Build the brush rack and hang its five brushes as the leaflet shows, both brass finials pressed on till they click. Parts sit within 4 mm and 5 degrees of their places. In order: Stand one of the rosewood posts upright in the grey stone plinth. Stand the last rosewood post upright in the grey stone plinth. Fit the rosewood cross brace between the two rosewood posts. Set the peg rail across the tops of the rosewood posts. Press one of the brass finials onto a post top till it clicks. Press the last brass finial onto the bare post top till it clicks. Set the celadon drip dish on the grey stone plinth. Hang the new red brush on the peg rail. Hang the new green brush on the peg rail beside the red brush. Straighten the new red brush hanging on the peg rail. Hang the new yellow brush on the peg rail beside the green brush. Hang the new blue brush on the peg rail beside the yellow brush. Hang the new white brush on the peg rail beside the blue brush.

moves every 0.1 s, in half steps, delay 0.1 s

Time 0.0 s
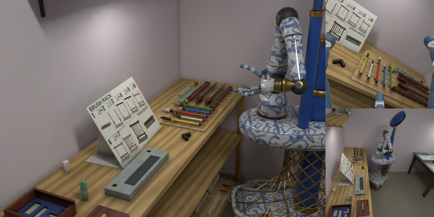C524 R586650649409507541540497591142t500418647i571541647m429541647e639584676

hold
R500496500
R500486500e500486500
R500472500e500470498
R500458500e500458500
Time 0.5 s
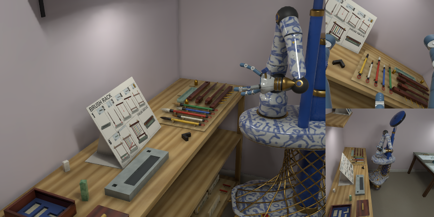C524 R586648649409507541540497591142t500418647i571541647m429541647e639583677

R500448502e499456508
R500450502e499456508
R500452500e498456504
R500456498e500458500
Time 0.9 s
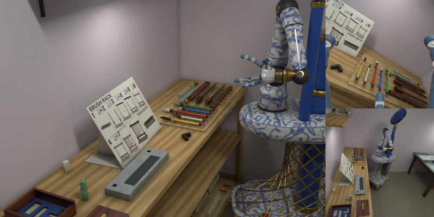C524 R586637649409507541540497591142t500418647i571541647m429541647e638571678

R500460500e502458498
R500458500e500458500
R500458500e500458500
R500460500e500458498
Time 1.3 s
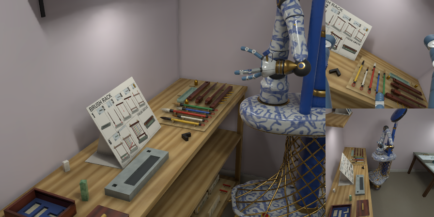C524 R586629649409507541540497591142t500418647i571541647m429541647e638565678

R500458502e500458500
R500458502e500458500
R500460500e500458498
R500466500e501460490
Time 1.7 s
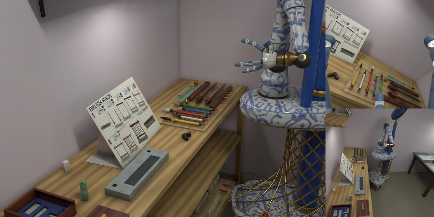C524 R586620649409507541540497591142t500418647i571541647m429541647e638556678

R500478500e503468488
hold
hold
hold
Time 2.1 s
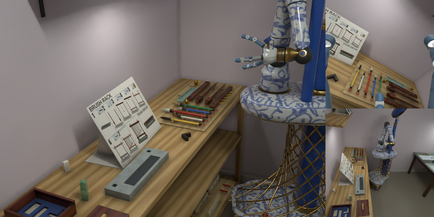C524 R586616649409507541540497591142t500418647i571541647m429541647e639550676

R498498500
hold
R496496498t500504500i496498500m504498500
R487488493t500510500i492495500m508495500
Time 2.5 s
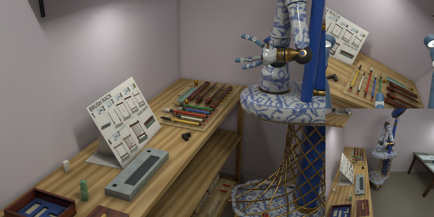C524 R586616649409507541540497591142t500418647i571541647m429541647e639550676

R473488484t500512500i490494500m510494500
R452502472t500510500i491495500m509495500
R435522461500500500500t500507500i491495500m509495500
R422542454498500498500t500505500i491495500m509495500
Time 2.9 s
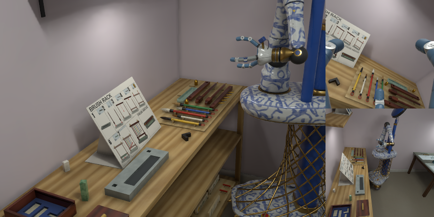C524 R576617644409507542541497591117t500433647i558533647m442533647e637551671

R415556461494502496500t500505500i491495500m509495500
R412566481488504495500t500506500i491495500m509495500
R416572509481506493500t500507500i491495500m509495500
R425578536477508490500t500508500i491495500m509494500
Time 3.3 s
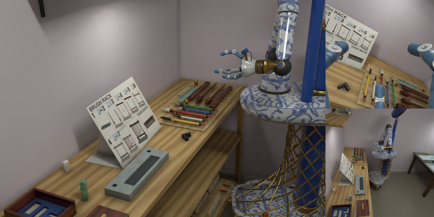C524 R560628639411511544545501589099t500439647i548528647m452528647e634555658

R430580556473510488500t500508500i490494500m510494500e470512480
R435580571471512488500t500508500i490494500m510494500
R444578581469514490500t500508500i490494500m511494500
R449576588469516490500t500508500i489494500m511494500
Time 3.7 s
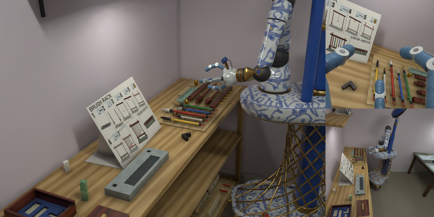C524 R544647653417527549554517583071t500450647i535520647m465520647e624560651

R453574590471516490500t500511500i489494500m511494500
R455572592471516490500t500512499i495497499m505497499
R459572595469518488500t500513499i495497499m504497499
R464570597469520488500t500509500i499499500m501499500
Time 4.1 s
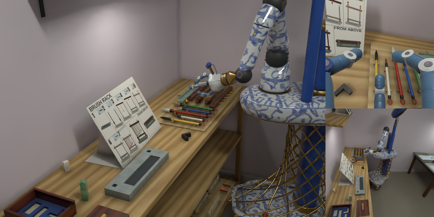C524 R535661670423539551563528573049t500462647i526515647m474515647e616562650

R468568603469520488500t500504499i490494497m510494497
R472566605469522488500t500501500i499500500m501500500
R480564606467524489500t500502500i499500500m501500500
R486560607465524489500t500511497i490494496m510494496
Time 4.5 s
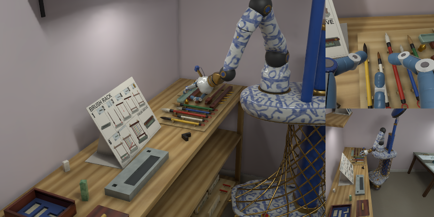C524 R527676691435556552575537555038t500469646i521512646m479512646e603566653

R497556611463526487500t500500501i502501501m498501501
R507550612463528485500t500500501
R519542611463528485500
R533534610461528485500
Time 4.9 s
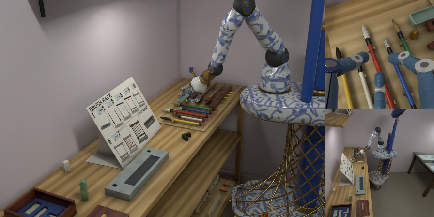C524 R527688715450574546587540529037t500472647i522513646m478513646e589567668

R545524609461530485500
R558514604461532485500
R568506593461534485500
R573498585459534487500
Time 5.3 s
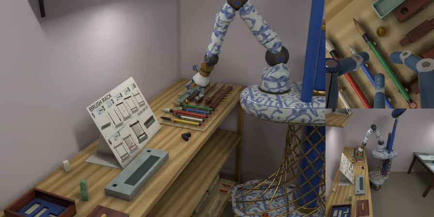C524 R538693738468589532594535499039t500472647i524514647m476514647e586564694

R577494580459534487500e532492578
R581492582461534487500e521500561
R581496580467530487500e513508557
R581500580473524490500e513512559
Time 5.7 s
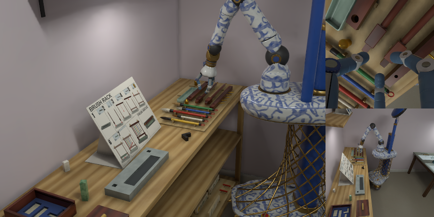C524 R555693755482598511592521468039t500472647i524514647m476514647e593562712

R574504572481518493500e512514555
R563508559490510497500
R548514544496504498500
R532518530498502498500
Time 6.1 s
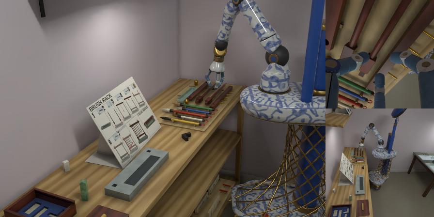C524 R571695770487599501589512456039t500472647i524514647m476514647e596566726

R517518517
R507510508
hold
hold
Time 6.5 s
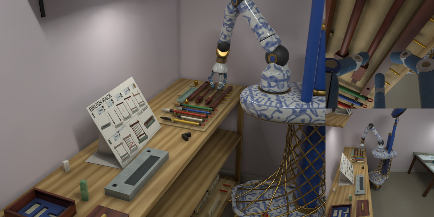C524 R574697772487599501589512455039t500472647i524514647m476514647e596567729

R490506501502498502500
R482516503504498502500
R480532504504498502500
R484542503504498500500
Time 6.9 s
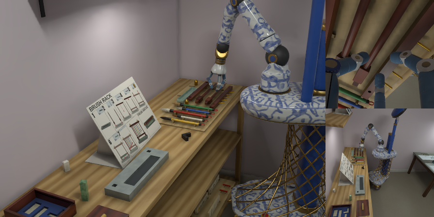C524 R571700773487599502589513456039t500472647i524514647m476514647e595568729

R490544503
R496540502
R500530500500500502500
R500522500
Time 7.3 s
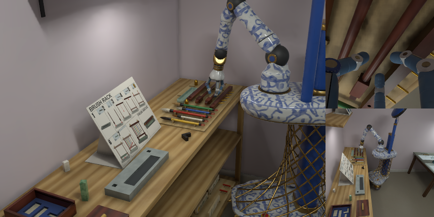C524 R570709773487599503589513457039t500472647i524514647m476514647e592574735

R500512500
hold
hold
hold
Rt500503500i497498500m503498500
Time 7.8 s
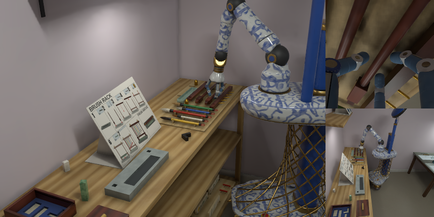C524 R570711773486599503589514457039t500472647i524514647m476514647e592576737

Rt500505500i495497500m505497500
Rt500505500
Rt500505500i495497500m505497500
Rt500505500i495497500m505497500
Rt500505500i495497500m505497500
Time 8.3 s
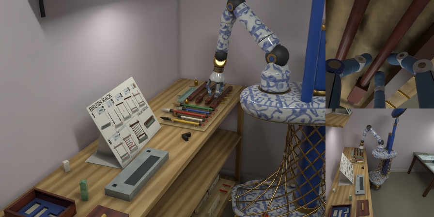C524 R570711773486599503589514457028t500478647i519511647m481511647e592576737

Rt500505500i495497500m505497500
Rt500500499i500500499m506497499
Rt500506497i493495496m507495496
Rt500516492i482488488m517488488
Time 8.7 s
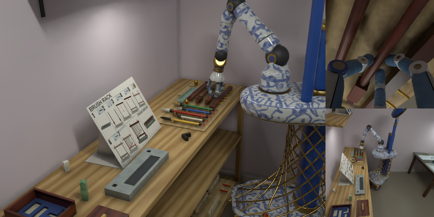C524 R570711773486599503589514457020t500480647i515510647m487509647e592576737

Rt500525487i472483480m526484479
Rt500526485i475483480m524484480
Ri480484483
Ri480484483
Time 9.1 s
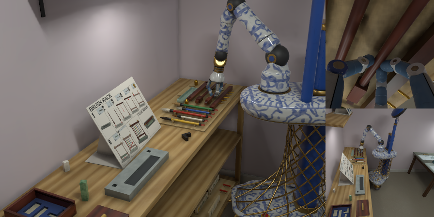C524 R570711773486599503589514457008t500482646i505507642m494507643e592576737

hold
hold
R500484500
R500468498
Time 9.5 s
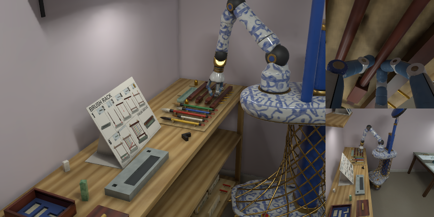C524 R570711773486599503589514457008t500483646i505507642m494508643e592576737

R495450490
R486440479500502500500
R468436456498504498500
R453436434494508496500
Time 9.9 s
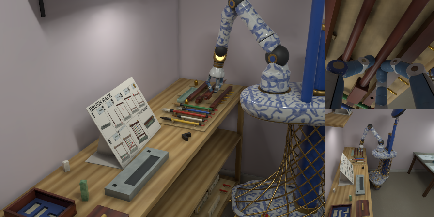C524 R567700770486599503589514456008t500483646i505508643m495508643e593568725

R439440419492516495500
R433444413488526495500
R431448409483534493500
R430450407479540490500
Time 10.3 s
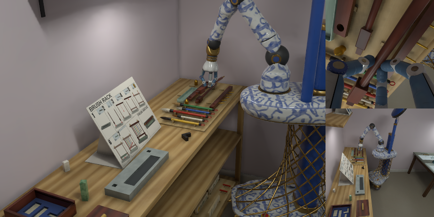C524 R554687752488599498582509443008t500483646i505508643m495508643e591563707

R432454405477542488500
R438458403477544486500
R444460398479546484500e493500460
R447464394479548484500
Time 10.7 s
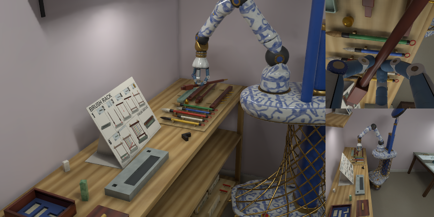C524 R542678733493599486563494423008t500483646i505508643m495508643e589563698

R455468389478548482500
R459470387480548479500
R465474386480546479500
R469476384478546480500
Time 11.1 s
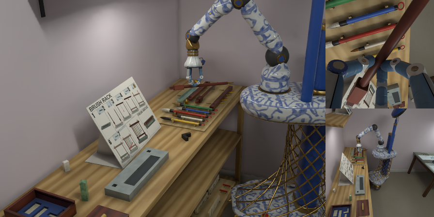C524 R531670706499596472527473408008t500483646i505508643m495508643e588563688

R475480384478546478500
R479482383478544478500
R481484383478544478500
R483484383476542476500
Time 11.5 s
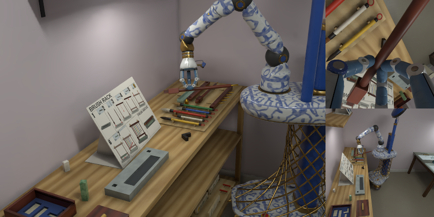C524 R526666680502590457491457410008t500483646i505508643m495508643e588564681

R487486381474542474500
R489490383474542476500
R491490380472540474500
R491490382472538474500
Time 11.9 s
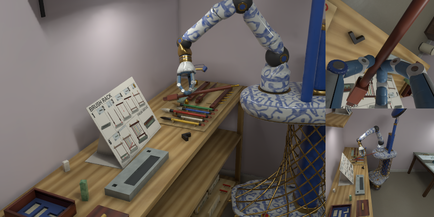C524 R524663654502581441457447427008t500483646i505508643m495508643e587566675

R491492384470536472500
R493494380468534472500
R491494380466534471500
R491496382466530471500
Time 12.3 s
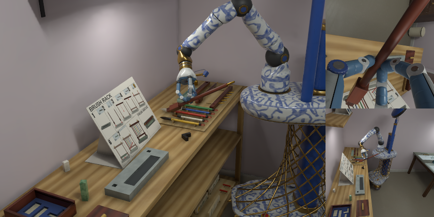C524 R523661631501568426433446449008t500483646i505508643m495508643e586568672

R489498383463528469500
R489500383463526467500
R489500383463522467500
R489502381463520465500
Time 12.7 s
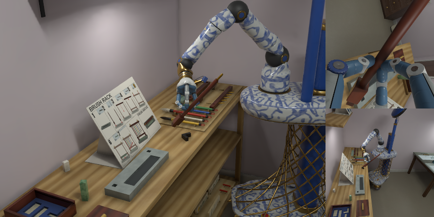C524 R521660605499547412414455477008t500483646i505508643m495508643e581574667

R488506379463518463500
R488508379465514463500
R486512379467510464500e467580458
R486516379469508468500e472588454
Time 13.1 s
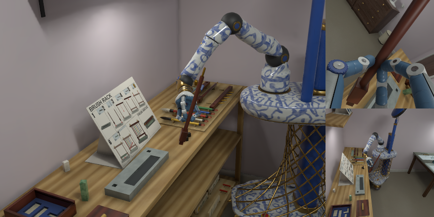C524 R519660579499524403403477496008t500483646i505508643m494508643e573587660

R489522383476506476500
R490526392485504483500
R489530413491504491500
R491534431494504494500
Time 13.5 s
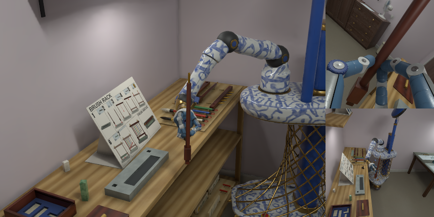C524 R518664554500508400400496500008t500483646i505508643m494508643e569605650

R493534456
R494530476
R495518492
hold
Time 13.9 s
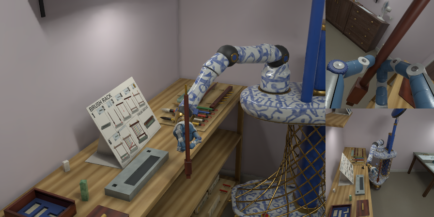C524 R517670543499505400400499501008t500483646i505508643m494508643e568617645

hold
hold
hold
hold
B500502498
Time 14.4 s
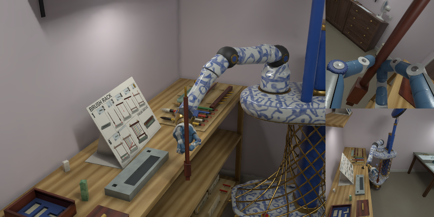C524 R516671542498505400400498502008t500483646i505508643m494508643e568618645

B501508493
B503517485
B505525477
B507533470
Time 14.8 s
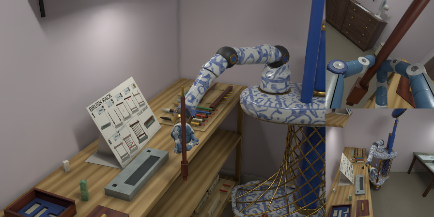C524 R512671542496505400400498504008t500483646i505508643m494508643e566618644

B508539465
B509545460
B509548457
B510550455
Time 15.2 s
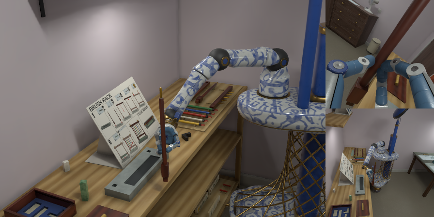C524 R493671541486505401401498514008t500483646i505508643m494508643e557618637

B510550456
B510549457
B509545460
B508540465
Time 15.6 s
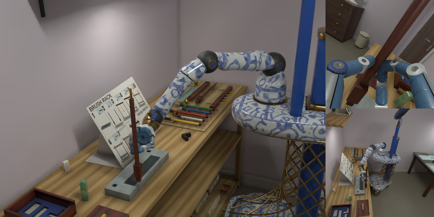C524 R468671543473505404404498527008t500483646i505508643m494508643e544618629

B507533470
B505525477
B503516485
B501508493
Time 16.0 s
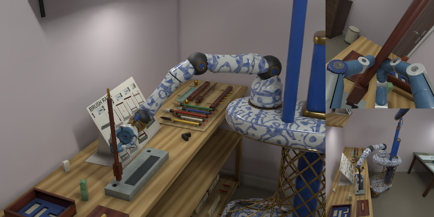C524 R451672546465505406406498535008t500483646i505508643m494508643e534618625

hold
hold
hold
hold
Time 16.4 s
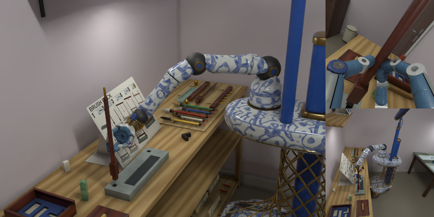C524 R449671546464505407407498536008t500483646i505508643m494508643e533618625

R498504502500504502500
R496510504498508502500
R496518504498508502500
R498518502498506502500
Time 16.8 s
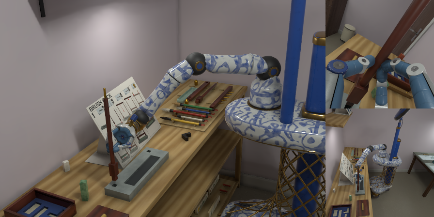C524 R448673547461504408408498539008t500483646i505508643m494508643e533619625

R500512500500504502500
hold
hold
hold
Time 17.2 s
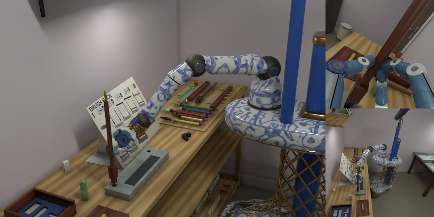C524 R448675547458503409409497542008t500483646i505508643m494508643e533620625

R500500502
R500504502
R500510500
R500510500
R500510500
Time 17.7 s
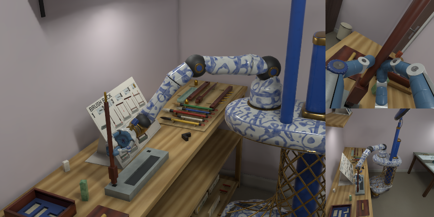C524 R448676547458504409409497542008t500483646i505508643m494508643e532621625

R500510502
R500512500
R500510500
R500510500t500514492m521489484
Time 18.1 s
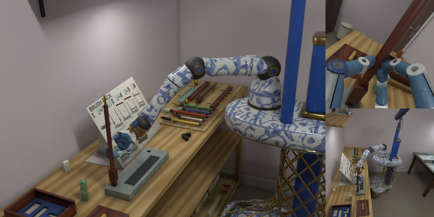C524 R448679547458503409409497542000t500492641i505503642m495503642e532623625

R500510500i480489484
R500510500t500494505i503503505m496503505
Rt500495505m497503505
Rt500497504i502502504m498502504
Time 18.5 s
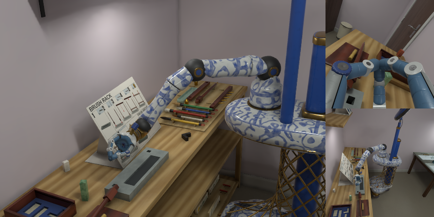C524 R448681547458503409409497542001t500490644i506503644m493503644e532626625

Rt500502501i498499501m502499501
Rt500505500i496498500m504498500
Rt500505500i496497500m505497500
Rt500501500i501500500m500501500
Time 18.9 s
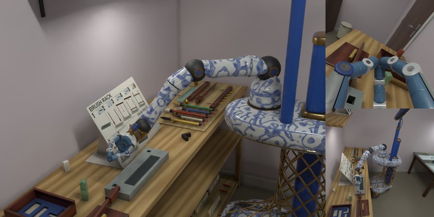C524 R448681547458503409409497542001t500490646i507504647m493504647e532625625

R500488502t500493500i507504499m494504499
R500472504t500488500i511507499m489507499
R495464514506506502500t500484500i515509500m485509500
R488468527514512501500t500487500i512507500m487507500
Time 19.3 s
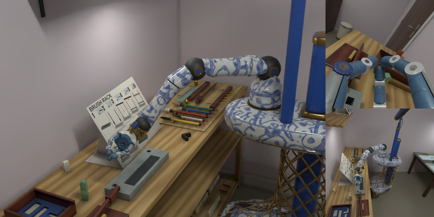C524 R448679548458503409409497542012t500485647i512507646m489507647e532623625

R485482535524518502500
R485496539532522501500
R495506541538524499500m499501500
R503508542542526497500
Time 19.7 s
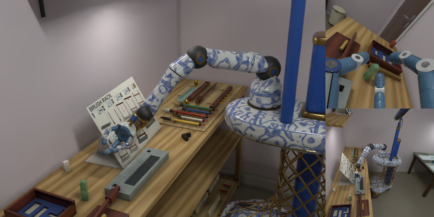C524 R444675555447516417415488551038t500472647i523513646m476513647e535610626

R517508539546526494500
R529506534548522492500
R538504529547520490500
R544502525547518488500e559438453
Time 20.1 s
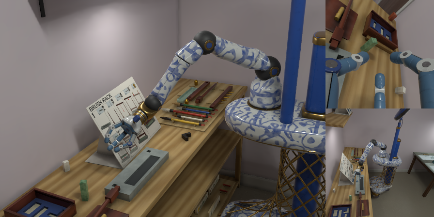C524 R447677564435542436424473559039t500472647i524514646m476514647e543593621

R546502520549516484500e557446459
R546502518549514482500
R544504521549514480500
R542502521546512478500
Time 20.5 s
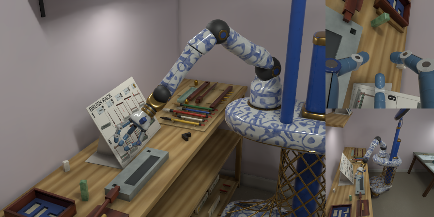C524 R456679569435565462427461557039t500472647i524514646m476514647e554582613

R540502521546508476500
R536502525544506472500
R534504525542504471500
R534506527542502467500
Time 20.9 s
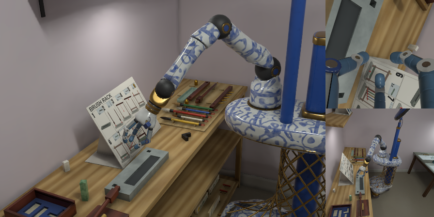C524 R465680575445583490424456548039t500472647i524514646m476514647e554579617

R532508528538500467500
R530512528532500467500
R528518526524500472500
R528524528518500478500
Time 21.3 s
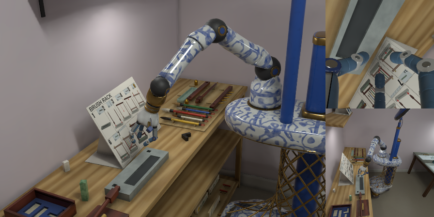C524 R473682582466593514415463537039t500472647i524514646m476514647e551584617

R522530522511500485500
R513528513
R506520506502502498500
R502508502
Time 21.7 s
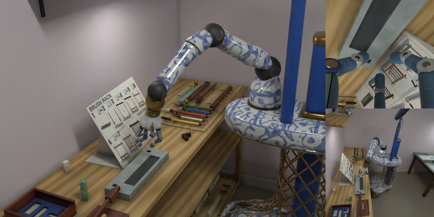C524 R478688587477595522411470534039t500472647i524514646m476514647e548588617

hold
hold
R500500500
B500502500
B500506500
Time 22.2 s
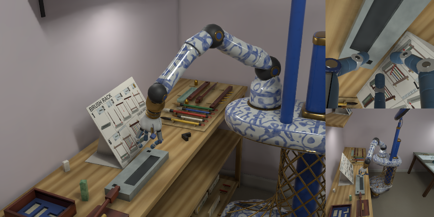C524 R478689587477595523411470535039t500472647i524514646m476514647e548588616

B500511500
B500517500
B500522500
B500526499
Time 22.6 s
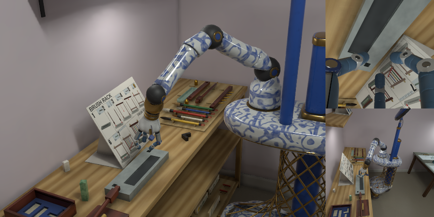C524 R476689583477595523411470535039t500472647i524514646m476514647e546588612

B500530499
B500535500
B500539500
B501543500
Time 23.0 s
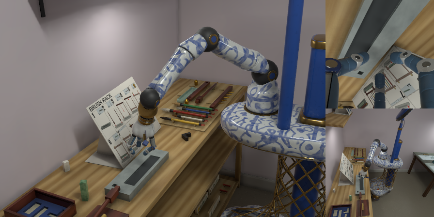C524 R471689572477595523411470535039t500472647i524514646m476514647e540588601

B501545499
B500546499
B500548499
B500548500
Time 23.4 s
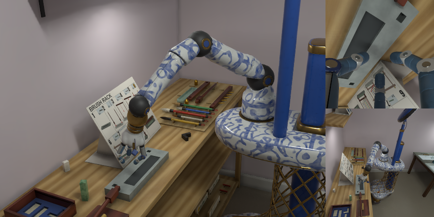C524 R461689553477595523411470535039t500472647i524514646m476514647e530588580

B500548500
B500547500
B501546499
B501544499
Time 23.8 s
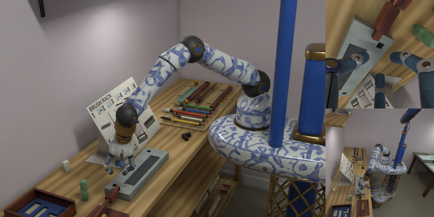C524 R453689537477595523411470535039t500472647i524514646m476514647e523588566

B500542500
B500538500
B500535499
B500530499
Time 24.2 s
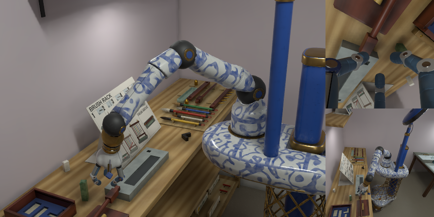C524 R445689522477595523411470535039t500472647i524514646m476514647e515588551

B500526500
B500521500
B500516500
B500510500
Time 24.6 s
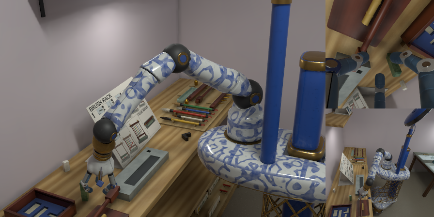C524 R440689512477595523411470535039t500472647i524514646m476514647e510588541

B500505500
hold
hold
R502514504
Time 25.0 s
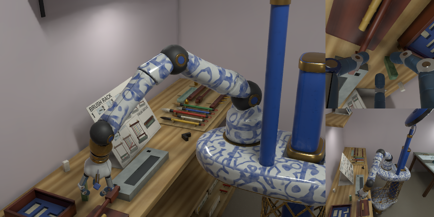C524 R439689509477595523411470535039t500472647i524514646m476514647e509588538

R504534506
R507554508
R509566511500498498500
R507564509
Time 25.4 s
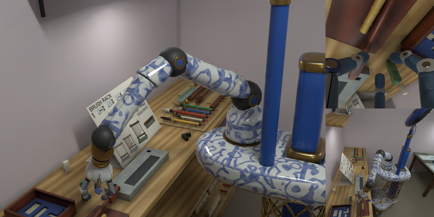C524 R439696510477595523411470535039t500472647i524514646m476514647e507591537

R505558508
R502546504
R500530500
R500516500
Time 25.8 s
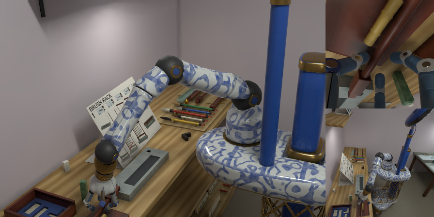C524 R440708512478595523411471535039t500472647i524514646m476514647e505597536

hold
hold
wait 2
Rt500504500i498499500m502498500
Rt500506500i496498500m504497500
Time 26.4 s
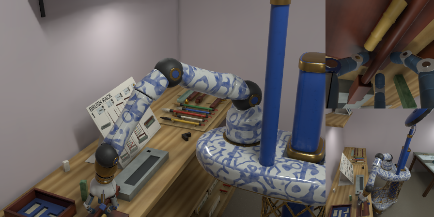C524 R440710512478595523411471535039t500472647i524514646m476514647e504598535

Rt500506500i496498500
Rt500506500i496498500m504498500
Rt500506500i496498500m504498500
Rt500501499i496498500m504498500
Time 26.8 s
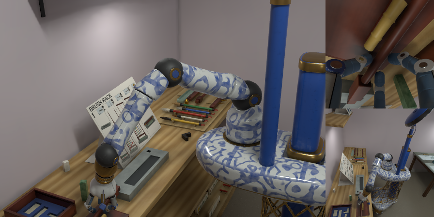C524 R440710512478595523411471535029t500479647i520512646m480511647e504598535

Ri496497500m505497500
Ri500499500m505497500
Ri501500500m505497500
Rt500506498i494496497m506496497
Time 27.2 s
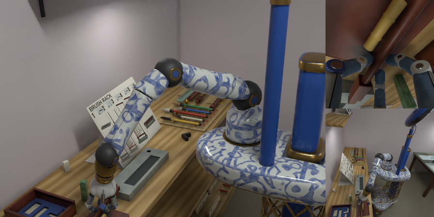C524 R440710512478595523411471535023t500479646i516510647m485509647e504598535

Rt500515494i481489490m517489489
Rt500523488i472484481m526484480
Rt500524486i475484480m524484479
Rt500525486i480485483m520485482
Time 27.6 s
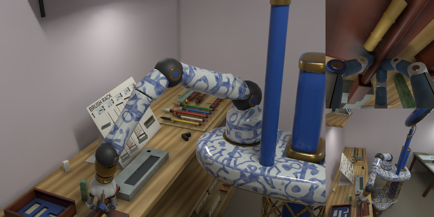C524 R440710512478595523411471535009t500481646i506507642m495507643e504598535

Rm520485483
Rt500525486
hold
R500498500
R500488500
R500472500
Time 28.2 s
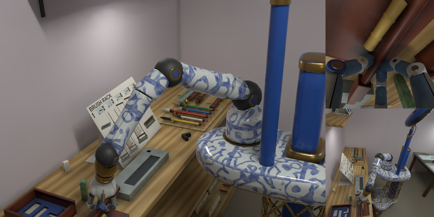C524 R440710512478595523411471535008t500481646i506506642m495506642e504598535

R500448500498500500500
R502430502496500502500
R502424506485496515500
R503426510474494526500
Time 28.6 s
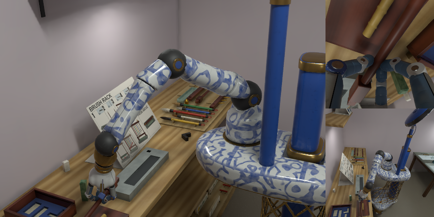C524 R440698512475595520411470535008t500481646i506506642m495506642e507591537

R505438518464496531500
R504452524462498533500
R505468534462500531500
R511478539460500527500
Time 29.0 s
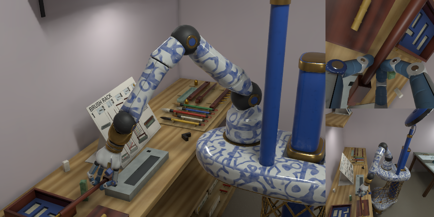C524 R440686515453588496419458541007t500481646i506506642m495506642e518574544

R513478543458500525500
R511472543456498526500
R507468542454496526500
R507468542454496522500
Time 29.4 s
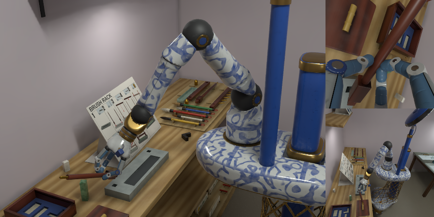C524 R442681523438573470426459553007t500481646i506506642m495506642e528569538

R511470539451494518500
R513470537449492514500
R511472537449492512500
R509474537449492510500e446534558
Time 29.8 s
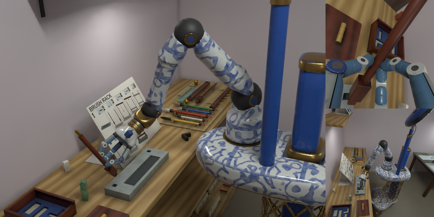C524 R444674531432550446428470563007t500481646i505506642m495506642e522569548

R509480541448490508500e441546561
R509488543450488508500e439558565
R507500544453488510500
R507512544457488511500
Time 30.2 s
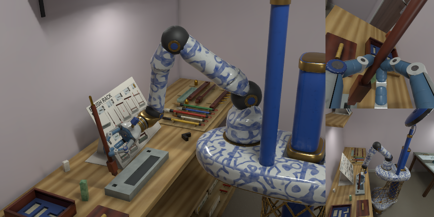C524 R447670540435520427424491565007t500481646i505506642m495506642e507581564

R505528540467488511500
R503540536477490510500
R502540522487496507500
R501532510
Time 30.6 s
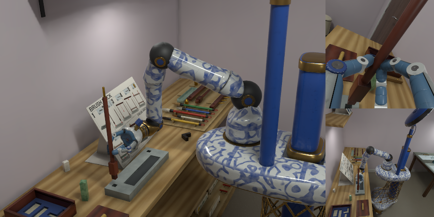C524 R448677547439503421420497561007t500481646i505506642m495506642e498597575

R500518502e493520517
R500506502
hold
hold
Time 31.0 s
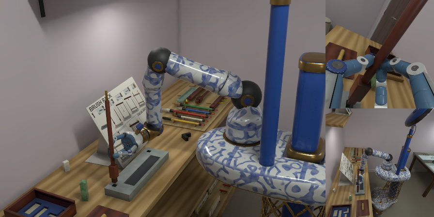C524 R448679548439502421421497561007t500481646i505506642m495506642e497599577

R498506498500498500500
R496510498
R496512500500498500500
R498510500
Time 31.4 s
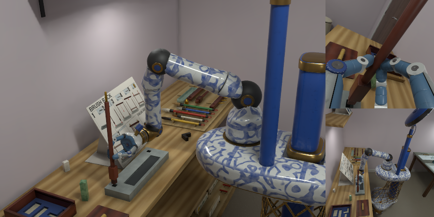C524 R448680547440502420420497560007t500481646i505506642m495506642e497601577

R500506500
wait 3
R500500500
hold
R500502500
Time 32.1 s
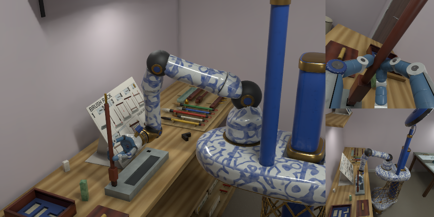C524 R448682547440502420420497560007t500481646i505506642m495506642e496602577

R500504502
R500506502
R502506500
R502506500
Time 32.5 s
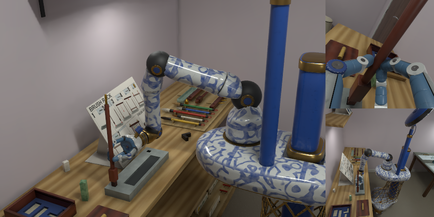C524 R448683548440502420420497560007t500481646i505506642m495506642e496603577

R500506500
R500508500
R500510500
R500510500
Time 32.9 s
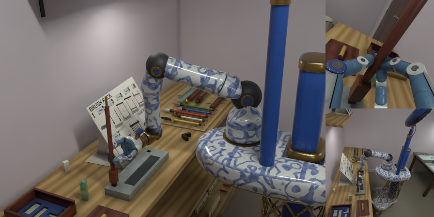C524 R448685547440502420420497560007t500481646i505506642m495506642e495604578

R500510500
R500510500
R500510500
R500510500
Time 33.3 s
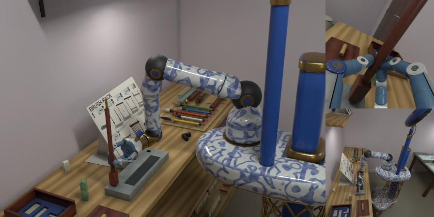C524 R448687548440502420420497560007t500481646i505506642m495506642e495607578

R500508500
R500506500
R500504502
R502504502
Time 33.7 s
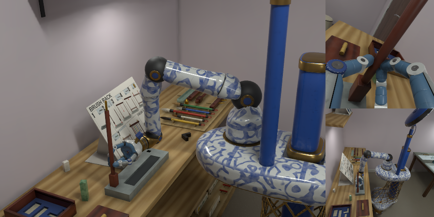C524 R448688548440502420420497560007t500481646i506506642m495506642e494609579

R500498500
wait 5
R502500500t500523487i483487486m517487485
Rt500512494i495494496m505494495
R500500500t500498499i511503503m489503503
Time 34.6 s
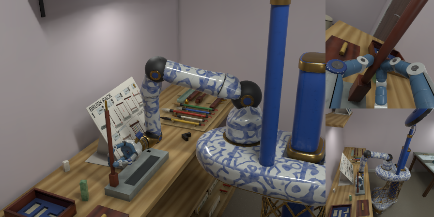C524 R448688548440502420420497560008t500481646i505506642m495506642e494608578

Rt500492501i518507505m482507505
Rt500491501i520508505m480508505
Ri514506503m485506503
Rt500498500i505502501m495502501
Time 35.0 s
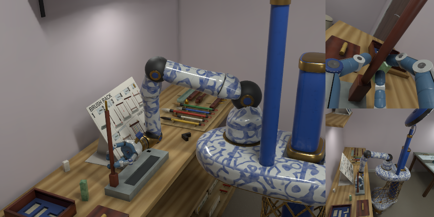C524 R448688548440502420420497560032t500474647i520512646m480512646e494608579

Ri500501500
R504498506i498500500m502500500
R513498517
R521494532m501500499e509492537
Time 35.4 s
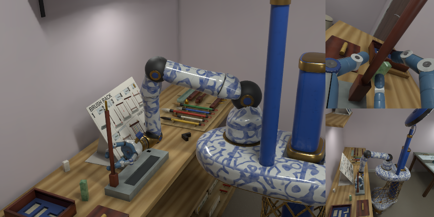C524 R448688548440502420420497560041t500472647i525514647m475514647e494608579

R526486548e517484557
R521468565e527468568
R508446578e535452559
R493426585504498502500
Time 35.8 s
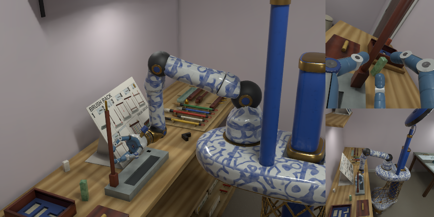C524 R452685558440503420420497560039t500472647i524514647m476514646e498605589

R481414584506498504500
R472408580506500506500
R468404581506500506500
R468406579510502505500
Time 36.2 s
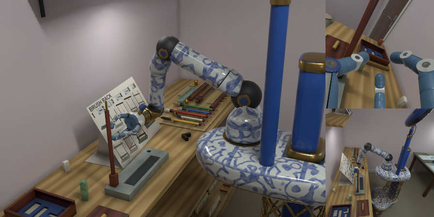C524 R449668576440505420420494560039t500472647i524514647m476514646e506592595

R468406577514508505500e536450497
R472410576516520505500
R478414576520532502500
R488426575522544502500
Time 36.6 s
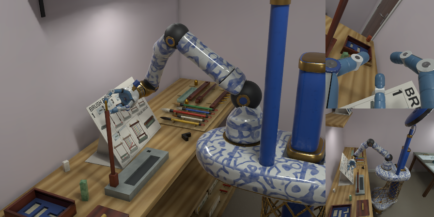C524 R442646595433512427426483565039t500472647i524514647m476514646e517576594

R498442570522548500500
R505454568518552497500
R511462567516554497500
R517470567512554495500
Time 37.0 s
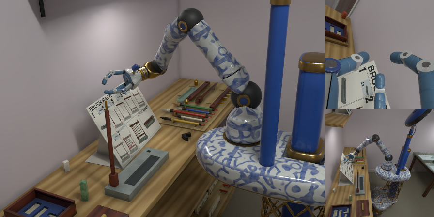C524 R440634609414520453449474582039t500472647i524514647m476514646e527566589

R524476570508554495500
R530484570504554494500
R534490572500554494500
R538496569496554494500e538478471
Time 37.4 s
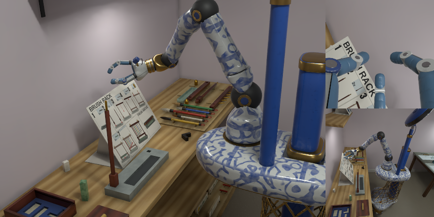C524 R446628627403525494487470595039t500472647i524514647m476514646e542556582

R542502569493556492500
R543508567489554493500
R545512565485554493500
R545514563481552491500
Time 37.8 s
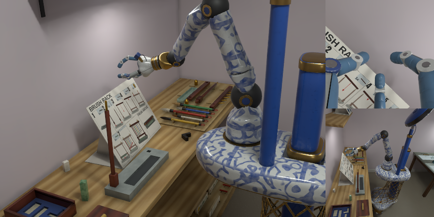C524 R454628641408528525519476595039t500472647i524514647m476514646e547554578

R547518561479552492500
R547520561477550494500
R547522559473548494500
R549522558471548494500
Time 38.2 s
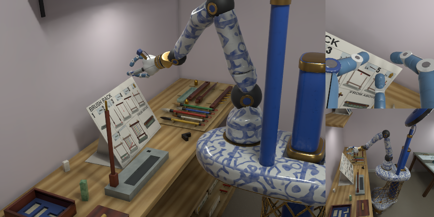C524 R464632655423538551551488585039t500472647i524514647m476514646e550552576

R549522556469546494500
R547522557467544495500
R547524557466544497500
R547526557464542497500
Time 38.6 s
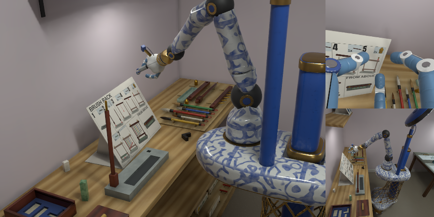C524 R475636667443553563576504565039t500472647i524514647m476514646e550552577

R546528555464540499500
R548528554464540499500
R550532552464538501500
R552534552462538503500
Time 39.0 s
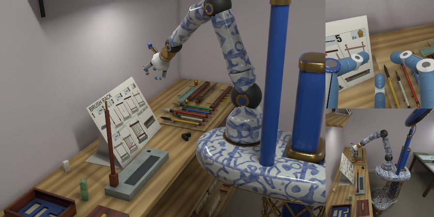C524 R486643679462570560591517537039t500472647i524514647m476514646e549554585

R552538548460536505500
R549544542458534507500
R549552536459534509500
R548560526461534509500e507530568
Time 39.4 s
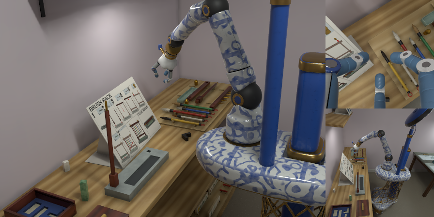C524 R498653689474586543596528501039t500472647i524514647m476514646e548560601

R547572512461534511500e511532567
R544582501463530515500e513532563
R539592489467526515500e515534559
R537592485475520512500
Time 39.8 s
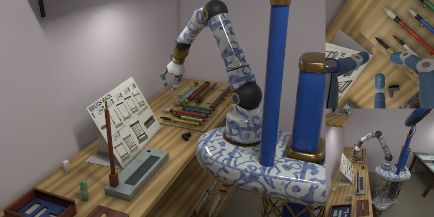C524 R507667691475593526591532474039t500472647i524514647m476514646e550565612

R531582486483512507500
R521564490492506505500
R512548495
R506532498500500500500
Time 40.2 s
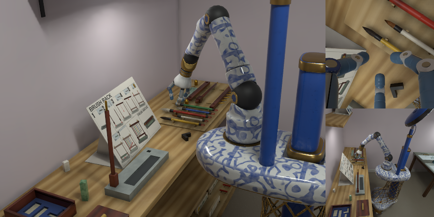C524 R513686688471594516585533460039t500472647i524514647m476514646e553572623

R502514500
hold
hold
hold
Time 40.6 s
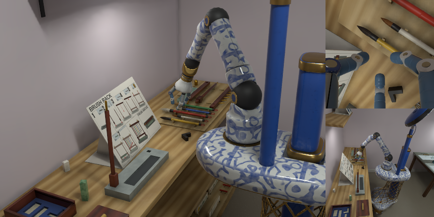C524 R514689688471594516585533460039t500472647i524514647m476514646e553573624

B500499500
B500495500
B500489500
B500482500
B500476500
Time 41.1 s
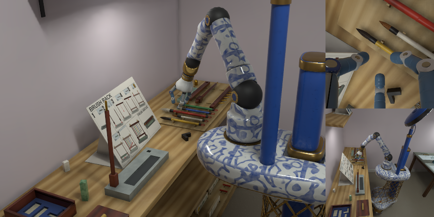C524 R515689692471594516586533460039t500472647i524514647m476514646e555573627

B500470500
B500465500
B500460500
B500455501
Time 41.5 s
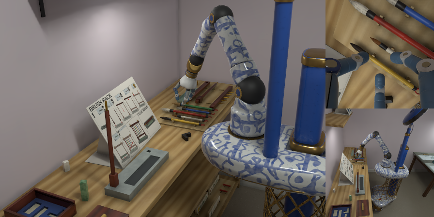C524 R521689703471594516586533460039t500472647i524514647m476514646e560573636

B500451501
B500448500
B500446500
B500444500
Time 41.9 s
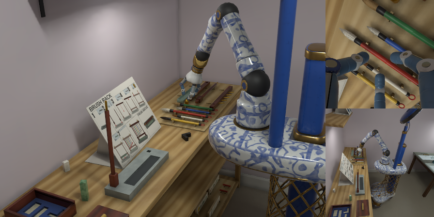C524 R530689721471594516586533460039t500472647i524514647m476514646e568573654

B500443500
B500442500
B500443500
B500446500
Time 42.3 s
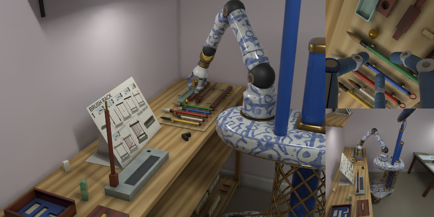C524 R542689746471594516586533460039t500472647i524514647m476514646e582573681

B500448501
B500450501
B500454500
B500459500
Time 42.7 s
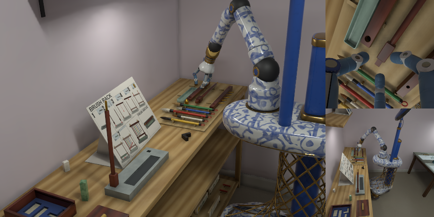C524 R550689763471594515586533460039t500472647i524514647m476514646e589573696

B500463500
B500468500
B500473500
B500480500
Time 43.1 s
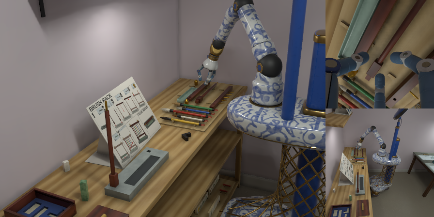C524 R556689776471594515586533460039t500472647i524514647m476514646e596573710

B500487500
B500493500
hold
hold
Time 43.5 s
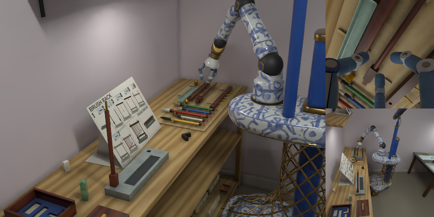C524 R559689780471594516586533460039t500472647i524514647m476514646e599573716

hold
R500516496
R498536494
R495556490498500500500
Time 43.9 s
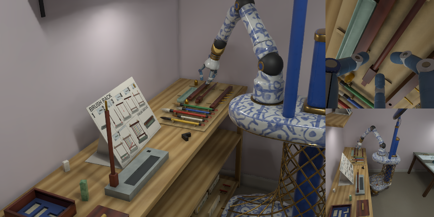C524 R559691780471594515586533460039t500472647i524514647m476514646e598574716

R495570488
R497570490
R500560494
R500546496500500500500
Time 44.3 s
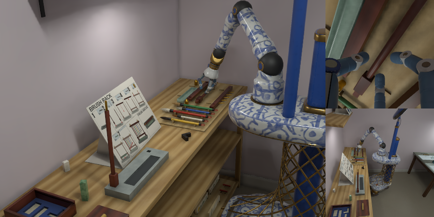C524 R558705778471595514586532460039t500472647i524514647m476514646e597581722

R498532498
R500518500
hold
hold
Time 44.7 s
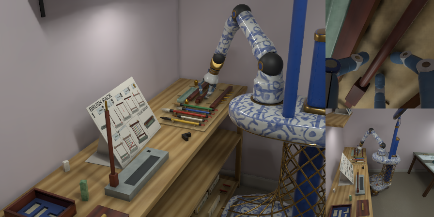C524 R558711778471595514586532460039t500472647i524514647m476514646e597586726

R500498500
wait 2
Rt500505500i496497500m504498500
hold
Rt500505500i495497500m504498500
Rt500505500i495497500m504498500
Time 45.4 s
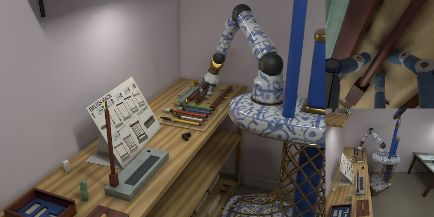C524 R558711778471595514586533460033t500476647i521512647m479513646e598586726

Rt500505500i495497500m504497500
Rt500505500i495497500
Rt500499500i495497500m504497501
Rt500499499i495496499m504498500
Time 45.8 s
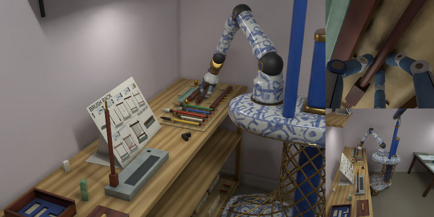C524 R557711778471595514586533460023t500480647i516510647m483510646e598586726

Ri494496499m505497500
Ri494496499m505497499
Rm505497500
Rt500501500i495496500m505497500
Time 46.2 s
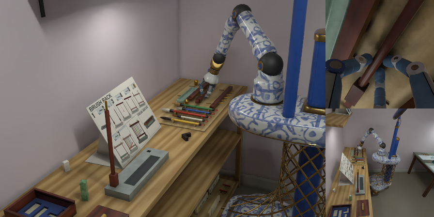C524 R558711778471595514586533460018t500478647i511507647m487508647e598586726

Rt500501500i495496500m505497500
Ri495496499m505496499
Rm506496499
Rt500511495i487491491m512492492
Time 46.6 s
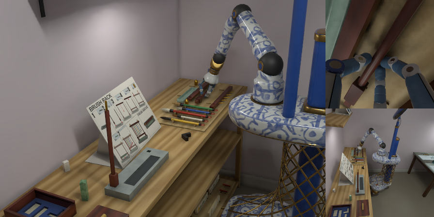C524 R558711778471595514586533460012t500477647i507505648m492506647e598586726

Rt500521490i477485481m522486482
Rt500528485i469481472m529482473
Rm528483474
hold
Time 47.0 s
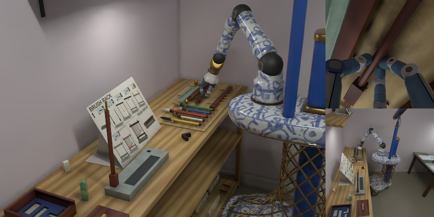C524 R557711778471595514586532460007t500478647i505504646m495504646e597586726

hold
R500484500
R500468498
R495450490
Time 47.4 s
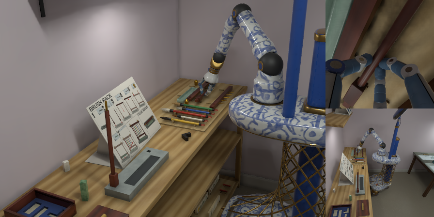C524 R557709778471595515586533460007t500478647i505504646m495504646e597585726

R488438479
R474438454502496498500
R460446429502492494500
R449454408503486490500
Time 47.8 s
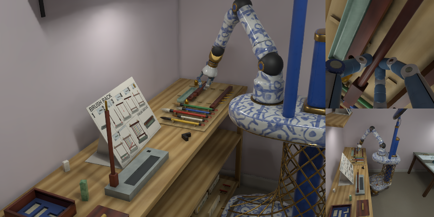C524 R554697771471595515587532462007t500478647i505504646m495504646e596576717

R442462396507478487500
R437468393509470485500e453464413
R435470391511466483500e455470409
R436470395511464487500e465474412
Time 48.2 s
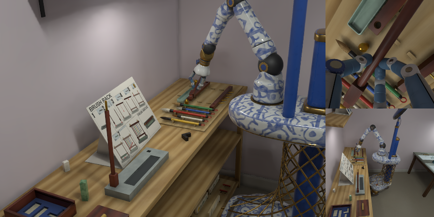C524 R541689749477596516594526479007t500478646i505504646m495504646e586566700

R436468395511460493500
R438466397512458501500
R436464395512458505500i471482473
R436464397513458507500
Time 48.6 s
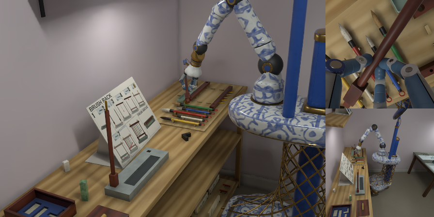C524 R528683726475595519597523509007t500478646i505504646m495504646e582561682

R436464395515458511500
R438464399515460515500
R438462399515460517500
R436462397518460519500
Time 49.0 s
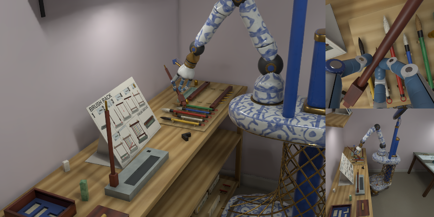C524 R514675704462590520587528540007t500478646i505504646m495504646e585557669

R436464397520460523500
R436462397520462526500
R438462399522462530500
R440466398525466534500e498508428
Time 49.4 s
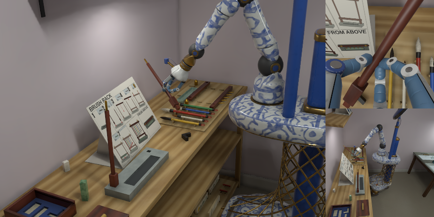C524 R499666682442579519567533567007t500478647i505504646m495504646e587555657

R442468400525468536500e492514422
R446472400527470538500
R448474400529474540500
R450478400531476540500
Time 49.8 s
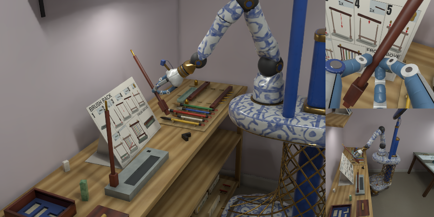C524 R487659661420558516540532586007t500478647i505504646m495504646e585558641

R454482397531478540500
R462490397533482540500e481568391
R470500394533486540500e487584381
R486514395533488538500e493594382
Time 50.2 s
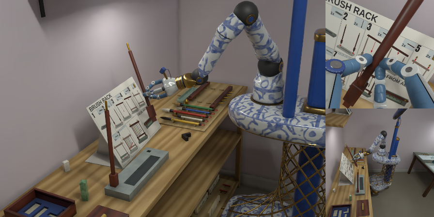C524 R477656638405529514520518596007t500478647i505504646m495504646e581568621

R502532404529492534500
R517550412524496530500
R524566420520498525500
R522568442513498515500m527484475
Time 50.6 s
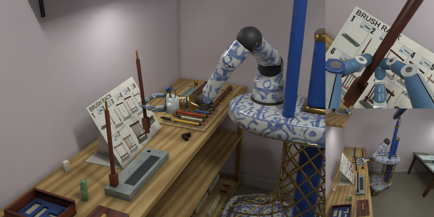C524 R479664615401503512512502599007t500478647i505504646m495504646e582593595

R515566463507498508500e501578460
R507552481502500504500
R503538492
R502520498
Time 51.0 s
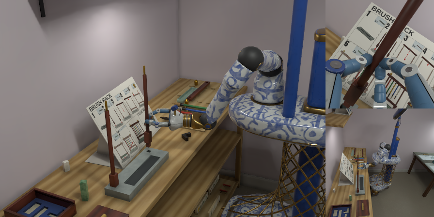C524 R481676610401498511511499599007t500478647i505504646m495504646e581606589

R500506500
hold
hold
hold
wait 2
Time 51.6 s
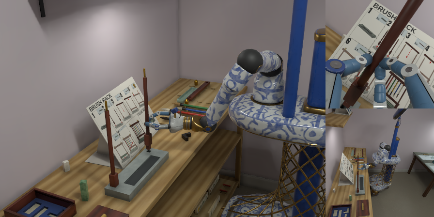C524 R481677610401499511511499599007t500478647i505504646m495504646e581607589

R500498502
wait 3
R500504498500498500500
R500510496
R500510496500498500500
hold
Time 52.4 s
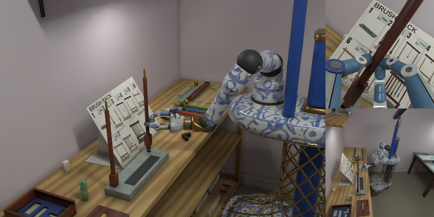C524 R481678609401499510510499599007t500478647i505504646m495504646e580608589

hold
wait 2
R502500500
hold
R502502500
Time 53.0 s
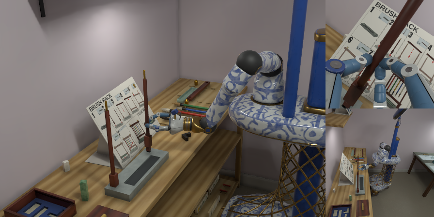C524 R481678609401499510510499599007t500478647i505504646m495504646e580608589

R500504500
R500504500
R500504500
R500506502
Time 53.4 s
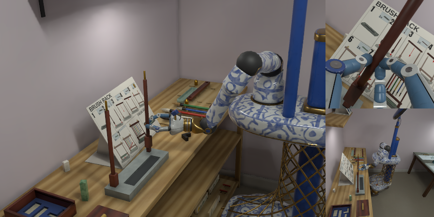C524 R481679609401499510510499599007t500478647i505504646m495504646e580609588

R500508502
R500510500
R500510500
R500510500
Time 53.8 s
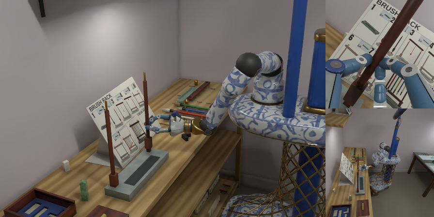C524 R481681609401499510510499599007t500478647i505504646m495504646e580611588

R500510500
R502510500
R502510500
R500510502
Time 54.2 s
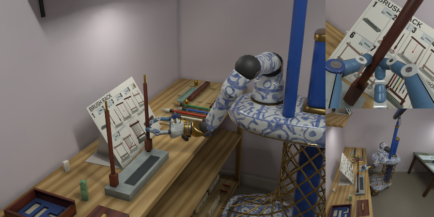C524 R481683609401499510510499599007t500478647i505504646m495504646e579613588

R500508502
R500506500
hold
R500500500
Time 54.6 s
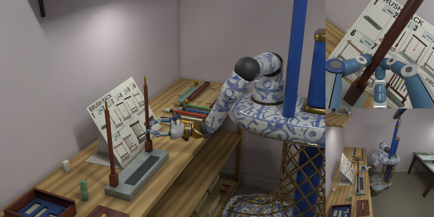C524 R481685609401498510510499599007t500478647i505504646m495504646e579614588

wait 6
Rt500521490i478487481m520488483
Rt500506496i499499494m500499495
Rt500493500i518509500m482510501
Rt500490500i521511501m479511502
Rt500490501i521510503m479510503
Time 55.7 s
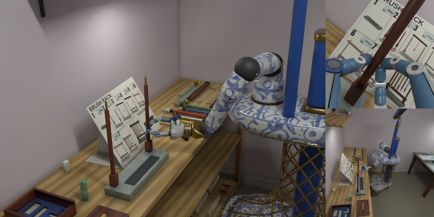C524 R481685609401499510510499599029t500473646i517510645m483511646e579614588

Rt500495501i511506501m490505501
Rt500499500i504502500
hold
R512498499
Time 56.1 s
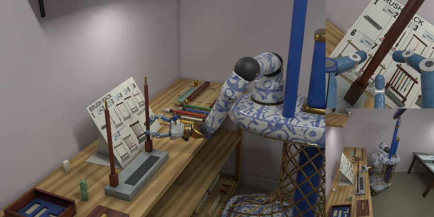C524 R481685609401499510510499599047t500468647i527516647m473516647e579614588

R528498498
R539496487
R540490471502500500500
R528478446508500497500
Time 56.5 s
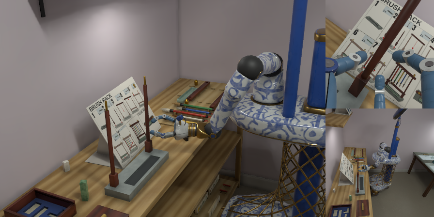C524 R487685607400499510510499600047t500469646i527516646m473516647e581613587

R510468419515500493500
R494462404527500484500e538448501
R484458405534500477500e533442509
R484460421532498475500e519444517
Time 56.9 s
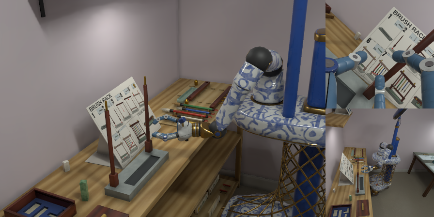C524 R488678590401506510509483598047t500469646i527516646m473516647e589604586

R488468445524496476500e512450519
R497478482518496476500e508452521
R508486521516496479500
R516492553518494473500
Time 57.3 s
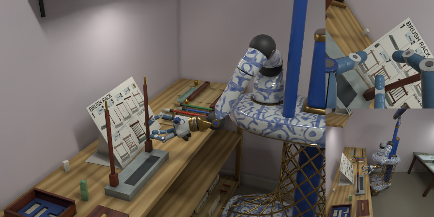C524 R487672582403522510501464593047t500469646i527516646m473516647e592591591

R520500573521492464500
R523506582523488458500
R525508586525486456500
R525508586524484454500
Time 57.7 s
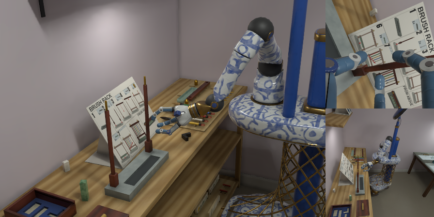C524 R491673596410543508485452586047t500469646i527516646m473516647e591580600

R523510586522482452500
R523512586520480452500
R523512588520478454500
R523512586518474454500
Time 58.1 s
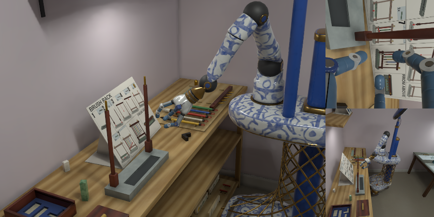C524 R498676617430571506453448571047t500469646i527516646m473516647e589566618

R521512587516472455500
R521514591515470457500
R521514593513470457500
R524516604509472455500
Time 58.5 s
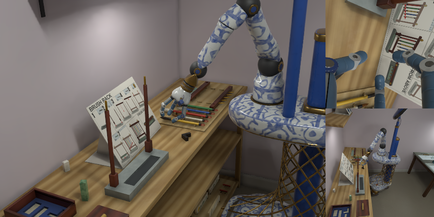C524 R503680633451587503428458555047t500469646i527516646m473516647e585561630

R525516614502478454500
R528516622499488456500
R528516624497496460500
R528518624497500466500
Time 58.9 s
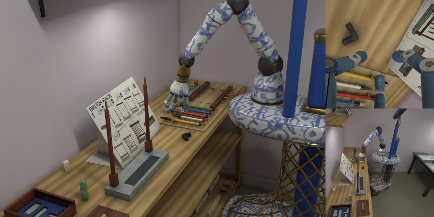C524 R509683658480598500412482543047t500469646i527516646m473516647e577561646

R528516626498500470500
R528514624498500476500
R528514622500500480500e463526545
R530512624503498484500e467528545
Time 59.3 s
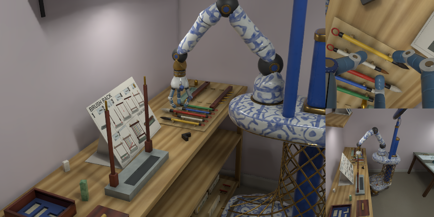C524 R516686684500600498410501543047t500469646i527516646m473516647e569565658

R530510624503498488500
R528510624503500492500
R528508626506500496500
R528506624506500500500
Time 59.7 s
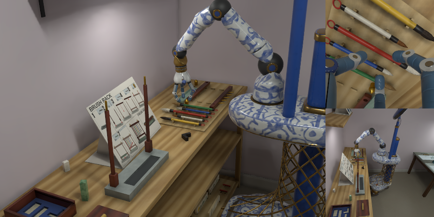C524 R522689711508600499410508542047t500469646i527516646m473516647e563571670

R528502622506500506500
R528502624507500513500
R528502624506500520500
R528502626506500520500
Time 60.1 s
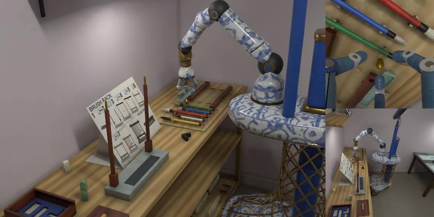C524 R528690737502600503409501542047t500469646i527516646m473516647e564574684

R526504626506500520500e528518576
R525508618505500518500e524526572
R523512613505500514500
R520516597503502510500
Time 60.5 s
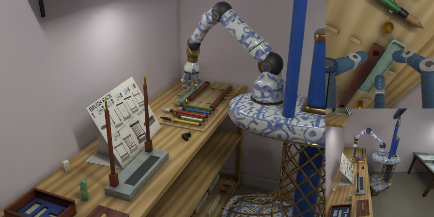C524 R534691767489599506410487542047t500469646i527516646m473516647e570581704

R514520577
R510524551
R507526532
R501518514
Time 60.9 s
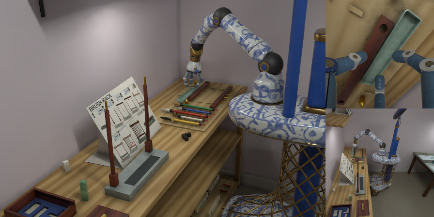C524 R537695778487599506411486542047t500469646i527516646m473516647e572587712

hold
hold
R500500498
hold
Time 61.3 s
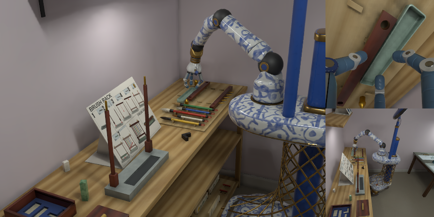C524 R537697779487599507411485542047t500469646i527516646m473516647e572589714

hold
hold
R500500498
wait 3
B500498500
B500489500
B500477500
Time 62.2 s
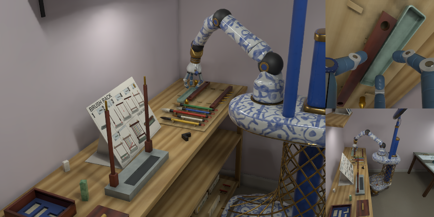C524 R537697779487599507411485542047t500469646i527516646m473516647e572589714

B500466500
B499461500
B499461500
B500468500
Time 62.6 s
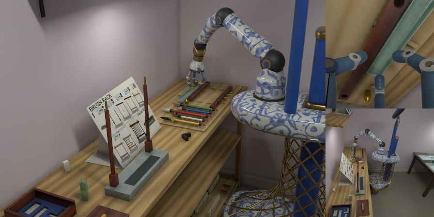C524 R542697791487599507411485542047t500469646i527516646m473516647e578589725

B500479500
hold
hold
hold
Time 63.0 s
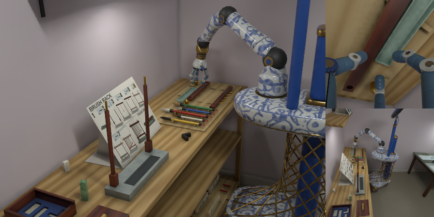C524 R547697799487599506411485542047t500469646i527516646m473516647e582589734

hold
hold
hold
R498516498t500498500i502501500m498501500
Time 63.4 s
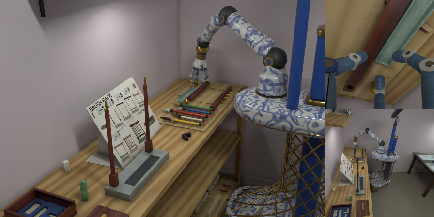C524 R547697799487599507411485542047t500469646i527516646m473516647e582589734

R496534498t500494500i505503500m495503500
R496548498m495503500
R496552500
R498544500
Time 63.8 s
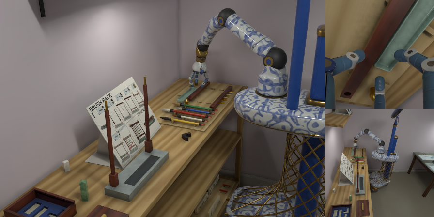C524 R546705799487599506411485542057t500463646i531518647m469518647e580594736

R500532500
R500516500
R502512498
hold
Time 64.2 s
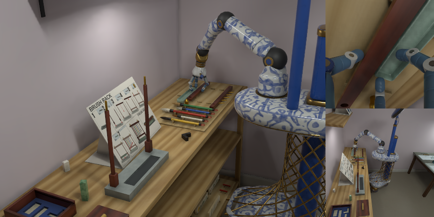C524 R546709799486599508411484542058t500463646i532519647m469519645e580596737

Rm498500502
Rt500502500i498499500m500499501
Rt500504500i496498500m502498501
R500510498t500504500
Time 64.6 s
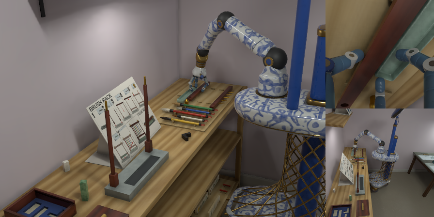C524 R546709799486599508411484542057t500464646i531518647m469519645e580596737

Rt500499500i496498500
Rt500498500i496497500m502498501
Ri496497500
Ri496497500m498500501
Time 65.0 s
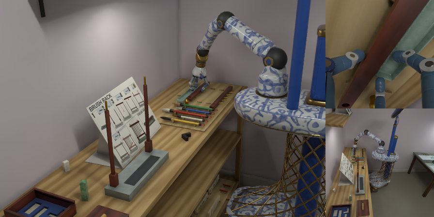C524 R546709799486599508411484542052t500464646i526515647m469519645e580596737

Ri496498500
Ri496498500
Ri496498500m498500502
Ri496497500m498501502
Ri496497500
Ri495497499
Ri495496499
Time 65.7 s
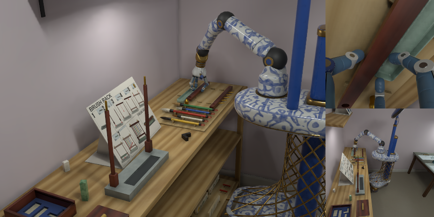C524 R545709799486599508411484542049t500464646i521513647m468519645e580596737

Ri495496499
hold
Ri496496500
Ri496496500
Ri495495499
Ri495495499
Ri495494499
Ri495494499
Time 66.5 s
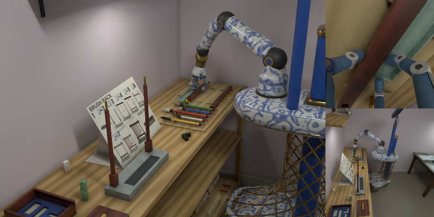C524 R545709799486599508411484542046t500464646i515512648m467518646e580596737

Ri495494499
Ri495494499
Ri495493499
Ri495493499m499502501
Ri494493499
Ri494492498
Ri494492498
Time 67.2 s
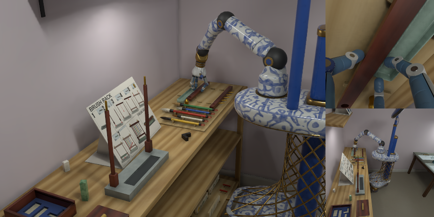C524 R545709799486599508411484542043t500464646i509511648m467517646e580596737

Ri497493498m501501501
Rt500506499i491489494m508497499
Rt500514496i483484487m517492495
Rt500521493i476480480m526487490
Rt500519492i477480479m527486489
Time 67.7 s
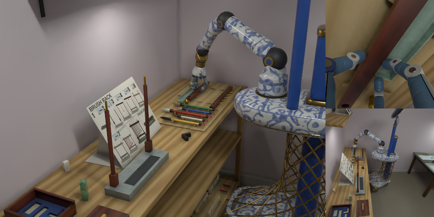C524 R545709799486599508411484542037t500468646i505510646m468517645e580596737

Rt500520493i480478482m517490493
Rt500520493i482477482
Rm510492495
hold
hold
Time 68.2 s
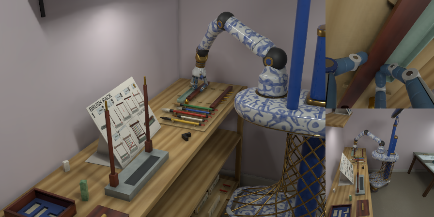C524 R545710799486599507410484542023t500470645i497511644m486510641e580596737

R500500500500500500500
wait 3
Rt500512496i488486490m506495497
Rt500502500i498497499m501499500
Rt500499500i501500500m499500500
Rt500499500i502501500m498501500
Rt500498500
Rt500498500i502501500m498501500
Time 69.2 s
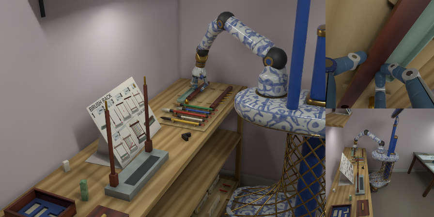C524 R545710799486599507410485542026t500468646i498512645m484511641e580596737

Rt500492500i512503500m491505502
Rt500491501i522505501m487507504
Rt500494500i525504501m486507504
Rt500499500i522504501m492504503
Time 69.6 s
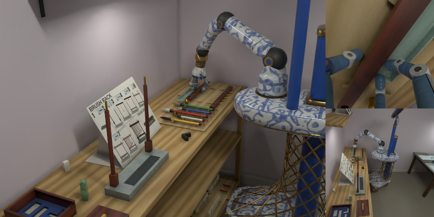C524 R545710799486599507410485542044t500460646i512515645m474516644e580596737

Rt500503500i513502501m497501502
Rt500504501m497501502
R500498502t500504501
R502494502t500504500m496501501
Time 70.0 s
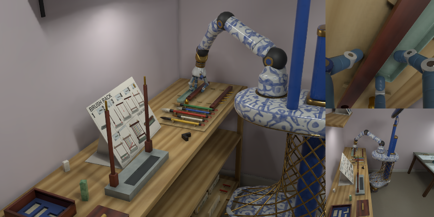C524 R545710799486599507410484542053t500462647i529517646m472517646e580596737

R504484502m495501502
R504470504
R507464515498500498500m499500500
R515474537496500494500m502499499
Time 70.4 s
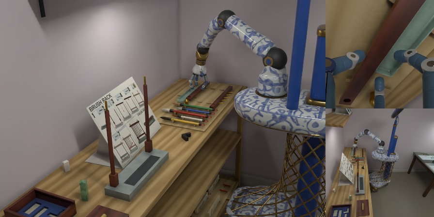C524 R546705800486599507410485542055t500465646i529517646m467518648e581594736

R523490556493502492500
R530498570
R529504566m501500500
R522512546
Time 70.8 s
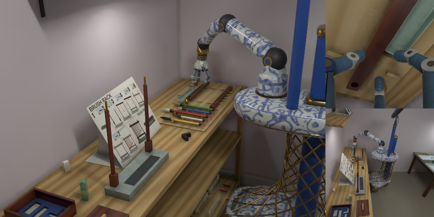C524 R551703812490599504410490543053t500465646i529517646m469517647e583600742

R512520525
R503524510
R500526502
R500524500
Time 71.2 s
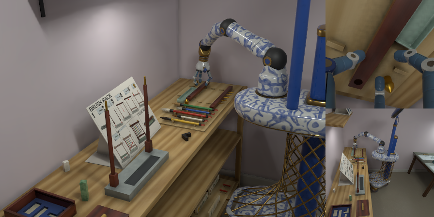C524 R553708816490599504410490543053t500465646i529517646m470517647e585608747

R500522500
R500518500
R500510500
R500504500
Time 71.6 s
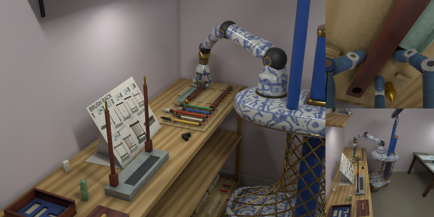C524 R553712816490599504410489543053t500465646i529517646m470517647e585610747

hold
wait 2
Rt500504500i497498500m504498500
Rt500505500i496498500m505497500
Rt500499500i496498500
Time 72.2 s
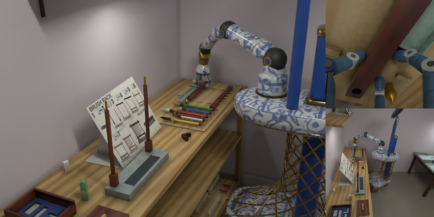C524 R553712816490599504410489543052t500466646i529517646m471517647e585610747

Rt500498500i496498500m505497500
Rt500498500i496498500m505497500
Ri496497500m505497500
Ri496497500m505497500
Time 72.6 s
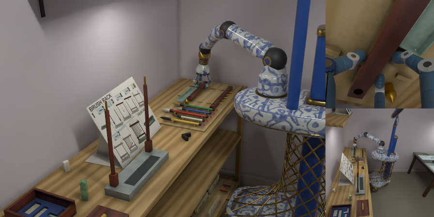C524 R553712816490599504410489543044t500466647i524514646m477513647e585610747

Ri496497500m505497500
Ri496498500m505497500
Ri496498500m505497500
Ri496498500m505497499
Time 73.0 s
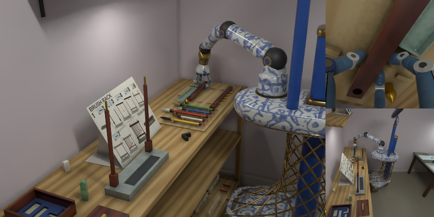C524 R553712817490599504410489543035t500465647i519511646m482510647e585610747

Ri496498500m506496499
Ri496498500m505496499
Ri496497500m505496500
Ri496497500m505496500
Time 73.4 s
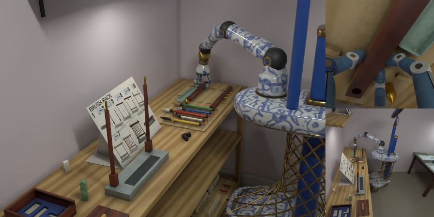C524 R553712817490599504410489543030t500465647i515509647m487509647e585610747

Ri496497500m506496499
Ri501500500m506495499
Rm507495499
Rt500504499i496497498m504496497
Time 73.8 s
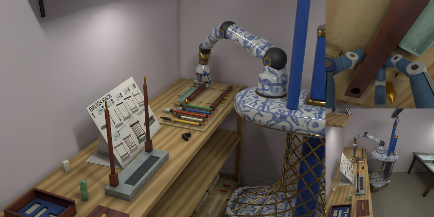C524 R553712817490599504410489543025t500464647i512508647m491507648e585610747

Rt500510497i488493494m510492492
Rt500516495i482489489m515488487
Rt500518494i484489489m516487487
Ri487490491m515488489
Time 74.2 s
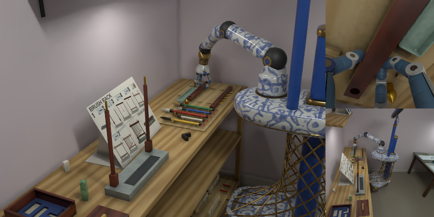C524 R553712816490599504410489543018t500465647i507506645m496505645e585610747

Ri485490490m514488490
hold
hold
R505496508
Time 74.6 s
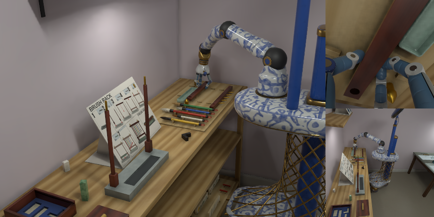C524 R553712816490599504410489543018t500465646i507506645m496505646e585610747

R511494517
R518496531
R523500542
R526504548
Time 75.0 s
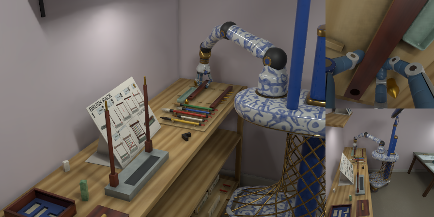C524 R555711820490599504410489543018t500465646i507506645m496506646e587612749

R524504544
R519502535500500500500
R514506525
R507506513
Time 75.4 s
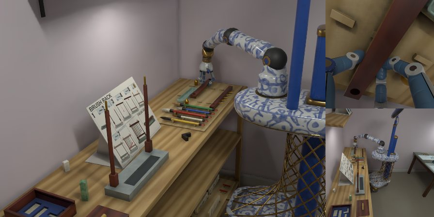C524 R560712829491600503410490543018t500465646i507506645m496506646e592622754

hold
Rm513488490
hold
Rt500513497i489492493m510491493
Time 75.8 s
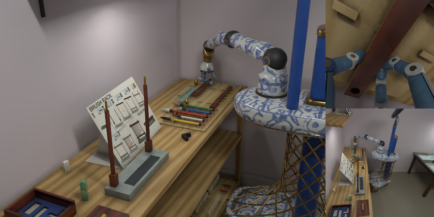C524 R561712830491599503410490543018t500465646i507506645m496506646e593625755

Rt500504499i496497498m503497498
Rt500499500i501500500m499500500
Rt500499500i501501500m499501500
Rt500499500i502501500m499501500
Rt500498500m498501500
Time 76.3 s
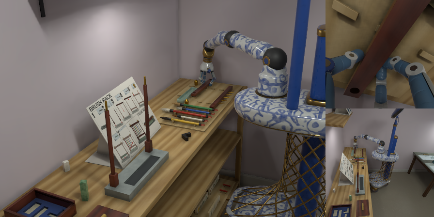C524 R561712830491599504410490543023t500463647i508507645m494507646e593624755

Rt500495500i507503500m493503500
Rt500488500i519509501m482508500
Rt500486500i520510501m479510500
Rt500488500m482508501
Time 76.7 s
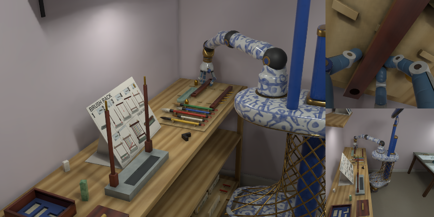C524 R561712830491599504410490543035t500458647i515510646m487510646e593624755

Rt500492499i508504500m489505500
Rm495502500
R500500500500500502500
R504494498502498506500t500500501
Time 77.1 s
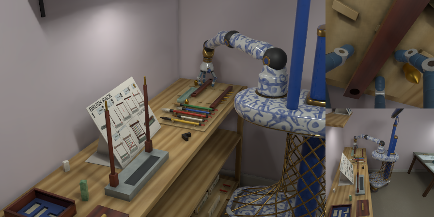C524 R561712830491600504410490543067t500447646i530518646m470518647e593625755

R508488493507498509500t500501501
R503490482507498508500t500504501
R492494471t500506500
R483500463t500507500
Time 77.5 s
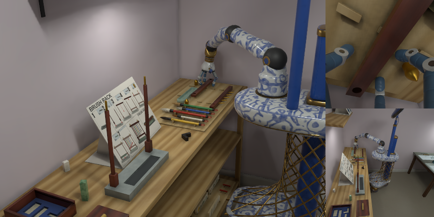C524 R562711828485599507410484541066t500448647i531518646m469518647e592613753

R481500457t500506500
R478500454t500505500
R481500457t500505500
R483500465t500505500e480480481
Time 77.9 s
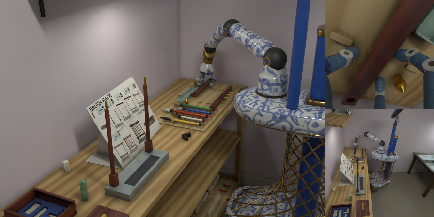C524 R558711820485599507410484541062t500455647i531518646m469518647e590607749

R490498477t500505500e483488485
R495500486t500504500e491494493
Rt500504500
hold
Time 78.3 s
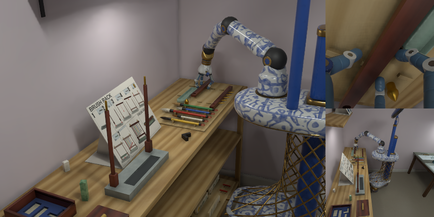C524 R556711815485599507410484541058t500461647i531518646m469518647e587604746

hold
Rt500503500i499499501m502498500
Rt500505500i497498500m504497500
Rt500505500i496497500
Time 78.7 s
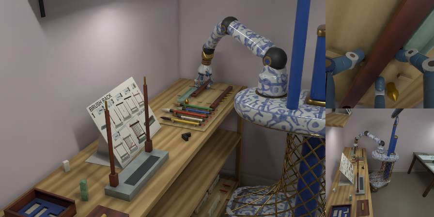C524 R556711815486599507410484541052t500466647i530517647m471517647e587604746

Rt500505500i496497500m504498500
R500498500t500505500i496497500m504498500
Rt500505500i496498500m504498500
Rt500500499i496497500m504498500
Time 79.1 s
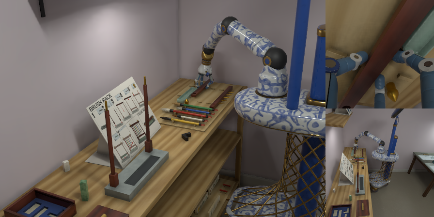C524 R556711815486599507410484541043t500470647i526515647m475515647e587604746

Rt500499500i496497500m500499500
Ri495497500m499500500
Ri495497500
Ri495496500
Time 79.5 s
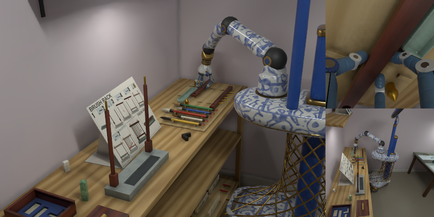C524 R555711815486599507410484541041t500469647i521514647m475514647e587604746

R500500500i495496499
Ri494495499
Ri494495499
Ri497497499
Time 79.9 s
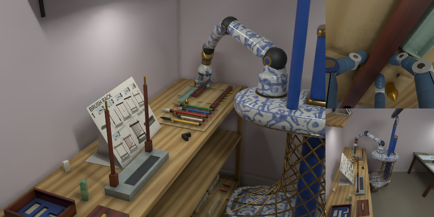C524 R555711815486599507410484541039t500468647i518512648m475515647e587604746

Rt500511497i490493495m511494496
Rt500519493i481487488m521488490
Rt500525489i476483482m526485485
Rt500525489i482483485m516487490
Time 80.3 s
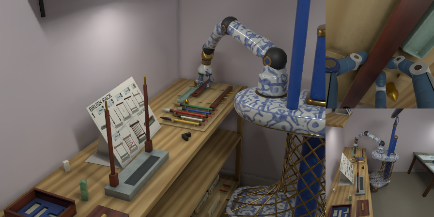C524 R556711815486599507410484541024t500470647i508511644m487511643e587604746

Rt500526489i487484489m511488493
Rt500525489m509488494
Ri489483490
hold
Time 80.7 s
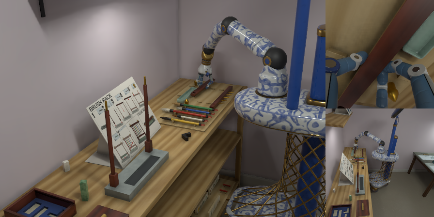C524 R555711815486599507410484541020t500470647i504510642m492510641e587604746

R500496500
R500484500i489482489m508487493
R500470498
R497450492
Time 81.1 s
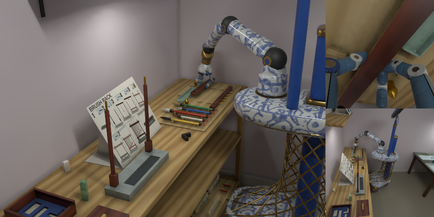C524 R555709815485599507410484541020t500470647i504510642m492510641e587603746

R494432480i490482490m507486493
R484424453
R474426428498500498500i491481490
R467434408
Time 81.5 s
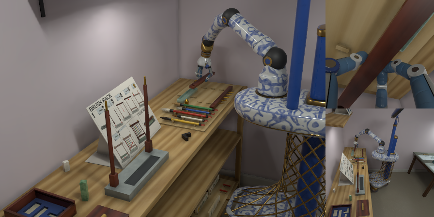C524 R552693806485599507410484541020t500470647i504510642m491510641e586588737

R462440399496498496500
R459446393496498494500
R457448391495498492500
R457448389495498492500i492481490m506486493
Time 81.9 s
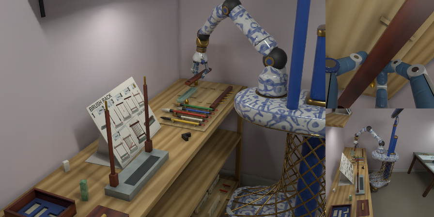C524 R544682784488599505410487541020t500470647i504510642m491510641e584574721

R459448393493498492500
R459450393493498492500
R457448391495498492500t500526488i493480490m505486494e498470426
R457448391495498492500
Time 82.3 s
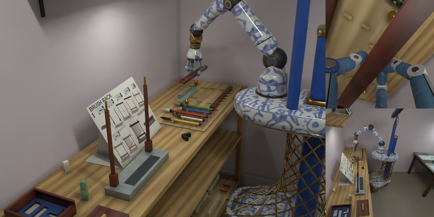C524 R537672764492600503409492540020t500470647i504510642m491509641e584568709

R457448391495498492500
R459448393496498494500i494480491
R459448391496500494500
R459446391496500494500m504486494
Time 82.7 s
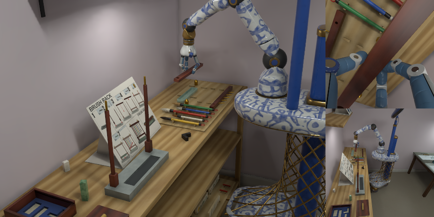C524 R528661740496600500408497539020t500470647i504509642m491509641e586562695

R458446395496498494500
R457446393
R459446393498498496500t500527488i495480492m503486495
R460446395498498496500
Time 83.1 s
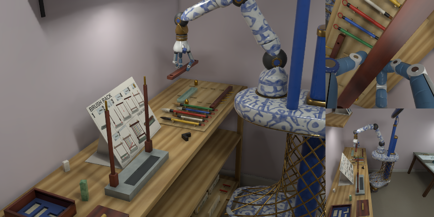C524 R519650718499600499408500539020t500469647i504509642m491509641e588559686

R459444393498498496500
R461442393
R462442395500498498500i496479492
R462442397500498496500
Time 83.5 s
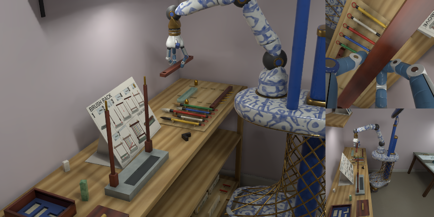C524 R512638695502600498407502538020t500469647i504509643m491509641e589559679

R464438397i497479492m502485496
R466436396498500496500e471520464
R468434398e465526463
R468438402498498498500
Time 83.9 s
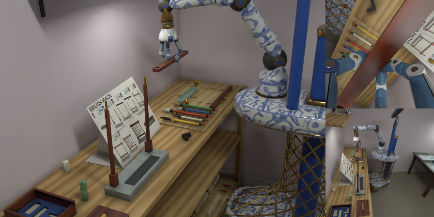C524 R504622670505600498407505537019t500469647i504509643m491508642e582563670

R471446412
R476454424
R481466435
R486484453i497480492m501485495
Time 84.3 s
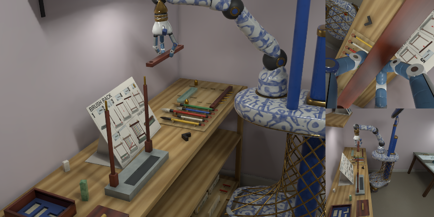C524 R499613655505600498407506536019t500469647i504509643m491508642e576569666

R492498469
R495502484
hold
hold
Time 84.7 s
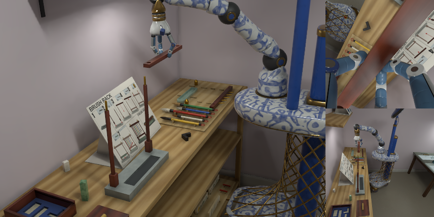C524 R498613649505600498407506536019t500469647i504509643m491508642e571574663

hold
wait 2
B500501500
B500506500
B500512500
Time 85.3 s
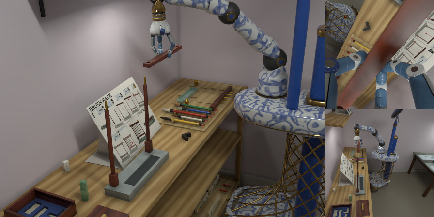C524 R498613649505600497407506536019t500469647i504509643m491508642e571574663

B500518500
B500524500
B500530500
R500500498 B500535501
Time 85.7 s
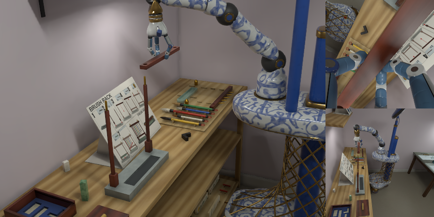C524 R494612641505600497407506536019t500469647i504509643m491508642e568574657

B500539501
Rt500528487i498480493m500485496 B500544500
B500546500
B500548501
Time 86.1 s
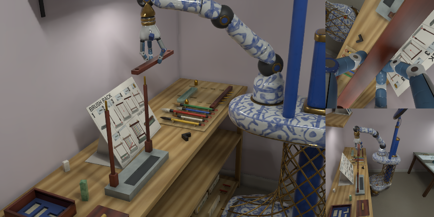C524 R486613625505600497407506536019t500469647i504509643m491508642e561574642

B500549501
B500549501
B500548500
B500548500
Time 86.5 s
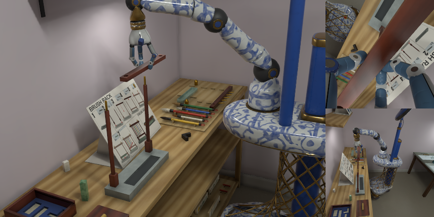C524 R477613606505600497407506536020t500469647i504509643m491508642e552574623

B500545501
B500541501
B500537500
B500533500
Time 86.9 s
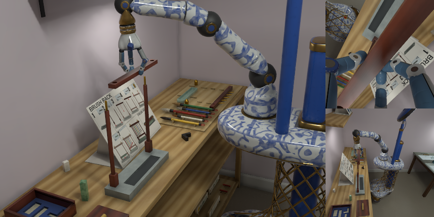C524 R469613590505600497407506536020t500469647i504509643m491508642e544574606

B500528500
B500522500
B500515500
B500509500
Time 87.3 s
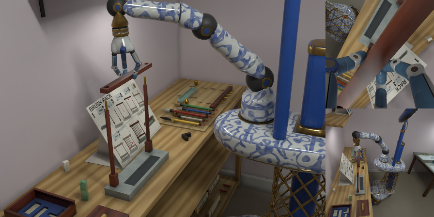C524 R464613579505600498407506536020t500469647i504509643m491508642e538574594

hold
hold
hold
hold
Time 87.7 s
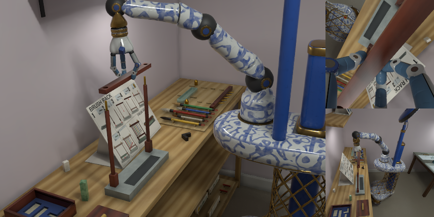C524 R464613579505600497407506536020t500469647i504509643m491508642e537574593

R498514500
R496528502500498502500
R496538502
R496540500
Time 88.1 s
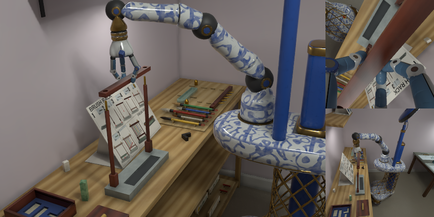C524 R463618579505600498406505535020t500469647i504509643m491508642e539572593

R496544500
R498544500
R502536500
R502526500
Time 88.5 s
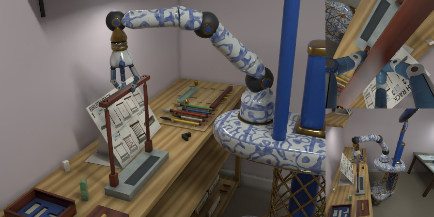C524 R462626579505600498406505535020t500469647i504509643m491508642e540572593

R502514500
hold
hold
hold
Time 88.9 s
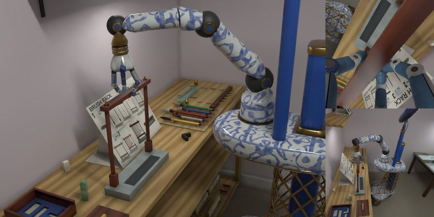C524 R463629579504600498406505535020t500469647i504509643m491508642e540571592

hold
R498502502
R496506502498500502500
R498508500
R500508500
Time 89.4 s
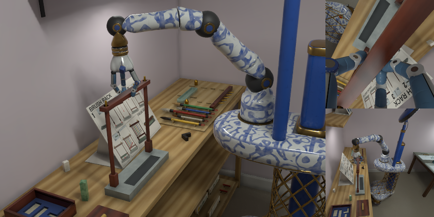C524 R462630579503600497406504535020t500469647i504509643m491508642e540571593

R502508500
R500508500
R500508500
R500508500
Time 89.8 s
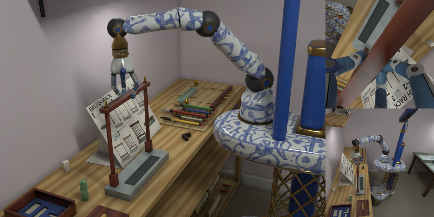C524 R462632579503600497406504535020t500469647i504509643m491508642e541571593

hold
R502500500
hold
hold
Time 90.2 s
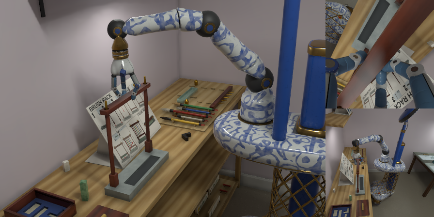C524 R462633579503600497406504535020t500469647i504509643m491508642e541571592

R500516500
R500536500
R500554500
R500566500
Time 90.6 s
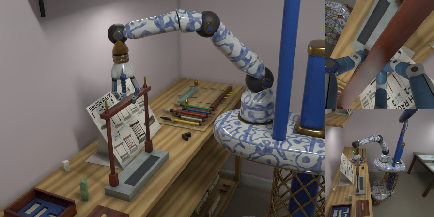C524 R462640579504600497406504535020t500469647i504509643m491508642e540571592

R502574502
R502576500500498500500
R500576500
R500576500500500500500
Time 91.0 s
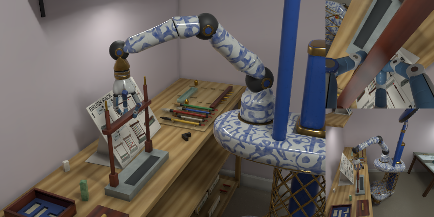C524 R462654579504600497406505534020t500469647i504509643m491508642e539573591

R500574502
R502576502
R502576500
R500576500
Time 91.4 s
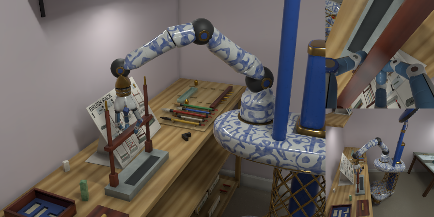C524 R462671579504600497406505535020t500469647i504509643m491508642e535577590

R500576500
R500572500
R502566500e483530487
R502554500e485526489
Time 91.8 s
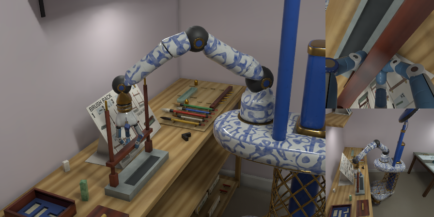C524 R462687579504600497406505534020t500469647i504509643m491508642e530584589

R500540500
R500526502
R500512500
hold
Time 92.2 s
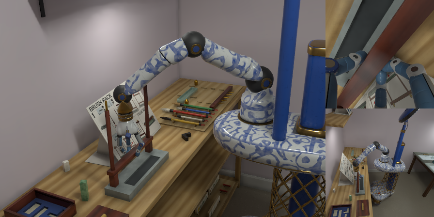C524 R462695579504600497406505535020t500469647i504509643m491508642e527588588

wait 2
Rt500515494i498491497m502495498
Rt500500499i499500500m501500500
Rt500499500i501500500m499500500
Rt500499500i502500500m498501500
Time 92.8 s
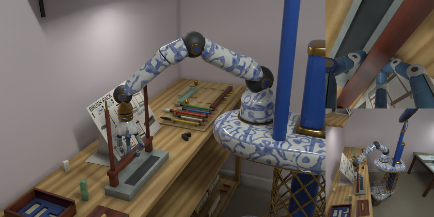C524 R461695579504600497406505535022t500466647i505510643m491509642e527588588

Rt500499500i503500500m498501500
Rt500498500i503501500m497501500
Rt500493500i516506502m487506503
Rt500490499i528511502m482508503
Rt500494499i524508502m483507503
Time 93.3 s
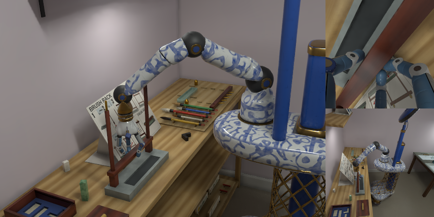C524 R461695579504600497406505535031t500463647i510512644m486511643e527588588

Rt500500499i513504502
Rt500504500m494502501
Rt500505501
Rm498501501
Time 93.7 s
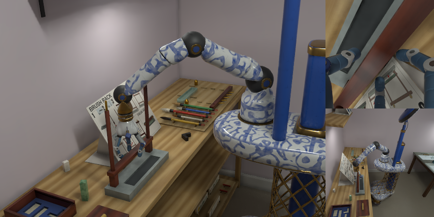C524 R461695579504600497406505534060t500459646i532519647m469518646e527588588

Rt500502500
R500492500
R500478500
R502462500
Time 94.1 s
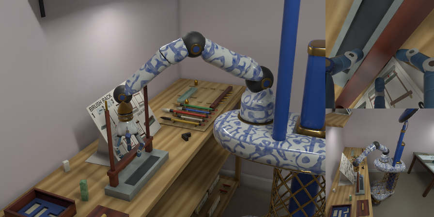C524 R461695579504600497406505534059t500462647i532519647m467519647e527588588

R506448502
R524450502
R552462502
R580480502
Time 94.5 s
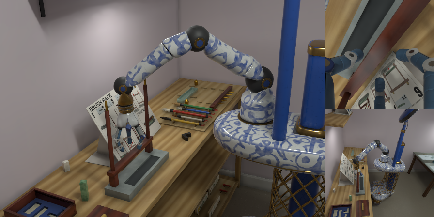C524 R464685579503600497406504534059t500462647i532519647m467519647e532582589

R604494502502500500500
R615502511502500502500
R608504526502500502500
R598506548504502500500
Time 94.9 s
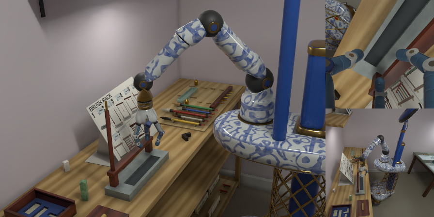C524 R483683580502600497406503535059t500462647i532519647m467519647e545569589

R590506575504502500500
R580506598504502502500
R569504609504502504500
R559504614
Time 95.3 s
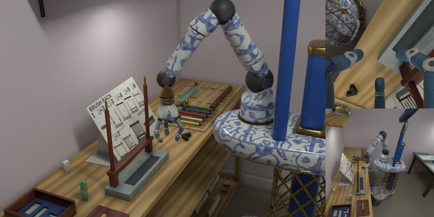C524 R504685597499600500407499536059t500462647i532519647m467519647e557558599

R551504618504500502500
R546504621504502504500
R541504619504502504500
R538504621506502504500
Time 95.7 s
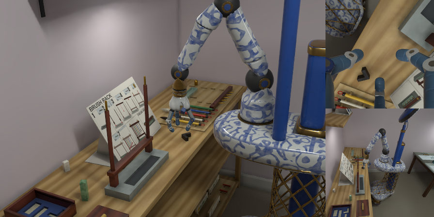C524 R513686619496600501407496537059t500462647i532519647m467519647e561556607

R534502624
R532502624504502504500
R530504626504502504500
R530504626504502504500e496510554
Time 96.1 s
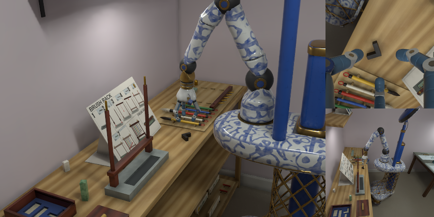C524 R521686645493600504408492537059t500462647i532519647m467519647e562555619

R528502626504502504500
R528502624504502506500
R530504624504502506500
R532504626504502504500
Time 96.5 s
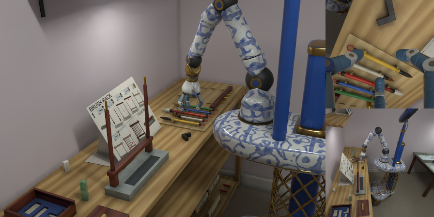C524 R528687676490599506408488538059t500462647i532519647m467519647e563559636

R534502624504502504500
R534502624504502506500
R536504624502502506500
R540504623502502506500
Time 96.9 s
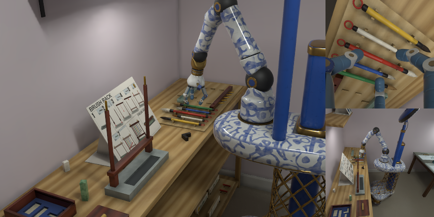C524 R534688699487599508409485539059t500462647i532519647m467519647e565563647

R542504621502502506500
R545504619502502506500
R547504619502502504500
R553504618
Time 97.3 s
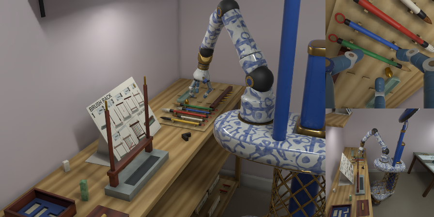C524 R543688725483598508410481540059t500462647i532519647m467519647e571571662

R559506616502502502500
R569506609e529560560
R578508600502502502500
R581510592
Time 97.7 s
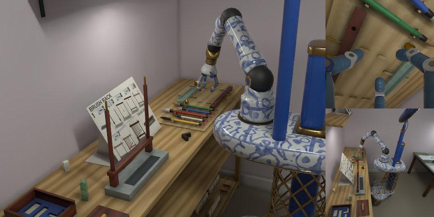C524 R558690752482598508411481541059t500462647i532519647m467519647e578587679

R583512586
R572516573
R559522560502502500500
R543524543
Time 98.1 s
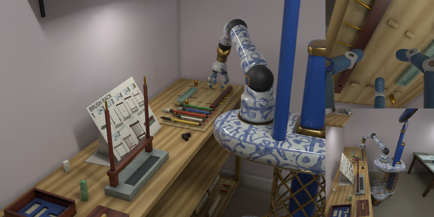C524 R575693768482598509411480541059t500462647i532519647m467519647e587602688

R526526526
R511520515
R502510506
hold
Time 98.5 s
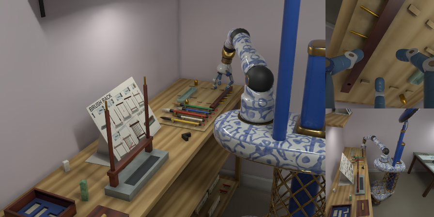C524 R580697773482598509411480541059t500462647i532519647m467519647e590609691

hold
R500500500
R500510500t500501500i498498500m502499500
R502524500t500507499i491494498m509495498
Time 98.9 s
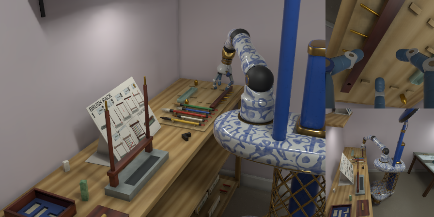C524 R580697774482598509411480541059t500462647i532519647m467519647e590609691

R502540500t500502500i498499500m502499500
R500552500t500505499i493496498m507496498
R500552498t500499501i503502501m498501501
R500542500
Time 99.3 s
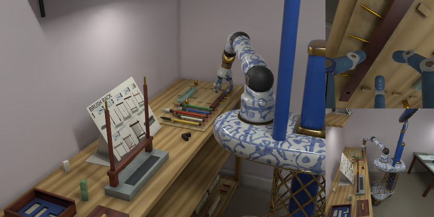C524 R580705774482598509411480541049t500466646i527516646m472516646e590614692

R500526500i504502501
Rt500499500
hold
hold
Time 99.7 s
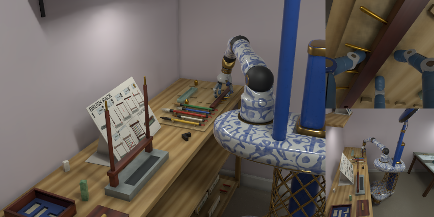C524 R580711773482598509411480541052t500466647i530517647m471517647e590617693

hold
Rt500505500i495497500m505497500
hold
Rt500505500i495497500m505497500
Rt500500499i495497500m505497500
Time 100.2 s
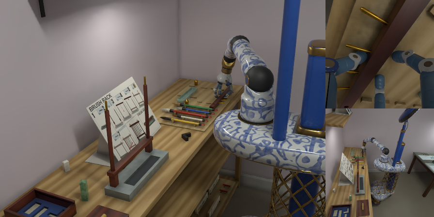C524 R580711773482598509411480541044t500469647i526515647m475515647e590617693

Rt500499500i495497500m505497500
Rt500499500i495497500m505497500
Ri495497500m505497500
Ri495497500m505497500
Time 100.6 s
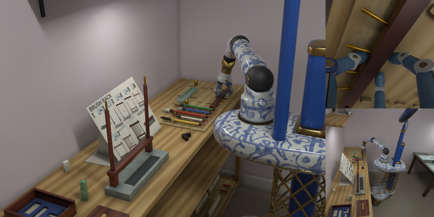C524 R580711773482598509411480541035t500468647i520511647m481511647e590617693

Ri495497500m505497500
Ri495497500m505497500
Ri495497500m505497500
Ri495497500m505497500
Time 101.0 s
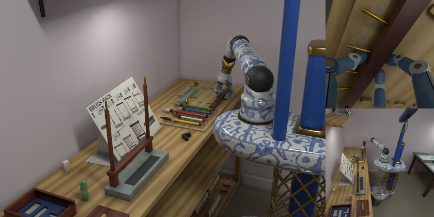C524 R580711773482598509411480541028t500468647i515509647m486508647e590617693

Ri494497499m506497499
Ri494496499m506496499
Ri494496499m506496499
Ri495496499m505496499
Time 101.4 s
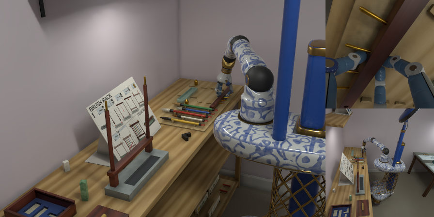C524 R580711773482598509411480541020t500468647i509506647m491506647e590617693

Ri495496499m505496499
Rt500511496i488492492m512492492
Rt500521492i478486482m522486482
Rt500528487i471483472m529482472
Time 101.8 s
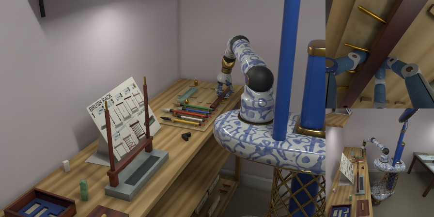C524 R580711773482598509411480541014t500468646i506503646m495503646e590617693

Ri472484474m528483474
Rt500528488
Ri473484476
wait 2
R500486500
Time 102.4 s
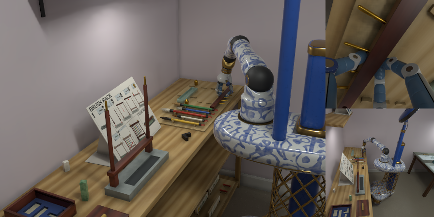C524 R580711773482598509411480541012t500469646i505503645m495503646e590617693

R500468500
R495450492
R486438481
R470434456
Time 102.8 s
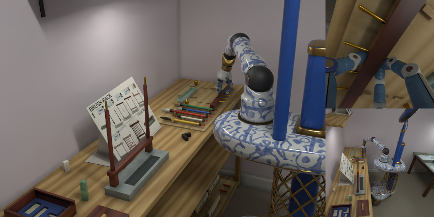C524 R580706773482598510411480541012t500469646i505503645m495503645e590612692

R455436435
R441440416
R435444409500500498500e453402436
R434450405500500496500e452412432
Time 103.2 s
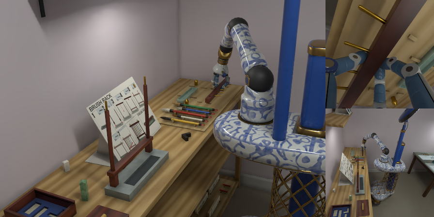C524 R569691758482598511411479541012t500469646i505503645m495503645e582587679

R430452403498498496500
R434452403498498496500
R434452401500500496500
R436450399500500496500
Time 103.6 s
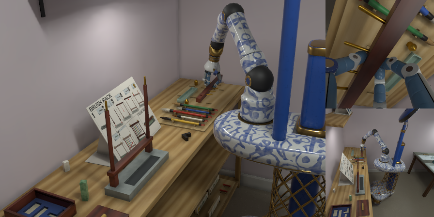C524 R557683741484598511411481541012t500469646i505503645m495503645e576574668

R440450398500498496500
R444450402500500496500
R446448400500500496500
R446446398
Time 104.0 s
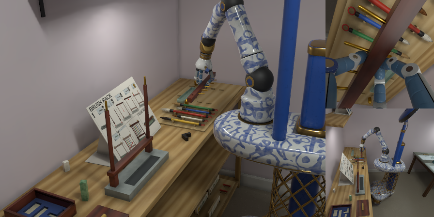C524 R544672720487598513410482541012t500469646i505503645m495503645e572562650

R448444398500498496500
R450444400
R450444400498500496500
R452444399498500496500
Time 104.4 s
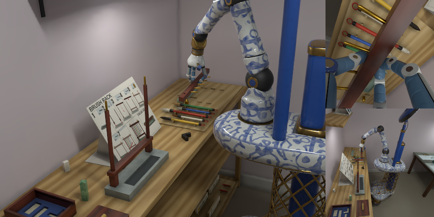C524 R533661698489598514410484540012t500469646i505503645m495503645e575553632

R452444399
R454444399498500498500
R454442397498500496500
R454442397
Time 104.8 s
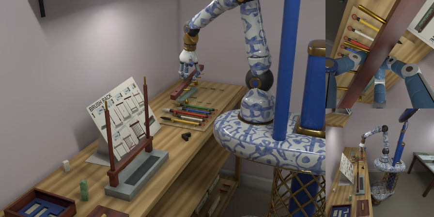C524 R523649677490599513410486541012t500469646i505503645m495503645e583549620

R454442399496500498500
R454442399
R452442399496500498500
R452442397496500498500
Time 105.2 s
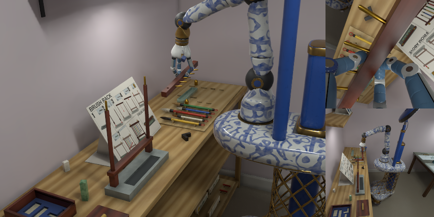C524 R513636652492599512410488541012t500469646i505503645m495503645e589548613

R450444398494500498500
R448446398
R446446398494500500500
R444448398494500500500
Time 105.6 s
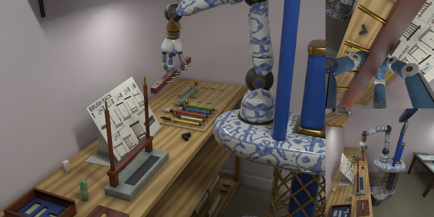C524 R504626633493599510410489541012t500469646i505503645m495503645e587548611

R442452398
R438456401496498500500
R434458401
R428466405496500502500
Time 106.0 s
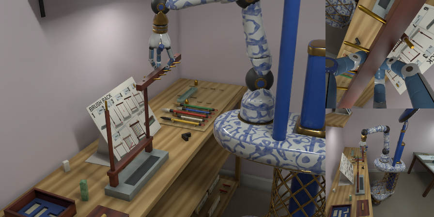C524 R492615612493599507409491541012t500469646i505503645m495503645e578550610

R423476408496500502500
R417488418496500502500
R418500430
R429510445
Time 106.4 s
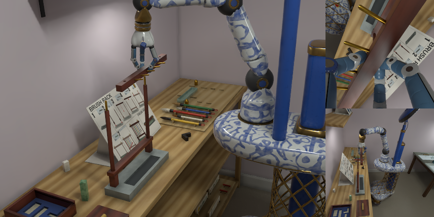C524 R476610592493600505410491542012t500469646i505503645m495503645e560556607

R442516454
R461518469498500502500
R479520484
R492512495
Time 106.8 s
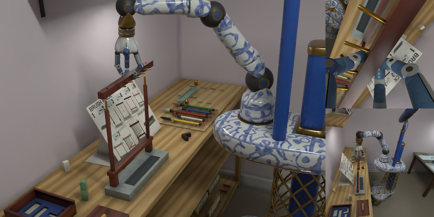C524 R464613582493600505410491542012t500469646i505503645m495503645e546565602

hold
hold
hold
R500500500
R500504500498500500500
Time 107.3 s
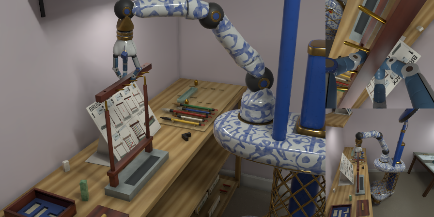C524 R463615581492600504410491542012t500469646i505503645m495503645e545565602

R500508502496500500500
R502510502496500500500
R502510502496498500500
R500508500
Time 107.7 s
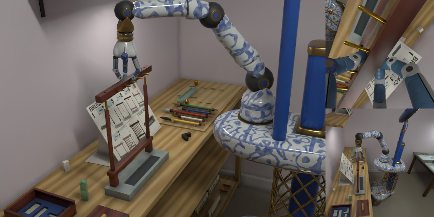C524 R463617581492600503410491542012t500469646i505503645m495503645e546565602

R500508500498500500500
R500508500
R502508502
R502508502
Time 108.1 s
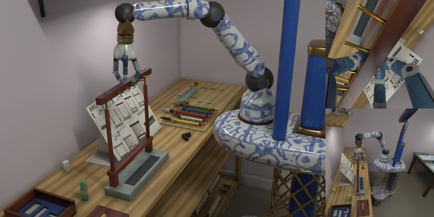C524 R463619581492600501409492542012t500469646i505503645m495503645e546565603

R500508500
R500510500
R502510500
R502508500
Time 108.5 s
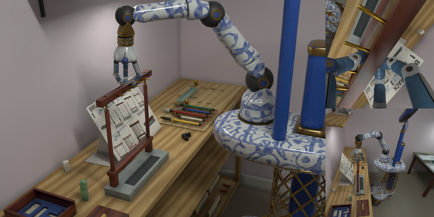C524 R463622581492600501409492542012t500469646i505503645m495503645e546564603

R500508500
R500510500
R500510500
R502508500
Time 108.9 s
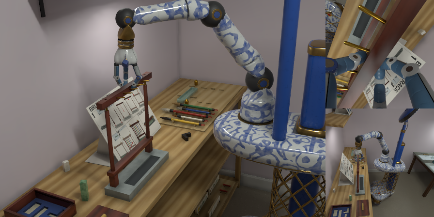C524 R463624581492600501409492542012t500469646i505503645m495503645e546564603

R502508500
R500508502
R500510502
R502510500
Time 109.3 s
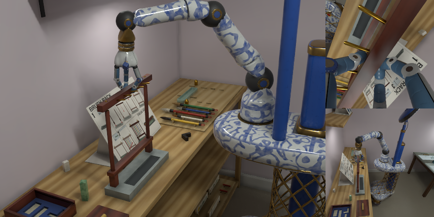C524 R463626581491600501409492542012t500469646i505503645m495503645e546564603

R502510500
R500508500
R500506500
hold
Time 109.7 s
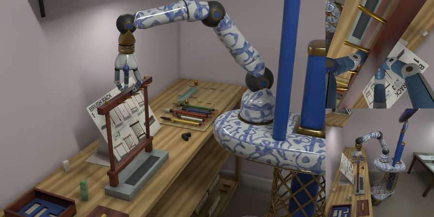C524 R463628581491600501409492542012t500469646i505503645m495503645e546564603

R500498500
hold
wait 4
R502500500t500524491i476486480m524486480
Rt500510497i489494493m511494493
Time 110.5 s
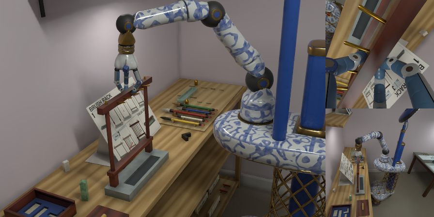C524 R463628581492600501409492542012t500469646i505503645m495503645e546564603

Rt500499500i500500501m500500501
Rt500499500i501500500m499500500
Rt500499499i501500499m499500499
R500500500t500499500i501500499m499500499
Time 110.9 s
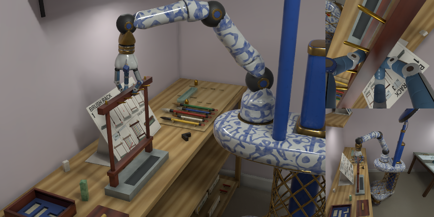C524 R463628581492600501409492542018t500466647i507504646m493504646e547564603

Rt500496499i504502499m496502499
Rt500490500i514508500m486508500
Rt500488500i522513500m478513500
Rt500493501i519511501m481511501
Rt500499501
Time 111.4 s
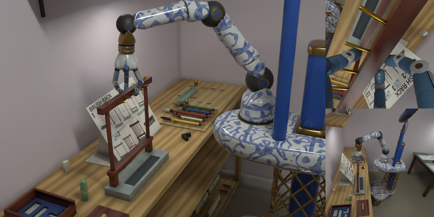C524 R463628581492600501409492542041t500457646i519511646m482511646e546564603

Rt500503500
Rt500505499
Rt500505499
Rt500505500
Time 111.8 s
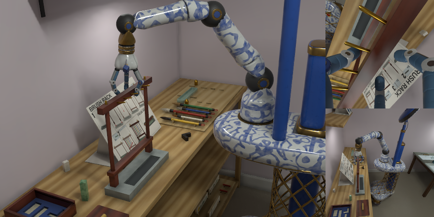C524 R463628581492600501409492542058t500457647i530517646m470517646e546564603

Rt500504500
Rt500504500
Rt500504500
hold
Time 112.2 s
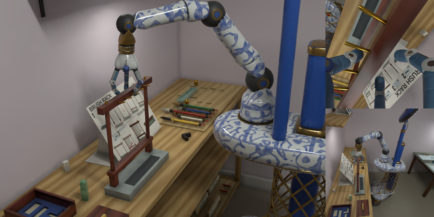C524 R463628581492600501409492542055t500463646i530517646m470517646e546564603

hold
hold
R500488500
R500474500
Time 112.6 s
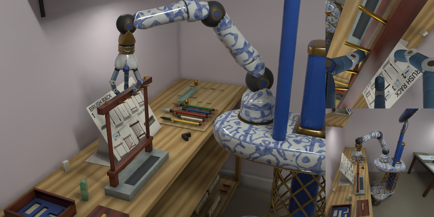C524 R463627581492600501409492542053t500466646i530517646m470517646e546564603

R500456502
R502444506
R508450525
R514462551
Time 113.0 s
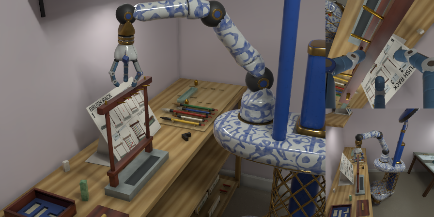C524 R463618582491600501409492542053t500466646i530517646m470517646e547564603

R524476580500502500500
R532482604500504500500
R537490617502506500500
R538496621502506500500
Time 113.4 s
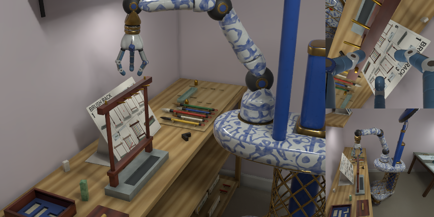C524 R469613600491600501410491543053t500466646i530517646m470517646e554559609

R540508621502508500500
R539518619502510502500
R537530615502510502500
R537540613502510500500
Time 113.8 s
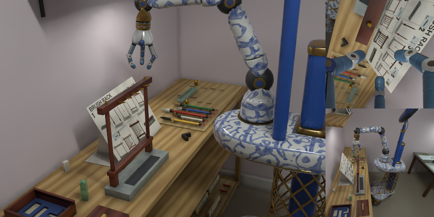C524 R477616626490599503413490549053t500466646i530517646m470517646e563555615

R535548612502510500500
R535554608502510502500
R534560604504508502500
R532564600504508502500
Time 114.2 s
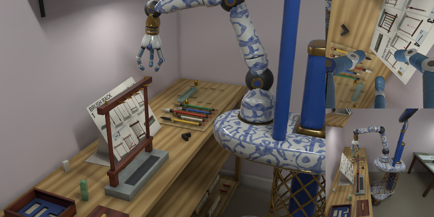C524 R485629652489599505417488555053t500466646i530517646m470517646e567554622

R532570600504510502500
R532572598506510504500
R532572596506510504500
R531574594508510503500
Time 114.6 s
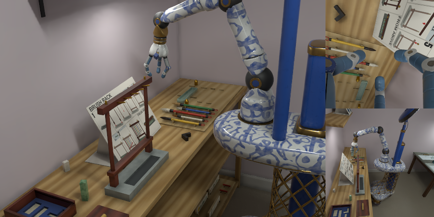C524 R490642671488599508421486559053t500466646i530517646m470517646e566555626

R532574596508510503500
R533572594510508503500
R536570595510508503500
R538570595510510505500
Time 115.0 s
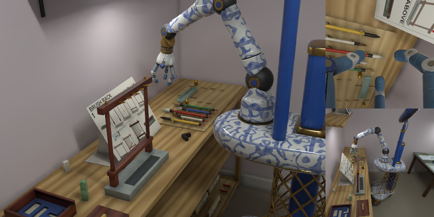C524 R498660694487598515426480564053t500466646i530517646m470517646e561560637

R542568595512510505500
R544566597512510505500
R546560597512510505500
R550558600512510505500
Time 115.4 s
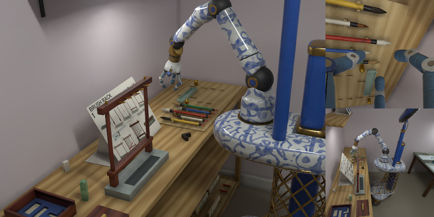C524 R506672712485596522431474567053t500466646i530517646m470517646e559565645

R554554600512508505500
R556550596510508505500
R556550594508506503500
R549550586508504503500
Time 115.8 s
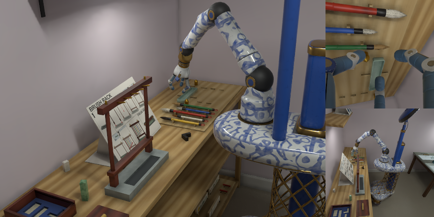C524 R520685736484594530436467569053t500466646i530517646m470517646e561575662

R540548571
R530544556
R519538537502502502500
R512532521
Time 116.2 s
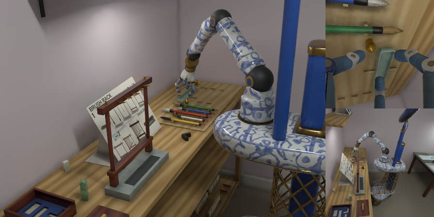C524 R527694748484593532437465569053t500466646i530517646m470517646e564582670

R503518508
R500506502
hold
hold
R500514502t500504500i497498500m504498500
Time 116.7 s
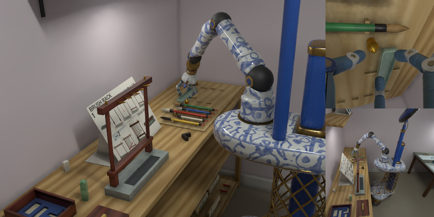C524 R528697750484593533438464570053t500466646i530517646m470517646e564586673

R500532502i496498500
R500546502t500504500i496498500m504498500
R502550502t500504500i496498500m504498500
R502544500t500501500
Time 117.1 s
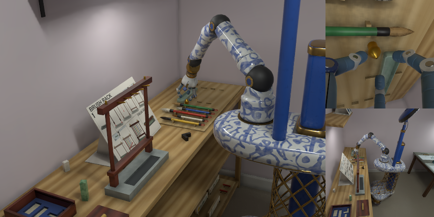C524 R528705750484593533438464570044t500470646i526515646m474515646e563591676

R500534500t500510497i487493495m513492495
Rt500501500i498499500m502499500
R500506500t500508497i490494496m510494496
Rt500497502i505502503m495503503
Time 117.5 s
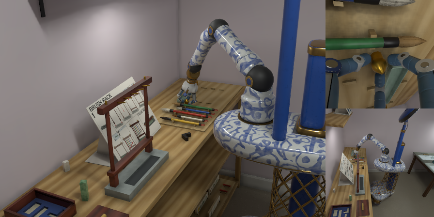C524 R528710750484593533438464570028t500476645i519511644m482511644e563594677

Rm495503502
Ri506504502m493504502
Rt500501501i499500501m501499501
Rt500505500i496498500m504498500
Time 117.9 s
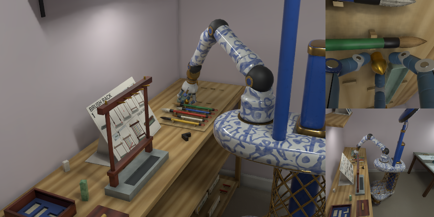C524 R528711750484593533438464570036t500474647i523513647m478513646e563594678

Rt500506500
Rt500506500i495497500m505497500
Rt500505500i496497500m504497500
Rt500506500i495497500m504497500
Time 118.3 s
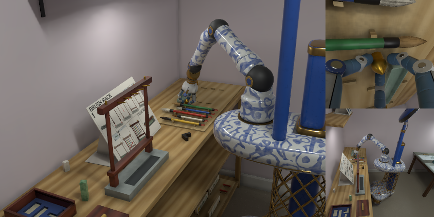C524 R528711750484593533438464570025t500480647i518510647m482510647e563594678

Rt500502499i498499499m502499499
Rt500508496i490494495m510494495
Rt500514492i482490489m518490489
Rt500518490i478487486m522487486
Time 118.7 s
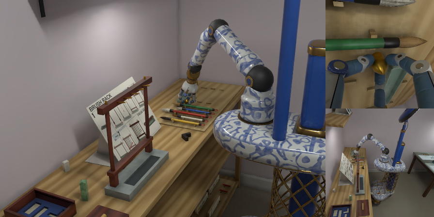C524 R528711750484593533438464570021t500482647i517510647m484509647e563594678

Rt500517491m521488487
hold
Rt500516492
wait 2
R500484500
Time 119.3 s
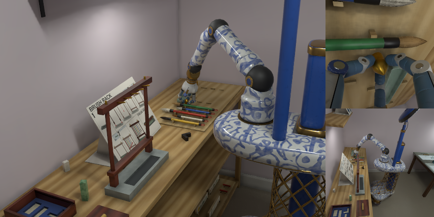C524 R528711750484593533438464570020t500483646i516510646m485509646e563594678

R500468498
R495448492
R487434483
R473426462
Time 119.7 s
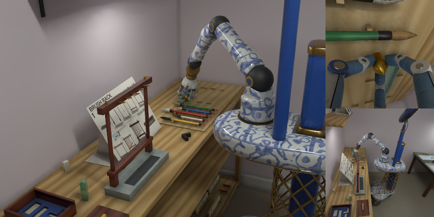C524 R527703749483593533438464570020t500483646i516510646m485509646e563590675

R459424441
R448426426
R439430419
R437434417498498498500
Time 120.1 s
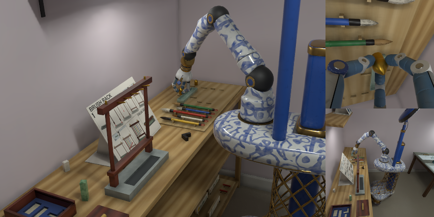C524 R518687736483593534438464569020t500483646i516510646m485509646e560578663

R437436413
R439438411498494496500
R441440408496488496500
R443440408494482494500
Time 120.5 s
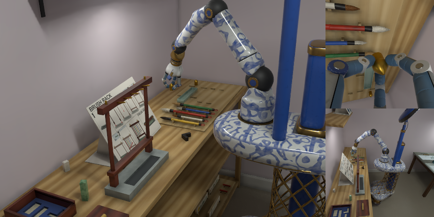C524 R503672715483593531434466567020t500483646i516510646m485509646e556566644

R444440406494478494500
R446440406494474494500
R448440404494470494500
R450440402494468494500
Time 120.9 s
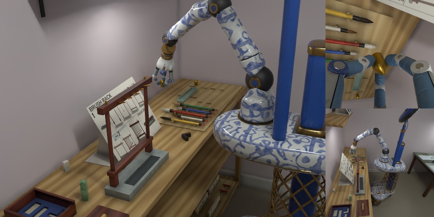C524 R492659695482595525422471555020t500483646i516509646m485509646e559560634

R450440402494468496500
R450440404496470496500
R452440401496470496500
R452442401494468498500
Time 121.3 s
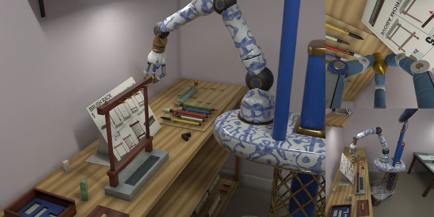C524 R483648677480596518412474539020t500483646i516509646m485509646e561558628

R454442401494468498500
R454442401496470498500
R456442401496470500500
R456442399496468502500
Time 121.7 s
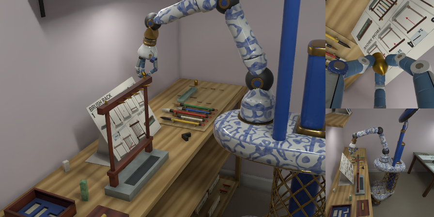C524 R473636655478597511405476519020t500483646i516509646m485509646e563556623

R458444399494468502500
R458446397494470502500
R460448395496470504500
R461450393496470506500
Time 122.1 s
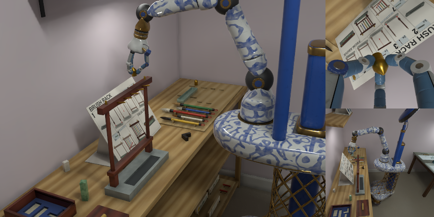C524 R465624633474597502403474498020t500483646i516509646m485509646e561556619

R463454393496470506500
R465456390496470506500
R467460388498468506500
R471464386499470508500
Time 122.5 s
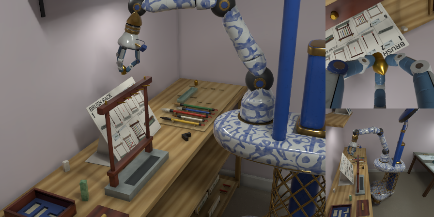C524 R456613606471595494408470474020t500483646i516509646m485509646e556558614

R475468386499470508500
R479476383499470508500
R482482379501470508500
R488490379503474508500
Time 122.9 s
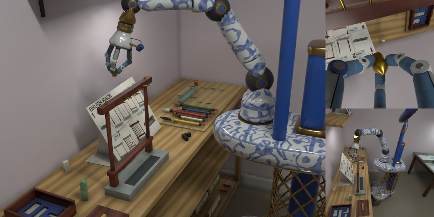C524 R452608581468594487418466455020t500483646i516509646m485509646e550561608

R494498376503476508500
R497506384502482506500
R496510396502488504500
R497516412502492502500
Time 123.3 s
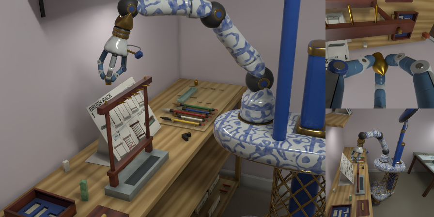C524 R450609557466593485426464443020t500483646i516509646m485509646e545566598

R498520430
R499522456
R500524476
R499514492
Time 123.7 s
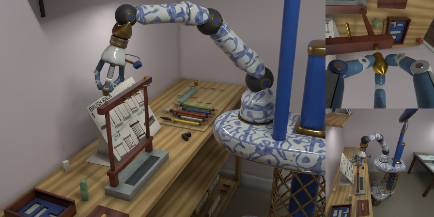C524 R450614546466593486427464442020t500483646i516509646m485509646e542569593

R502504498
hold
hold
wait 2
R500502500
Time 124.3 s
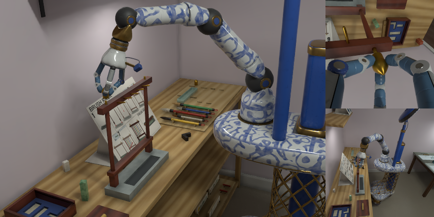C524 R450615545466593485427464442020t500483646i516509646m485509646e543569593

R498506500498500500500i478488486m520488488
R498510500496500500500
R500510502496500498500
R500510502
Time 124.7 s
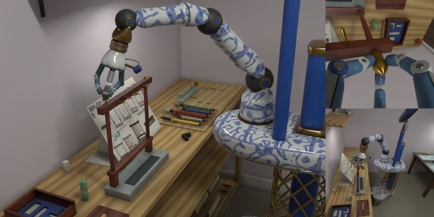C524 R450616545466593483427463443020t500483646i516510646m485509646e543569594

R500510500
R500510500
R502510500
R500510500
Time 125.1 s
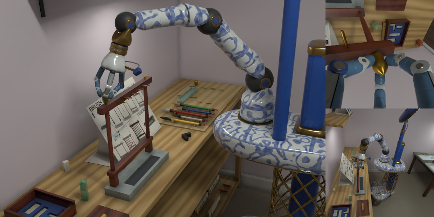C524 R450619545467593483427463443020t500483646i516510646m485509646e543569594

R500510500
R500510500
R502510500
R502510500
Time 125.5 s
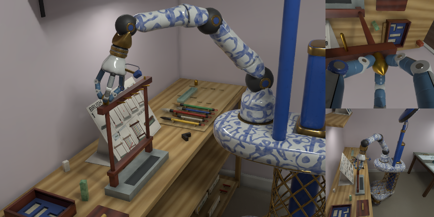C524 R450621545466593483427463443020t500483646i516510646m485509646e543569594

hold
R500500500500500500500
R498500500
hold
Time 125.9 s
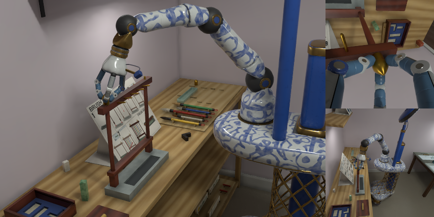C524 R450621545466593483427463443020t500483646i516510646m485509646e543568594

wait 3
Rt500513494i481489489m518490490
Rt500505498i492495496m508496497
Rt500499500i501500500m500500501
Rt500499500m499500500
Rt500498500i501501500m499501500
Rt500498500i501501500m498501499
Rt500495500i503502500m497502500
Rt500493500i505503500m494503500
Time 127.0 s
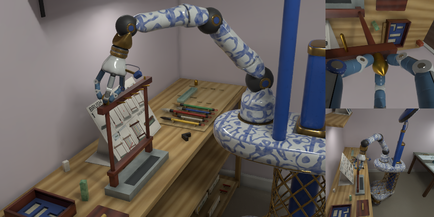C524 R450621545466593483427463443026t500480646i518511647m482511646e543569594

Ri504502500m495502500
Ri503501500
hold
R500488500
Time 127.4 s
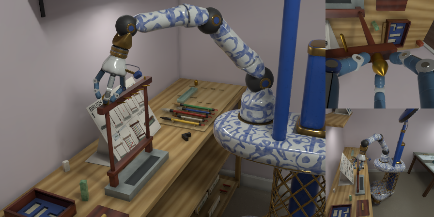C524 R450621545466593483427463443037t500474646i523514647m477513647e543569594

R500474500
R500456502
R500442504
R502446520
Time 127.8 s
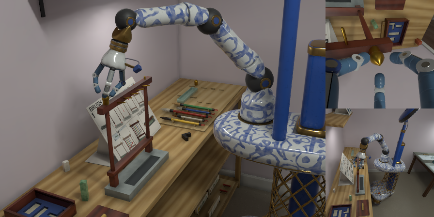C524 R450612546466593483427463443038t500474646i523514647m476513647e542569593

R503462542
R506476574500504498500
R510486600498508498500
R511494615496514498500
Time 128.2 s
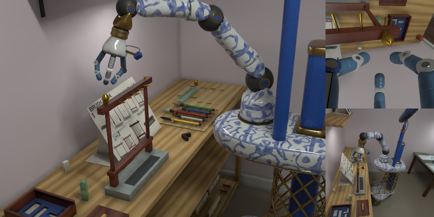C524 R451607560466593483425463445038t500474646i523514647m476513647e546565600

R512500621496520496500
R514510623498524494500
R518518621497528492500
R521526619500532494500
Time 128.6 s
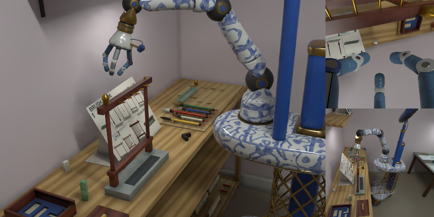C524 R453608582466593485417463457038t500474646i523514647m476513647e553560608

R521530619502534494500
R523534617502534494500
R525538612502532494500
R527540612504532494500
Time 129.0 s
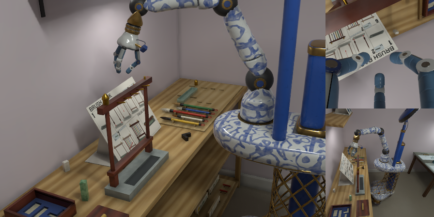C524 R458615608467594493408466479038t500474646i523514647m476513647e559556614

R527542610504534496500
R527544610504534498500
R529546610504532498500
R529546610502534498500
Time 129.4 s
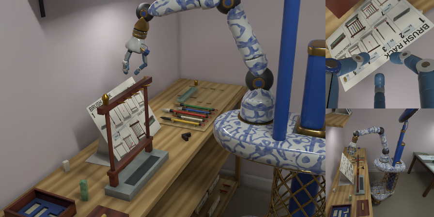C524 R463624631469595503405469501038t500474646i523514647m476513647e563555618

R529548608502534500500
R529550608502534500500
R530550606502534500500
R531552608502534502500
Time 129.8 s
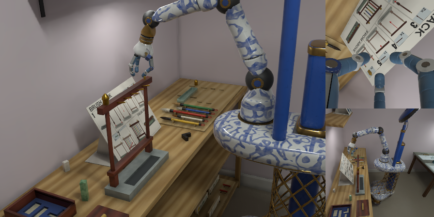C524 R470636658472595511409469527038t500474646i523514647m476513647e562556623

R531552608504534502500
R530550606504534502500
R530552606502534504500
R533552608502534504500
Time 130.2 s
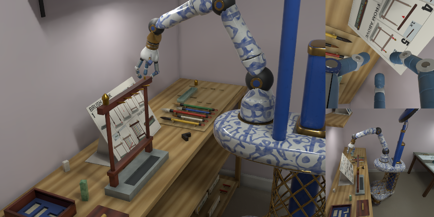C524 R476646678474595519417468546038t500474646i523514647m476513647e560558628

R534550606502532504500
R534552604502532506500
R534552606502534506500
R534552604504534506500
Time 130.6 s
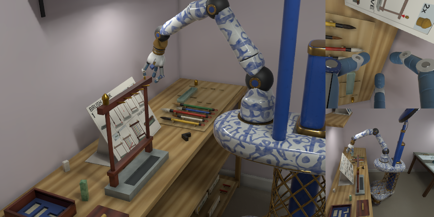C524 R484658704477594526434465566038t500473646i523514647m476513647e554565638

R536552603504532506500
R538552603504528506500
R540552603504524506500
R544552601504518504500
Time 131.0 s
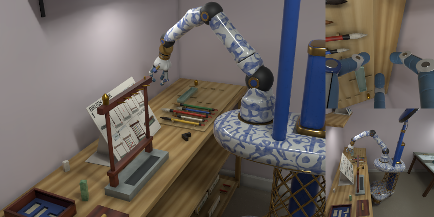C524 R492669726480592533450461578038t500473646i523514647m476513647e550573649

R548552601504512502500
R550554598
R552554596
R549554590500500502500
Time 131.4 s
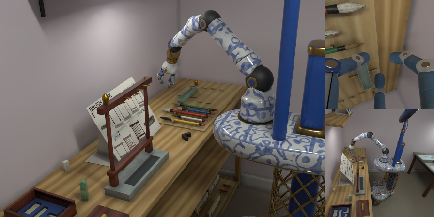C524 R503681747482592535455460580038t500473646i523514647m476513647e552584664

R546554581
R537552565
R528546550
R517540533
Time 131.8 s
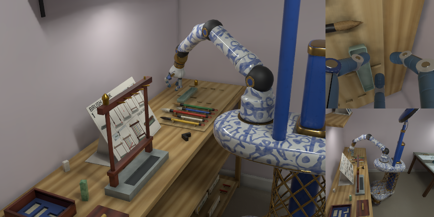C524 R511691760481592535455461580038t500473646i523514647m476513647e556594673

R510532519
R503518508
R500506502
hold
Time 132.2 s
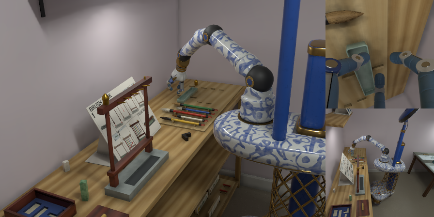C524 R513697764481592535455460580038t500473646i523514647m476513647e557601678

hold
hold
B500497500
B500491500
B500483500
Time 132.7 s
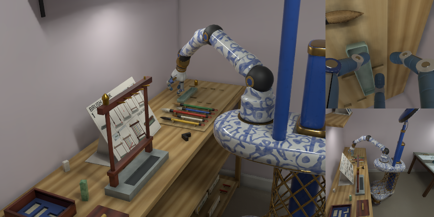C524 R513697764481592535455460580038t500473646i523514647m476513647e557601678

B500474500
B500467500
B500461500
B501457500
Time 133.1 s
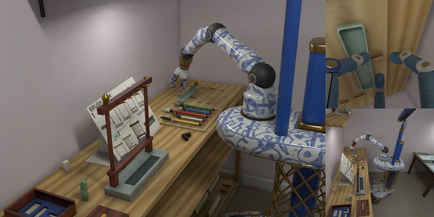C524 R519697777481592535455460580038t500473646i523514647m476513647e563600691

B501451500
B500448500
B500445500
B500444500
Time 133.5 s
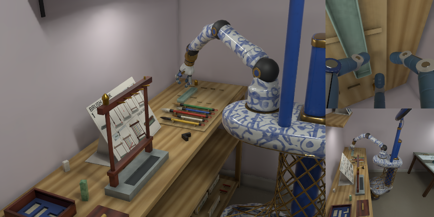C524 R527697794481592535455460580038t500473646i523514647m476513647e570600705

B500444500
B500447500
B501448500
B501453500
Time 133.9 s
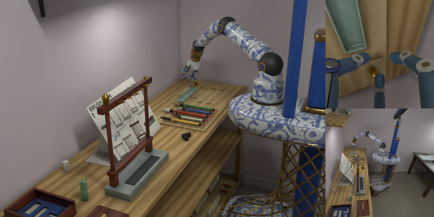C524 R537697815481592535455460580038t500473646i523514647m476513647e580601726

B500457500
B500464500
B500471500
B500478500
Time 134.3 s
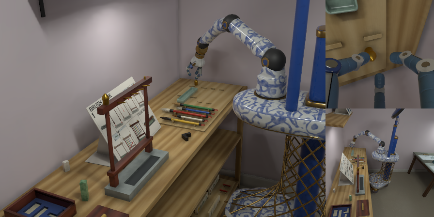C524 R545697832481592535455460580038t500473646i523514647m476513647e589601745

B500486500
hold
hold
hold
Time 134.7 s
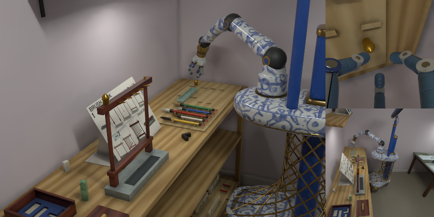C524 R547697835481592535455460580038t500473646i523514647m476513647e591601748

hold
R502516500
R502534498
R504548498
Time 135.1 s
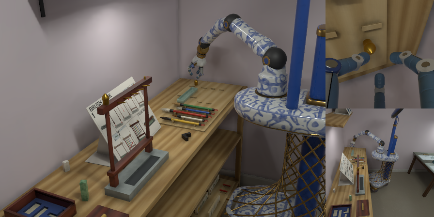C524 R547699834481592535455460580038t500473646i523514647m476513647e591601749

R504552498
R504546498
R502532500
R500518500
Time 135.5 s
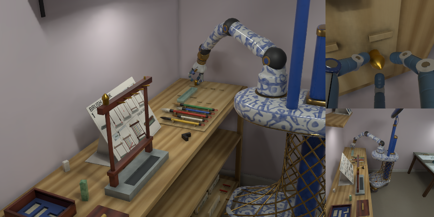C524 R547710834481592535455460580038t500473646i523514647m476513647e590608751

hold
hold
hold
Rt500504500i496497500m504498500
hold
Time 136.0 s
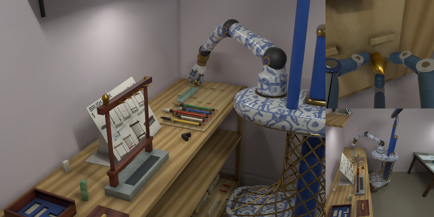C524 R547710834481592535455460580036t500474646i522513647m477513647e590609751

Rt500504500i496497500m504498500
Rt500504500i496498500m504498500
Rt500504500i496498500m504498500
Rt500504500i495498500m504498500
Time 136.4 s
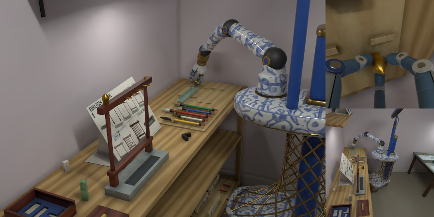C524 R547710834481592535455460580025t500480646i518510647m482510647e590608751

Rt500499500i495497500m504498500
Rt500503499i496498498m504498498
Rt500510496i488493493m512493494
Rt500516492i481489487m519489488
Rt500517492i479488487m521488487
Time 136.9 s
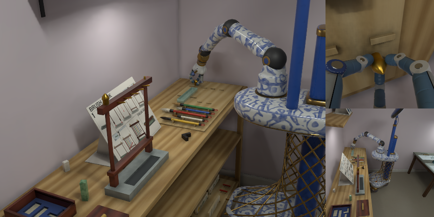C524 R547710834481592535455460580021t500481646i515509646m484509646e590609751

hold
hold
R500484500
R500466498
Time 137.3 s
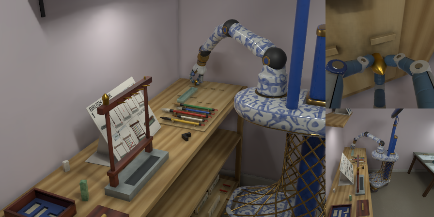C524 R547710834481592535455460580020t500482646i515509646m484509646e590609751

R497448490
R494438478
R486434451
R478436422
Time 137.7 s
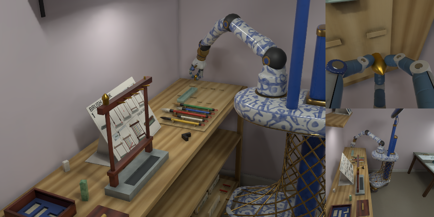C524 R546699831481592535455460580020t500482646i515509646m484509646e590601748

R468442400498500500500
R465448390
R465454386496498500500
R463458385494494500500
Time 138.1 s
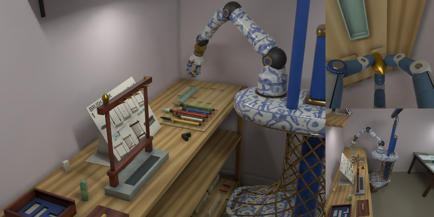C524 R540688810480591535455460580020t500482646i515509646m484509646e587583734

R461458387494490498500
R461458385494484496500
R461456385496478496500
R459456387498474496500
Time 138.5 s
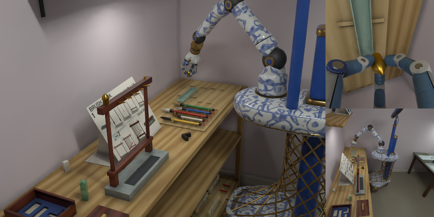C524 R532679786478593530448462577020t500482646i515509646m484509646e586571719

R457454387498472494500
R457454387498470494500
R459454389498470496500t500516492i481488488
R459454389500470496500
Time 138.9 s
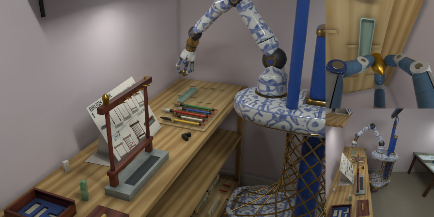C524 R522668759474594524431465563020t500482646i515509646m484509646e590561703

R457454389500470496500
R455454389498470496500
R457454391498470496500
R457452389498468496500
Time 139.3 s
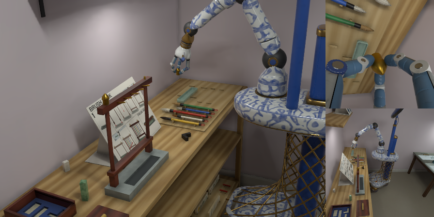C524 R514660738472594519419466548020t500482646i515508646m484509646e593558696

R457452391498470498500
R457454393498470498500
R457454391498470500500
R459454391498470500500
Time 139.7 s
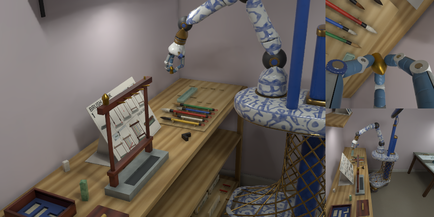C524 R504649712470595511409468527020t500482646i515508646m484509646e596555688

R459452391498470500500
R459452393498470500500
R459454391498470502500
R461454391496470502500
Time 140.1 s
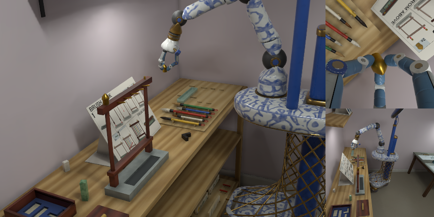C524 R496638688468595504406468507020t500482646i515508646m484509646e594556684

R463454389496470502500
R465454388498470504500
R467456388498470504500
R469456388496470504500
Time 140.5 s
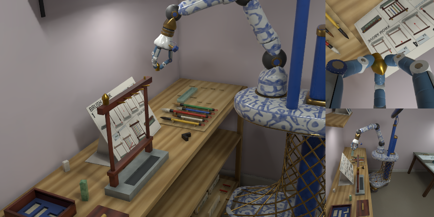C524 R489629664467594495407466487020t500482646i515508646m484509646e589558680

R469456386496470506500
R473456386498472506500
R477458383498474506500i481489489m519487488
R481460383498476506500
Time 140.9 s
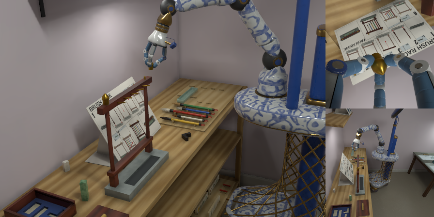C524 R484621643465593488412464470020t500482646i515508646m484509646e584561675

R483464387498480506500
R486468397498486504500
R487478411
R490488425500496502500
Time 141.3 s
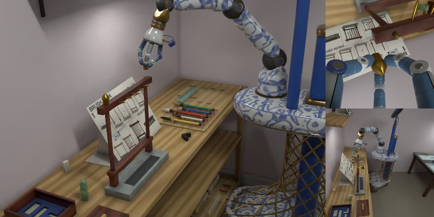C524 R480613620465592483417461459020t500482646i515508646m484509646e576569666

R492500448
R495506468
R497506486498500502500
hold
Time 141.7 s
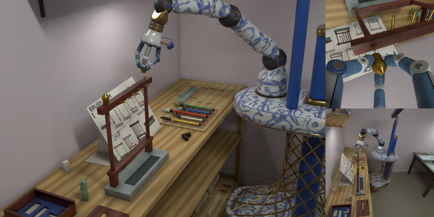C524 R479614610465592483418461458020t500482646i515508646m484509646e571576658

hold
hold
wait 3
R502498502
hold
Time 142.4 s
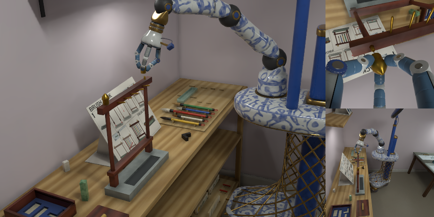C524 R479614609464592483418460459020t500482646i515508646m484509646e571576658

hold
hold
R502506496502500498500
R506512494504500496500
R506510494504500498500
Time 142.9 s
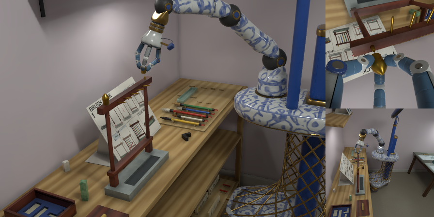C524 R479614609464592483418461458020t500482646i515508646m484509646e571576657

hold
hold
hold
R500500500
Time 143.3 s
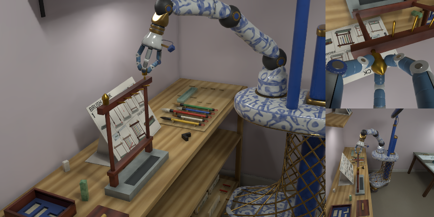C524 R480616609465593485418462458020t500482646i515508646m484509646e571576656

R500504500
R500508500
R500510500
R500510502
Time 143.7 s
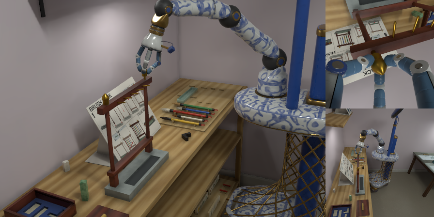C524 R480617608465593485418462458020t500482646i515508646m484509646e571576657

R500510502
R500510500
R502510500
R502510500
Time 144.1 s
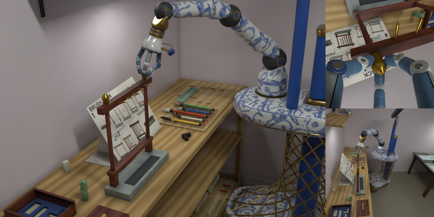C524 R480620608466593485418462458020t500482646i515508646m484509646e572576657

R500508500
R500510500
Rt500517491i482488489
R500500500
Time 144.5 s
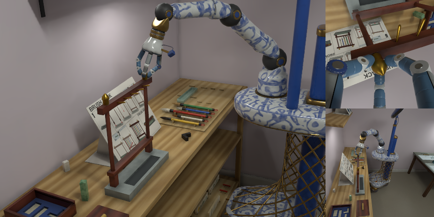C524 R480621608465592485418462458020t500482646i515509646m484509646e572575657

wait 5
Rt500514493i485489491m517489490
Rt500506498i493495497m508495497
Rt500499500i500501500m499500500
Rt500499500i501501500
Rt500499500i501501500m499501500
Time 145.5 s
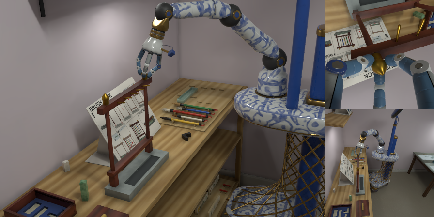C524 R480620608465593485418462458023t500481646i516510646m483510647e572575657

Rt500498500i502501500m499501500
Rt500496500i504502500m496502500
Rt500494500i505503500m496503500
Rt500496500i504502500
Rm498501500
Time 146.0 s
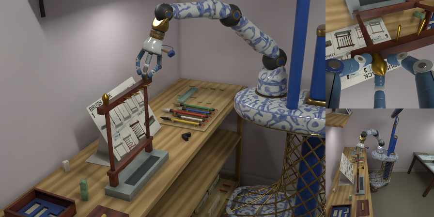C524 R480621608465593485418462458031t500476646i520512646m479512647e572575657

R500498502
R500488502
R500474500
R500456498
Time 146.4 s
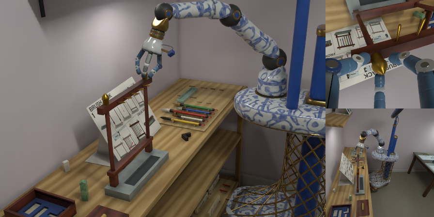C524 R480620609465593485418462458035t500474646i522513646m478513647e572575657

R500444500
R503450516
R507468534
R513488561500502498500
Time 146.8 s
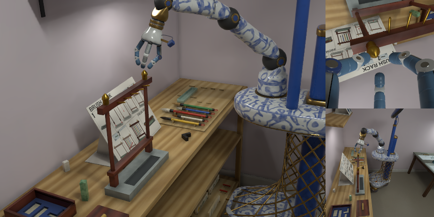C524 R480609610465593485418462458035t500474646i522513646m478513647e571576657

R521506585502504498500
R526520604502506496500
R529528614502510494500
R529534616503514492500
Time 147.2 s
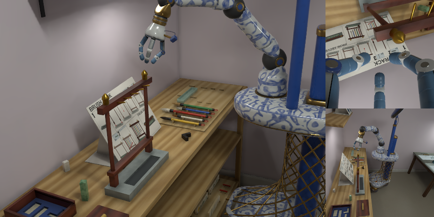C524 R484611626466593486416463460035t500474646i522513646m478513647e578567667

R529540612503516492500
R531544612503518492500
R531548612505520490500
R531550610505520490500
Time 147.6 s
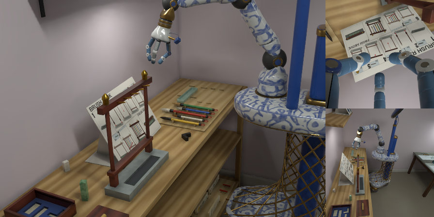C524 R490619650469595491411468469035t500474646i522513646m478513647e588559677

R530552606505518490500
R532554606505518492500
R532554604505520492500
R532556604506520494500
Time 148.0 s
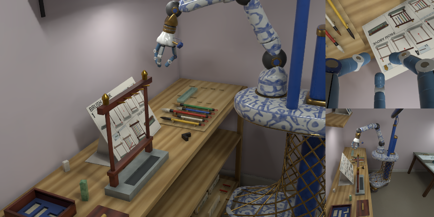C524 R497632676475597499405475482035t500474646i522513646m478513647e593556683

R532558602506518494500
R532558602504518496500
R532560604502520498500
R532560604502520498500
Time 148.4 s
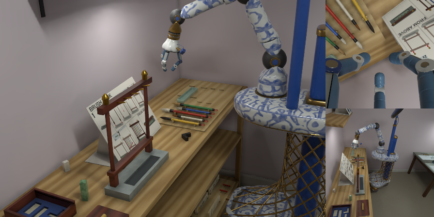C524 R503643695479598504402479493035t500474646i522513646m478513647e593556687

R534558602502518498500
R534560602502518500500
R534558600502520502500
R536558601500520502500
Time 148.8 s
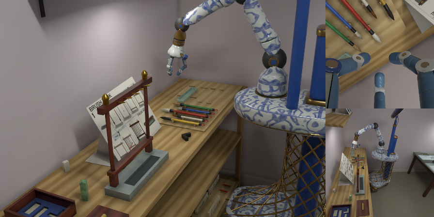C524 R510656717480598507402480507035t500474646i522513646m478513647e592558693

R536558599500518502500
R536558601500520504500
R536556601498520504500
R538554601498518504500
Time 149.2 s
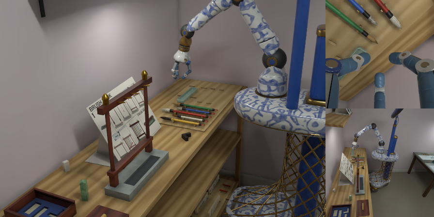C524 R517668739480597510405478521035t500474646i522513646m478513647e589561702

R540554601500518504500
R542552599500518504500
R544550601498516504500
R546548597498512502500
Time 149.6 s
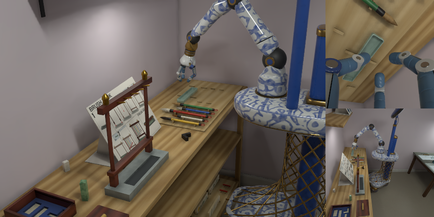C524 R525680761479597511409476534035t500474646i522513646m478513647e588567714

R543546589498510502500
R536544571500506502500
R526542556
R517538535
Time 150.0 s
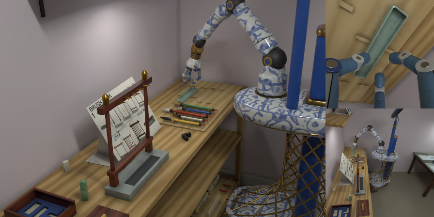C524 R534690780478597511412476541035t500474646i522513646m478513647e590575728

R510532519
R505520508500502500500
hold
hold
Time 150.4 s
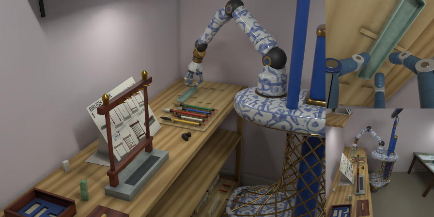C524 R537697785478597511412476541035t500474646i522513646m478513647e590580733

hold
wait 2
R498500498
hold
hold
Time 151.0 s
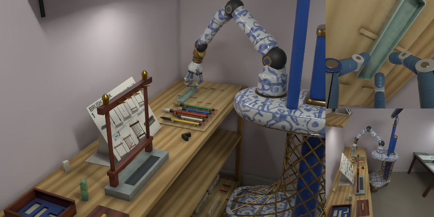C524 R536697785478597511412476541035t500474646i522513646m478513647e589580733

hold
R500516500t500503500i497498500m504498500
R500534500t500504500
R498550500500500502500t500499500i499500500m501500500
R498554500t500504499i494496498m506496498
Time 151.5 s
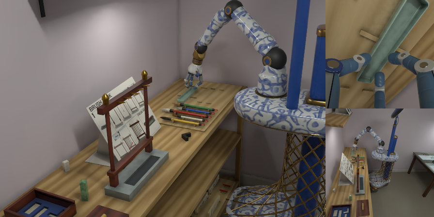C524 R536702785478597511412476541030t500477646i520511646m480511647e588584736

R498548500t500501500i499499500m501499500
R500534500t500504499i495497498m505497498
R500518498t500509496i488493494m512493494
Rt500500501i499500500m501500500
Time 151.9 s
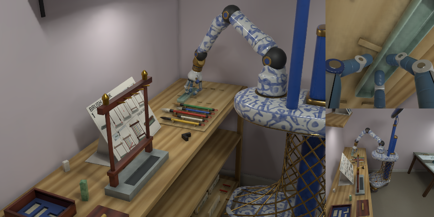C524 R536711785478597511412475542024t500479646i517510646m483510646e587588738

Ri505503503m495503503
R502500500i509505504m491505504
Ri505503502m495503502
Ri502501500m498501500
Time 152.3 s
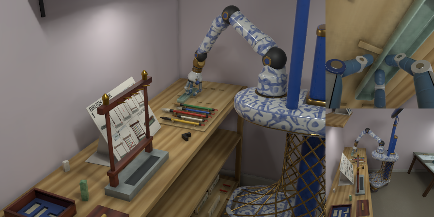C524 R536711785478597511413475541024t500479646i517510646m483510646e586589738

Rt500505500i496497500m505497500
Ri496497500m505497500
Rt500505500i496498500
Rt500505500i495498500m505497500
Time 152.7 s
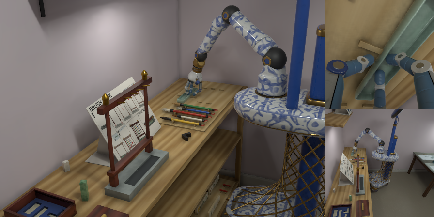C524 R536711785478597511413475541019t500483647i516509647m485509647e587589739

Rt500505500i496498500m505497500
Rt500505500i496497500m505497500
Rt500505500i495497500m505497499
Rt500505500i495497500m506496499
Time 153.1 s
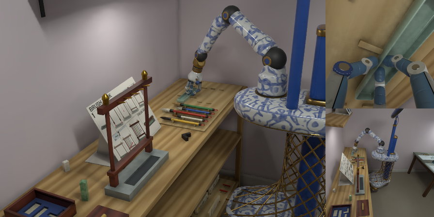C524 R536711785478597511413475541009t500489647i512507647m489507647e587589739

Rt500500499i495497499m506496499
Rt500499499i494496499m506496499
Rt500506497i493495496m506495496
Rt500515493i485490489m515490488
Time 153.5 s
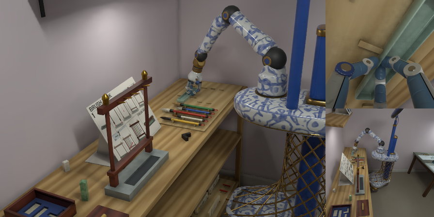C524 R536711785477597511413475541004t500489647i508506648m493506648e587589738

Rt500522488i477485481m524485480
Rt500523486i475484479m525484478
Rt500522487
hold
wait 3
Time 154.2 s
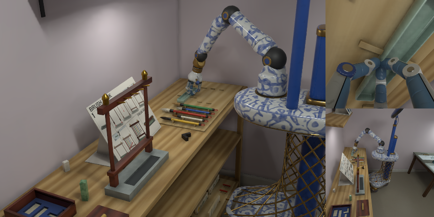C524 R536712785478597511412475541000t500492646i506506646m495506646e586589739

R500496500
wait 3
R500484500
R500468500
R500450494
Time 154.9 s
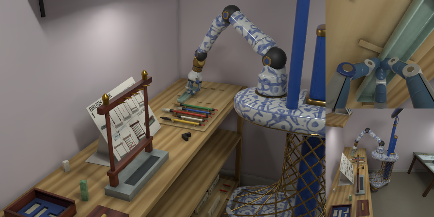C524 R536709785478597511412475541000t500492646i506506646m495506646e587588738

R501442482
R501438456
R500444426
R498454402498500498500
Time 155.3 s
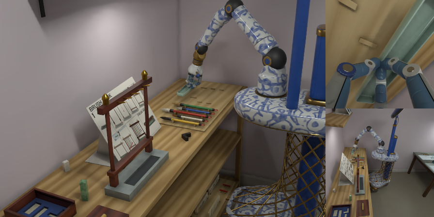C524 R536696776477597512413475541000t500492646i506506646m495506646e590576729

R495462388
R495468382
R493472380496498498500
R489476381
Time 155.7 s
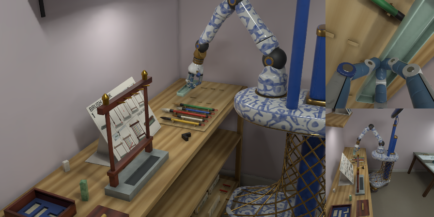C524 R535689751478597510412476541000t500492646i506506646m495506646e590565713

R487476383496500498500
R485478381496500500500
R482478379496500500500
R481480381
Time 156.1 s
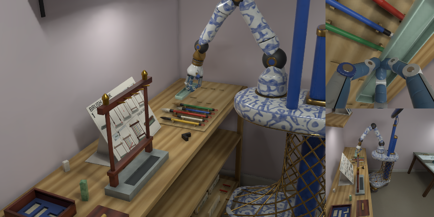C524 R532685729478597509412476542000t500492646i506506646m495506646e590561702

R479478381496498498500
R479480383
R479482385
R477482381
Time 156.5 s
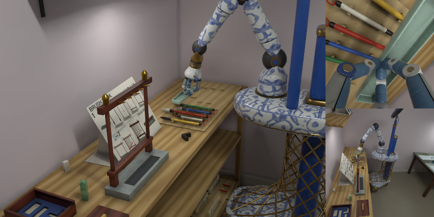C524 R527681704479597507412478542000t500492646i506506646m495506646e591557687

R474482380
R477484383
R479488383
R481492381500500502500
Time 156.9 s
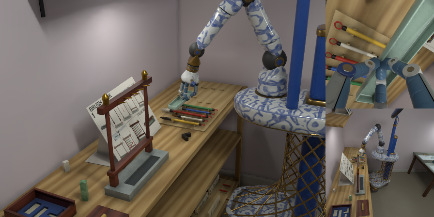C524 R523678678479597507412478542000t500492646i506506646m495506646e592557674

R480494379
R482498379502498502500
R485502381
R489508381502500502500
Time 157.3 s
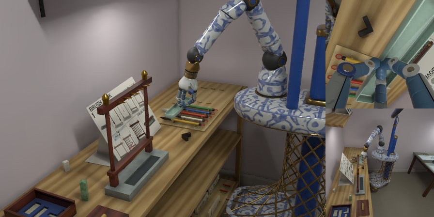C524 R519677652478597508412477541000t500492646i506506646m495506646e591560661

R491516380
R495524384
R497532386500498502500
R494534394
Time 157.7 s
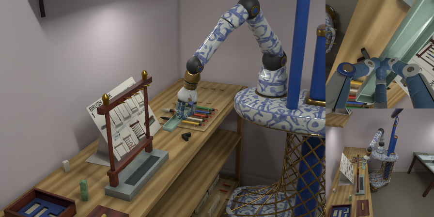C524 R517682624478597510412476541000t500492646i506506646m495506646e588569643

R489536407500500502500
R478534427
R470528452
R466518477
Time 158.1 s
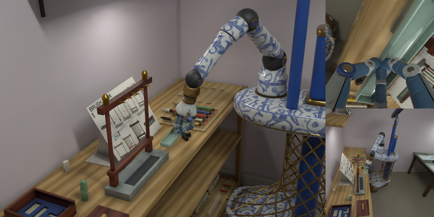C524 R513689608477597510412475541000t500492646i506506646m495506646e584579633

R470510496
R482504503
hold
hold
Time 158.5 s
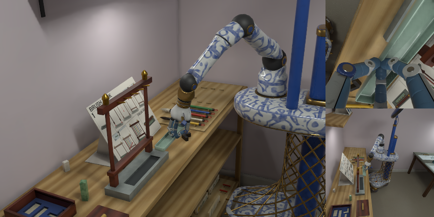C524 R509691607477597510412475541000t500492646i506506646m495506646e581582633

hold
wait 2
R500500502
hold
hold
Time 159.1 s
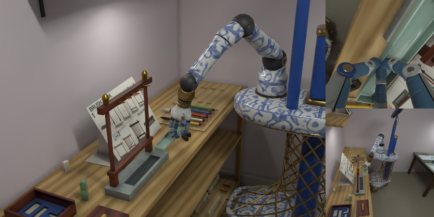C524 R509691607477597510412475541000t500492646i506506646m495506646e581582633

hold
B500502500
B500507500
B500514500
B500522500
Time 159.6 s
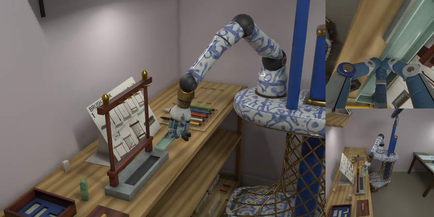C524 R508691606477597509412475541000t500492646i506506646m495506646e580582632

R500498498502500500500 B500529500
B500534499
B500538499
B499541500
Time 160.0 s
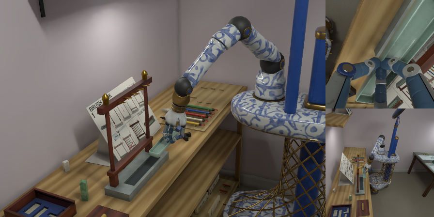C524 R502691594477597510412475540000t500492646i506506646m495506646e575582622

B499542500
B500542500
B500540499
B500536499
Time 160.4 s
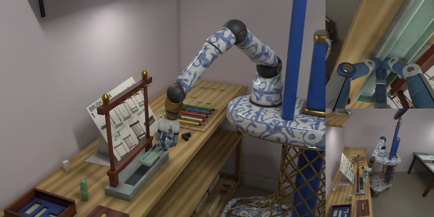C524 R494691576477597510412475541000t500492646i506506646m495506646e566582602

R502498502 B500531500
B500525500
B500518500
B500509500
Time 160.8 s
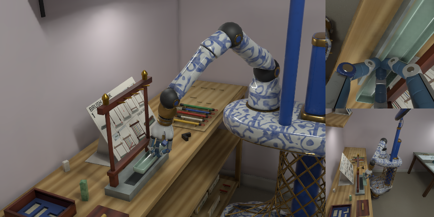C524 R489691567477597511412475541000t500492646i506506646m495506646e562582594

hold
hold
hold
hold
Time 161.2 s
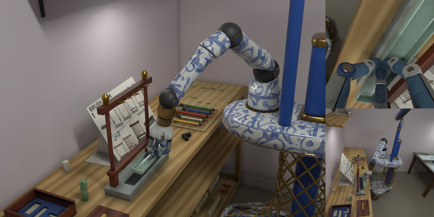C524 R489691566477597510412475541000t500492646i506506646m495506646e561582592

R490504505498500498500
R479510510496500494500
R467520515493502492500
R461526517493502491500
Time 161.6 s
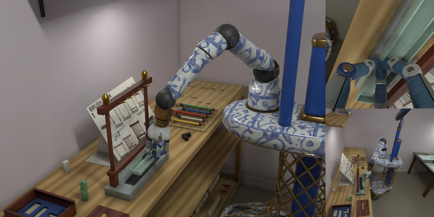C524 R486693567480598509412478541000t500492646i506506646m495506646e558584593

R467532515493500492500
R477532512496500494500
R489528507
R496522502
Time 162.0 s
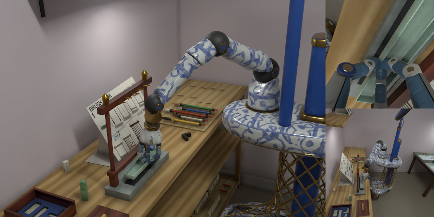C524 R480700570485599505411484542000t500492646i506506646m495505646e550591597

hold
R500502500
hold
hold
hold
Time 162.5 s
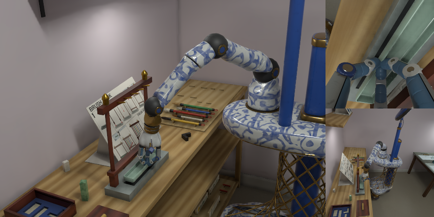C524 R480702570485599505411484542000t500492646i506506646m495506646e549593596

R502502502
R502506502
R500508500498500500500
R500508500
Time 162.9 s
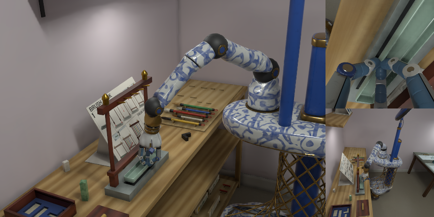C524 R480703571485599505411484542000t500492646i506506646m495506646e548593596

R500508502
R502508502
R500508500
R500508500
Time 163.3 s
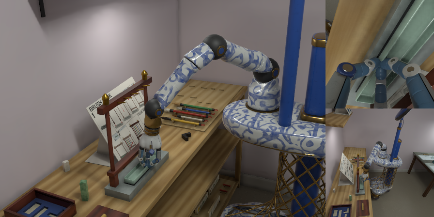C524 R480705571485599504411485543000t500492646i506506646m495506646e548594596

R500508500
R500508500
hold
R500498500
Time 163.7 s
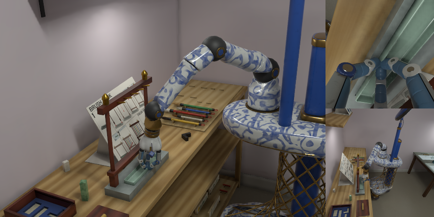C524 R480707571485599504411485543000t500492646i506506646m495505646e547595596

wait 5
R500500500m524484480
Rt500516490i481487484m519486484
Rt500502496i496495494m504495494
Rt500488500i510504500m489504500
Rt500485501i514506501m485506501
Rt500485501i514506502m484507502
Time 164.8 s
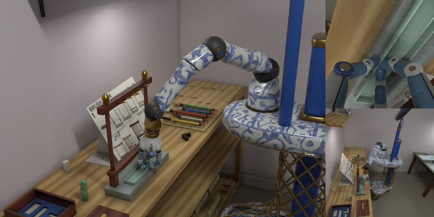C524 R480707571485599504411485543004t500489645i507506645m493506645e547595596

Rt500488501i508504501m491504501
Rt500497500m497502500
Rt500502500
R502490500m501500500
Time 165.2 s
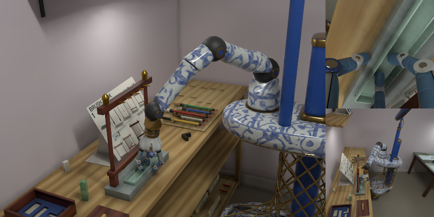C524 R480707570485599504411485543033t500473646i520511646m479512646e547595596

R504476500
R514460499
R524450502
R549450508500502500500
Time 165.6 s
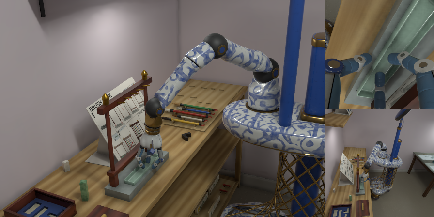C524 R482701570485599504411484543031t500477646i520512646m480512646e551589597

R576462518500504500500
R592474527498510498500
R593482537496516498500
R581486560496522498500
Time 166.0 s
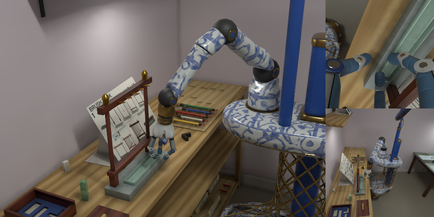C524 R497694575485599503413485547031t500477646i520512646m480512646e562575600

R565488583496526498500
R545488607494532502500
R530488620494534504500
R518486625494536506500
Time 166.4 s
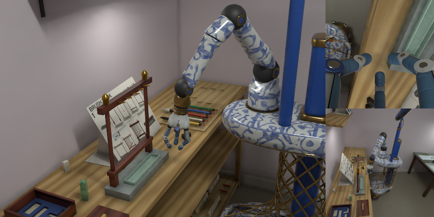C524 R509692593483599502425486565031t500477646i520512646m480512646e568565610

R508488626494538506500
R500488628495538508500
R494488625497538510500
R494490625497540510500
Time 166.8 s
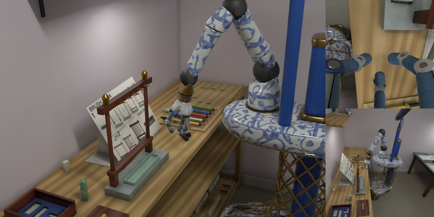C524 R510689617479598502443486581031t500477646i520512646m480512646e570560620

R496490627495540508500
R498492627495540508500
R500494626497542508500
R504496626496544506500
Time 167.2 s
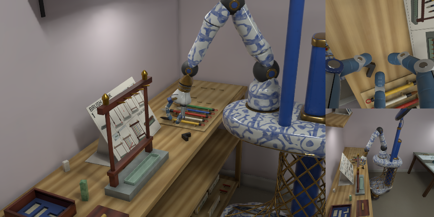C524 R509687644473596505470487594031t500477646i520512646m480512646e570558634

R510498624496544504500
R518500625496546502500
R526504622498546502500
R535510618500544500500
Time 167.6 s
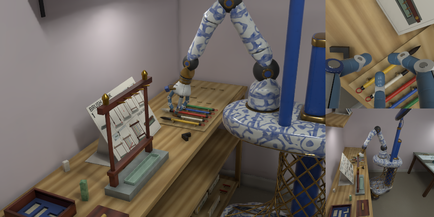C524 R512687674473596511506490599031t500477646i520512646m480512646e569559649

R545514615502546498500
R551518606502540498500
R554522598502532498500
R549526582502520498500
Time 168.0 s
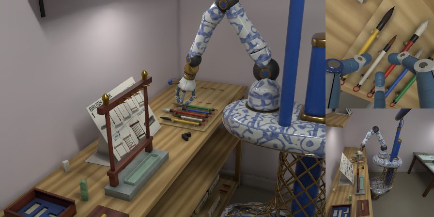C524 R521690698478596519536490593031t500477646i520512646m480512646e568562658

R537528565500510498500
R526528546
R514528527502502500500
R507518511
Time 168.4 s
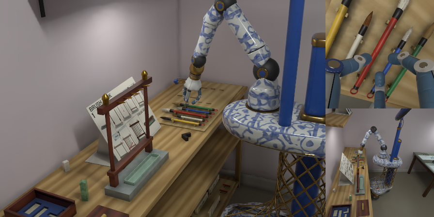C524 R528695710481596520542490590031t500477646i520512646m480512646e568565667

R502508504
hold
hold
R500514500t500498500i501501500m498501500
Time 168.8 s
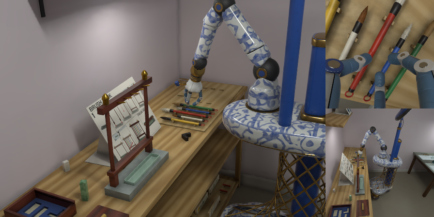C524 R529698712481596521543489590031t500477646i520512646m480512646e567566670

R500532500i502501500
R500546502
R500550500
R500542498
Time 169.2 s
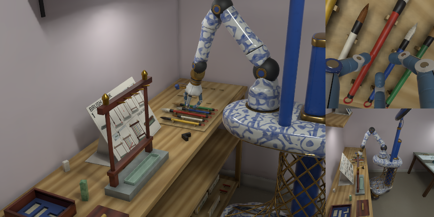C524 R529704712481596521543489590034t500475646i522513646m478513646e565570674

R500530498
R500516500
hold
hold
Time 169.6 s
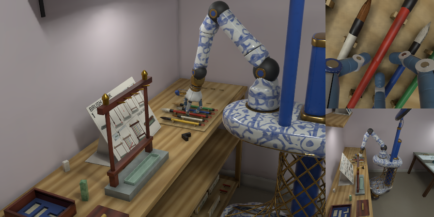C524 R529711712481596521543489590035t500475646i522513646m478513647e562575679

hold
Rt500504500i496498500m504497500
hold
Rt500504500i496498500m504498500
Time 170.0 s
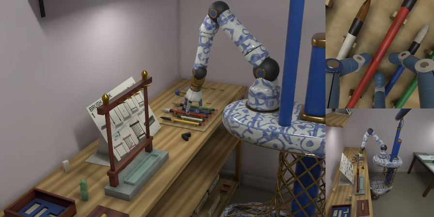C524 R529711712481596521543489590031t500477646i521512647m480512647e563575679

Rt500504500i496498500m504498500
Rt500504500i496498500m504498500
Rt500499500i496497500m504498500
Ri496497500m504497500
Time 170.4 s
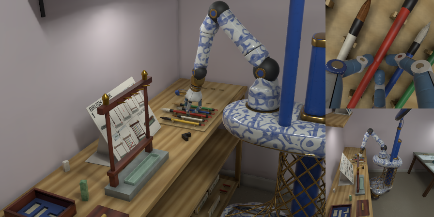C524 R529711712481596521543489590021t500480647i515509647m485509647e563575679

Ri496497500m504497500
Ri496498500m505497500
Ri495498500m505497500
Ri495498500m505497500
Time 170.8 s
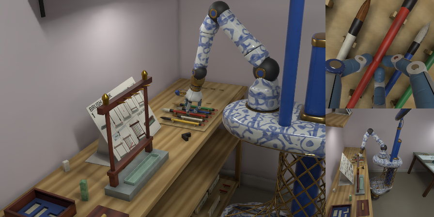C524 R529711712481596521543489590015t500478647i511506647m489506647e563575679

Ri495497500m500500499
Ri495497500
Ri499499499m502498499
Rt500506497i494496495m509495496
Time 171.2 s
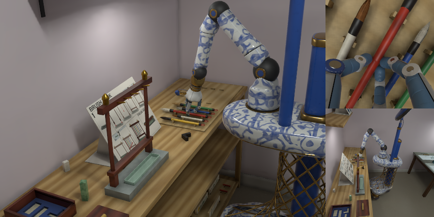C524 R529711712481596521543489590012t500477647i507505647m490506646e563575679

Rt500511495i489492491m515491492
Rt500514494i485491489m516490490
Rm515490490
Rt500512495i486492491m515491490
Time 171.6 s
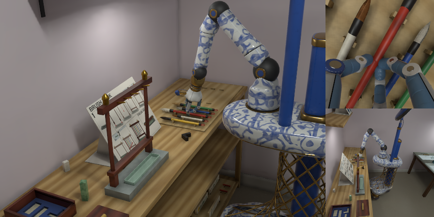C524 R529711712481596521543489590007t500479646i505503645m494504645e563575679

hold
hold
R500486500
R500470500
R502446496
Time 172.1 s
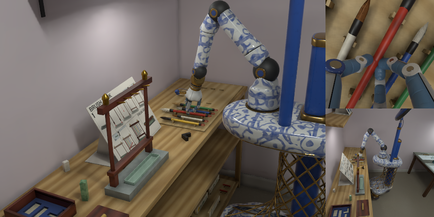C524 R529709712481596521543489590007t500479646i505503645m494504645e563574678

R501424492500498500500
R500402480502492498500
R500390470506484496500
R499386460510472495500
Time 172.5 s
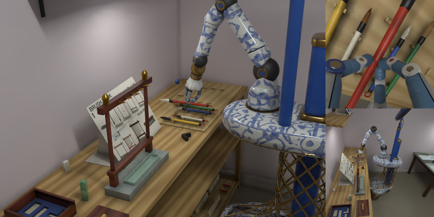C524 R529689708480595522537487592006t500479646i505503645m494504645e571560661

R499390456513460493500
R496404452515454491500
R492420446517452491500
R487432439517452491500
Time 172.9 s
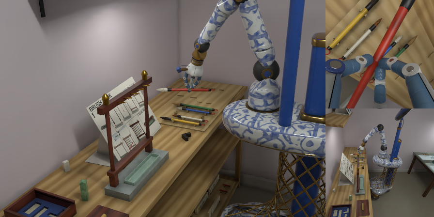C524 R529669699477594525510477597006t500479646i505503645m494504645e583553647

R487442433517452489500
R484450427519452488500
R482456423519452488500
R482460421519452488500
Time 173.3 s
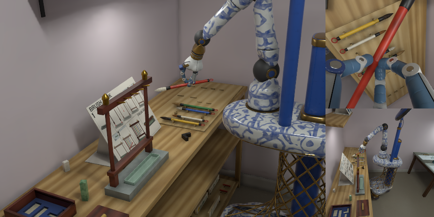C524 R526657685475592530475464590006t500479646i505503645m494504645e599549642

R480466419519454488500
R479470417519454488500
R479472417519454488500
R479474417517454489500
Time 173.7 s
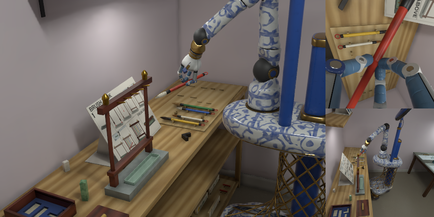C524 R522650668471590534444455570006t500479646i505503645m495504645e607548642

R479476415519452490500
R477480416519452492500
R477480414519452492500
R477482412519452492500
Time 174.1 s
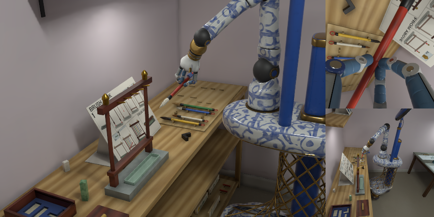C524 R516644647464586536420452535006t500479646i505503645m495504645e607548640

R479484411520452494500
R477486412520454498500
R477486412522454500500
R477488408522454502500
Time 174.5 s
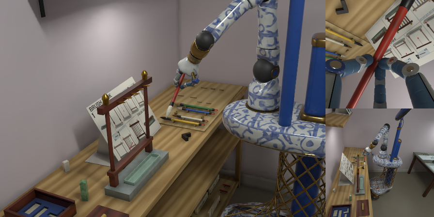C524 R512641630455582536413451503006t500479646i505503645m495504645e604548637

R477488408524454504500
R475490408525454508500
R475492410527456510500
R473494408529458510500
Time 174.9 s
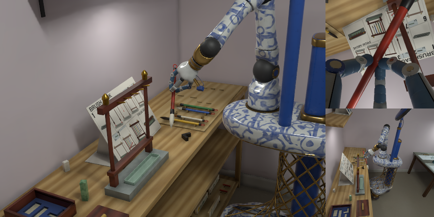C524 R506639610441573534420451465006t500479646i505503645m495504645e599549631

R473496408529460512500
R471500408531460514500
R471502408533462515500
R469506410535466515500
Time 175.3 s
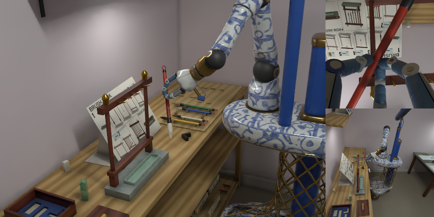C524 R499638588425558530441459431006t500479646i505503645m495504645e590553619

R467510410537466517500
R465516412539468517500
R463524413539472517500
R455538413541476517500
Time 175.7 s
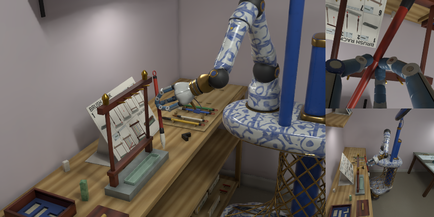C524 R493640571414543527460474412006t500479646i505503645m495504645e583558608

R449548414541478515500
R445554418533482513500
R444552428525488510500
R446544446515492507500
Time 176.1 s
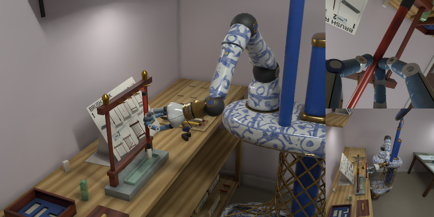C524 R480651551407527525474498403006t500479646i505503645m495504645e572579586

R451532464506494506500
R457520483
R466510497
R480504504500500500500
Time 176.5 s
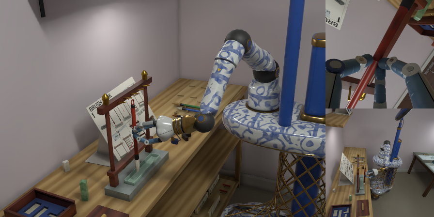C524 R471656546406524523476501403006t500479646i505503645m495504645e567588582

R492500503
hold
hold
R491500507498496500500
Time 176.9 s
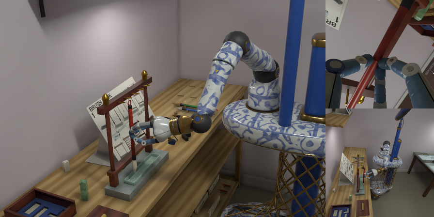C524 R470656546406524524476501403006t500479646i505503645m495504645e566588582

R479502514496492500500
R471504516
R469506516500496500500
R473506514500498500500
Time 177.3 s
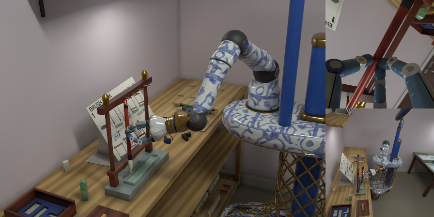C524 R466657549405524520480499402006t500479646i505503645m495504645e565587583

R481504512
R491504507
R496506500
R500506500
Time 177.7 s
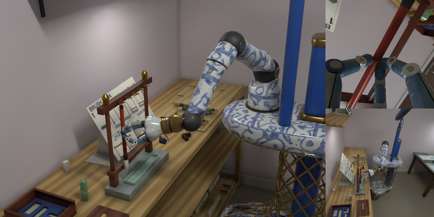C524 R462658550405524519480499402006t500479646i505503645m495504645e563589584

hold
hold
hold
Rt500506498i493496496m507495496
Rt500499500i499500500m501500500
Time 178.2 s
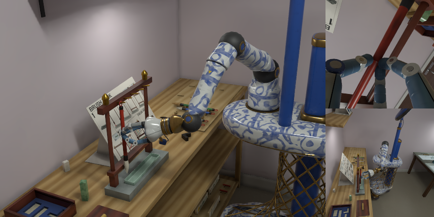C524 R462659550405524519480499402006t500479646i505503645m495504645e562589584

Ri501500500m499500500
Rt500499500i501501500m499501500
Rt500498499i502501499m499501499
Rt500497499i502502499m498501499
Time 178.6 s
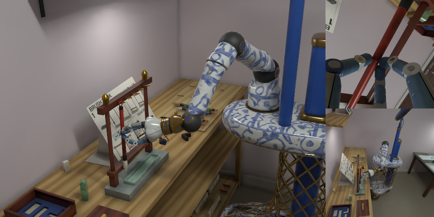C524 R462659550405524519480499402011t500477646i507504646m493505646e562589584

Rt500492500i511507500m489506500
Ri513508501m487507501
Rt500497501m488506501
Rt500501501i507504501
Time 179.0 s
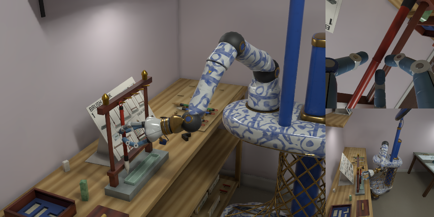C524 R462659550405524519480499402031t500470646i517510646m483510646e562589584

R508498497t500503501
R522500496t500504500
R542500499
R559500505500502500500
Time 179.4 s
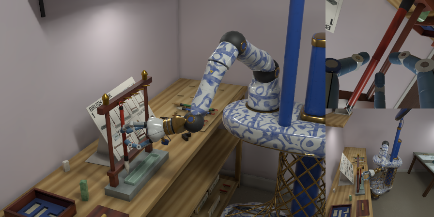C524 R467659550405524519481499402035t500474647i522513646m478513646e565587584

R572502524500506498500
R582504554500512494500
R584504576495522486500
R581506584492534481500
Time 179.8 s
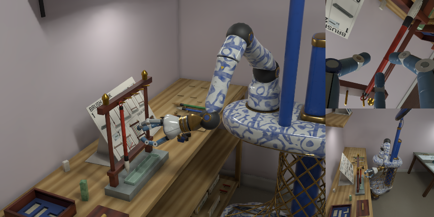C524 R481660557407527523475499403035t500474646i522513646m478513646e569581585

R569506587490542477500
R557506584486546475500
R547506587482550475500
R539508587480550475500
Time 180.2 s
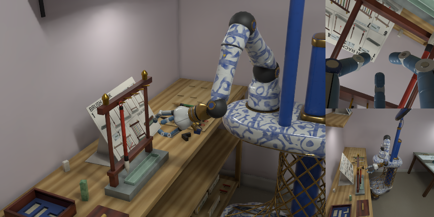C524 R495662576422545544449496414035t500474646i522513646m478513646e573573592

R531510590478548478500
R527510592476548482500
R523510594475550484500
R519510593473548488500
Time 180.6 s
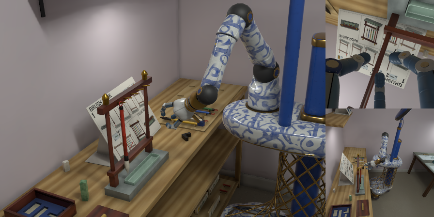C524 R503664595447562557423493437035t500474646i522513646m478513646e572567602

R516512595471548490500
R516512595471548492500
R514512595470548496500
R511512593470546500500
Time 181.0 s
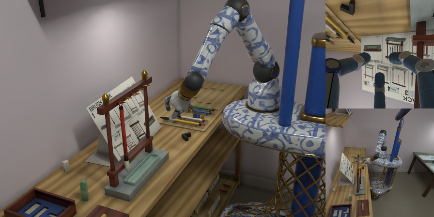C524 R507668615471577557406488469035t500474646i522513646m478513646e571562613

R509512592470544502500
R509512592470544504500
R509512592470546506500
R507512592471546508500
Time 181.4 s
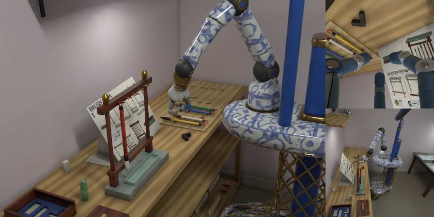C524 R509671634485588545402482504035t500474646i522513646m478513646e572558625

R507512590473544510500
R507512590475544510500
R509514590475546512500
R511514589477548514500
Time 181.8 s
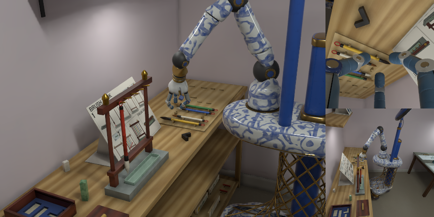C524 R511675655491595528413479544035t500474646i522513646m478513646e573556638

R513514589479548516500
R515514589481548516500
R517514589483548515500
R519514587485548515500
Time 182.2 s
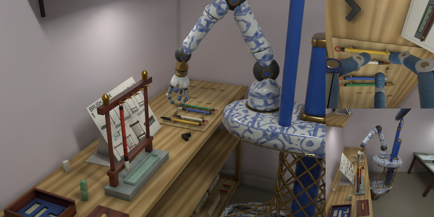C524 R514677672489598519433479571035t500474646i522513646m478513646e574556645

R521514585487548515500
R523514584491550515500
R525514584493552515500
R526516580495550514500
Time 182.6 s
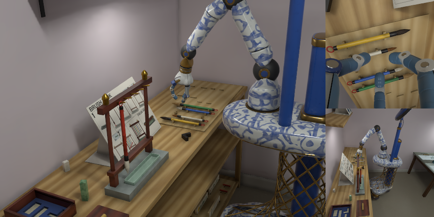C524 R518681690485598515465481592035t500474646i522513646m478513646e574557654

R532516580497552514500
R536516575499552512500
R542516575499552512500
R548518578501552510500
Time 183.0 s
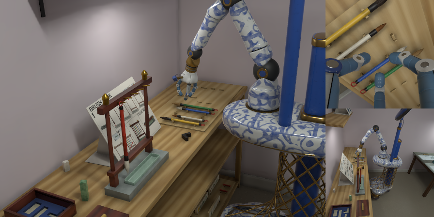C524 R525684707481596519504482598035t500474646i522513646m478513646e574559661

R557522582503548508500
R559526582502540506500
R556530576502530504500
R545534563502518502500
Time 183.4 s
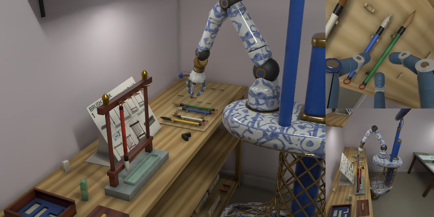C524 R537689725483595525537483591035t500474646i522513646m478513646e574562670

R532536544502508502500
R516534525
R507524511502500500500
hold
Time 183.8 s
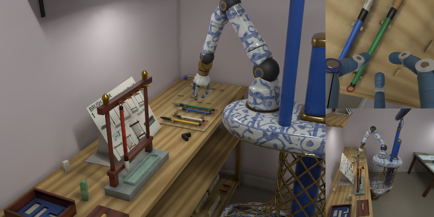C524 R542697733484595526542482589035t500474646i522513646m478513646e575567680

R502502500
hold
R500500500
R500508500
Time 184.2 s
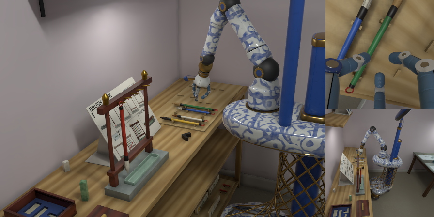C524 R543697733484595527542482589035t500474646i522513646m478513646e575568681

R500524500
R502540500
R502552500
R500550500
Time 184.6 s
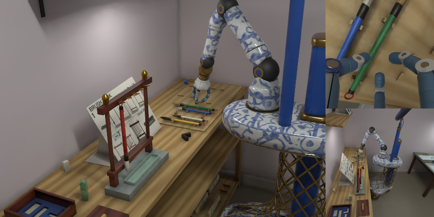C524 R543704733484595527542482589035t500474646i522513646m478513646e573571684

R500540502
R500526500
hold
hold
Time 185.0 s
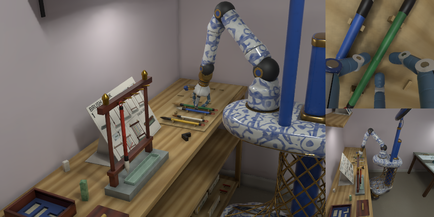C524 R543711734484595527542482589035t500474646i522513646m478513646e571577689

hold
Rt500505500i496498500m504498500
hold
Rt500505500i496498500m504498500
Rt500505500i496498500m504498500
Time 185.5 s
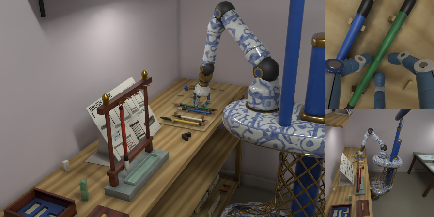C524 R543711734484595527542482589029t500478646i520511647m480511647e571577689

Rt500502500i496498500m504498500
Rt500499500i496497500m504498500
Ri496497500m504497500
Ri496497500m504497500
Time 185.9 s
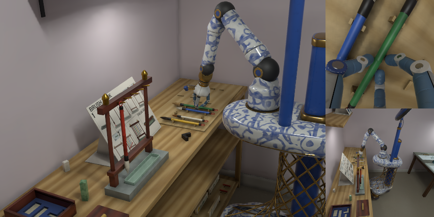C524 R543711733484595527542482589021t500480647i515509647m485509647e571577689

Ri495498500m504497500
Ri495498500m505498500
Ri495498500m505497500
Ri495497500m505497500
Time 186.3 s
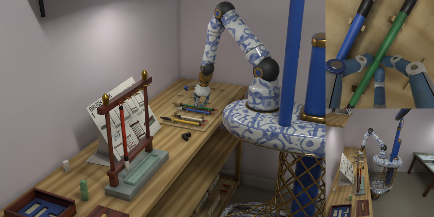C524 R543711734484595527542482589015t500479647i510506647m489506647e571577689

Ri497498500m500499500
Rt500506498i495496496m506496496
Rt500512495i490493492m511493492
Rt500515493i486491489m515490489
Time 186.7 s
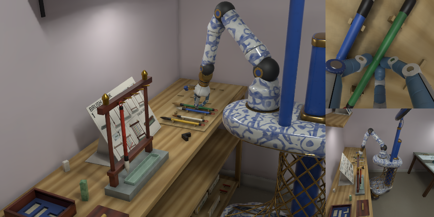C524 R543711734484595527542482589009t500479647i506504646m493505646e571577689

Ri488491491
Rt500514494
hold
Rm513491491
hold
R500492500
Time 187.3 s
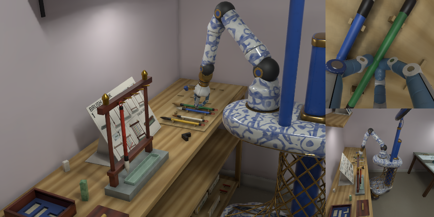C524 R543711734484595527542482589007t500480646i505504645m494504646e571577689

R500478500
R500456496
R495430490i487491491m513490491
R486412473502494498500
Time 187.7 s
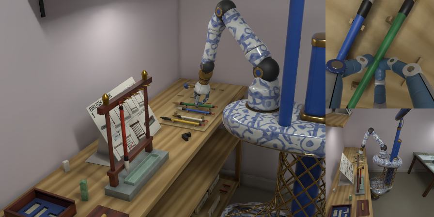C524 R543705733484595527542482589007t500480646i505504645m494504646e573570683

R476404454504486494500
R465400439505476490500
R460406429507464485500
R460418423509456481500
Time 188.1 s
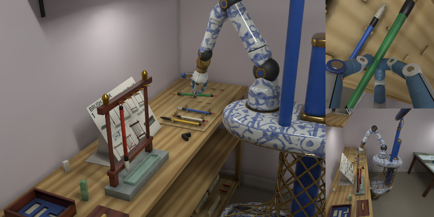C524 R538687725484595528532478592007t500480646i505504645m493504646e574561667

R463434419508452479500
R465448414508450477500
R467460412508450477500e528484452
R467468410508452477500e525488462
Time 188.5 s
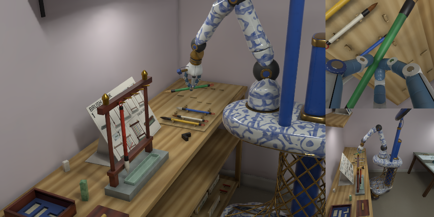C524 R530671705488595530492469595007t500480646i505504645m493504646e581553647

R471474406508450477500e519490466
R470480402508450477500t500514493m512490492e514492471
R472486402506450477500
R472490402504450478500
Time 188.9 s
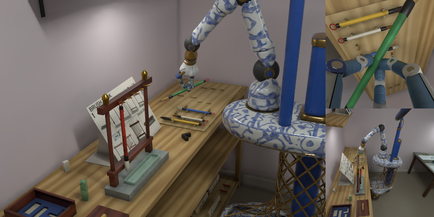C524 R524666688492594532459467585007t500480646i505504645m493504646e584552642

R474494402504450480500
R476496400505450482500
R476496400505450486500
R478500403507450491500
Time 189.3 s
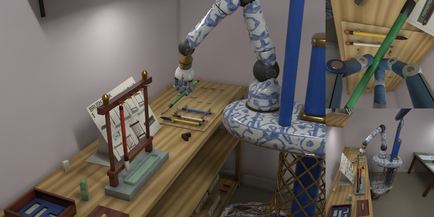C524 R518664664494594534423474559007t500480646i505504645m493504646e584552635

R480502405510448499500
R485502409510448503500
R485502409511448507500
R483504409515448509500
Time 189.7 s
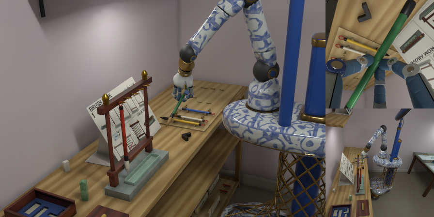C524 R514664643481591537407471523007t500480646i505504645m493504646e585552630

R483506411517450509500
R483504411519452511500
R483504413521452510500
R483504411523452512500
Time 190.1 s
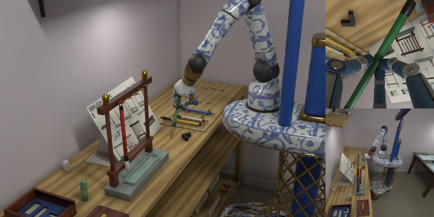C524 R510665627464585539407465490007t500480646i504504645m493504646e585553625

R481502411525454512500t500514494i487490490m512491492
R479502411527454512500
R477500412529456514500
R477500414531460514500e491528437
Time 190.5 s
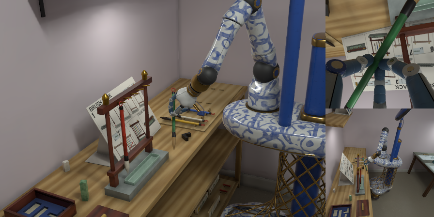C524 R505665607444574538420463453007t500480646i504504645m493504646e582556615

R477498412535460515500
R475496412537462515500
R471494412539464515500
R467490410539468515500
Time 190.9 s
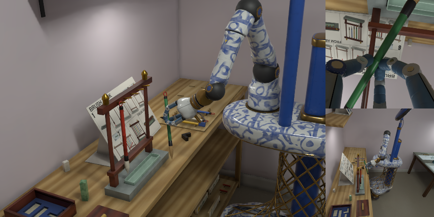C524 R500664589427558536441472424007t500480646i504504645m493504646e580563602

R461484411541470517500
R453478411540474519500i488489490
R445470414534480521500
R440468426525486518500
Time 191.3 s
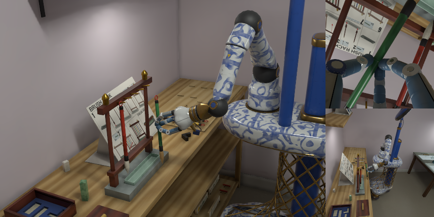C524 R491661569414538533461492408007t500480646i504504645m493504646e577573589

R439470445515490511500m511492493
R447480466506494506500
R457488487
R472494500
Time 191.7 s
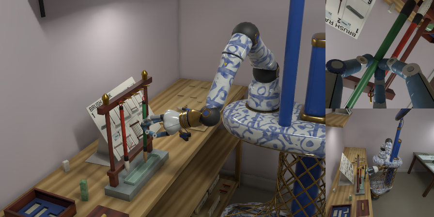C524 R480654556409527532468501405007t500480647i504503645m493504646e574581582

R486496505
hold
hold
hold
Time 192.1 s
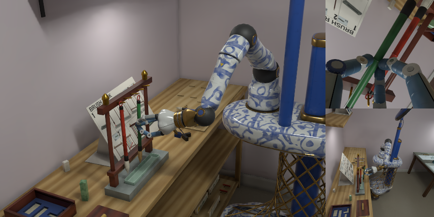C524 R476654556409526531468501405007t500480647i504503645m493504646e572582583

R486500505502500498500
R473500510504498494500
R465504515i488488489
R465506517502500498500
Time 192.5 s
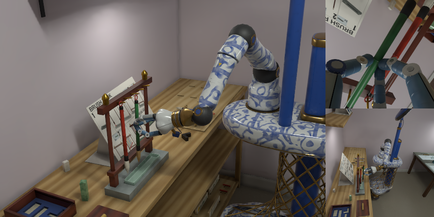C524 R472654558409528531469504405007t500480647i504503645m493504646e570583584

R471506514i488489490m515491490
R479504512
R489504507
R496506502
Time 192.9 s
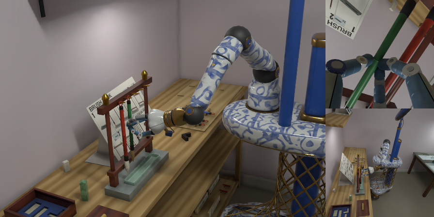C524 R467655560409528532468504405006t500480647i504503644m493504646e567584584

R500506500
hold
hold
hold
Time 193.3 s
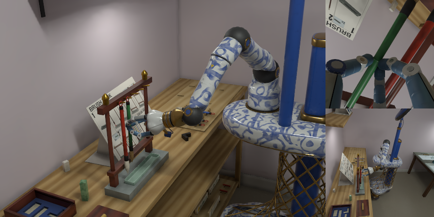C524 R466656561409528531469504405006t500480647i504503644m493504646e567585584

Rt500507497i494494496m508496496
Rt500501500i499500500m501500500
Rt500499500i501500500m499500500
Rt500499500i501501500m499501500
Rt500498499i502501499m498501499
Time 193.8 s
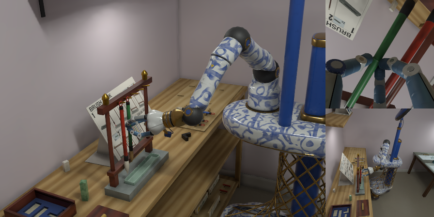C524 R466656561409528531469504405009t500478647i505504645m492505647e567585584

Rt500498499i502501499m498501499
Rt500493500i511506501m490506500
Rt500495500i513507502m489506501
Rt500498500m491505501
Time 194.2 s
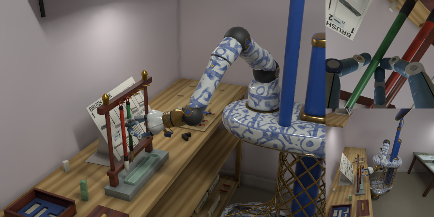C524 R466656561409528531469504405022t500473647i512507645m486508646e567585584

Rt500502500i506503501
Rt500504500
Ri502501500m499501500
hold
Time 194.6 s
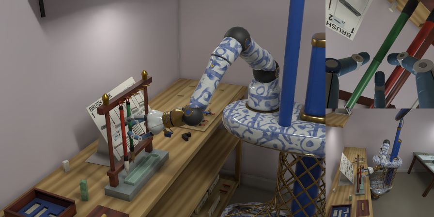C524 R466656561409528531469504405032t500474647i520511646m480511647e567585584

Rt500501500
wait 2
R514500495
R529500490
R541500485
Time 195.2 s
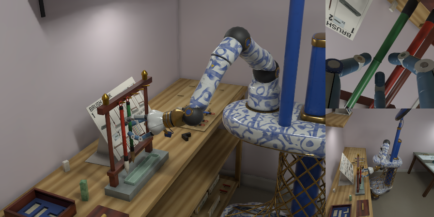C524 R467656560409528531469504405032t500476647i521512646m480512647e567585584

R543500483500502500500
R530502470500506502500
R513506457498512504500
R494508450496516506500
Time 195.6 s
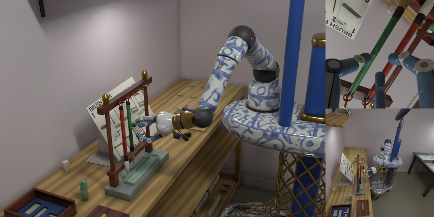C524 R475656556410528533467504406032t500476647i521512646m480512647e571584582

R478508454499516508500
R465508469498514506500
R455506486498510504500
R452502506
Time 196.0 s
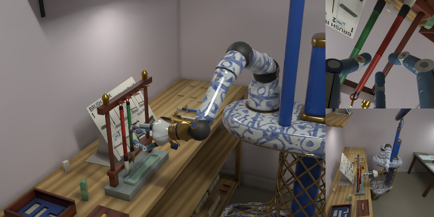C524 R472658547413525543456501410032t500476647i521512646m480512647e567598575

R457500517
R465498519
R475498512
R487498507
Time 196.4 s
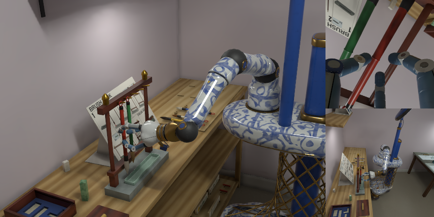C524 R463659549414525544454500411032t500476647i521512646m480512647e563603575

hold
hold
hold
R500500500
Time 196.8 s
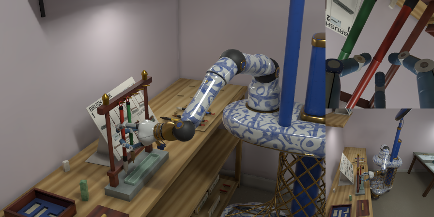C524 R461658550414524544454500411032t500476647i521512646m480512647e562603576

hold
Rt500503500i498499500m503498500
Rt500505500i497498500m505497500
R502500500t500505500i497498500
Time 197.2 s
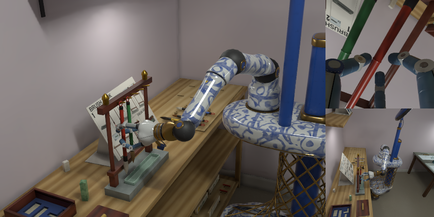C524 R461659550414524544455500411028t500479647i520511646m482511647e562603576

Rt500505500i496498500m505497500
Rt500505500i496498500m505497500
R500500502t500501500i496498500m505497500
Rt500502499i500499500m502498499
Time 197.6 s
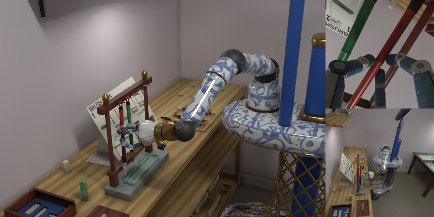C524 R461659550414524544455500411020t500482647i516510647m486509647e562603576

Rt500505498i497497498m505496497
Rt500509496i493495496m508494494
Rt500510495i491494495m510493494
R502498502502494500500t500510495i493495496m507493495
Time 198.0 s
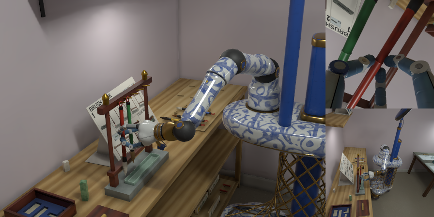C524 R461659550414524544455500411015t500483647i513509645m490508646e562603576

R504498504502488500500t500511495i497495498m505492496
R504496506504484500500t500510496i499495499m503491497
R505496508504484498500
R502498506504486498500
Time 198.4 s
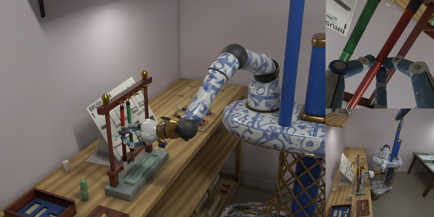C524 R462658550410524537463502407012t500483647i510508644m492508645e564599577

R504498506504488500500i500494499m502491497
R502502504502492500500
R500504502
Rt500511495i501495499m501490497
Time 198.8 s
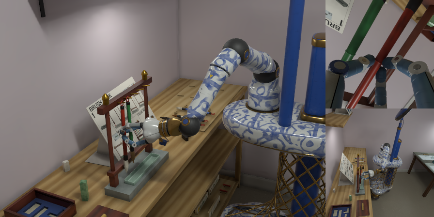C524 R462658551408523530470504405012t500483647i510507644m491507645e565594578

R500502500
hold
hold
R496496498498506500500
R494492498496512498500t500512494i502495500
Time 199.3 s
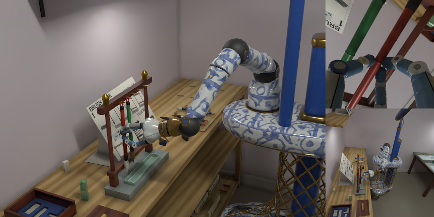C524 R462658551408523531469504405012t500482647i510507644m491507645e565594578

R496494498498510498500
R500500500i502494500m500491498
hold
R500504500
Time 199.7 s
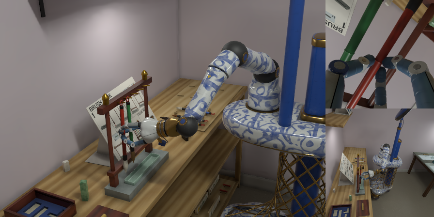C524 R462658551410525535464503407012t500483647i511507644m491507645e564596578

hold
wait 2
Rt500506497i501497500m501496499
Rt500501500i499500500m500499500
Rt500499500i501501500m499500500
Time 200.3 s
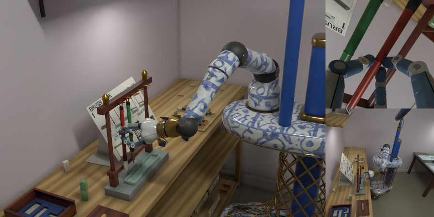C524 R461659551410525535464503407012t500482647i511507644m491507645e564597578

Rt500499500i502501500m498501500
Rt500498499i503501500m497501500
Rt500498499i503501500m497501500
Rt500495499i507503501m491503500
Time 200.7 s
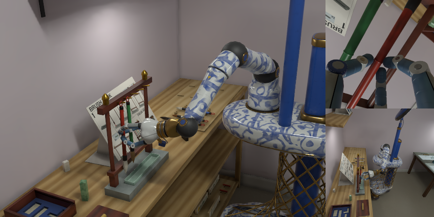C524 R461658551410525535464503407017t500479647i512508644m489509645e564597578

Rt500497500i506503502m492503501
Ri506502502m493503501
Ri503501501m496501501
hold
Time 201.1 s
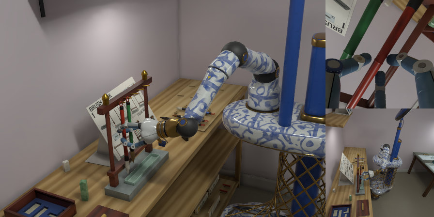C524 R461658551410525535464503407029t500476647i518511646m482512646e564597578

Ri501501500
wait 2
R514500497
R529500490
R551500484
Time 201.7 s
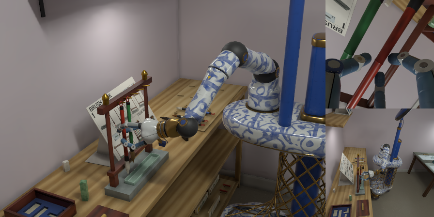C524 R462659551410525535464503407031t500476647i520512646m480512646e564596578

R567500485
R583498508494504498500
R591500533484506495500
R587498557471512492500
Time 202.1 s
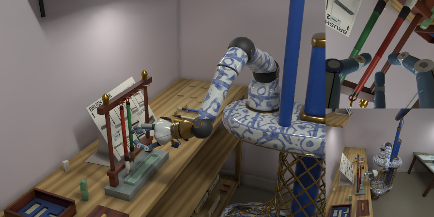C524 R476659549410526535464502407031t500476647i520512646m480512646e571591577

R578498570459518489500
R562500573453524488500
R544502575453528488500
R530504576455530488500
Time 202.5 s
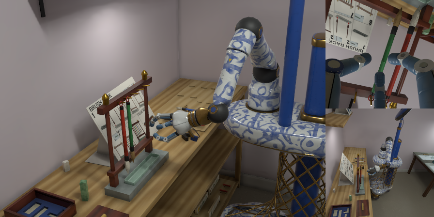C524 R492659562415540535455480413031t500476647i520512646m480512646e578575586

R522504578457532489500
R516504579459534489500
R514504579461536487500
R510504579463538489500
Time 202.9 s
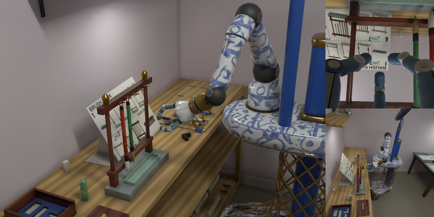C524 R497661578426557536436459434031t500476647i520512646m480512646e579565598

R508504580463540491500
R506504578465542491500
R504506576469542490500
R502506576471544492500
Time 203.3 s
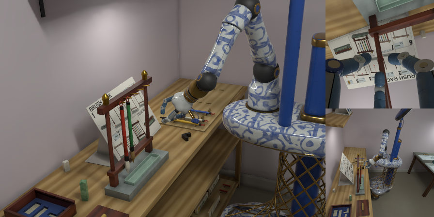C524 R500662595441572537419450468031t500476647i520512646m480512646e580559609

R502506576471544494500
R502506578472546498500
R500506578474548498500
R502508574476546500500
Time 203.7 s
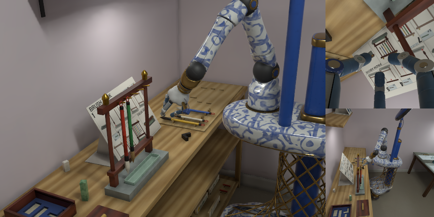C524 R500664611456582537413450506031t500476647i520512646m480512646e579557618

R502508574476546502500
R502508574478548502500
R504508574478548502500
R504510574478548504500
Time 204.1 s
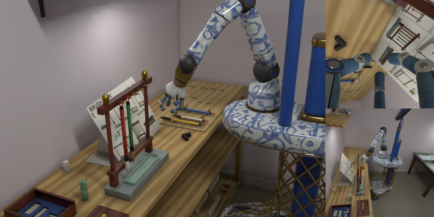C524 R501666627468588535422454544031t500476647i520512646m480512646e578556624

R508510574478548506500
R508512574480548506500
R510514571480548506500
R512516571480548506500
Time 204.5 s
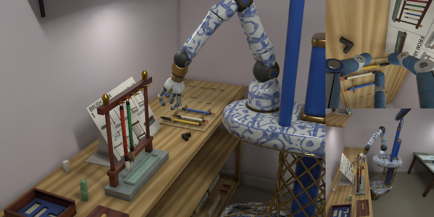C524 R503669645477593529449463577031t500476647i520512646m480512646e576555631

R514516571481548508500
R515518569483548507500
R519520567482548505500
R523524568483550507500
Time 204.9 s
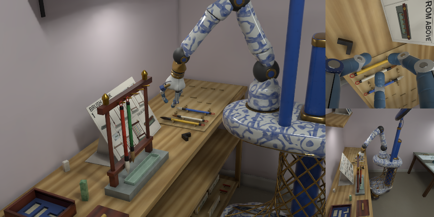C524 R506673659482596523481473595031t500476647i520512646m480512646e574556637

R527528566485550509500
R535532563487550511500
R539538561487548513500
R545548563487542513500
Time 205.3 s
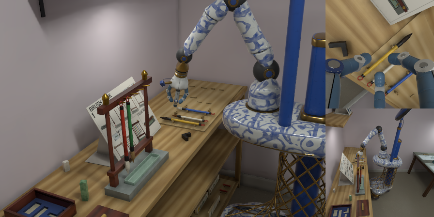C524 R511679672483597519514483598031t500476647i520512646m480512646e572557642

R547554562489536513500
R540556551493526511500
R531554536496514506500
R518546521
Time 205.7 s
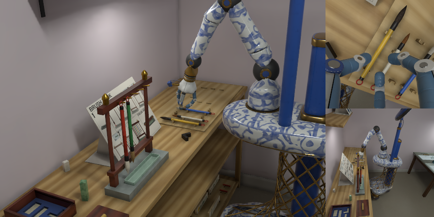C524 R520690684479596516541494591031t500476647i520512646m480512646e569560653

R509534511500502500500
R502518504
hold
hold
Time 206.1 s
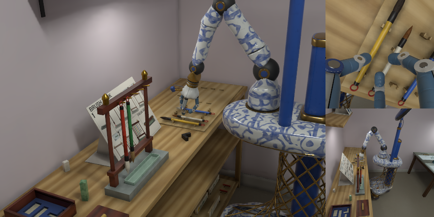C524 R523698687479596516543495590031t500476647i520512646m480512646e565564659

hold
R500516500t500498500i502501500m498501500
R500534500502500500500
R500548502t500499500
R500550500
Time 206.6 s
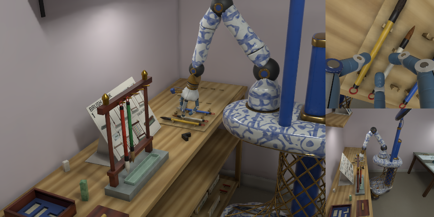C524 R522703687479596517543494590035t500474647i522513646m478512646e560568660

R500544500
R500532500
R502518500
hold
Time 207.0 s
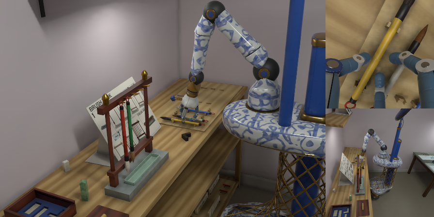C524 R522711688479596517543494590035t500475647i522513646m478513646e555573663

hold
hold
Rt500503500i498499500m502499500
Rt500505500i496498500m504498500
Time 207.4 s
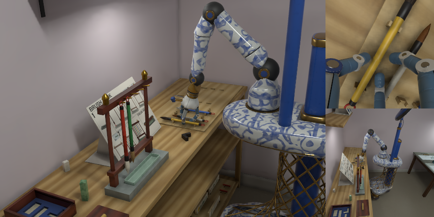C524 R523712688479596517543494590035t500475647i522513646m478513646e555573663

Rt500505500
Rt500505500i496497500m504498500
Rt500505500i496497500m504498500
Rt500500499i496497500m504498500
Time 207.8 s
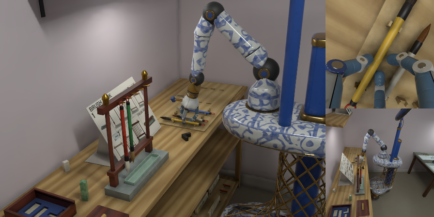C524 R523712688479596517543494590024t500480647i517510646m483510646e555573663

Rt500499499i496498500m504498500
Ri496498500m504498500
Ri496498500m504497500
Ri496497500m504497500
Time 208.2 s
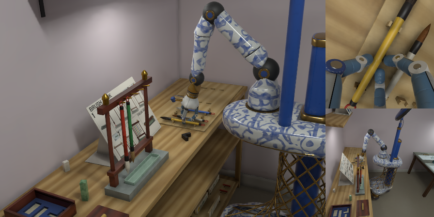C524 R523712688479596517543494590019t500479646i513508647m487508647e555573663

Ri496497500m504497500
Ri496497500m505498500
Ri495497500m505497500
Rt500502499i497498498m503498498
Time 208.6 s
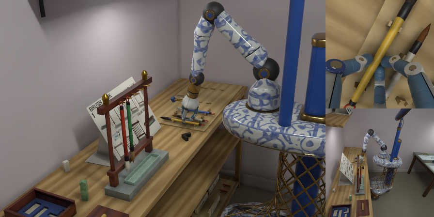C524 R523712688479596517543494590012t500479646i509505647m491506647e555573663

Rt500508497i492495495m507495495
Rt500513495i488492491m512492491
Rt500514494i487492491m512491491
Ri488491491m512491491
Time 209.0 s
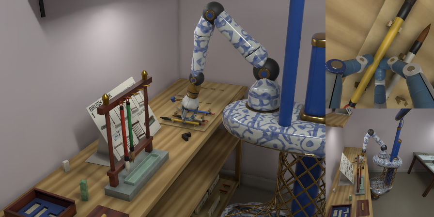C524 R523712688479596517543494590007t500480646i506504645m494504645e555573663

Rt500513494i489491492
hold
hold
R500484500
R500466500
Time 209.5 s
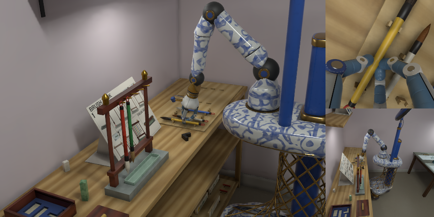C524 R523712688479596517543494590006t500480646i506504645m494504645e555573663

R502442500i487492491m511490492
R504422502502496498500
R510408505504486494500
R514408503507478489500
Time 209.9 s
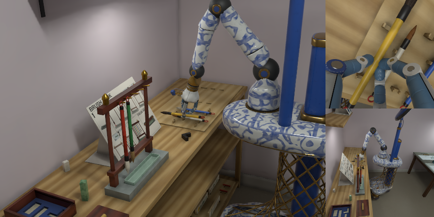C524 R523700688479596517542493590006t500480646i505503645m494504645e563565658

R509424491509472485500
R502444472509468483500
R493458456509462481500e525484462
R488466447510456479500e515488467
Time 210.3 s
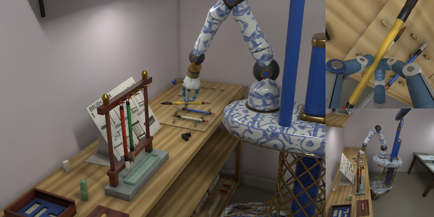C524 R525684685483597519523485596006t500480646i505503645m493504645e575556648

R485472439512452477500e507494467
R483478435512452477500t500514494m510490493
R483480435510452479500
R483482435511450481500
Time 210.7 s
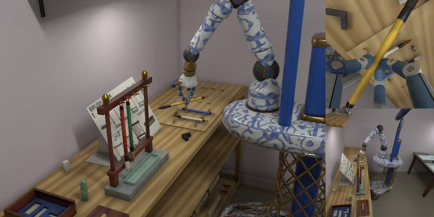C524 R522677673492597523487476596006t500480646i505503645m493504645e577554641

R483484435511450485500
R483484435513450489500
R483486437513450491500
R485486437511450491500
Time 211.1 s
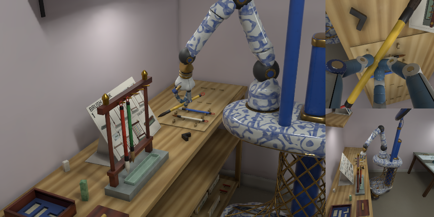C524 R519674659493595529451471582006t500481646i504503644m493503646e578554636

R485488435513448493500
R483488435514448495500
R483488435514450495500
R483490435514450495500
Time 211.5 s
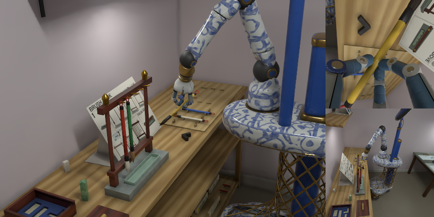C524 R515671645486593535423467555006t500481646i504503644m493503646e580554631

R485490435516448499500
R485490433516448501500
R485488433516450503500
R483488433518450505500
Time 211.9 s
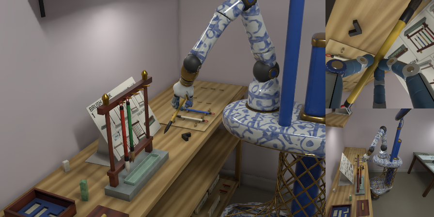C524 R511668631474589538408465519006t500481646i504503644m493503646e581554627

R485488435521450506500
R485490435521452508500
R483490433523454510500
R483490435525454512500
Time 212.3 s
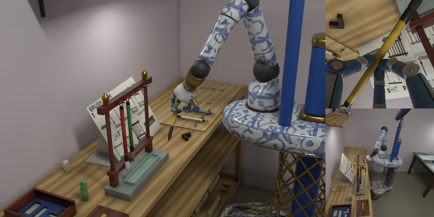C524 R507666617456581538410461479006t500481646i504504644m493503646e582554622

R483488435527456514500
R483488435529458516500
R481488433533460515500
R479488433535462517500
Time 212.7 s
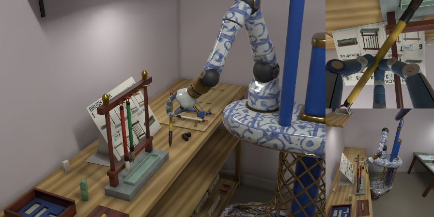C524 R503663603437569537426461445006t500481646i504504644m492503646e581557614

R479486435538466519500
R479486435540468519500
R475486434541470517500
R473484432541472517500
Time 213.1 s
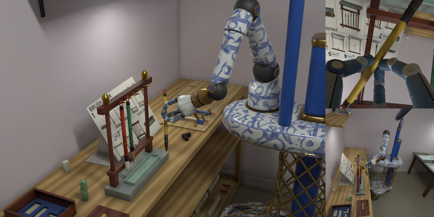C524 R498659589421550535447473419006t500481646i504504644m492503646e578562604

R464480429541478517500
R456476425539482515500
R451476434527488510500
R450478450514492505500t501515493m510490493
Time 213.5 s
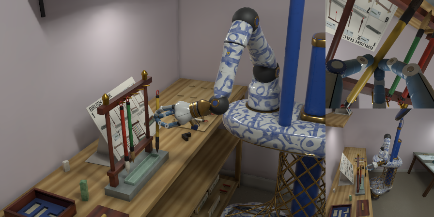C524 R491655573411531534463495407006t500481646i504504644m492503646e575571593

R456486475506496502500
R465494493
R480498502
hold
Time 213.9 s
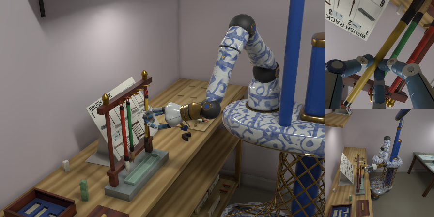C524 R481651566409526533466501406006t500481646i504504644m492503646e572575590

hold
hold
R491502507508496495500
R481504512515492491500
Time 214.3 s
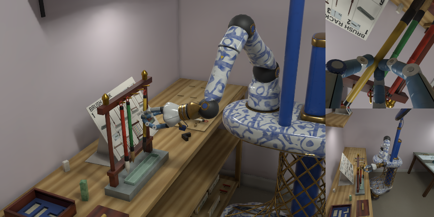C524 R480651567409526533466501406006t500481646i504504644m492503646e572575590

R471504514513492491500
R465506517508494495500
R467506517504498498500
R475506512
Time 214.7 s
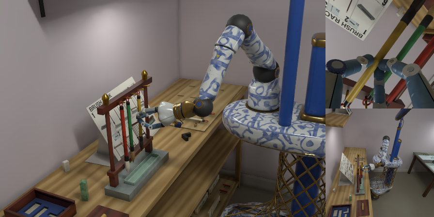C524 R474653570409528531471511405006t500481646i504504644m492503646e568576592

R488506505
R496508502
hold
Rm511491493
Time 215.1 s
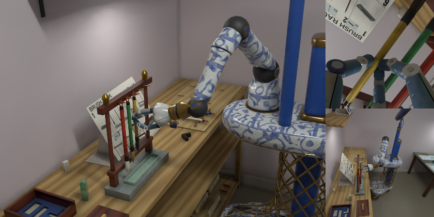C524 R471654571409528531471512405006t500481646i504504644m492503646e567577592

hold
hold
Rt500507497i494496497m506495497
Rt500499500i500499500m500499500
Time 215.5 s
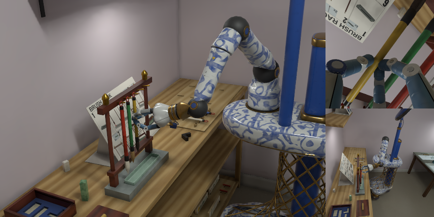C524 R471654571409528531471512405006t500481646i503504644m492504646e567577592

Ri501500500m499500500
Rt500499500i502501500m499500500
Rt500499499i502501499m499501499
Rt500498499i502501499m498501499
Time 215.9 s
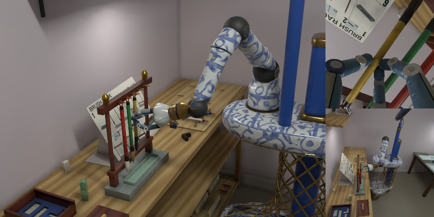C524 R471654571409528531471512405010t500478647i505505645m490504647e567577592

Rt500492500i512506501m489507499
Ri513506502m489507500
Rt500497500i512505502
Rt500502500
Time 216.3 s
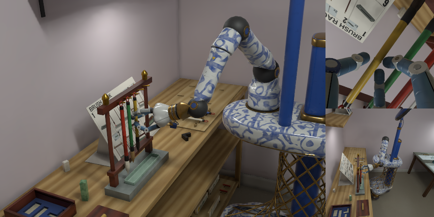C524 R471654571409528531471512405027t500472646i514509645m483509646e567577592

Rt500504500
Rt500504500
hold
hold
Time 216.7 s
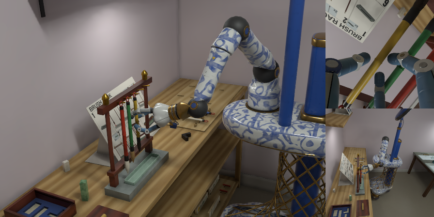C524 R471654571409528531471512405032t500475646i520511646m479512646e567577592

hold
R502500500494502504500
R506500500489504509500
R506500500487504511500
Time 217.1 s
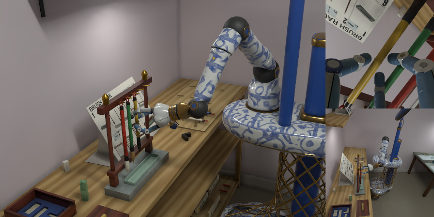C524 R472654571409527531470507405032t500476646i520511646m479512646e567577591

R506498500487504509500
hold
R502498500498502502500
R500500500
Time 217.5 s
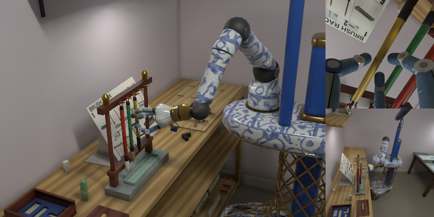C524 R473654571408525532468500405032t500476646i520511646m479512646e568578591

hold
Rt500502500i498499500m502499500
Rt500504500i497498500m504498500
Ri497498500
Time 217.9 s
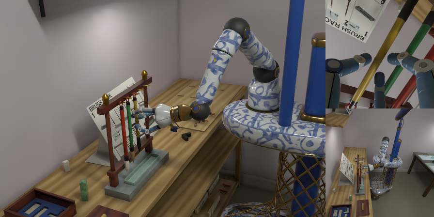C524 R472654571408524532467500406030t500477646i519511646m480511646e567578590

Rt500504500i496498500m504498500
Rt500504500i496498500m504498500
Rt500504500m504498500
Rt500504500i496498500m504498500
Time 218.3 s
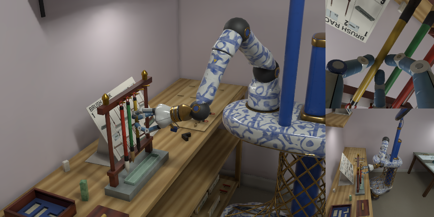C524 R472654571408524532467500405020t500482646i515509646m484509647e567578590

Rt500499500i496498500m500499500
Rt500501500i500499500m501499500
Rt500504498i497498498m505496497
Rt500509496i494496496m509494495
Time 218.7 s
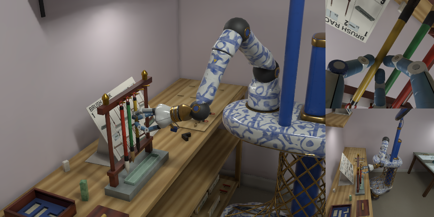C524 R472654571408524532467500405016t500483647i513508646m486508647e567578590

Rt500510496i492494495m511493494
Rt500509496m508493495
Rt500509496i496495497m504493497
Ri498494498m500494499
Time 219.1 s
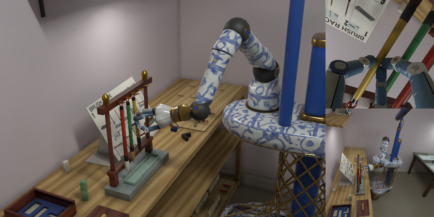C524 R472654571408524532467500405008t500484646i508507644m493507644e567578590

Rm499494499
hold
Rt500508496i495495497m504495497
hold
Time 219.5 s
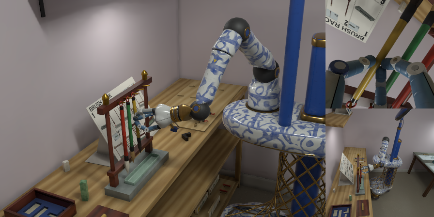C524 R472654571408524532467500405008t500484646i508507644m493507644e567578590

hold
R500500504502494504500
R498500506504488506500
R498500506504486506500
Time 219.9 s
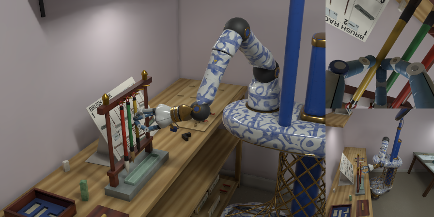C524 R472654571407523529470501405008t500484646i507507644m493507644e568578590

R500500506504488506500
R502500504502492504500
R500502502
hold
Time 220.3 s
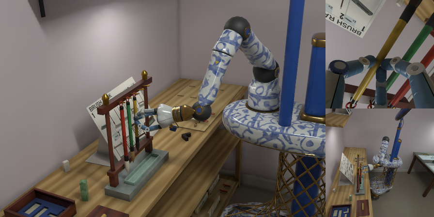C524 R472654572404519523477502403008t500484646i507507644m493507644e568577591

hold
hold
Rt500504499i499497499m502497499
Rt500501500i500499500m501500500
Rt500499500i501501500m499500500
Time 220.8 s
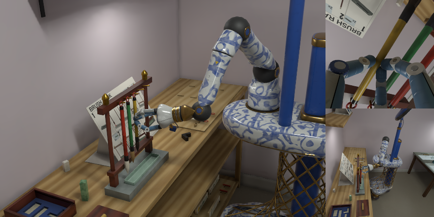C524 R472654572404519523477502403008t500483646i507507644m493507644e568577591

Rt500499499i502501500m498501500
Rt500498500i502501500m498501500
Rt500497500i503502500m497501500
Rt500494500i509504501m491503501
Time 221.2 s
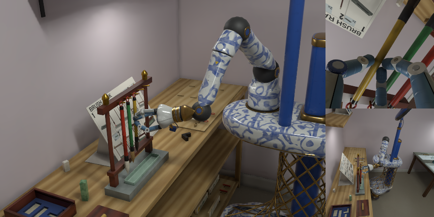C524 R472654572405519523477502403014t500481646i509508644m491509644e568577591

Ri510504502m491503502
Rt500497500m492503502
Ri505501501m495501501
Ri503500501m497501501
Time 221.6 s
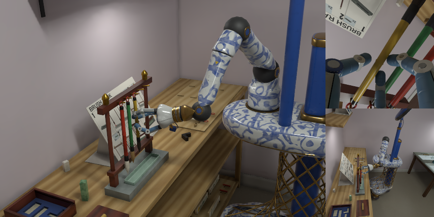C524 R472654572405519523477502403029t500476646i519512646m481512646e568577591

hold
hold
Rm499500500
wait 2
R514500497
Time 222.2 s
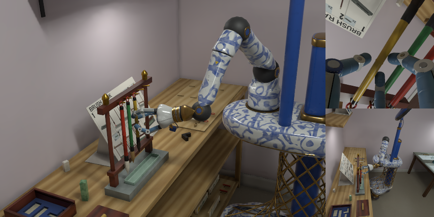C524 R472654572405519523477502403032t500476646i520512647m480512646e568577591

R530500494
R548502496
R558506503500502500500
R560514527498506498500
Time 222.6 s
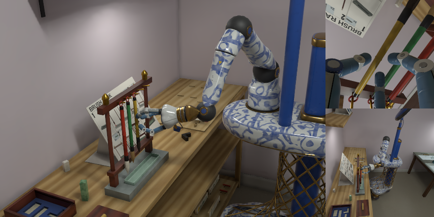C524 R479655571404519523477502403032t500476646i520512647m479512646e571575590

R557522556496512496500e518488503
R549530582489524493500
R542532595481536491500
R533530594475542492500
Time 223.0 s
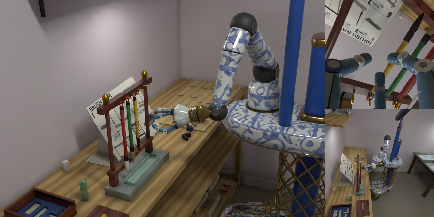C524 R491660584408524532466497406032t500476646i520512647m479512646e573572592

R529526588473546494500
R524522580472546498500
R522520580470546500500
R522520578468546503500
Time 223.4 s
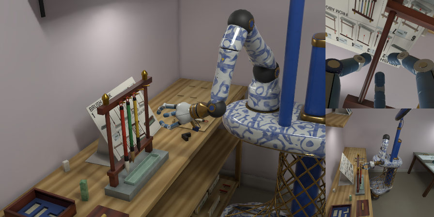C524 R496665600420533550442483420032t500476646i520512647m479512646e571571595

R522520578468544505500
R522520575468542507500
R522518575467542509500
R520516575467540509500
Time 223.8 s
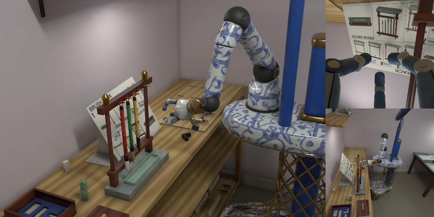C524 R501670617437545563423465447032t500476646i520512647m479512646e569569601

R520516575467538509500
R520516573467540511500
R520516571465540513500
R520516571465538513500
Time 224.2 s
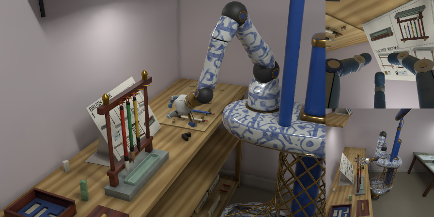C524 R506674633452557567416449482032t500476646i520512647m479512646e568566609

R520514571465538513500
R519514569465538511500
R519514569465538511500
R519514569467538511500
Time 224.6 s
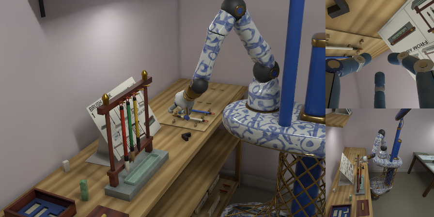C524 R510678648464569562421441519032t500476646i520512647m479512646e568562619

R519514569467538513500
R521514569467540513500
R521514569467540513500
R521514569469540510500
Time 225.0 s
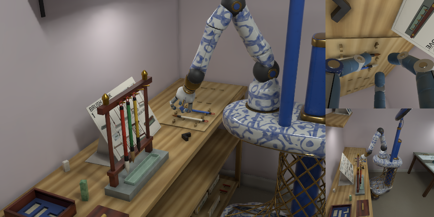C524 R515682665474582551440445558032t500476646i520512647m479512646e570558631

R521514567471540510500
R521512567473542512500
R523512568473544512500
R525512568475544512500
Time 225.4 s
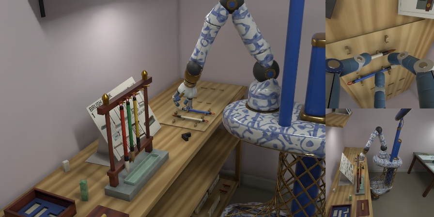C524 R519685677479589541462454580032t500476646i520512647m479512646e570558638

R525512568477544512500
R525512566479544512500
R527512568481546514500
R534510570483548513500
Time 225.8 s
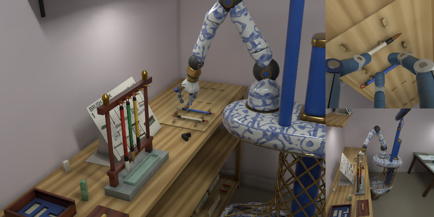C524 R525688692483594531495468595032t500476646i520512647m479512646e571559652

R538510569485546513500
R544512577487544513500
R548516578491538511500
R544518571494526506500
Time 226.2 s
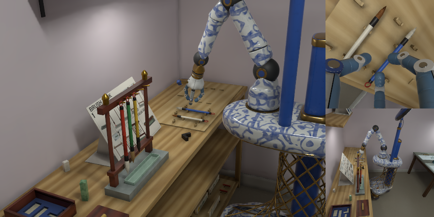C524 R533691707483595525530480593032t500476646i520512647m479512646e575560666

R537522557498514504500
R523526538
R512524521
R505514508
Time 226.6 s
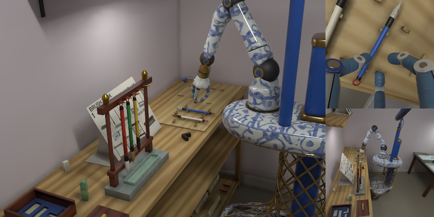C524 R541696720483595525543484589032t500476646i520512647m479512646e578564676

hold
R502500500
hold
R500502500t500499500i502501500m499501500
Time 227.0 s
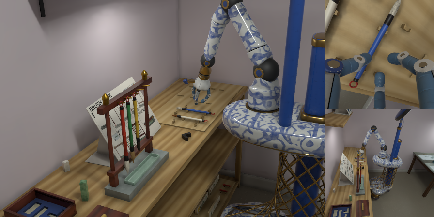C524 R542698721483595525542484589032t500476646i520512647m479512646e576565677

R500516500
R500532502500502500500
R500546502t500499500
R500552502
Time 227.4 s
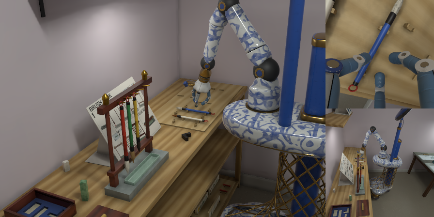C524 R542702721483595525543484589034t500475646i522513647m478513647e573567678

R500546500
R500532500
R502516500
hold
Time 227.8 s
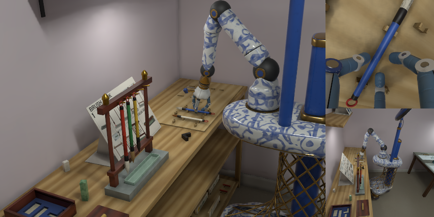C524 R542711721483595525543484589035t500474646i522513647m478513647e565574680

hold
hold
Rt500505500i496498500m504497500
hold
Rt500505500i496498500m504497500
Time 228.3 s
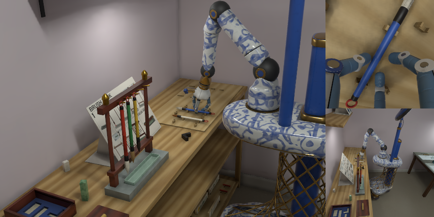C524 R542711721483595525543484589031t500477646i521512647m480512647e564575680

Rt500505500i496498500m504498500
Rt500499500i496498500m504498500
Rt500499500i496497500m504498500
Ri495497500m504497500
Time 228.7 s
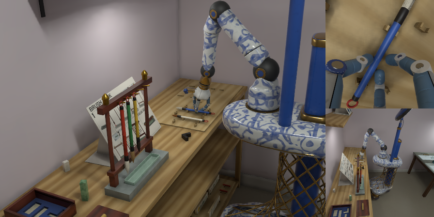C524 R542711721483595525543484589022t500479647i516509647m485509647e564575680

Ri495497500m504497500
Ri495497500m505497500
Ri495497500m505498500
Ri495497500m505498500
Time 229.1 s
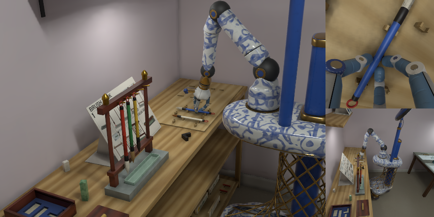C524 R542711721483595525543484589014t500478647i510506647m490506647e564575680

Ri495497500m505497500
Ri495497500m505497500
Rt500506498i494497496m505496496
Rt500511495i489494491m511493491
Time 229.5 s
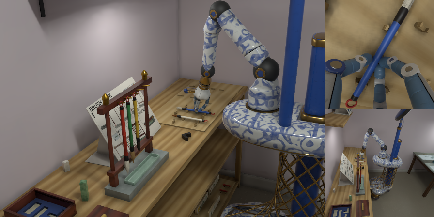C524 R542711721483595525543484589009t500478647i507504648m493504648e564575680

Rt500515493i484491487m516491487
Ri485492489m515491489
hold
Rt500513495
hold
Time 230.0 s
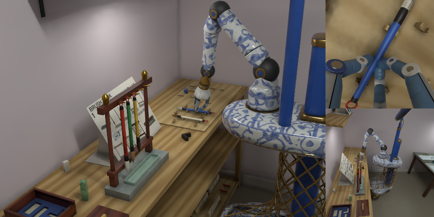C524 R542711721483595525543484589006t500480646i505503645m494503646e564575680

hold
R500486500
R498470498
R495452492
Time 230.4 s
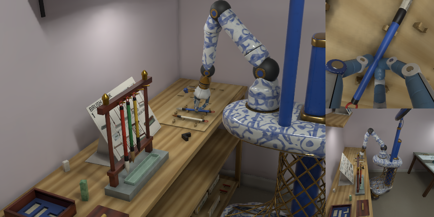C524 R542708721483595526543484589006t500480646i505503645m494503646e566572679

R487442485500498500500
R471434464502490498500
R456436445504480494500
R445444434505468492500e520466450
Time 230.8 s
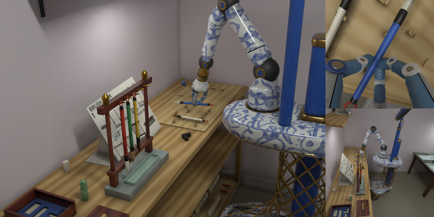C524 R536695714483595526536482591006t500480646i505503645m494503646e573563670

R445452434507456487500
R451462442511452487500
R456468445515452487500
R458472447517452487500
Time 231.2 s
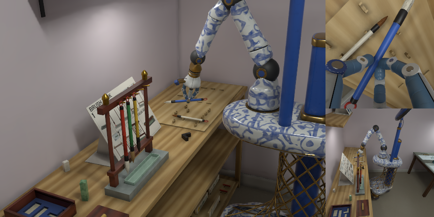C524 R525686701483594528503472596006t500480646i505503645m494503646e575559661

R460472449519454486500
R462474449521456486500
R464474447523458486500
R466472447525458486500e497494462
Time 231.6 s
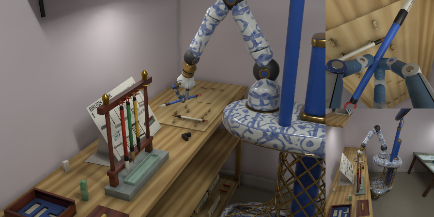C524 R518681691482592536472461588006t500480646i505503645m494503646e574557653

R470474446527460486500e497496466
R472474444529460486500
R471474440531460486500
R475474440533462485500
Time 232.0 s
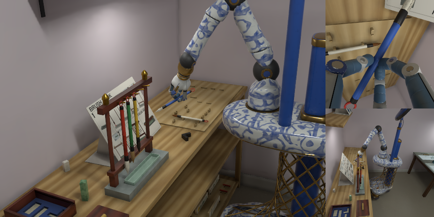C524 R511675679479585548444449566006t500480646i505503645m494503646e573556645

R477476440533464485500
R481476437533464483500
R485476437533464483500
R489476435533464483500
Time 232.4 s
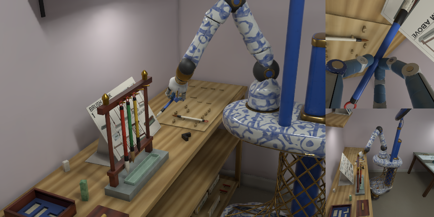C524 R506668665473573562422445531006t500480646i505503645m494503646e571557636

R491474433535464483500
R495476432535466483500
R498478430533466483500
R502478430533464481500
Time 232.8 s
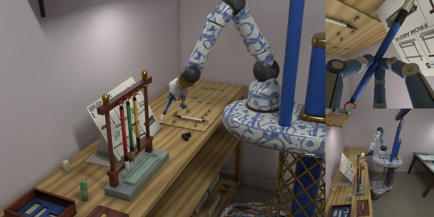C524 R505663650464561571412453496006t500480646i505503645m494503646e570559628

R504478429533464481500
R504478425533462483500
R504478421531460484500
R502478422529460484500
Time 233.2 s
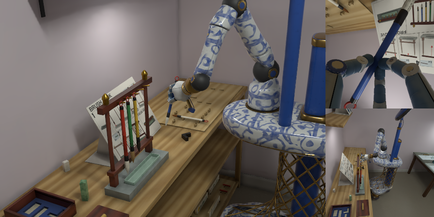C524 R505658633451550572413469462006t500480646i505503645m494503646e570560621

R500480420527460486500
R495482416525458490500
R491482414525456492500
R487484413524454494500
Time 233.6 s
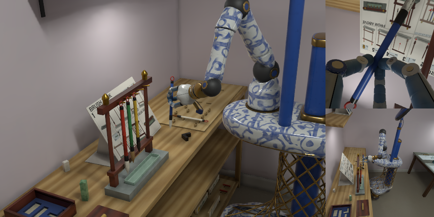C524 R504654618437542565425485436006t500480646i505503645m494503646e571561616

R483486409522452498500
R476488404518452503500
R472490402517454507500
R464494405513460509500
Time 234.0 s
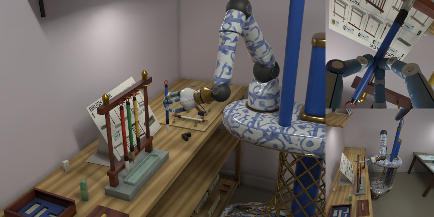C524 R499650595416533544453498412006t500480646i505503645m494503646e572563610

R459494409507468509500
R456496425503480508500
R458496445500490504500
R462498471
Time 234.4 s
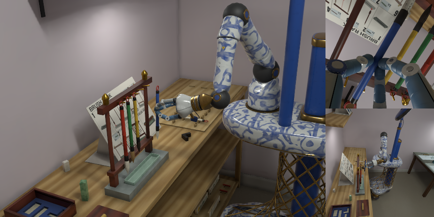C524 R491649580409527532467500406006t500480646i505503645m494503646e569567605

R467498491
R480498500500498500500
hold
hold
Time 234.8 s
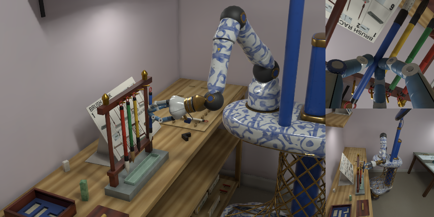C524 R485649577409527531468501405006t500480646i505503645m494503646e566569604

hold
R487500507500502496500
R475502512501504492500
R465504517502504494500
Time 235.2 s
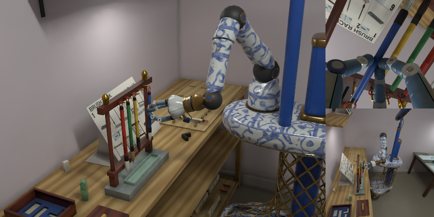C524 R484649578410528532467501406006t500480646i505503645m494503646e566569604

R463506517
R469506516500502498500
R477506512
R489506507
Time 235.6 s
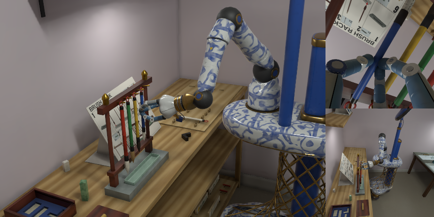C524 R477650581411531534465503406006t500480646i505503645m494503646e563570606

R496508502
hold
hold
hold
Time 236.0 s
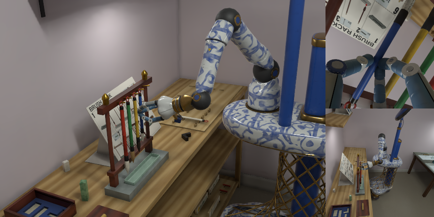C524 R476652582411531534465503406006t500480646i505503645m494503646e562571606

Rt500507497i493496495m508496495
R500500500t500501500i499500500m501500500
Rt500499500i501500500m499500500
Rt500498500i501500500m499500500
Rt500498499i502501499m498500499
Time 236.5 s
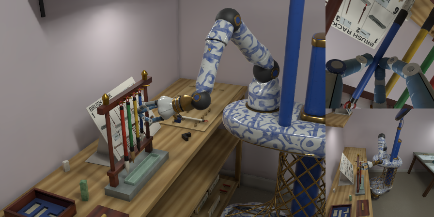C524 R476652582411531534465503406009t500479647i507504646m493505646e562571606

Rt500498499m498501499
Rt500492500i511507501m489506500
Rt500494500i512507501m488507501
Rt500497500i511506501
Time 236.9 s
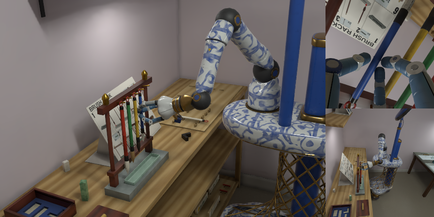C524 R476652582411531534465503406022t500473647i512507646m487507646e562571606

Rt500502500
Rt500503500
Rt500504500
hold
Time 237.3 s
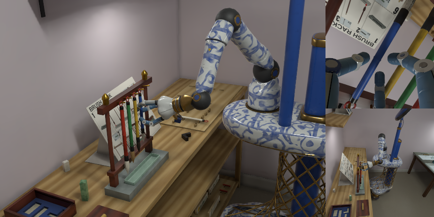C524 R476652582411531534465503406033t500474646i520512646m480512647e562571606

hold
hold
R514500497
R529500492
R546502492
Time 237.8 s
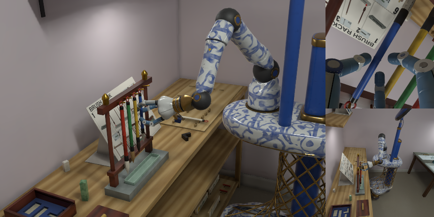C524 R477652581411531534465503406031t500476646i521512646m480512647e562571606

R554506500498502500500
R552514528492504499500
R547520557486508497500
R538526579472518496500
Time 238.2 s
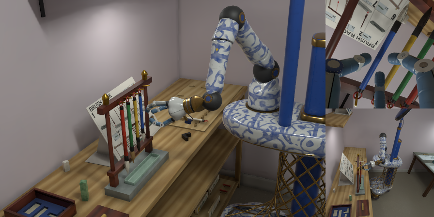C524 R487653582411532533465500406031t500476646i521512646m480512647e566569605

R531526584461526495500
R524524580458530495500
R522522577458532495500
R520520573460536497500
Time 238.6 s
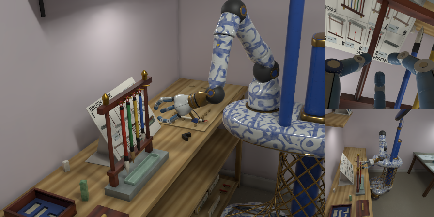C524 R494659599417542537451479415031t500476646i521512646m480512647e568564613

R520520573462540499500
R518520571464540501500
R517520569466540503500
R517520569468542505500
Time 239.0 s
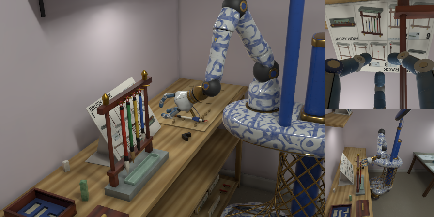C524 R498664615428554544432457441032t500476646i521512646m480512647e570560620

R517518567468544505500
R515518565468544505500
R515516563468542507500
R515516559471542508500
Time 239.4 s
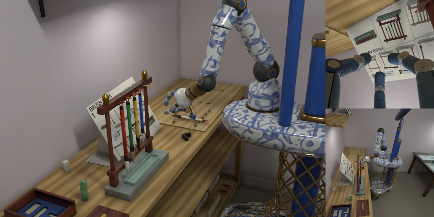C524 R502669631442564550420443481032t500476646i521512646m480512647e571559627

R517516559471544508500
R515516557471544508500
R515516559471544510500
R515516557471542510500
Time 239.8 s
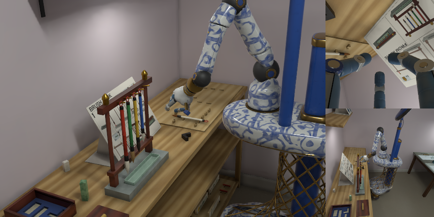C524 R505672642452571552423437514032t500476646i521512646m480512647e571558631

R514514553469542510500
R514514553469544508500
R516514553471544508500
R516516551471542508500
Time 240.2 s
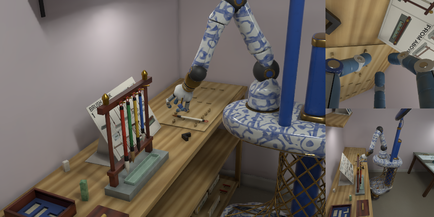C524 R509676654462579549439439551032t500476646i521512646m480512647e572557637

R516514551471542508500
R518514553470544506500
R518514551470544506500
R518516551472544506500
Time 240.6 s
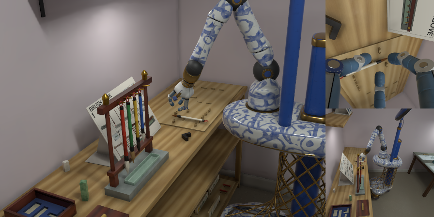C524 R513680666472587540466452581032t500476646i521512646m480512647e574556644

R520516553472546506500
R522516550474546506500
R524516552475546508500
R528518552477546510500
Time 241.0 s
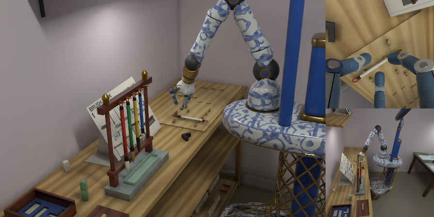C524 R517683676479593531494467594032t500476646i521512646m480512647e574557650

R532520552479546512500
R538524553481544512500
R544528555483540511500
R542532553487528507500
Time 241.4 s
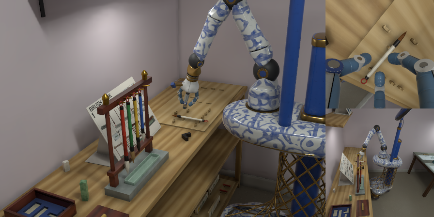C524 R524688687480595522528484595032t500476646i521512646m480512647e575558658

R538536545490518505500
R524534530
R513528517500504500500
R504516506
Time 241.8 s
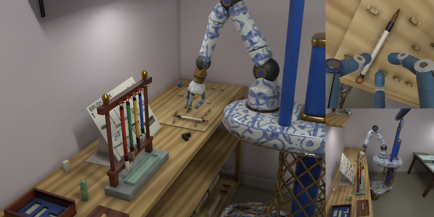C524 R532696696479596518543492590032t500476646i521512646m480512647e573561666

R502506502500500500500
hold
hold
R498516500t500499500i502501500m498501500
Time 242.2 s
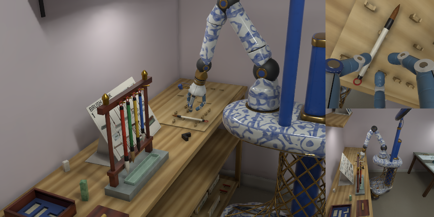C524 R533698697479596518543492590032t500476646i521512646m480512647e571563666

R500534502
R498548502t500499500i501501500e432538479
R500550502e428544476
R500544502e442540480
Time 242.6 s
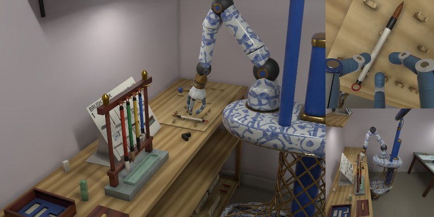C524 R532706698479596518543492590035t500475646i522513646m478513647e559570664

R500530502502502502500e461530489
R500516500e479516494
R500504500e492506495
Re498502498
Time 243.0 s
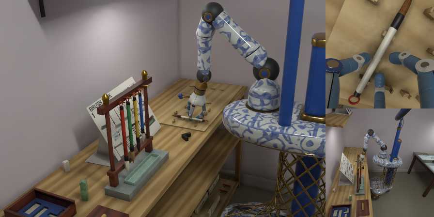C524 R532712698479596519544492590035t500475646i522513646m478513647e553574662

hold
hold
Rt500502500i498499500m503499500
Rt500505500i496498500m505497500
hold
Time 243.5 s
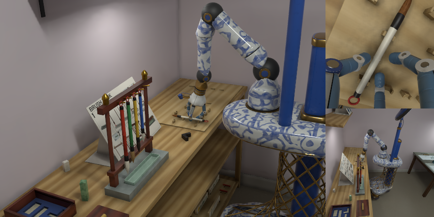C524 R532712698479596519544492590034t500475646i522513646m478513647e553574662

Rt500505500i496498500m505497500
Rt500505500i496498500m505497500
Rt500499500i496498500m505497500
Rt500499500i496498500m505497500
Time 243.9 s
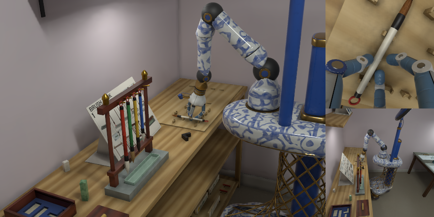C524 R532711698479596519543492590023t500480647i517510646m484509647e553574662

Ri496497500m505497499
Ri496497500m505497500
Ri496497500m505497500
Ri496498500m504498500
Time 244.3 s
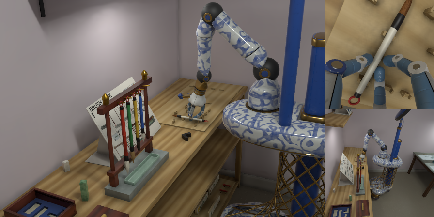C524 R532711698479596519544492590016t500479647i513507647m490506647e553574662

Ri496498500m505497500
Ri496498500m500500499
Ri495497500
Rm499500499
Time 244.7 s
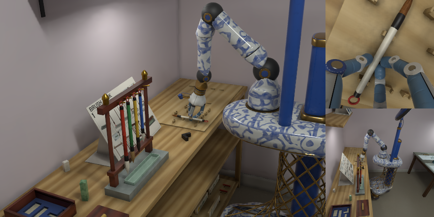C524 R532711698479596519544492590010t500479647i508505647m493505647e553574662

Rt500506498i495497497m508495497
Rt500511495i490494492m514491492
Rt500515493i485491488m519489488
hold
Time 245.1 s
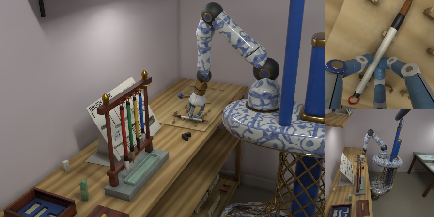C524 R532711698479596519544492590007t500480647i506503646m494504647e553574662

hold
R500486500
R500468498
R495446492
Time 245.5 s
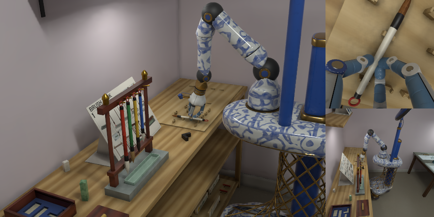C524 R532710698479596519543492590005t500481646i506502646m495503646e557571662

R487432483500498500500
R467424466506488498500
R452424450514476495500
R447440444519466490500e528472452
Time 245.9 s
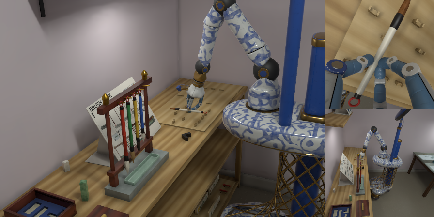C524 R528695693478595521538489592005t500481646i506502646m495503646e570560658

R452456448523458486500e515484459
R463468459523456484500e505492463
R471472458525456482500e501494464
R474472456527456482500
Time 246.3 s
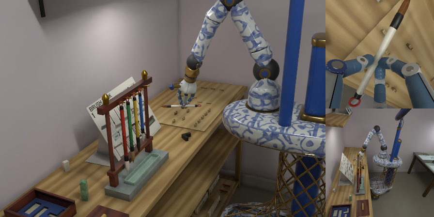C524 R518685682480593530508471595005t500481646i506502646m495503646e572558649

R479474458529458484500
R482474455531458484500
R484476453531460482500
R486476453533462481500
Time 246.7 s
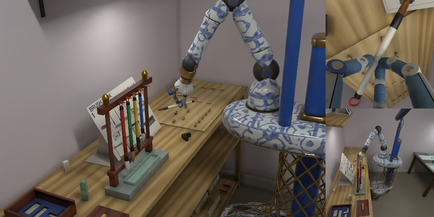C524 R515680674481589542479454586005t500481646i506502646m495503646e572557643

R488478453533462481500
R490478451533462481500
R492478452534464479500
R494478452534466479500
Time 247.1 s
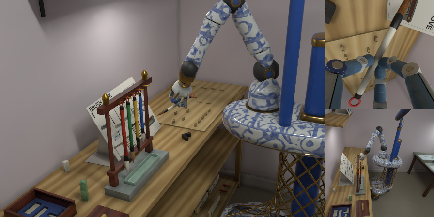C524 R512675664479580557450441564005t500481646i506502646m495503646e571558636

R496478450534464479500
R498478448534464479500
R498478448534466477500
R498478448534464477500
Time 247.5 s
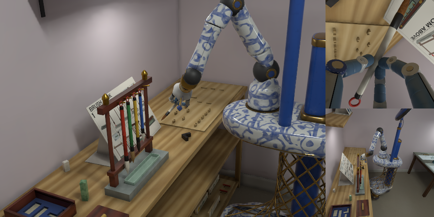C524 R511669652473566570425440528005t500481646i506502646m495503646e568560627

R500478448532464477500
R500480446530464478500
R500480444530464478500
R497478442530462478500
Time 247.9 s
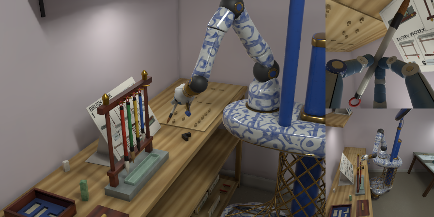C524 R511665642465555576414449497005t500481646i506502646m495503646e567561622

R497476442528460478500
R497478440526458480500
R495478438527456482500
R495478436525456484500
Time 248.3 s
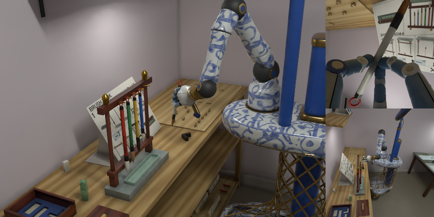C524 R510660629451546574413468463005t500481646i506502646m495503646e569562616

R493476434523454486500
R489476433521452488500
R486478429521450492500
R485482431520452498500
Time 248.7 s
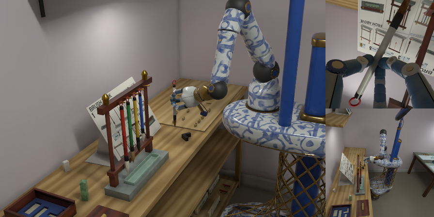C524 R508654614433541562428486432005t500481646i506502646m495503646e573561614

R480482427520450504500
R472482424517454509500
R466482422513460511500
R457484435509472509500
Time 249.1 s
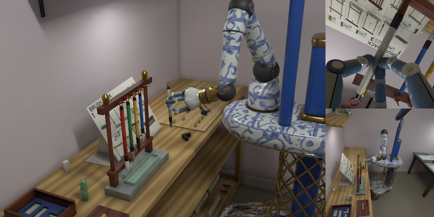C524 R503650598414531541456497410005t500481646i506502646m495503646e574561611

R452486450504482506500
R456492475
R465496495500496502500
R480498504
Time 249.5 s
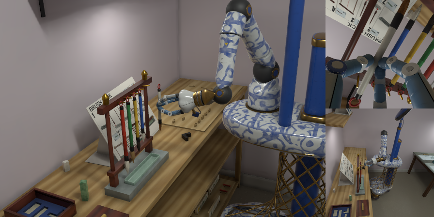C524 R493647587408526530469500405005t500481646i506502646m495503646e572563609

R492498503
hold
hold
R489500507496500498500
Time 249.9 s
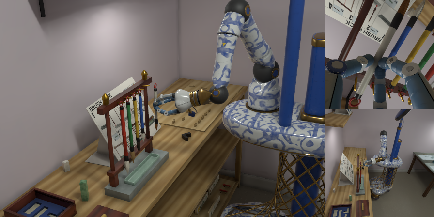C524 R491647587408525529470500405005t500481646i506502646m495503646e571564609

R475502512494498496500
R465504517
R463506519
R469506516
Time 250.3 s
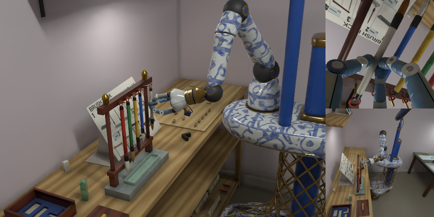C524 R484648590408527528471498404005t500481646i506502646m495503646e569564612

R477504512498500498500
R487506507
R496508502
hold
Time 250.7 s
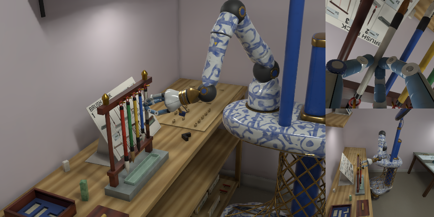C524 R481649592408528527471497404005t500481646i506502646m495503646e567565612

hold
hold
R500500500t500507497i492496495m508495495
Rt500499500i499500500m501500500
Ri501500500m499500500
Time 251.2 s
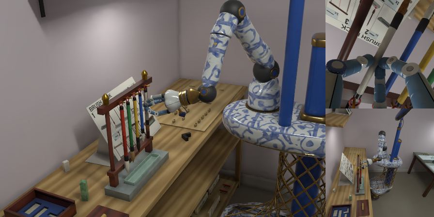C524 R481649592408528527471497404007t500480646i506503646m494504647e567565612

Rt500499500i501501500m499501500
Rt500499499i501501499m498501499
Rt500498499i502501499m498501499
Rt500491500i511507500m489506500
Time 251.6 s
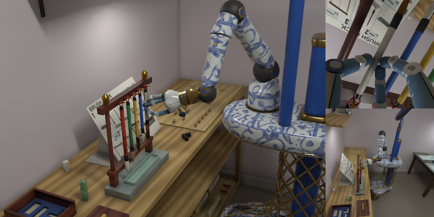C524 R481649592408528527471497404011t500478646i508504646m493505646e567565612

R500500500i512508501m486507501
Rt500496501m489506501
Rt500501500m494503500
Rt500504500
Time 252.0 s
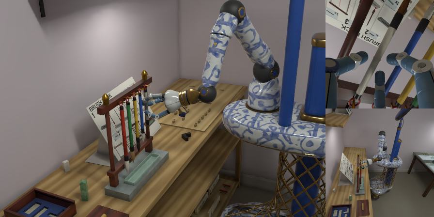C524 R481650592408528527471497404034t500471647i520511647m480512647e567565612

Rt500504500
Rt500504500
hold
hold
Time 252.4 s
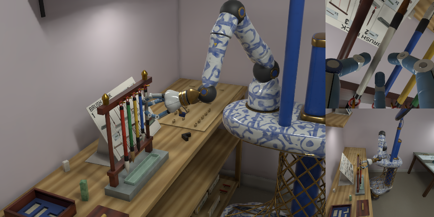C524 R481650592408528527471497404032t500476647i520512647m479512646e567565612

hold
R516500497
R533500491
R551500484
R565500481
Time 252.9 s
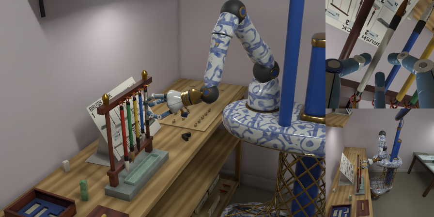C524 R484650591408528527471497404032t500476647i520512647m479512646e568564612

R575500480
R578500478
R569500481
R555502484
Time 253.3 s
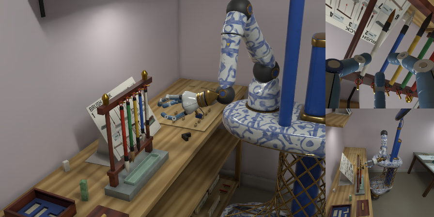C524 R499650586408528527471497404031t500476647i520512647m479512646e573562609

R541502489
R529500492
hold
R504500500
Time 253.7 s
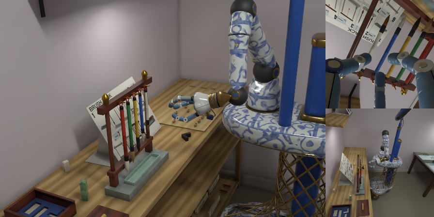C524 R509650584408528527471497404032t500476647i520512647m479512646e576562607

hold
hold
hold
hold
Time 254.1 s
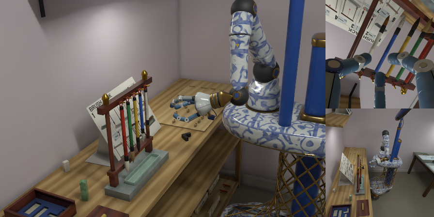C524 R509650584408528527471497404032t500476647i520512647m479512646e576562607

hold
hold
hold
hold
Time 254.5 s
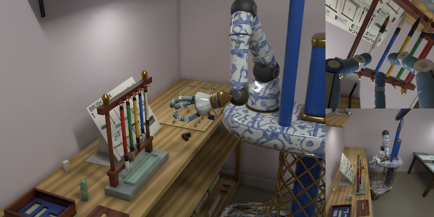C524 R509650584408529527471497404032t500476647i520512647m479512646e576562607

done
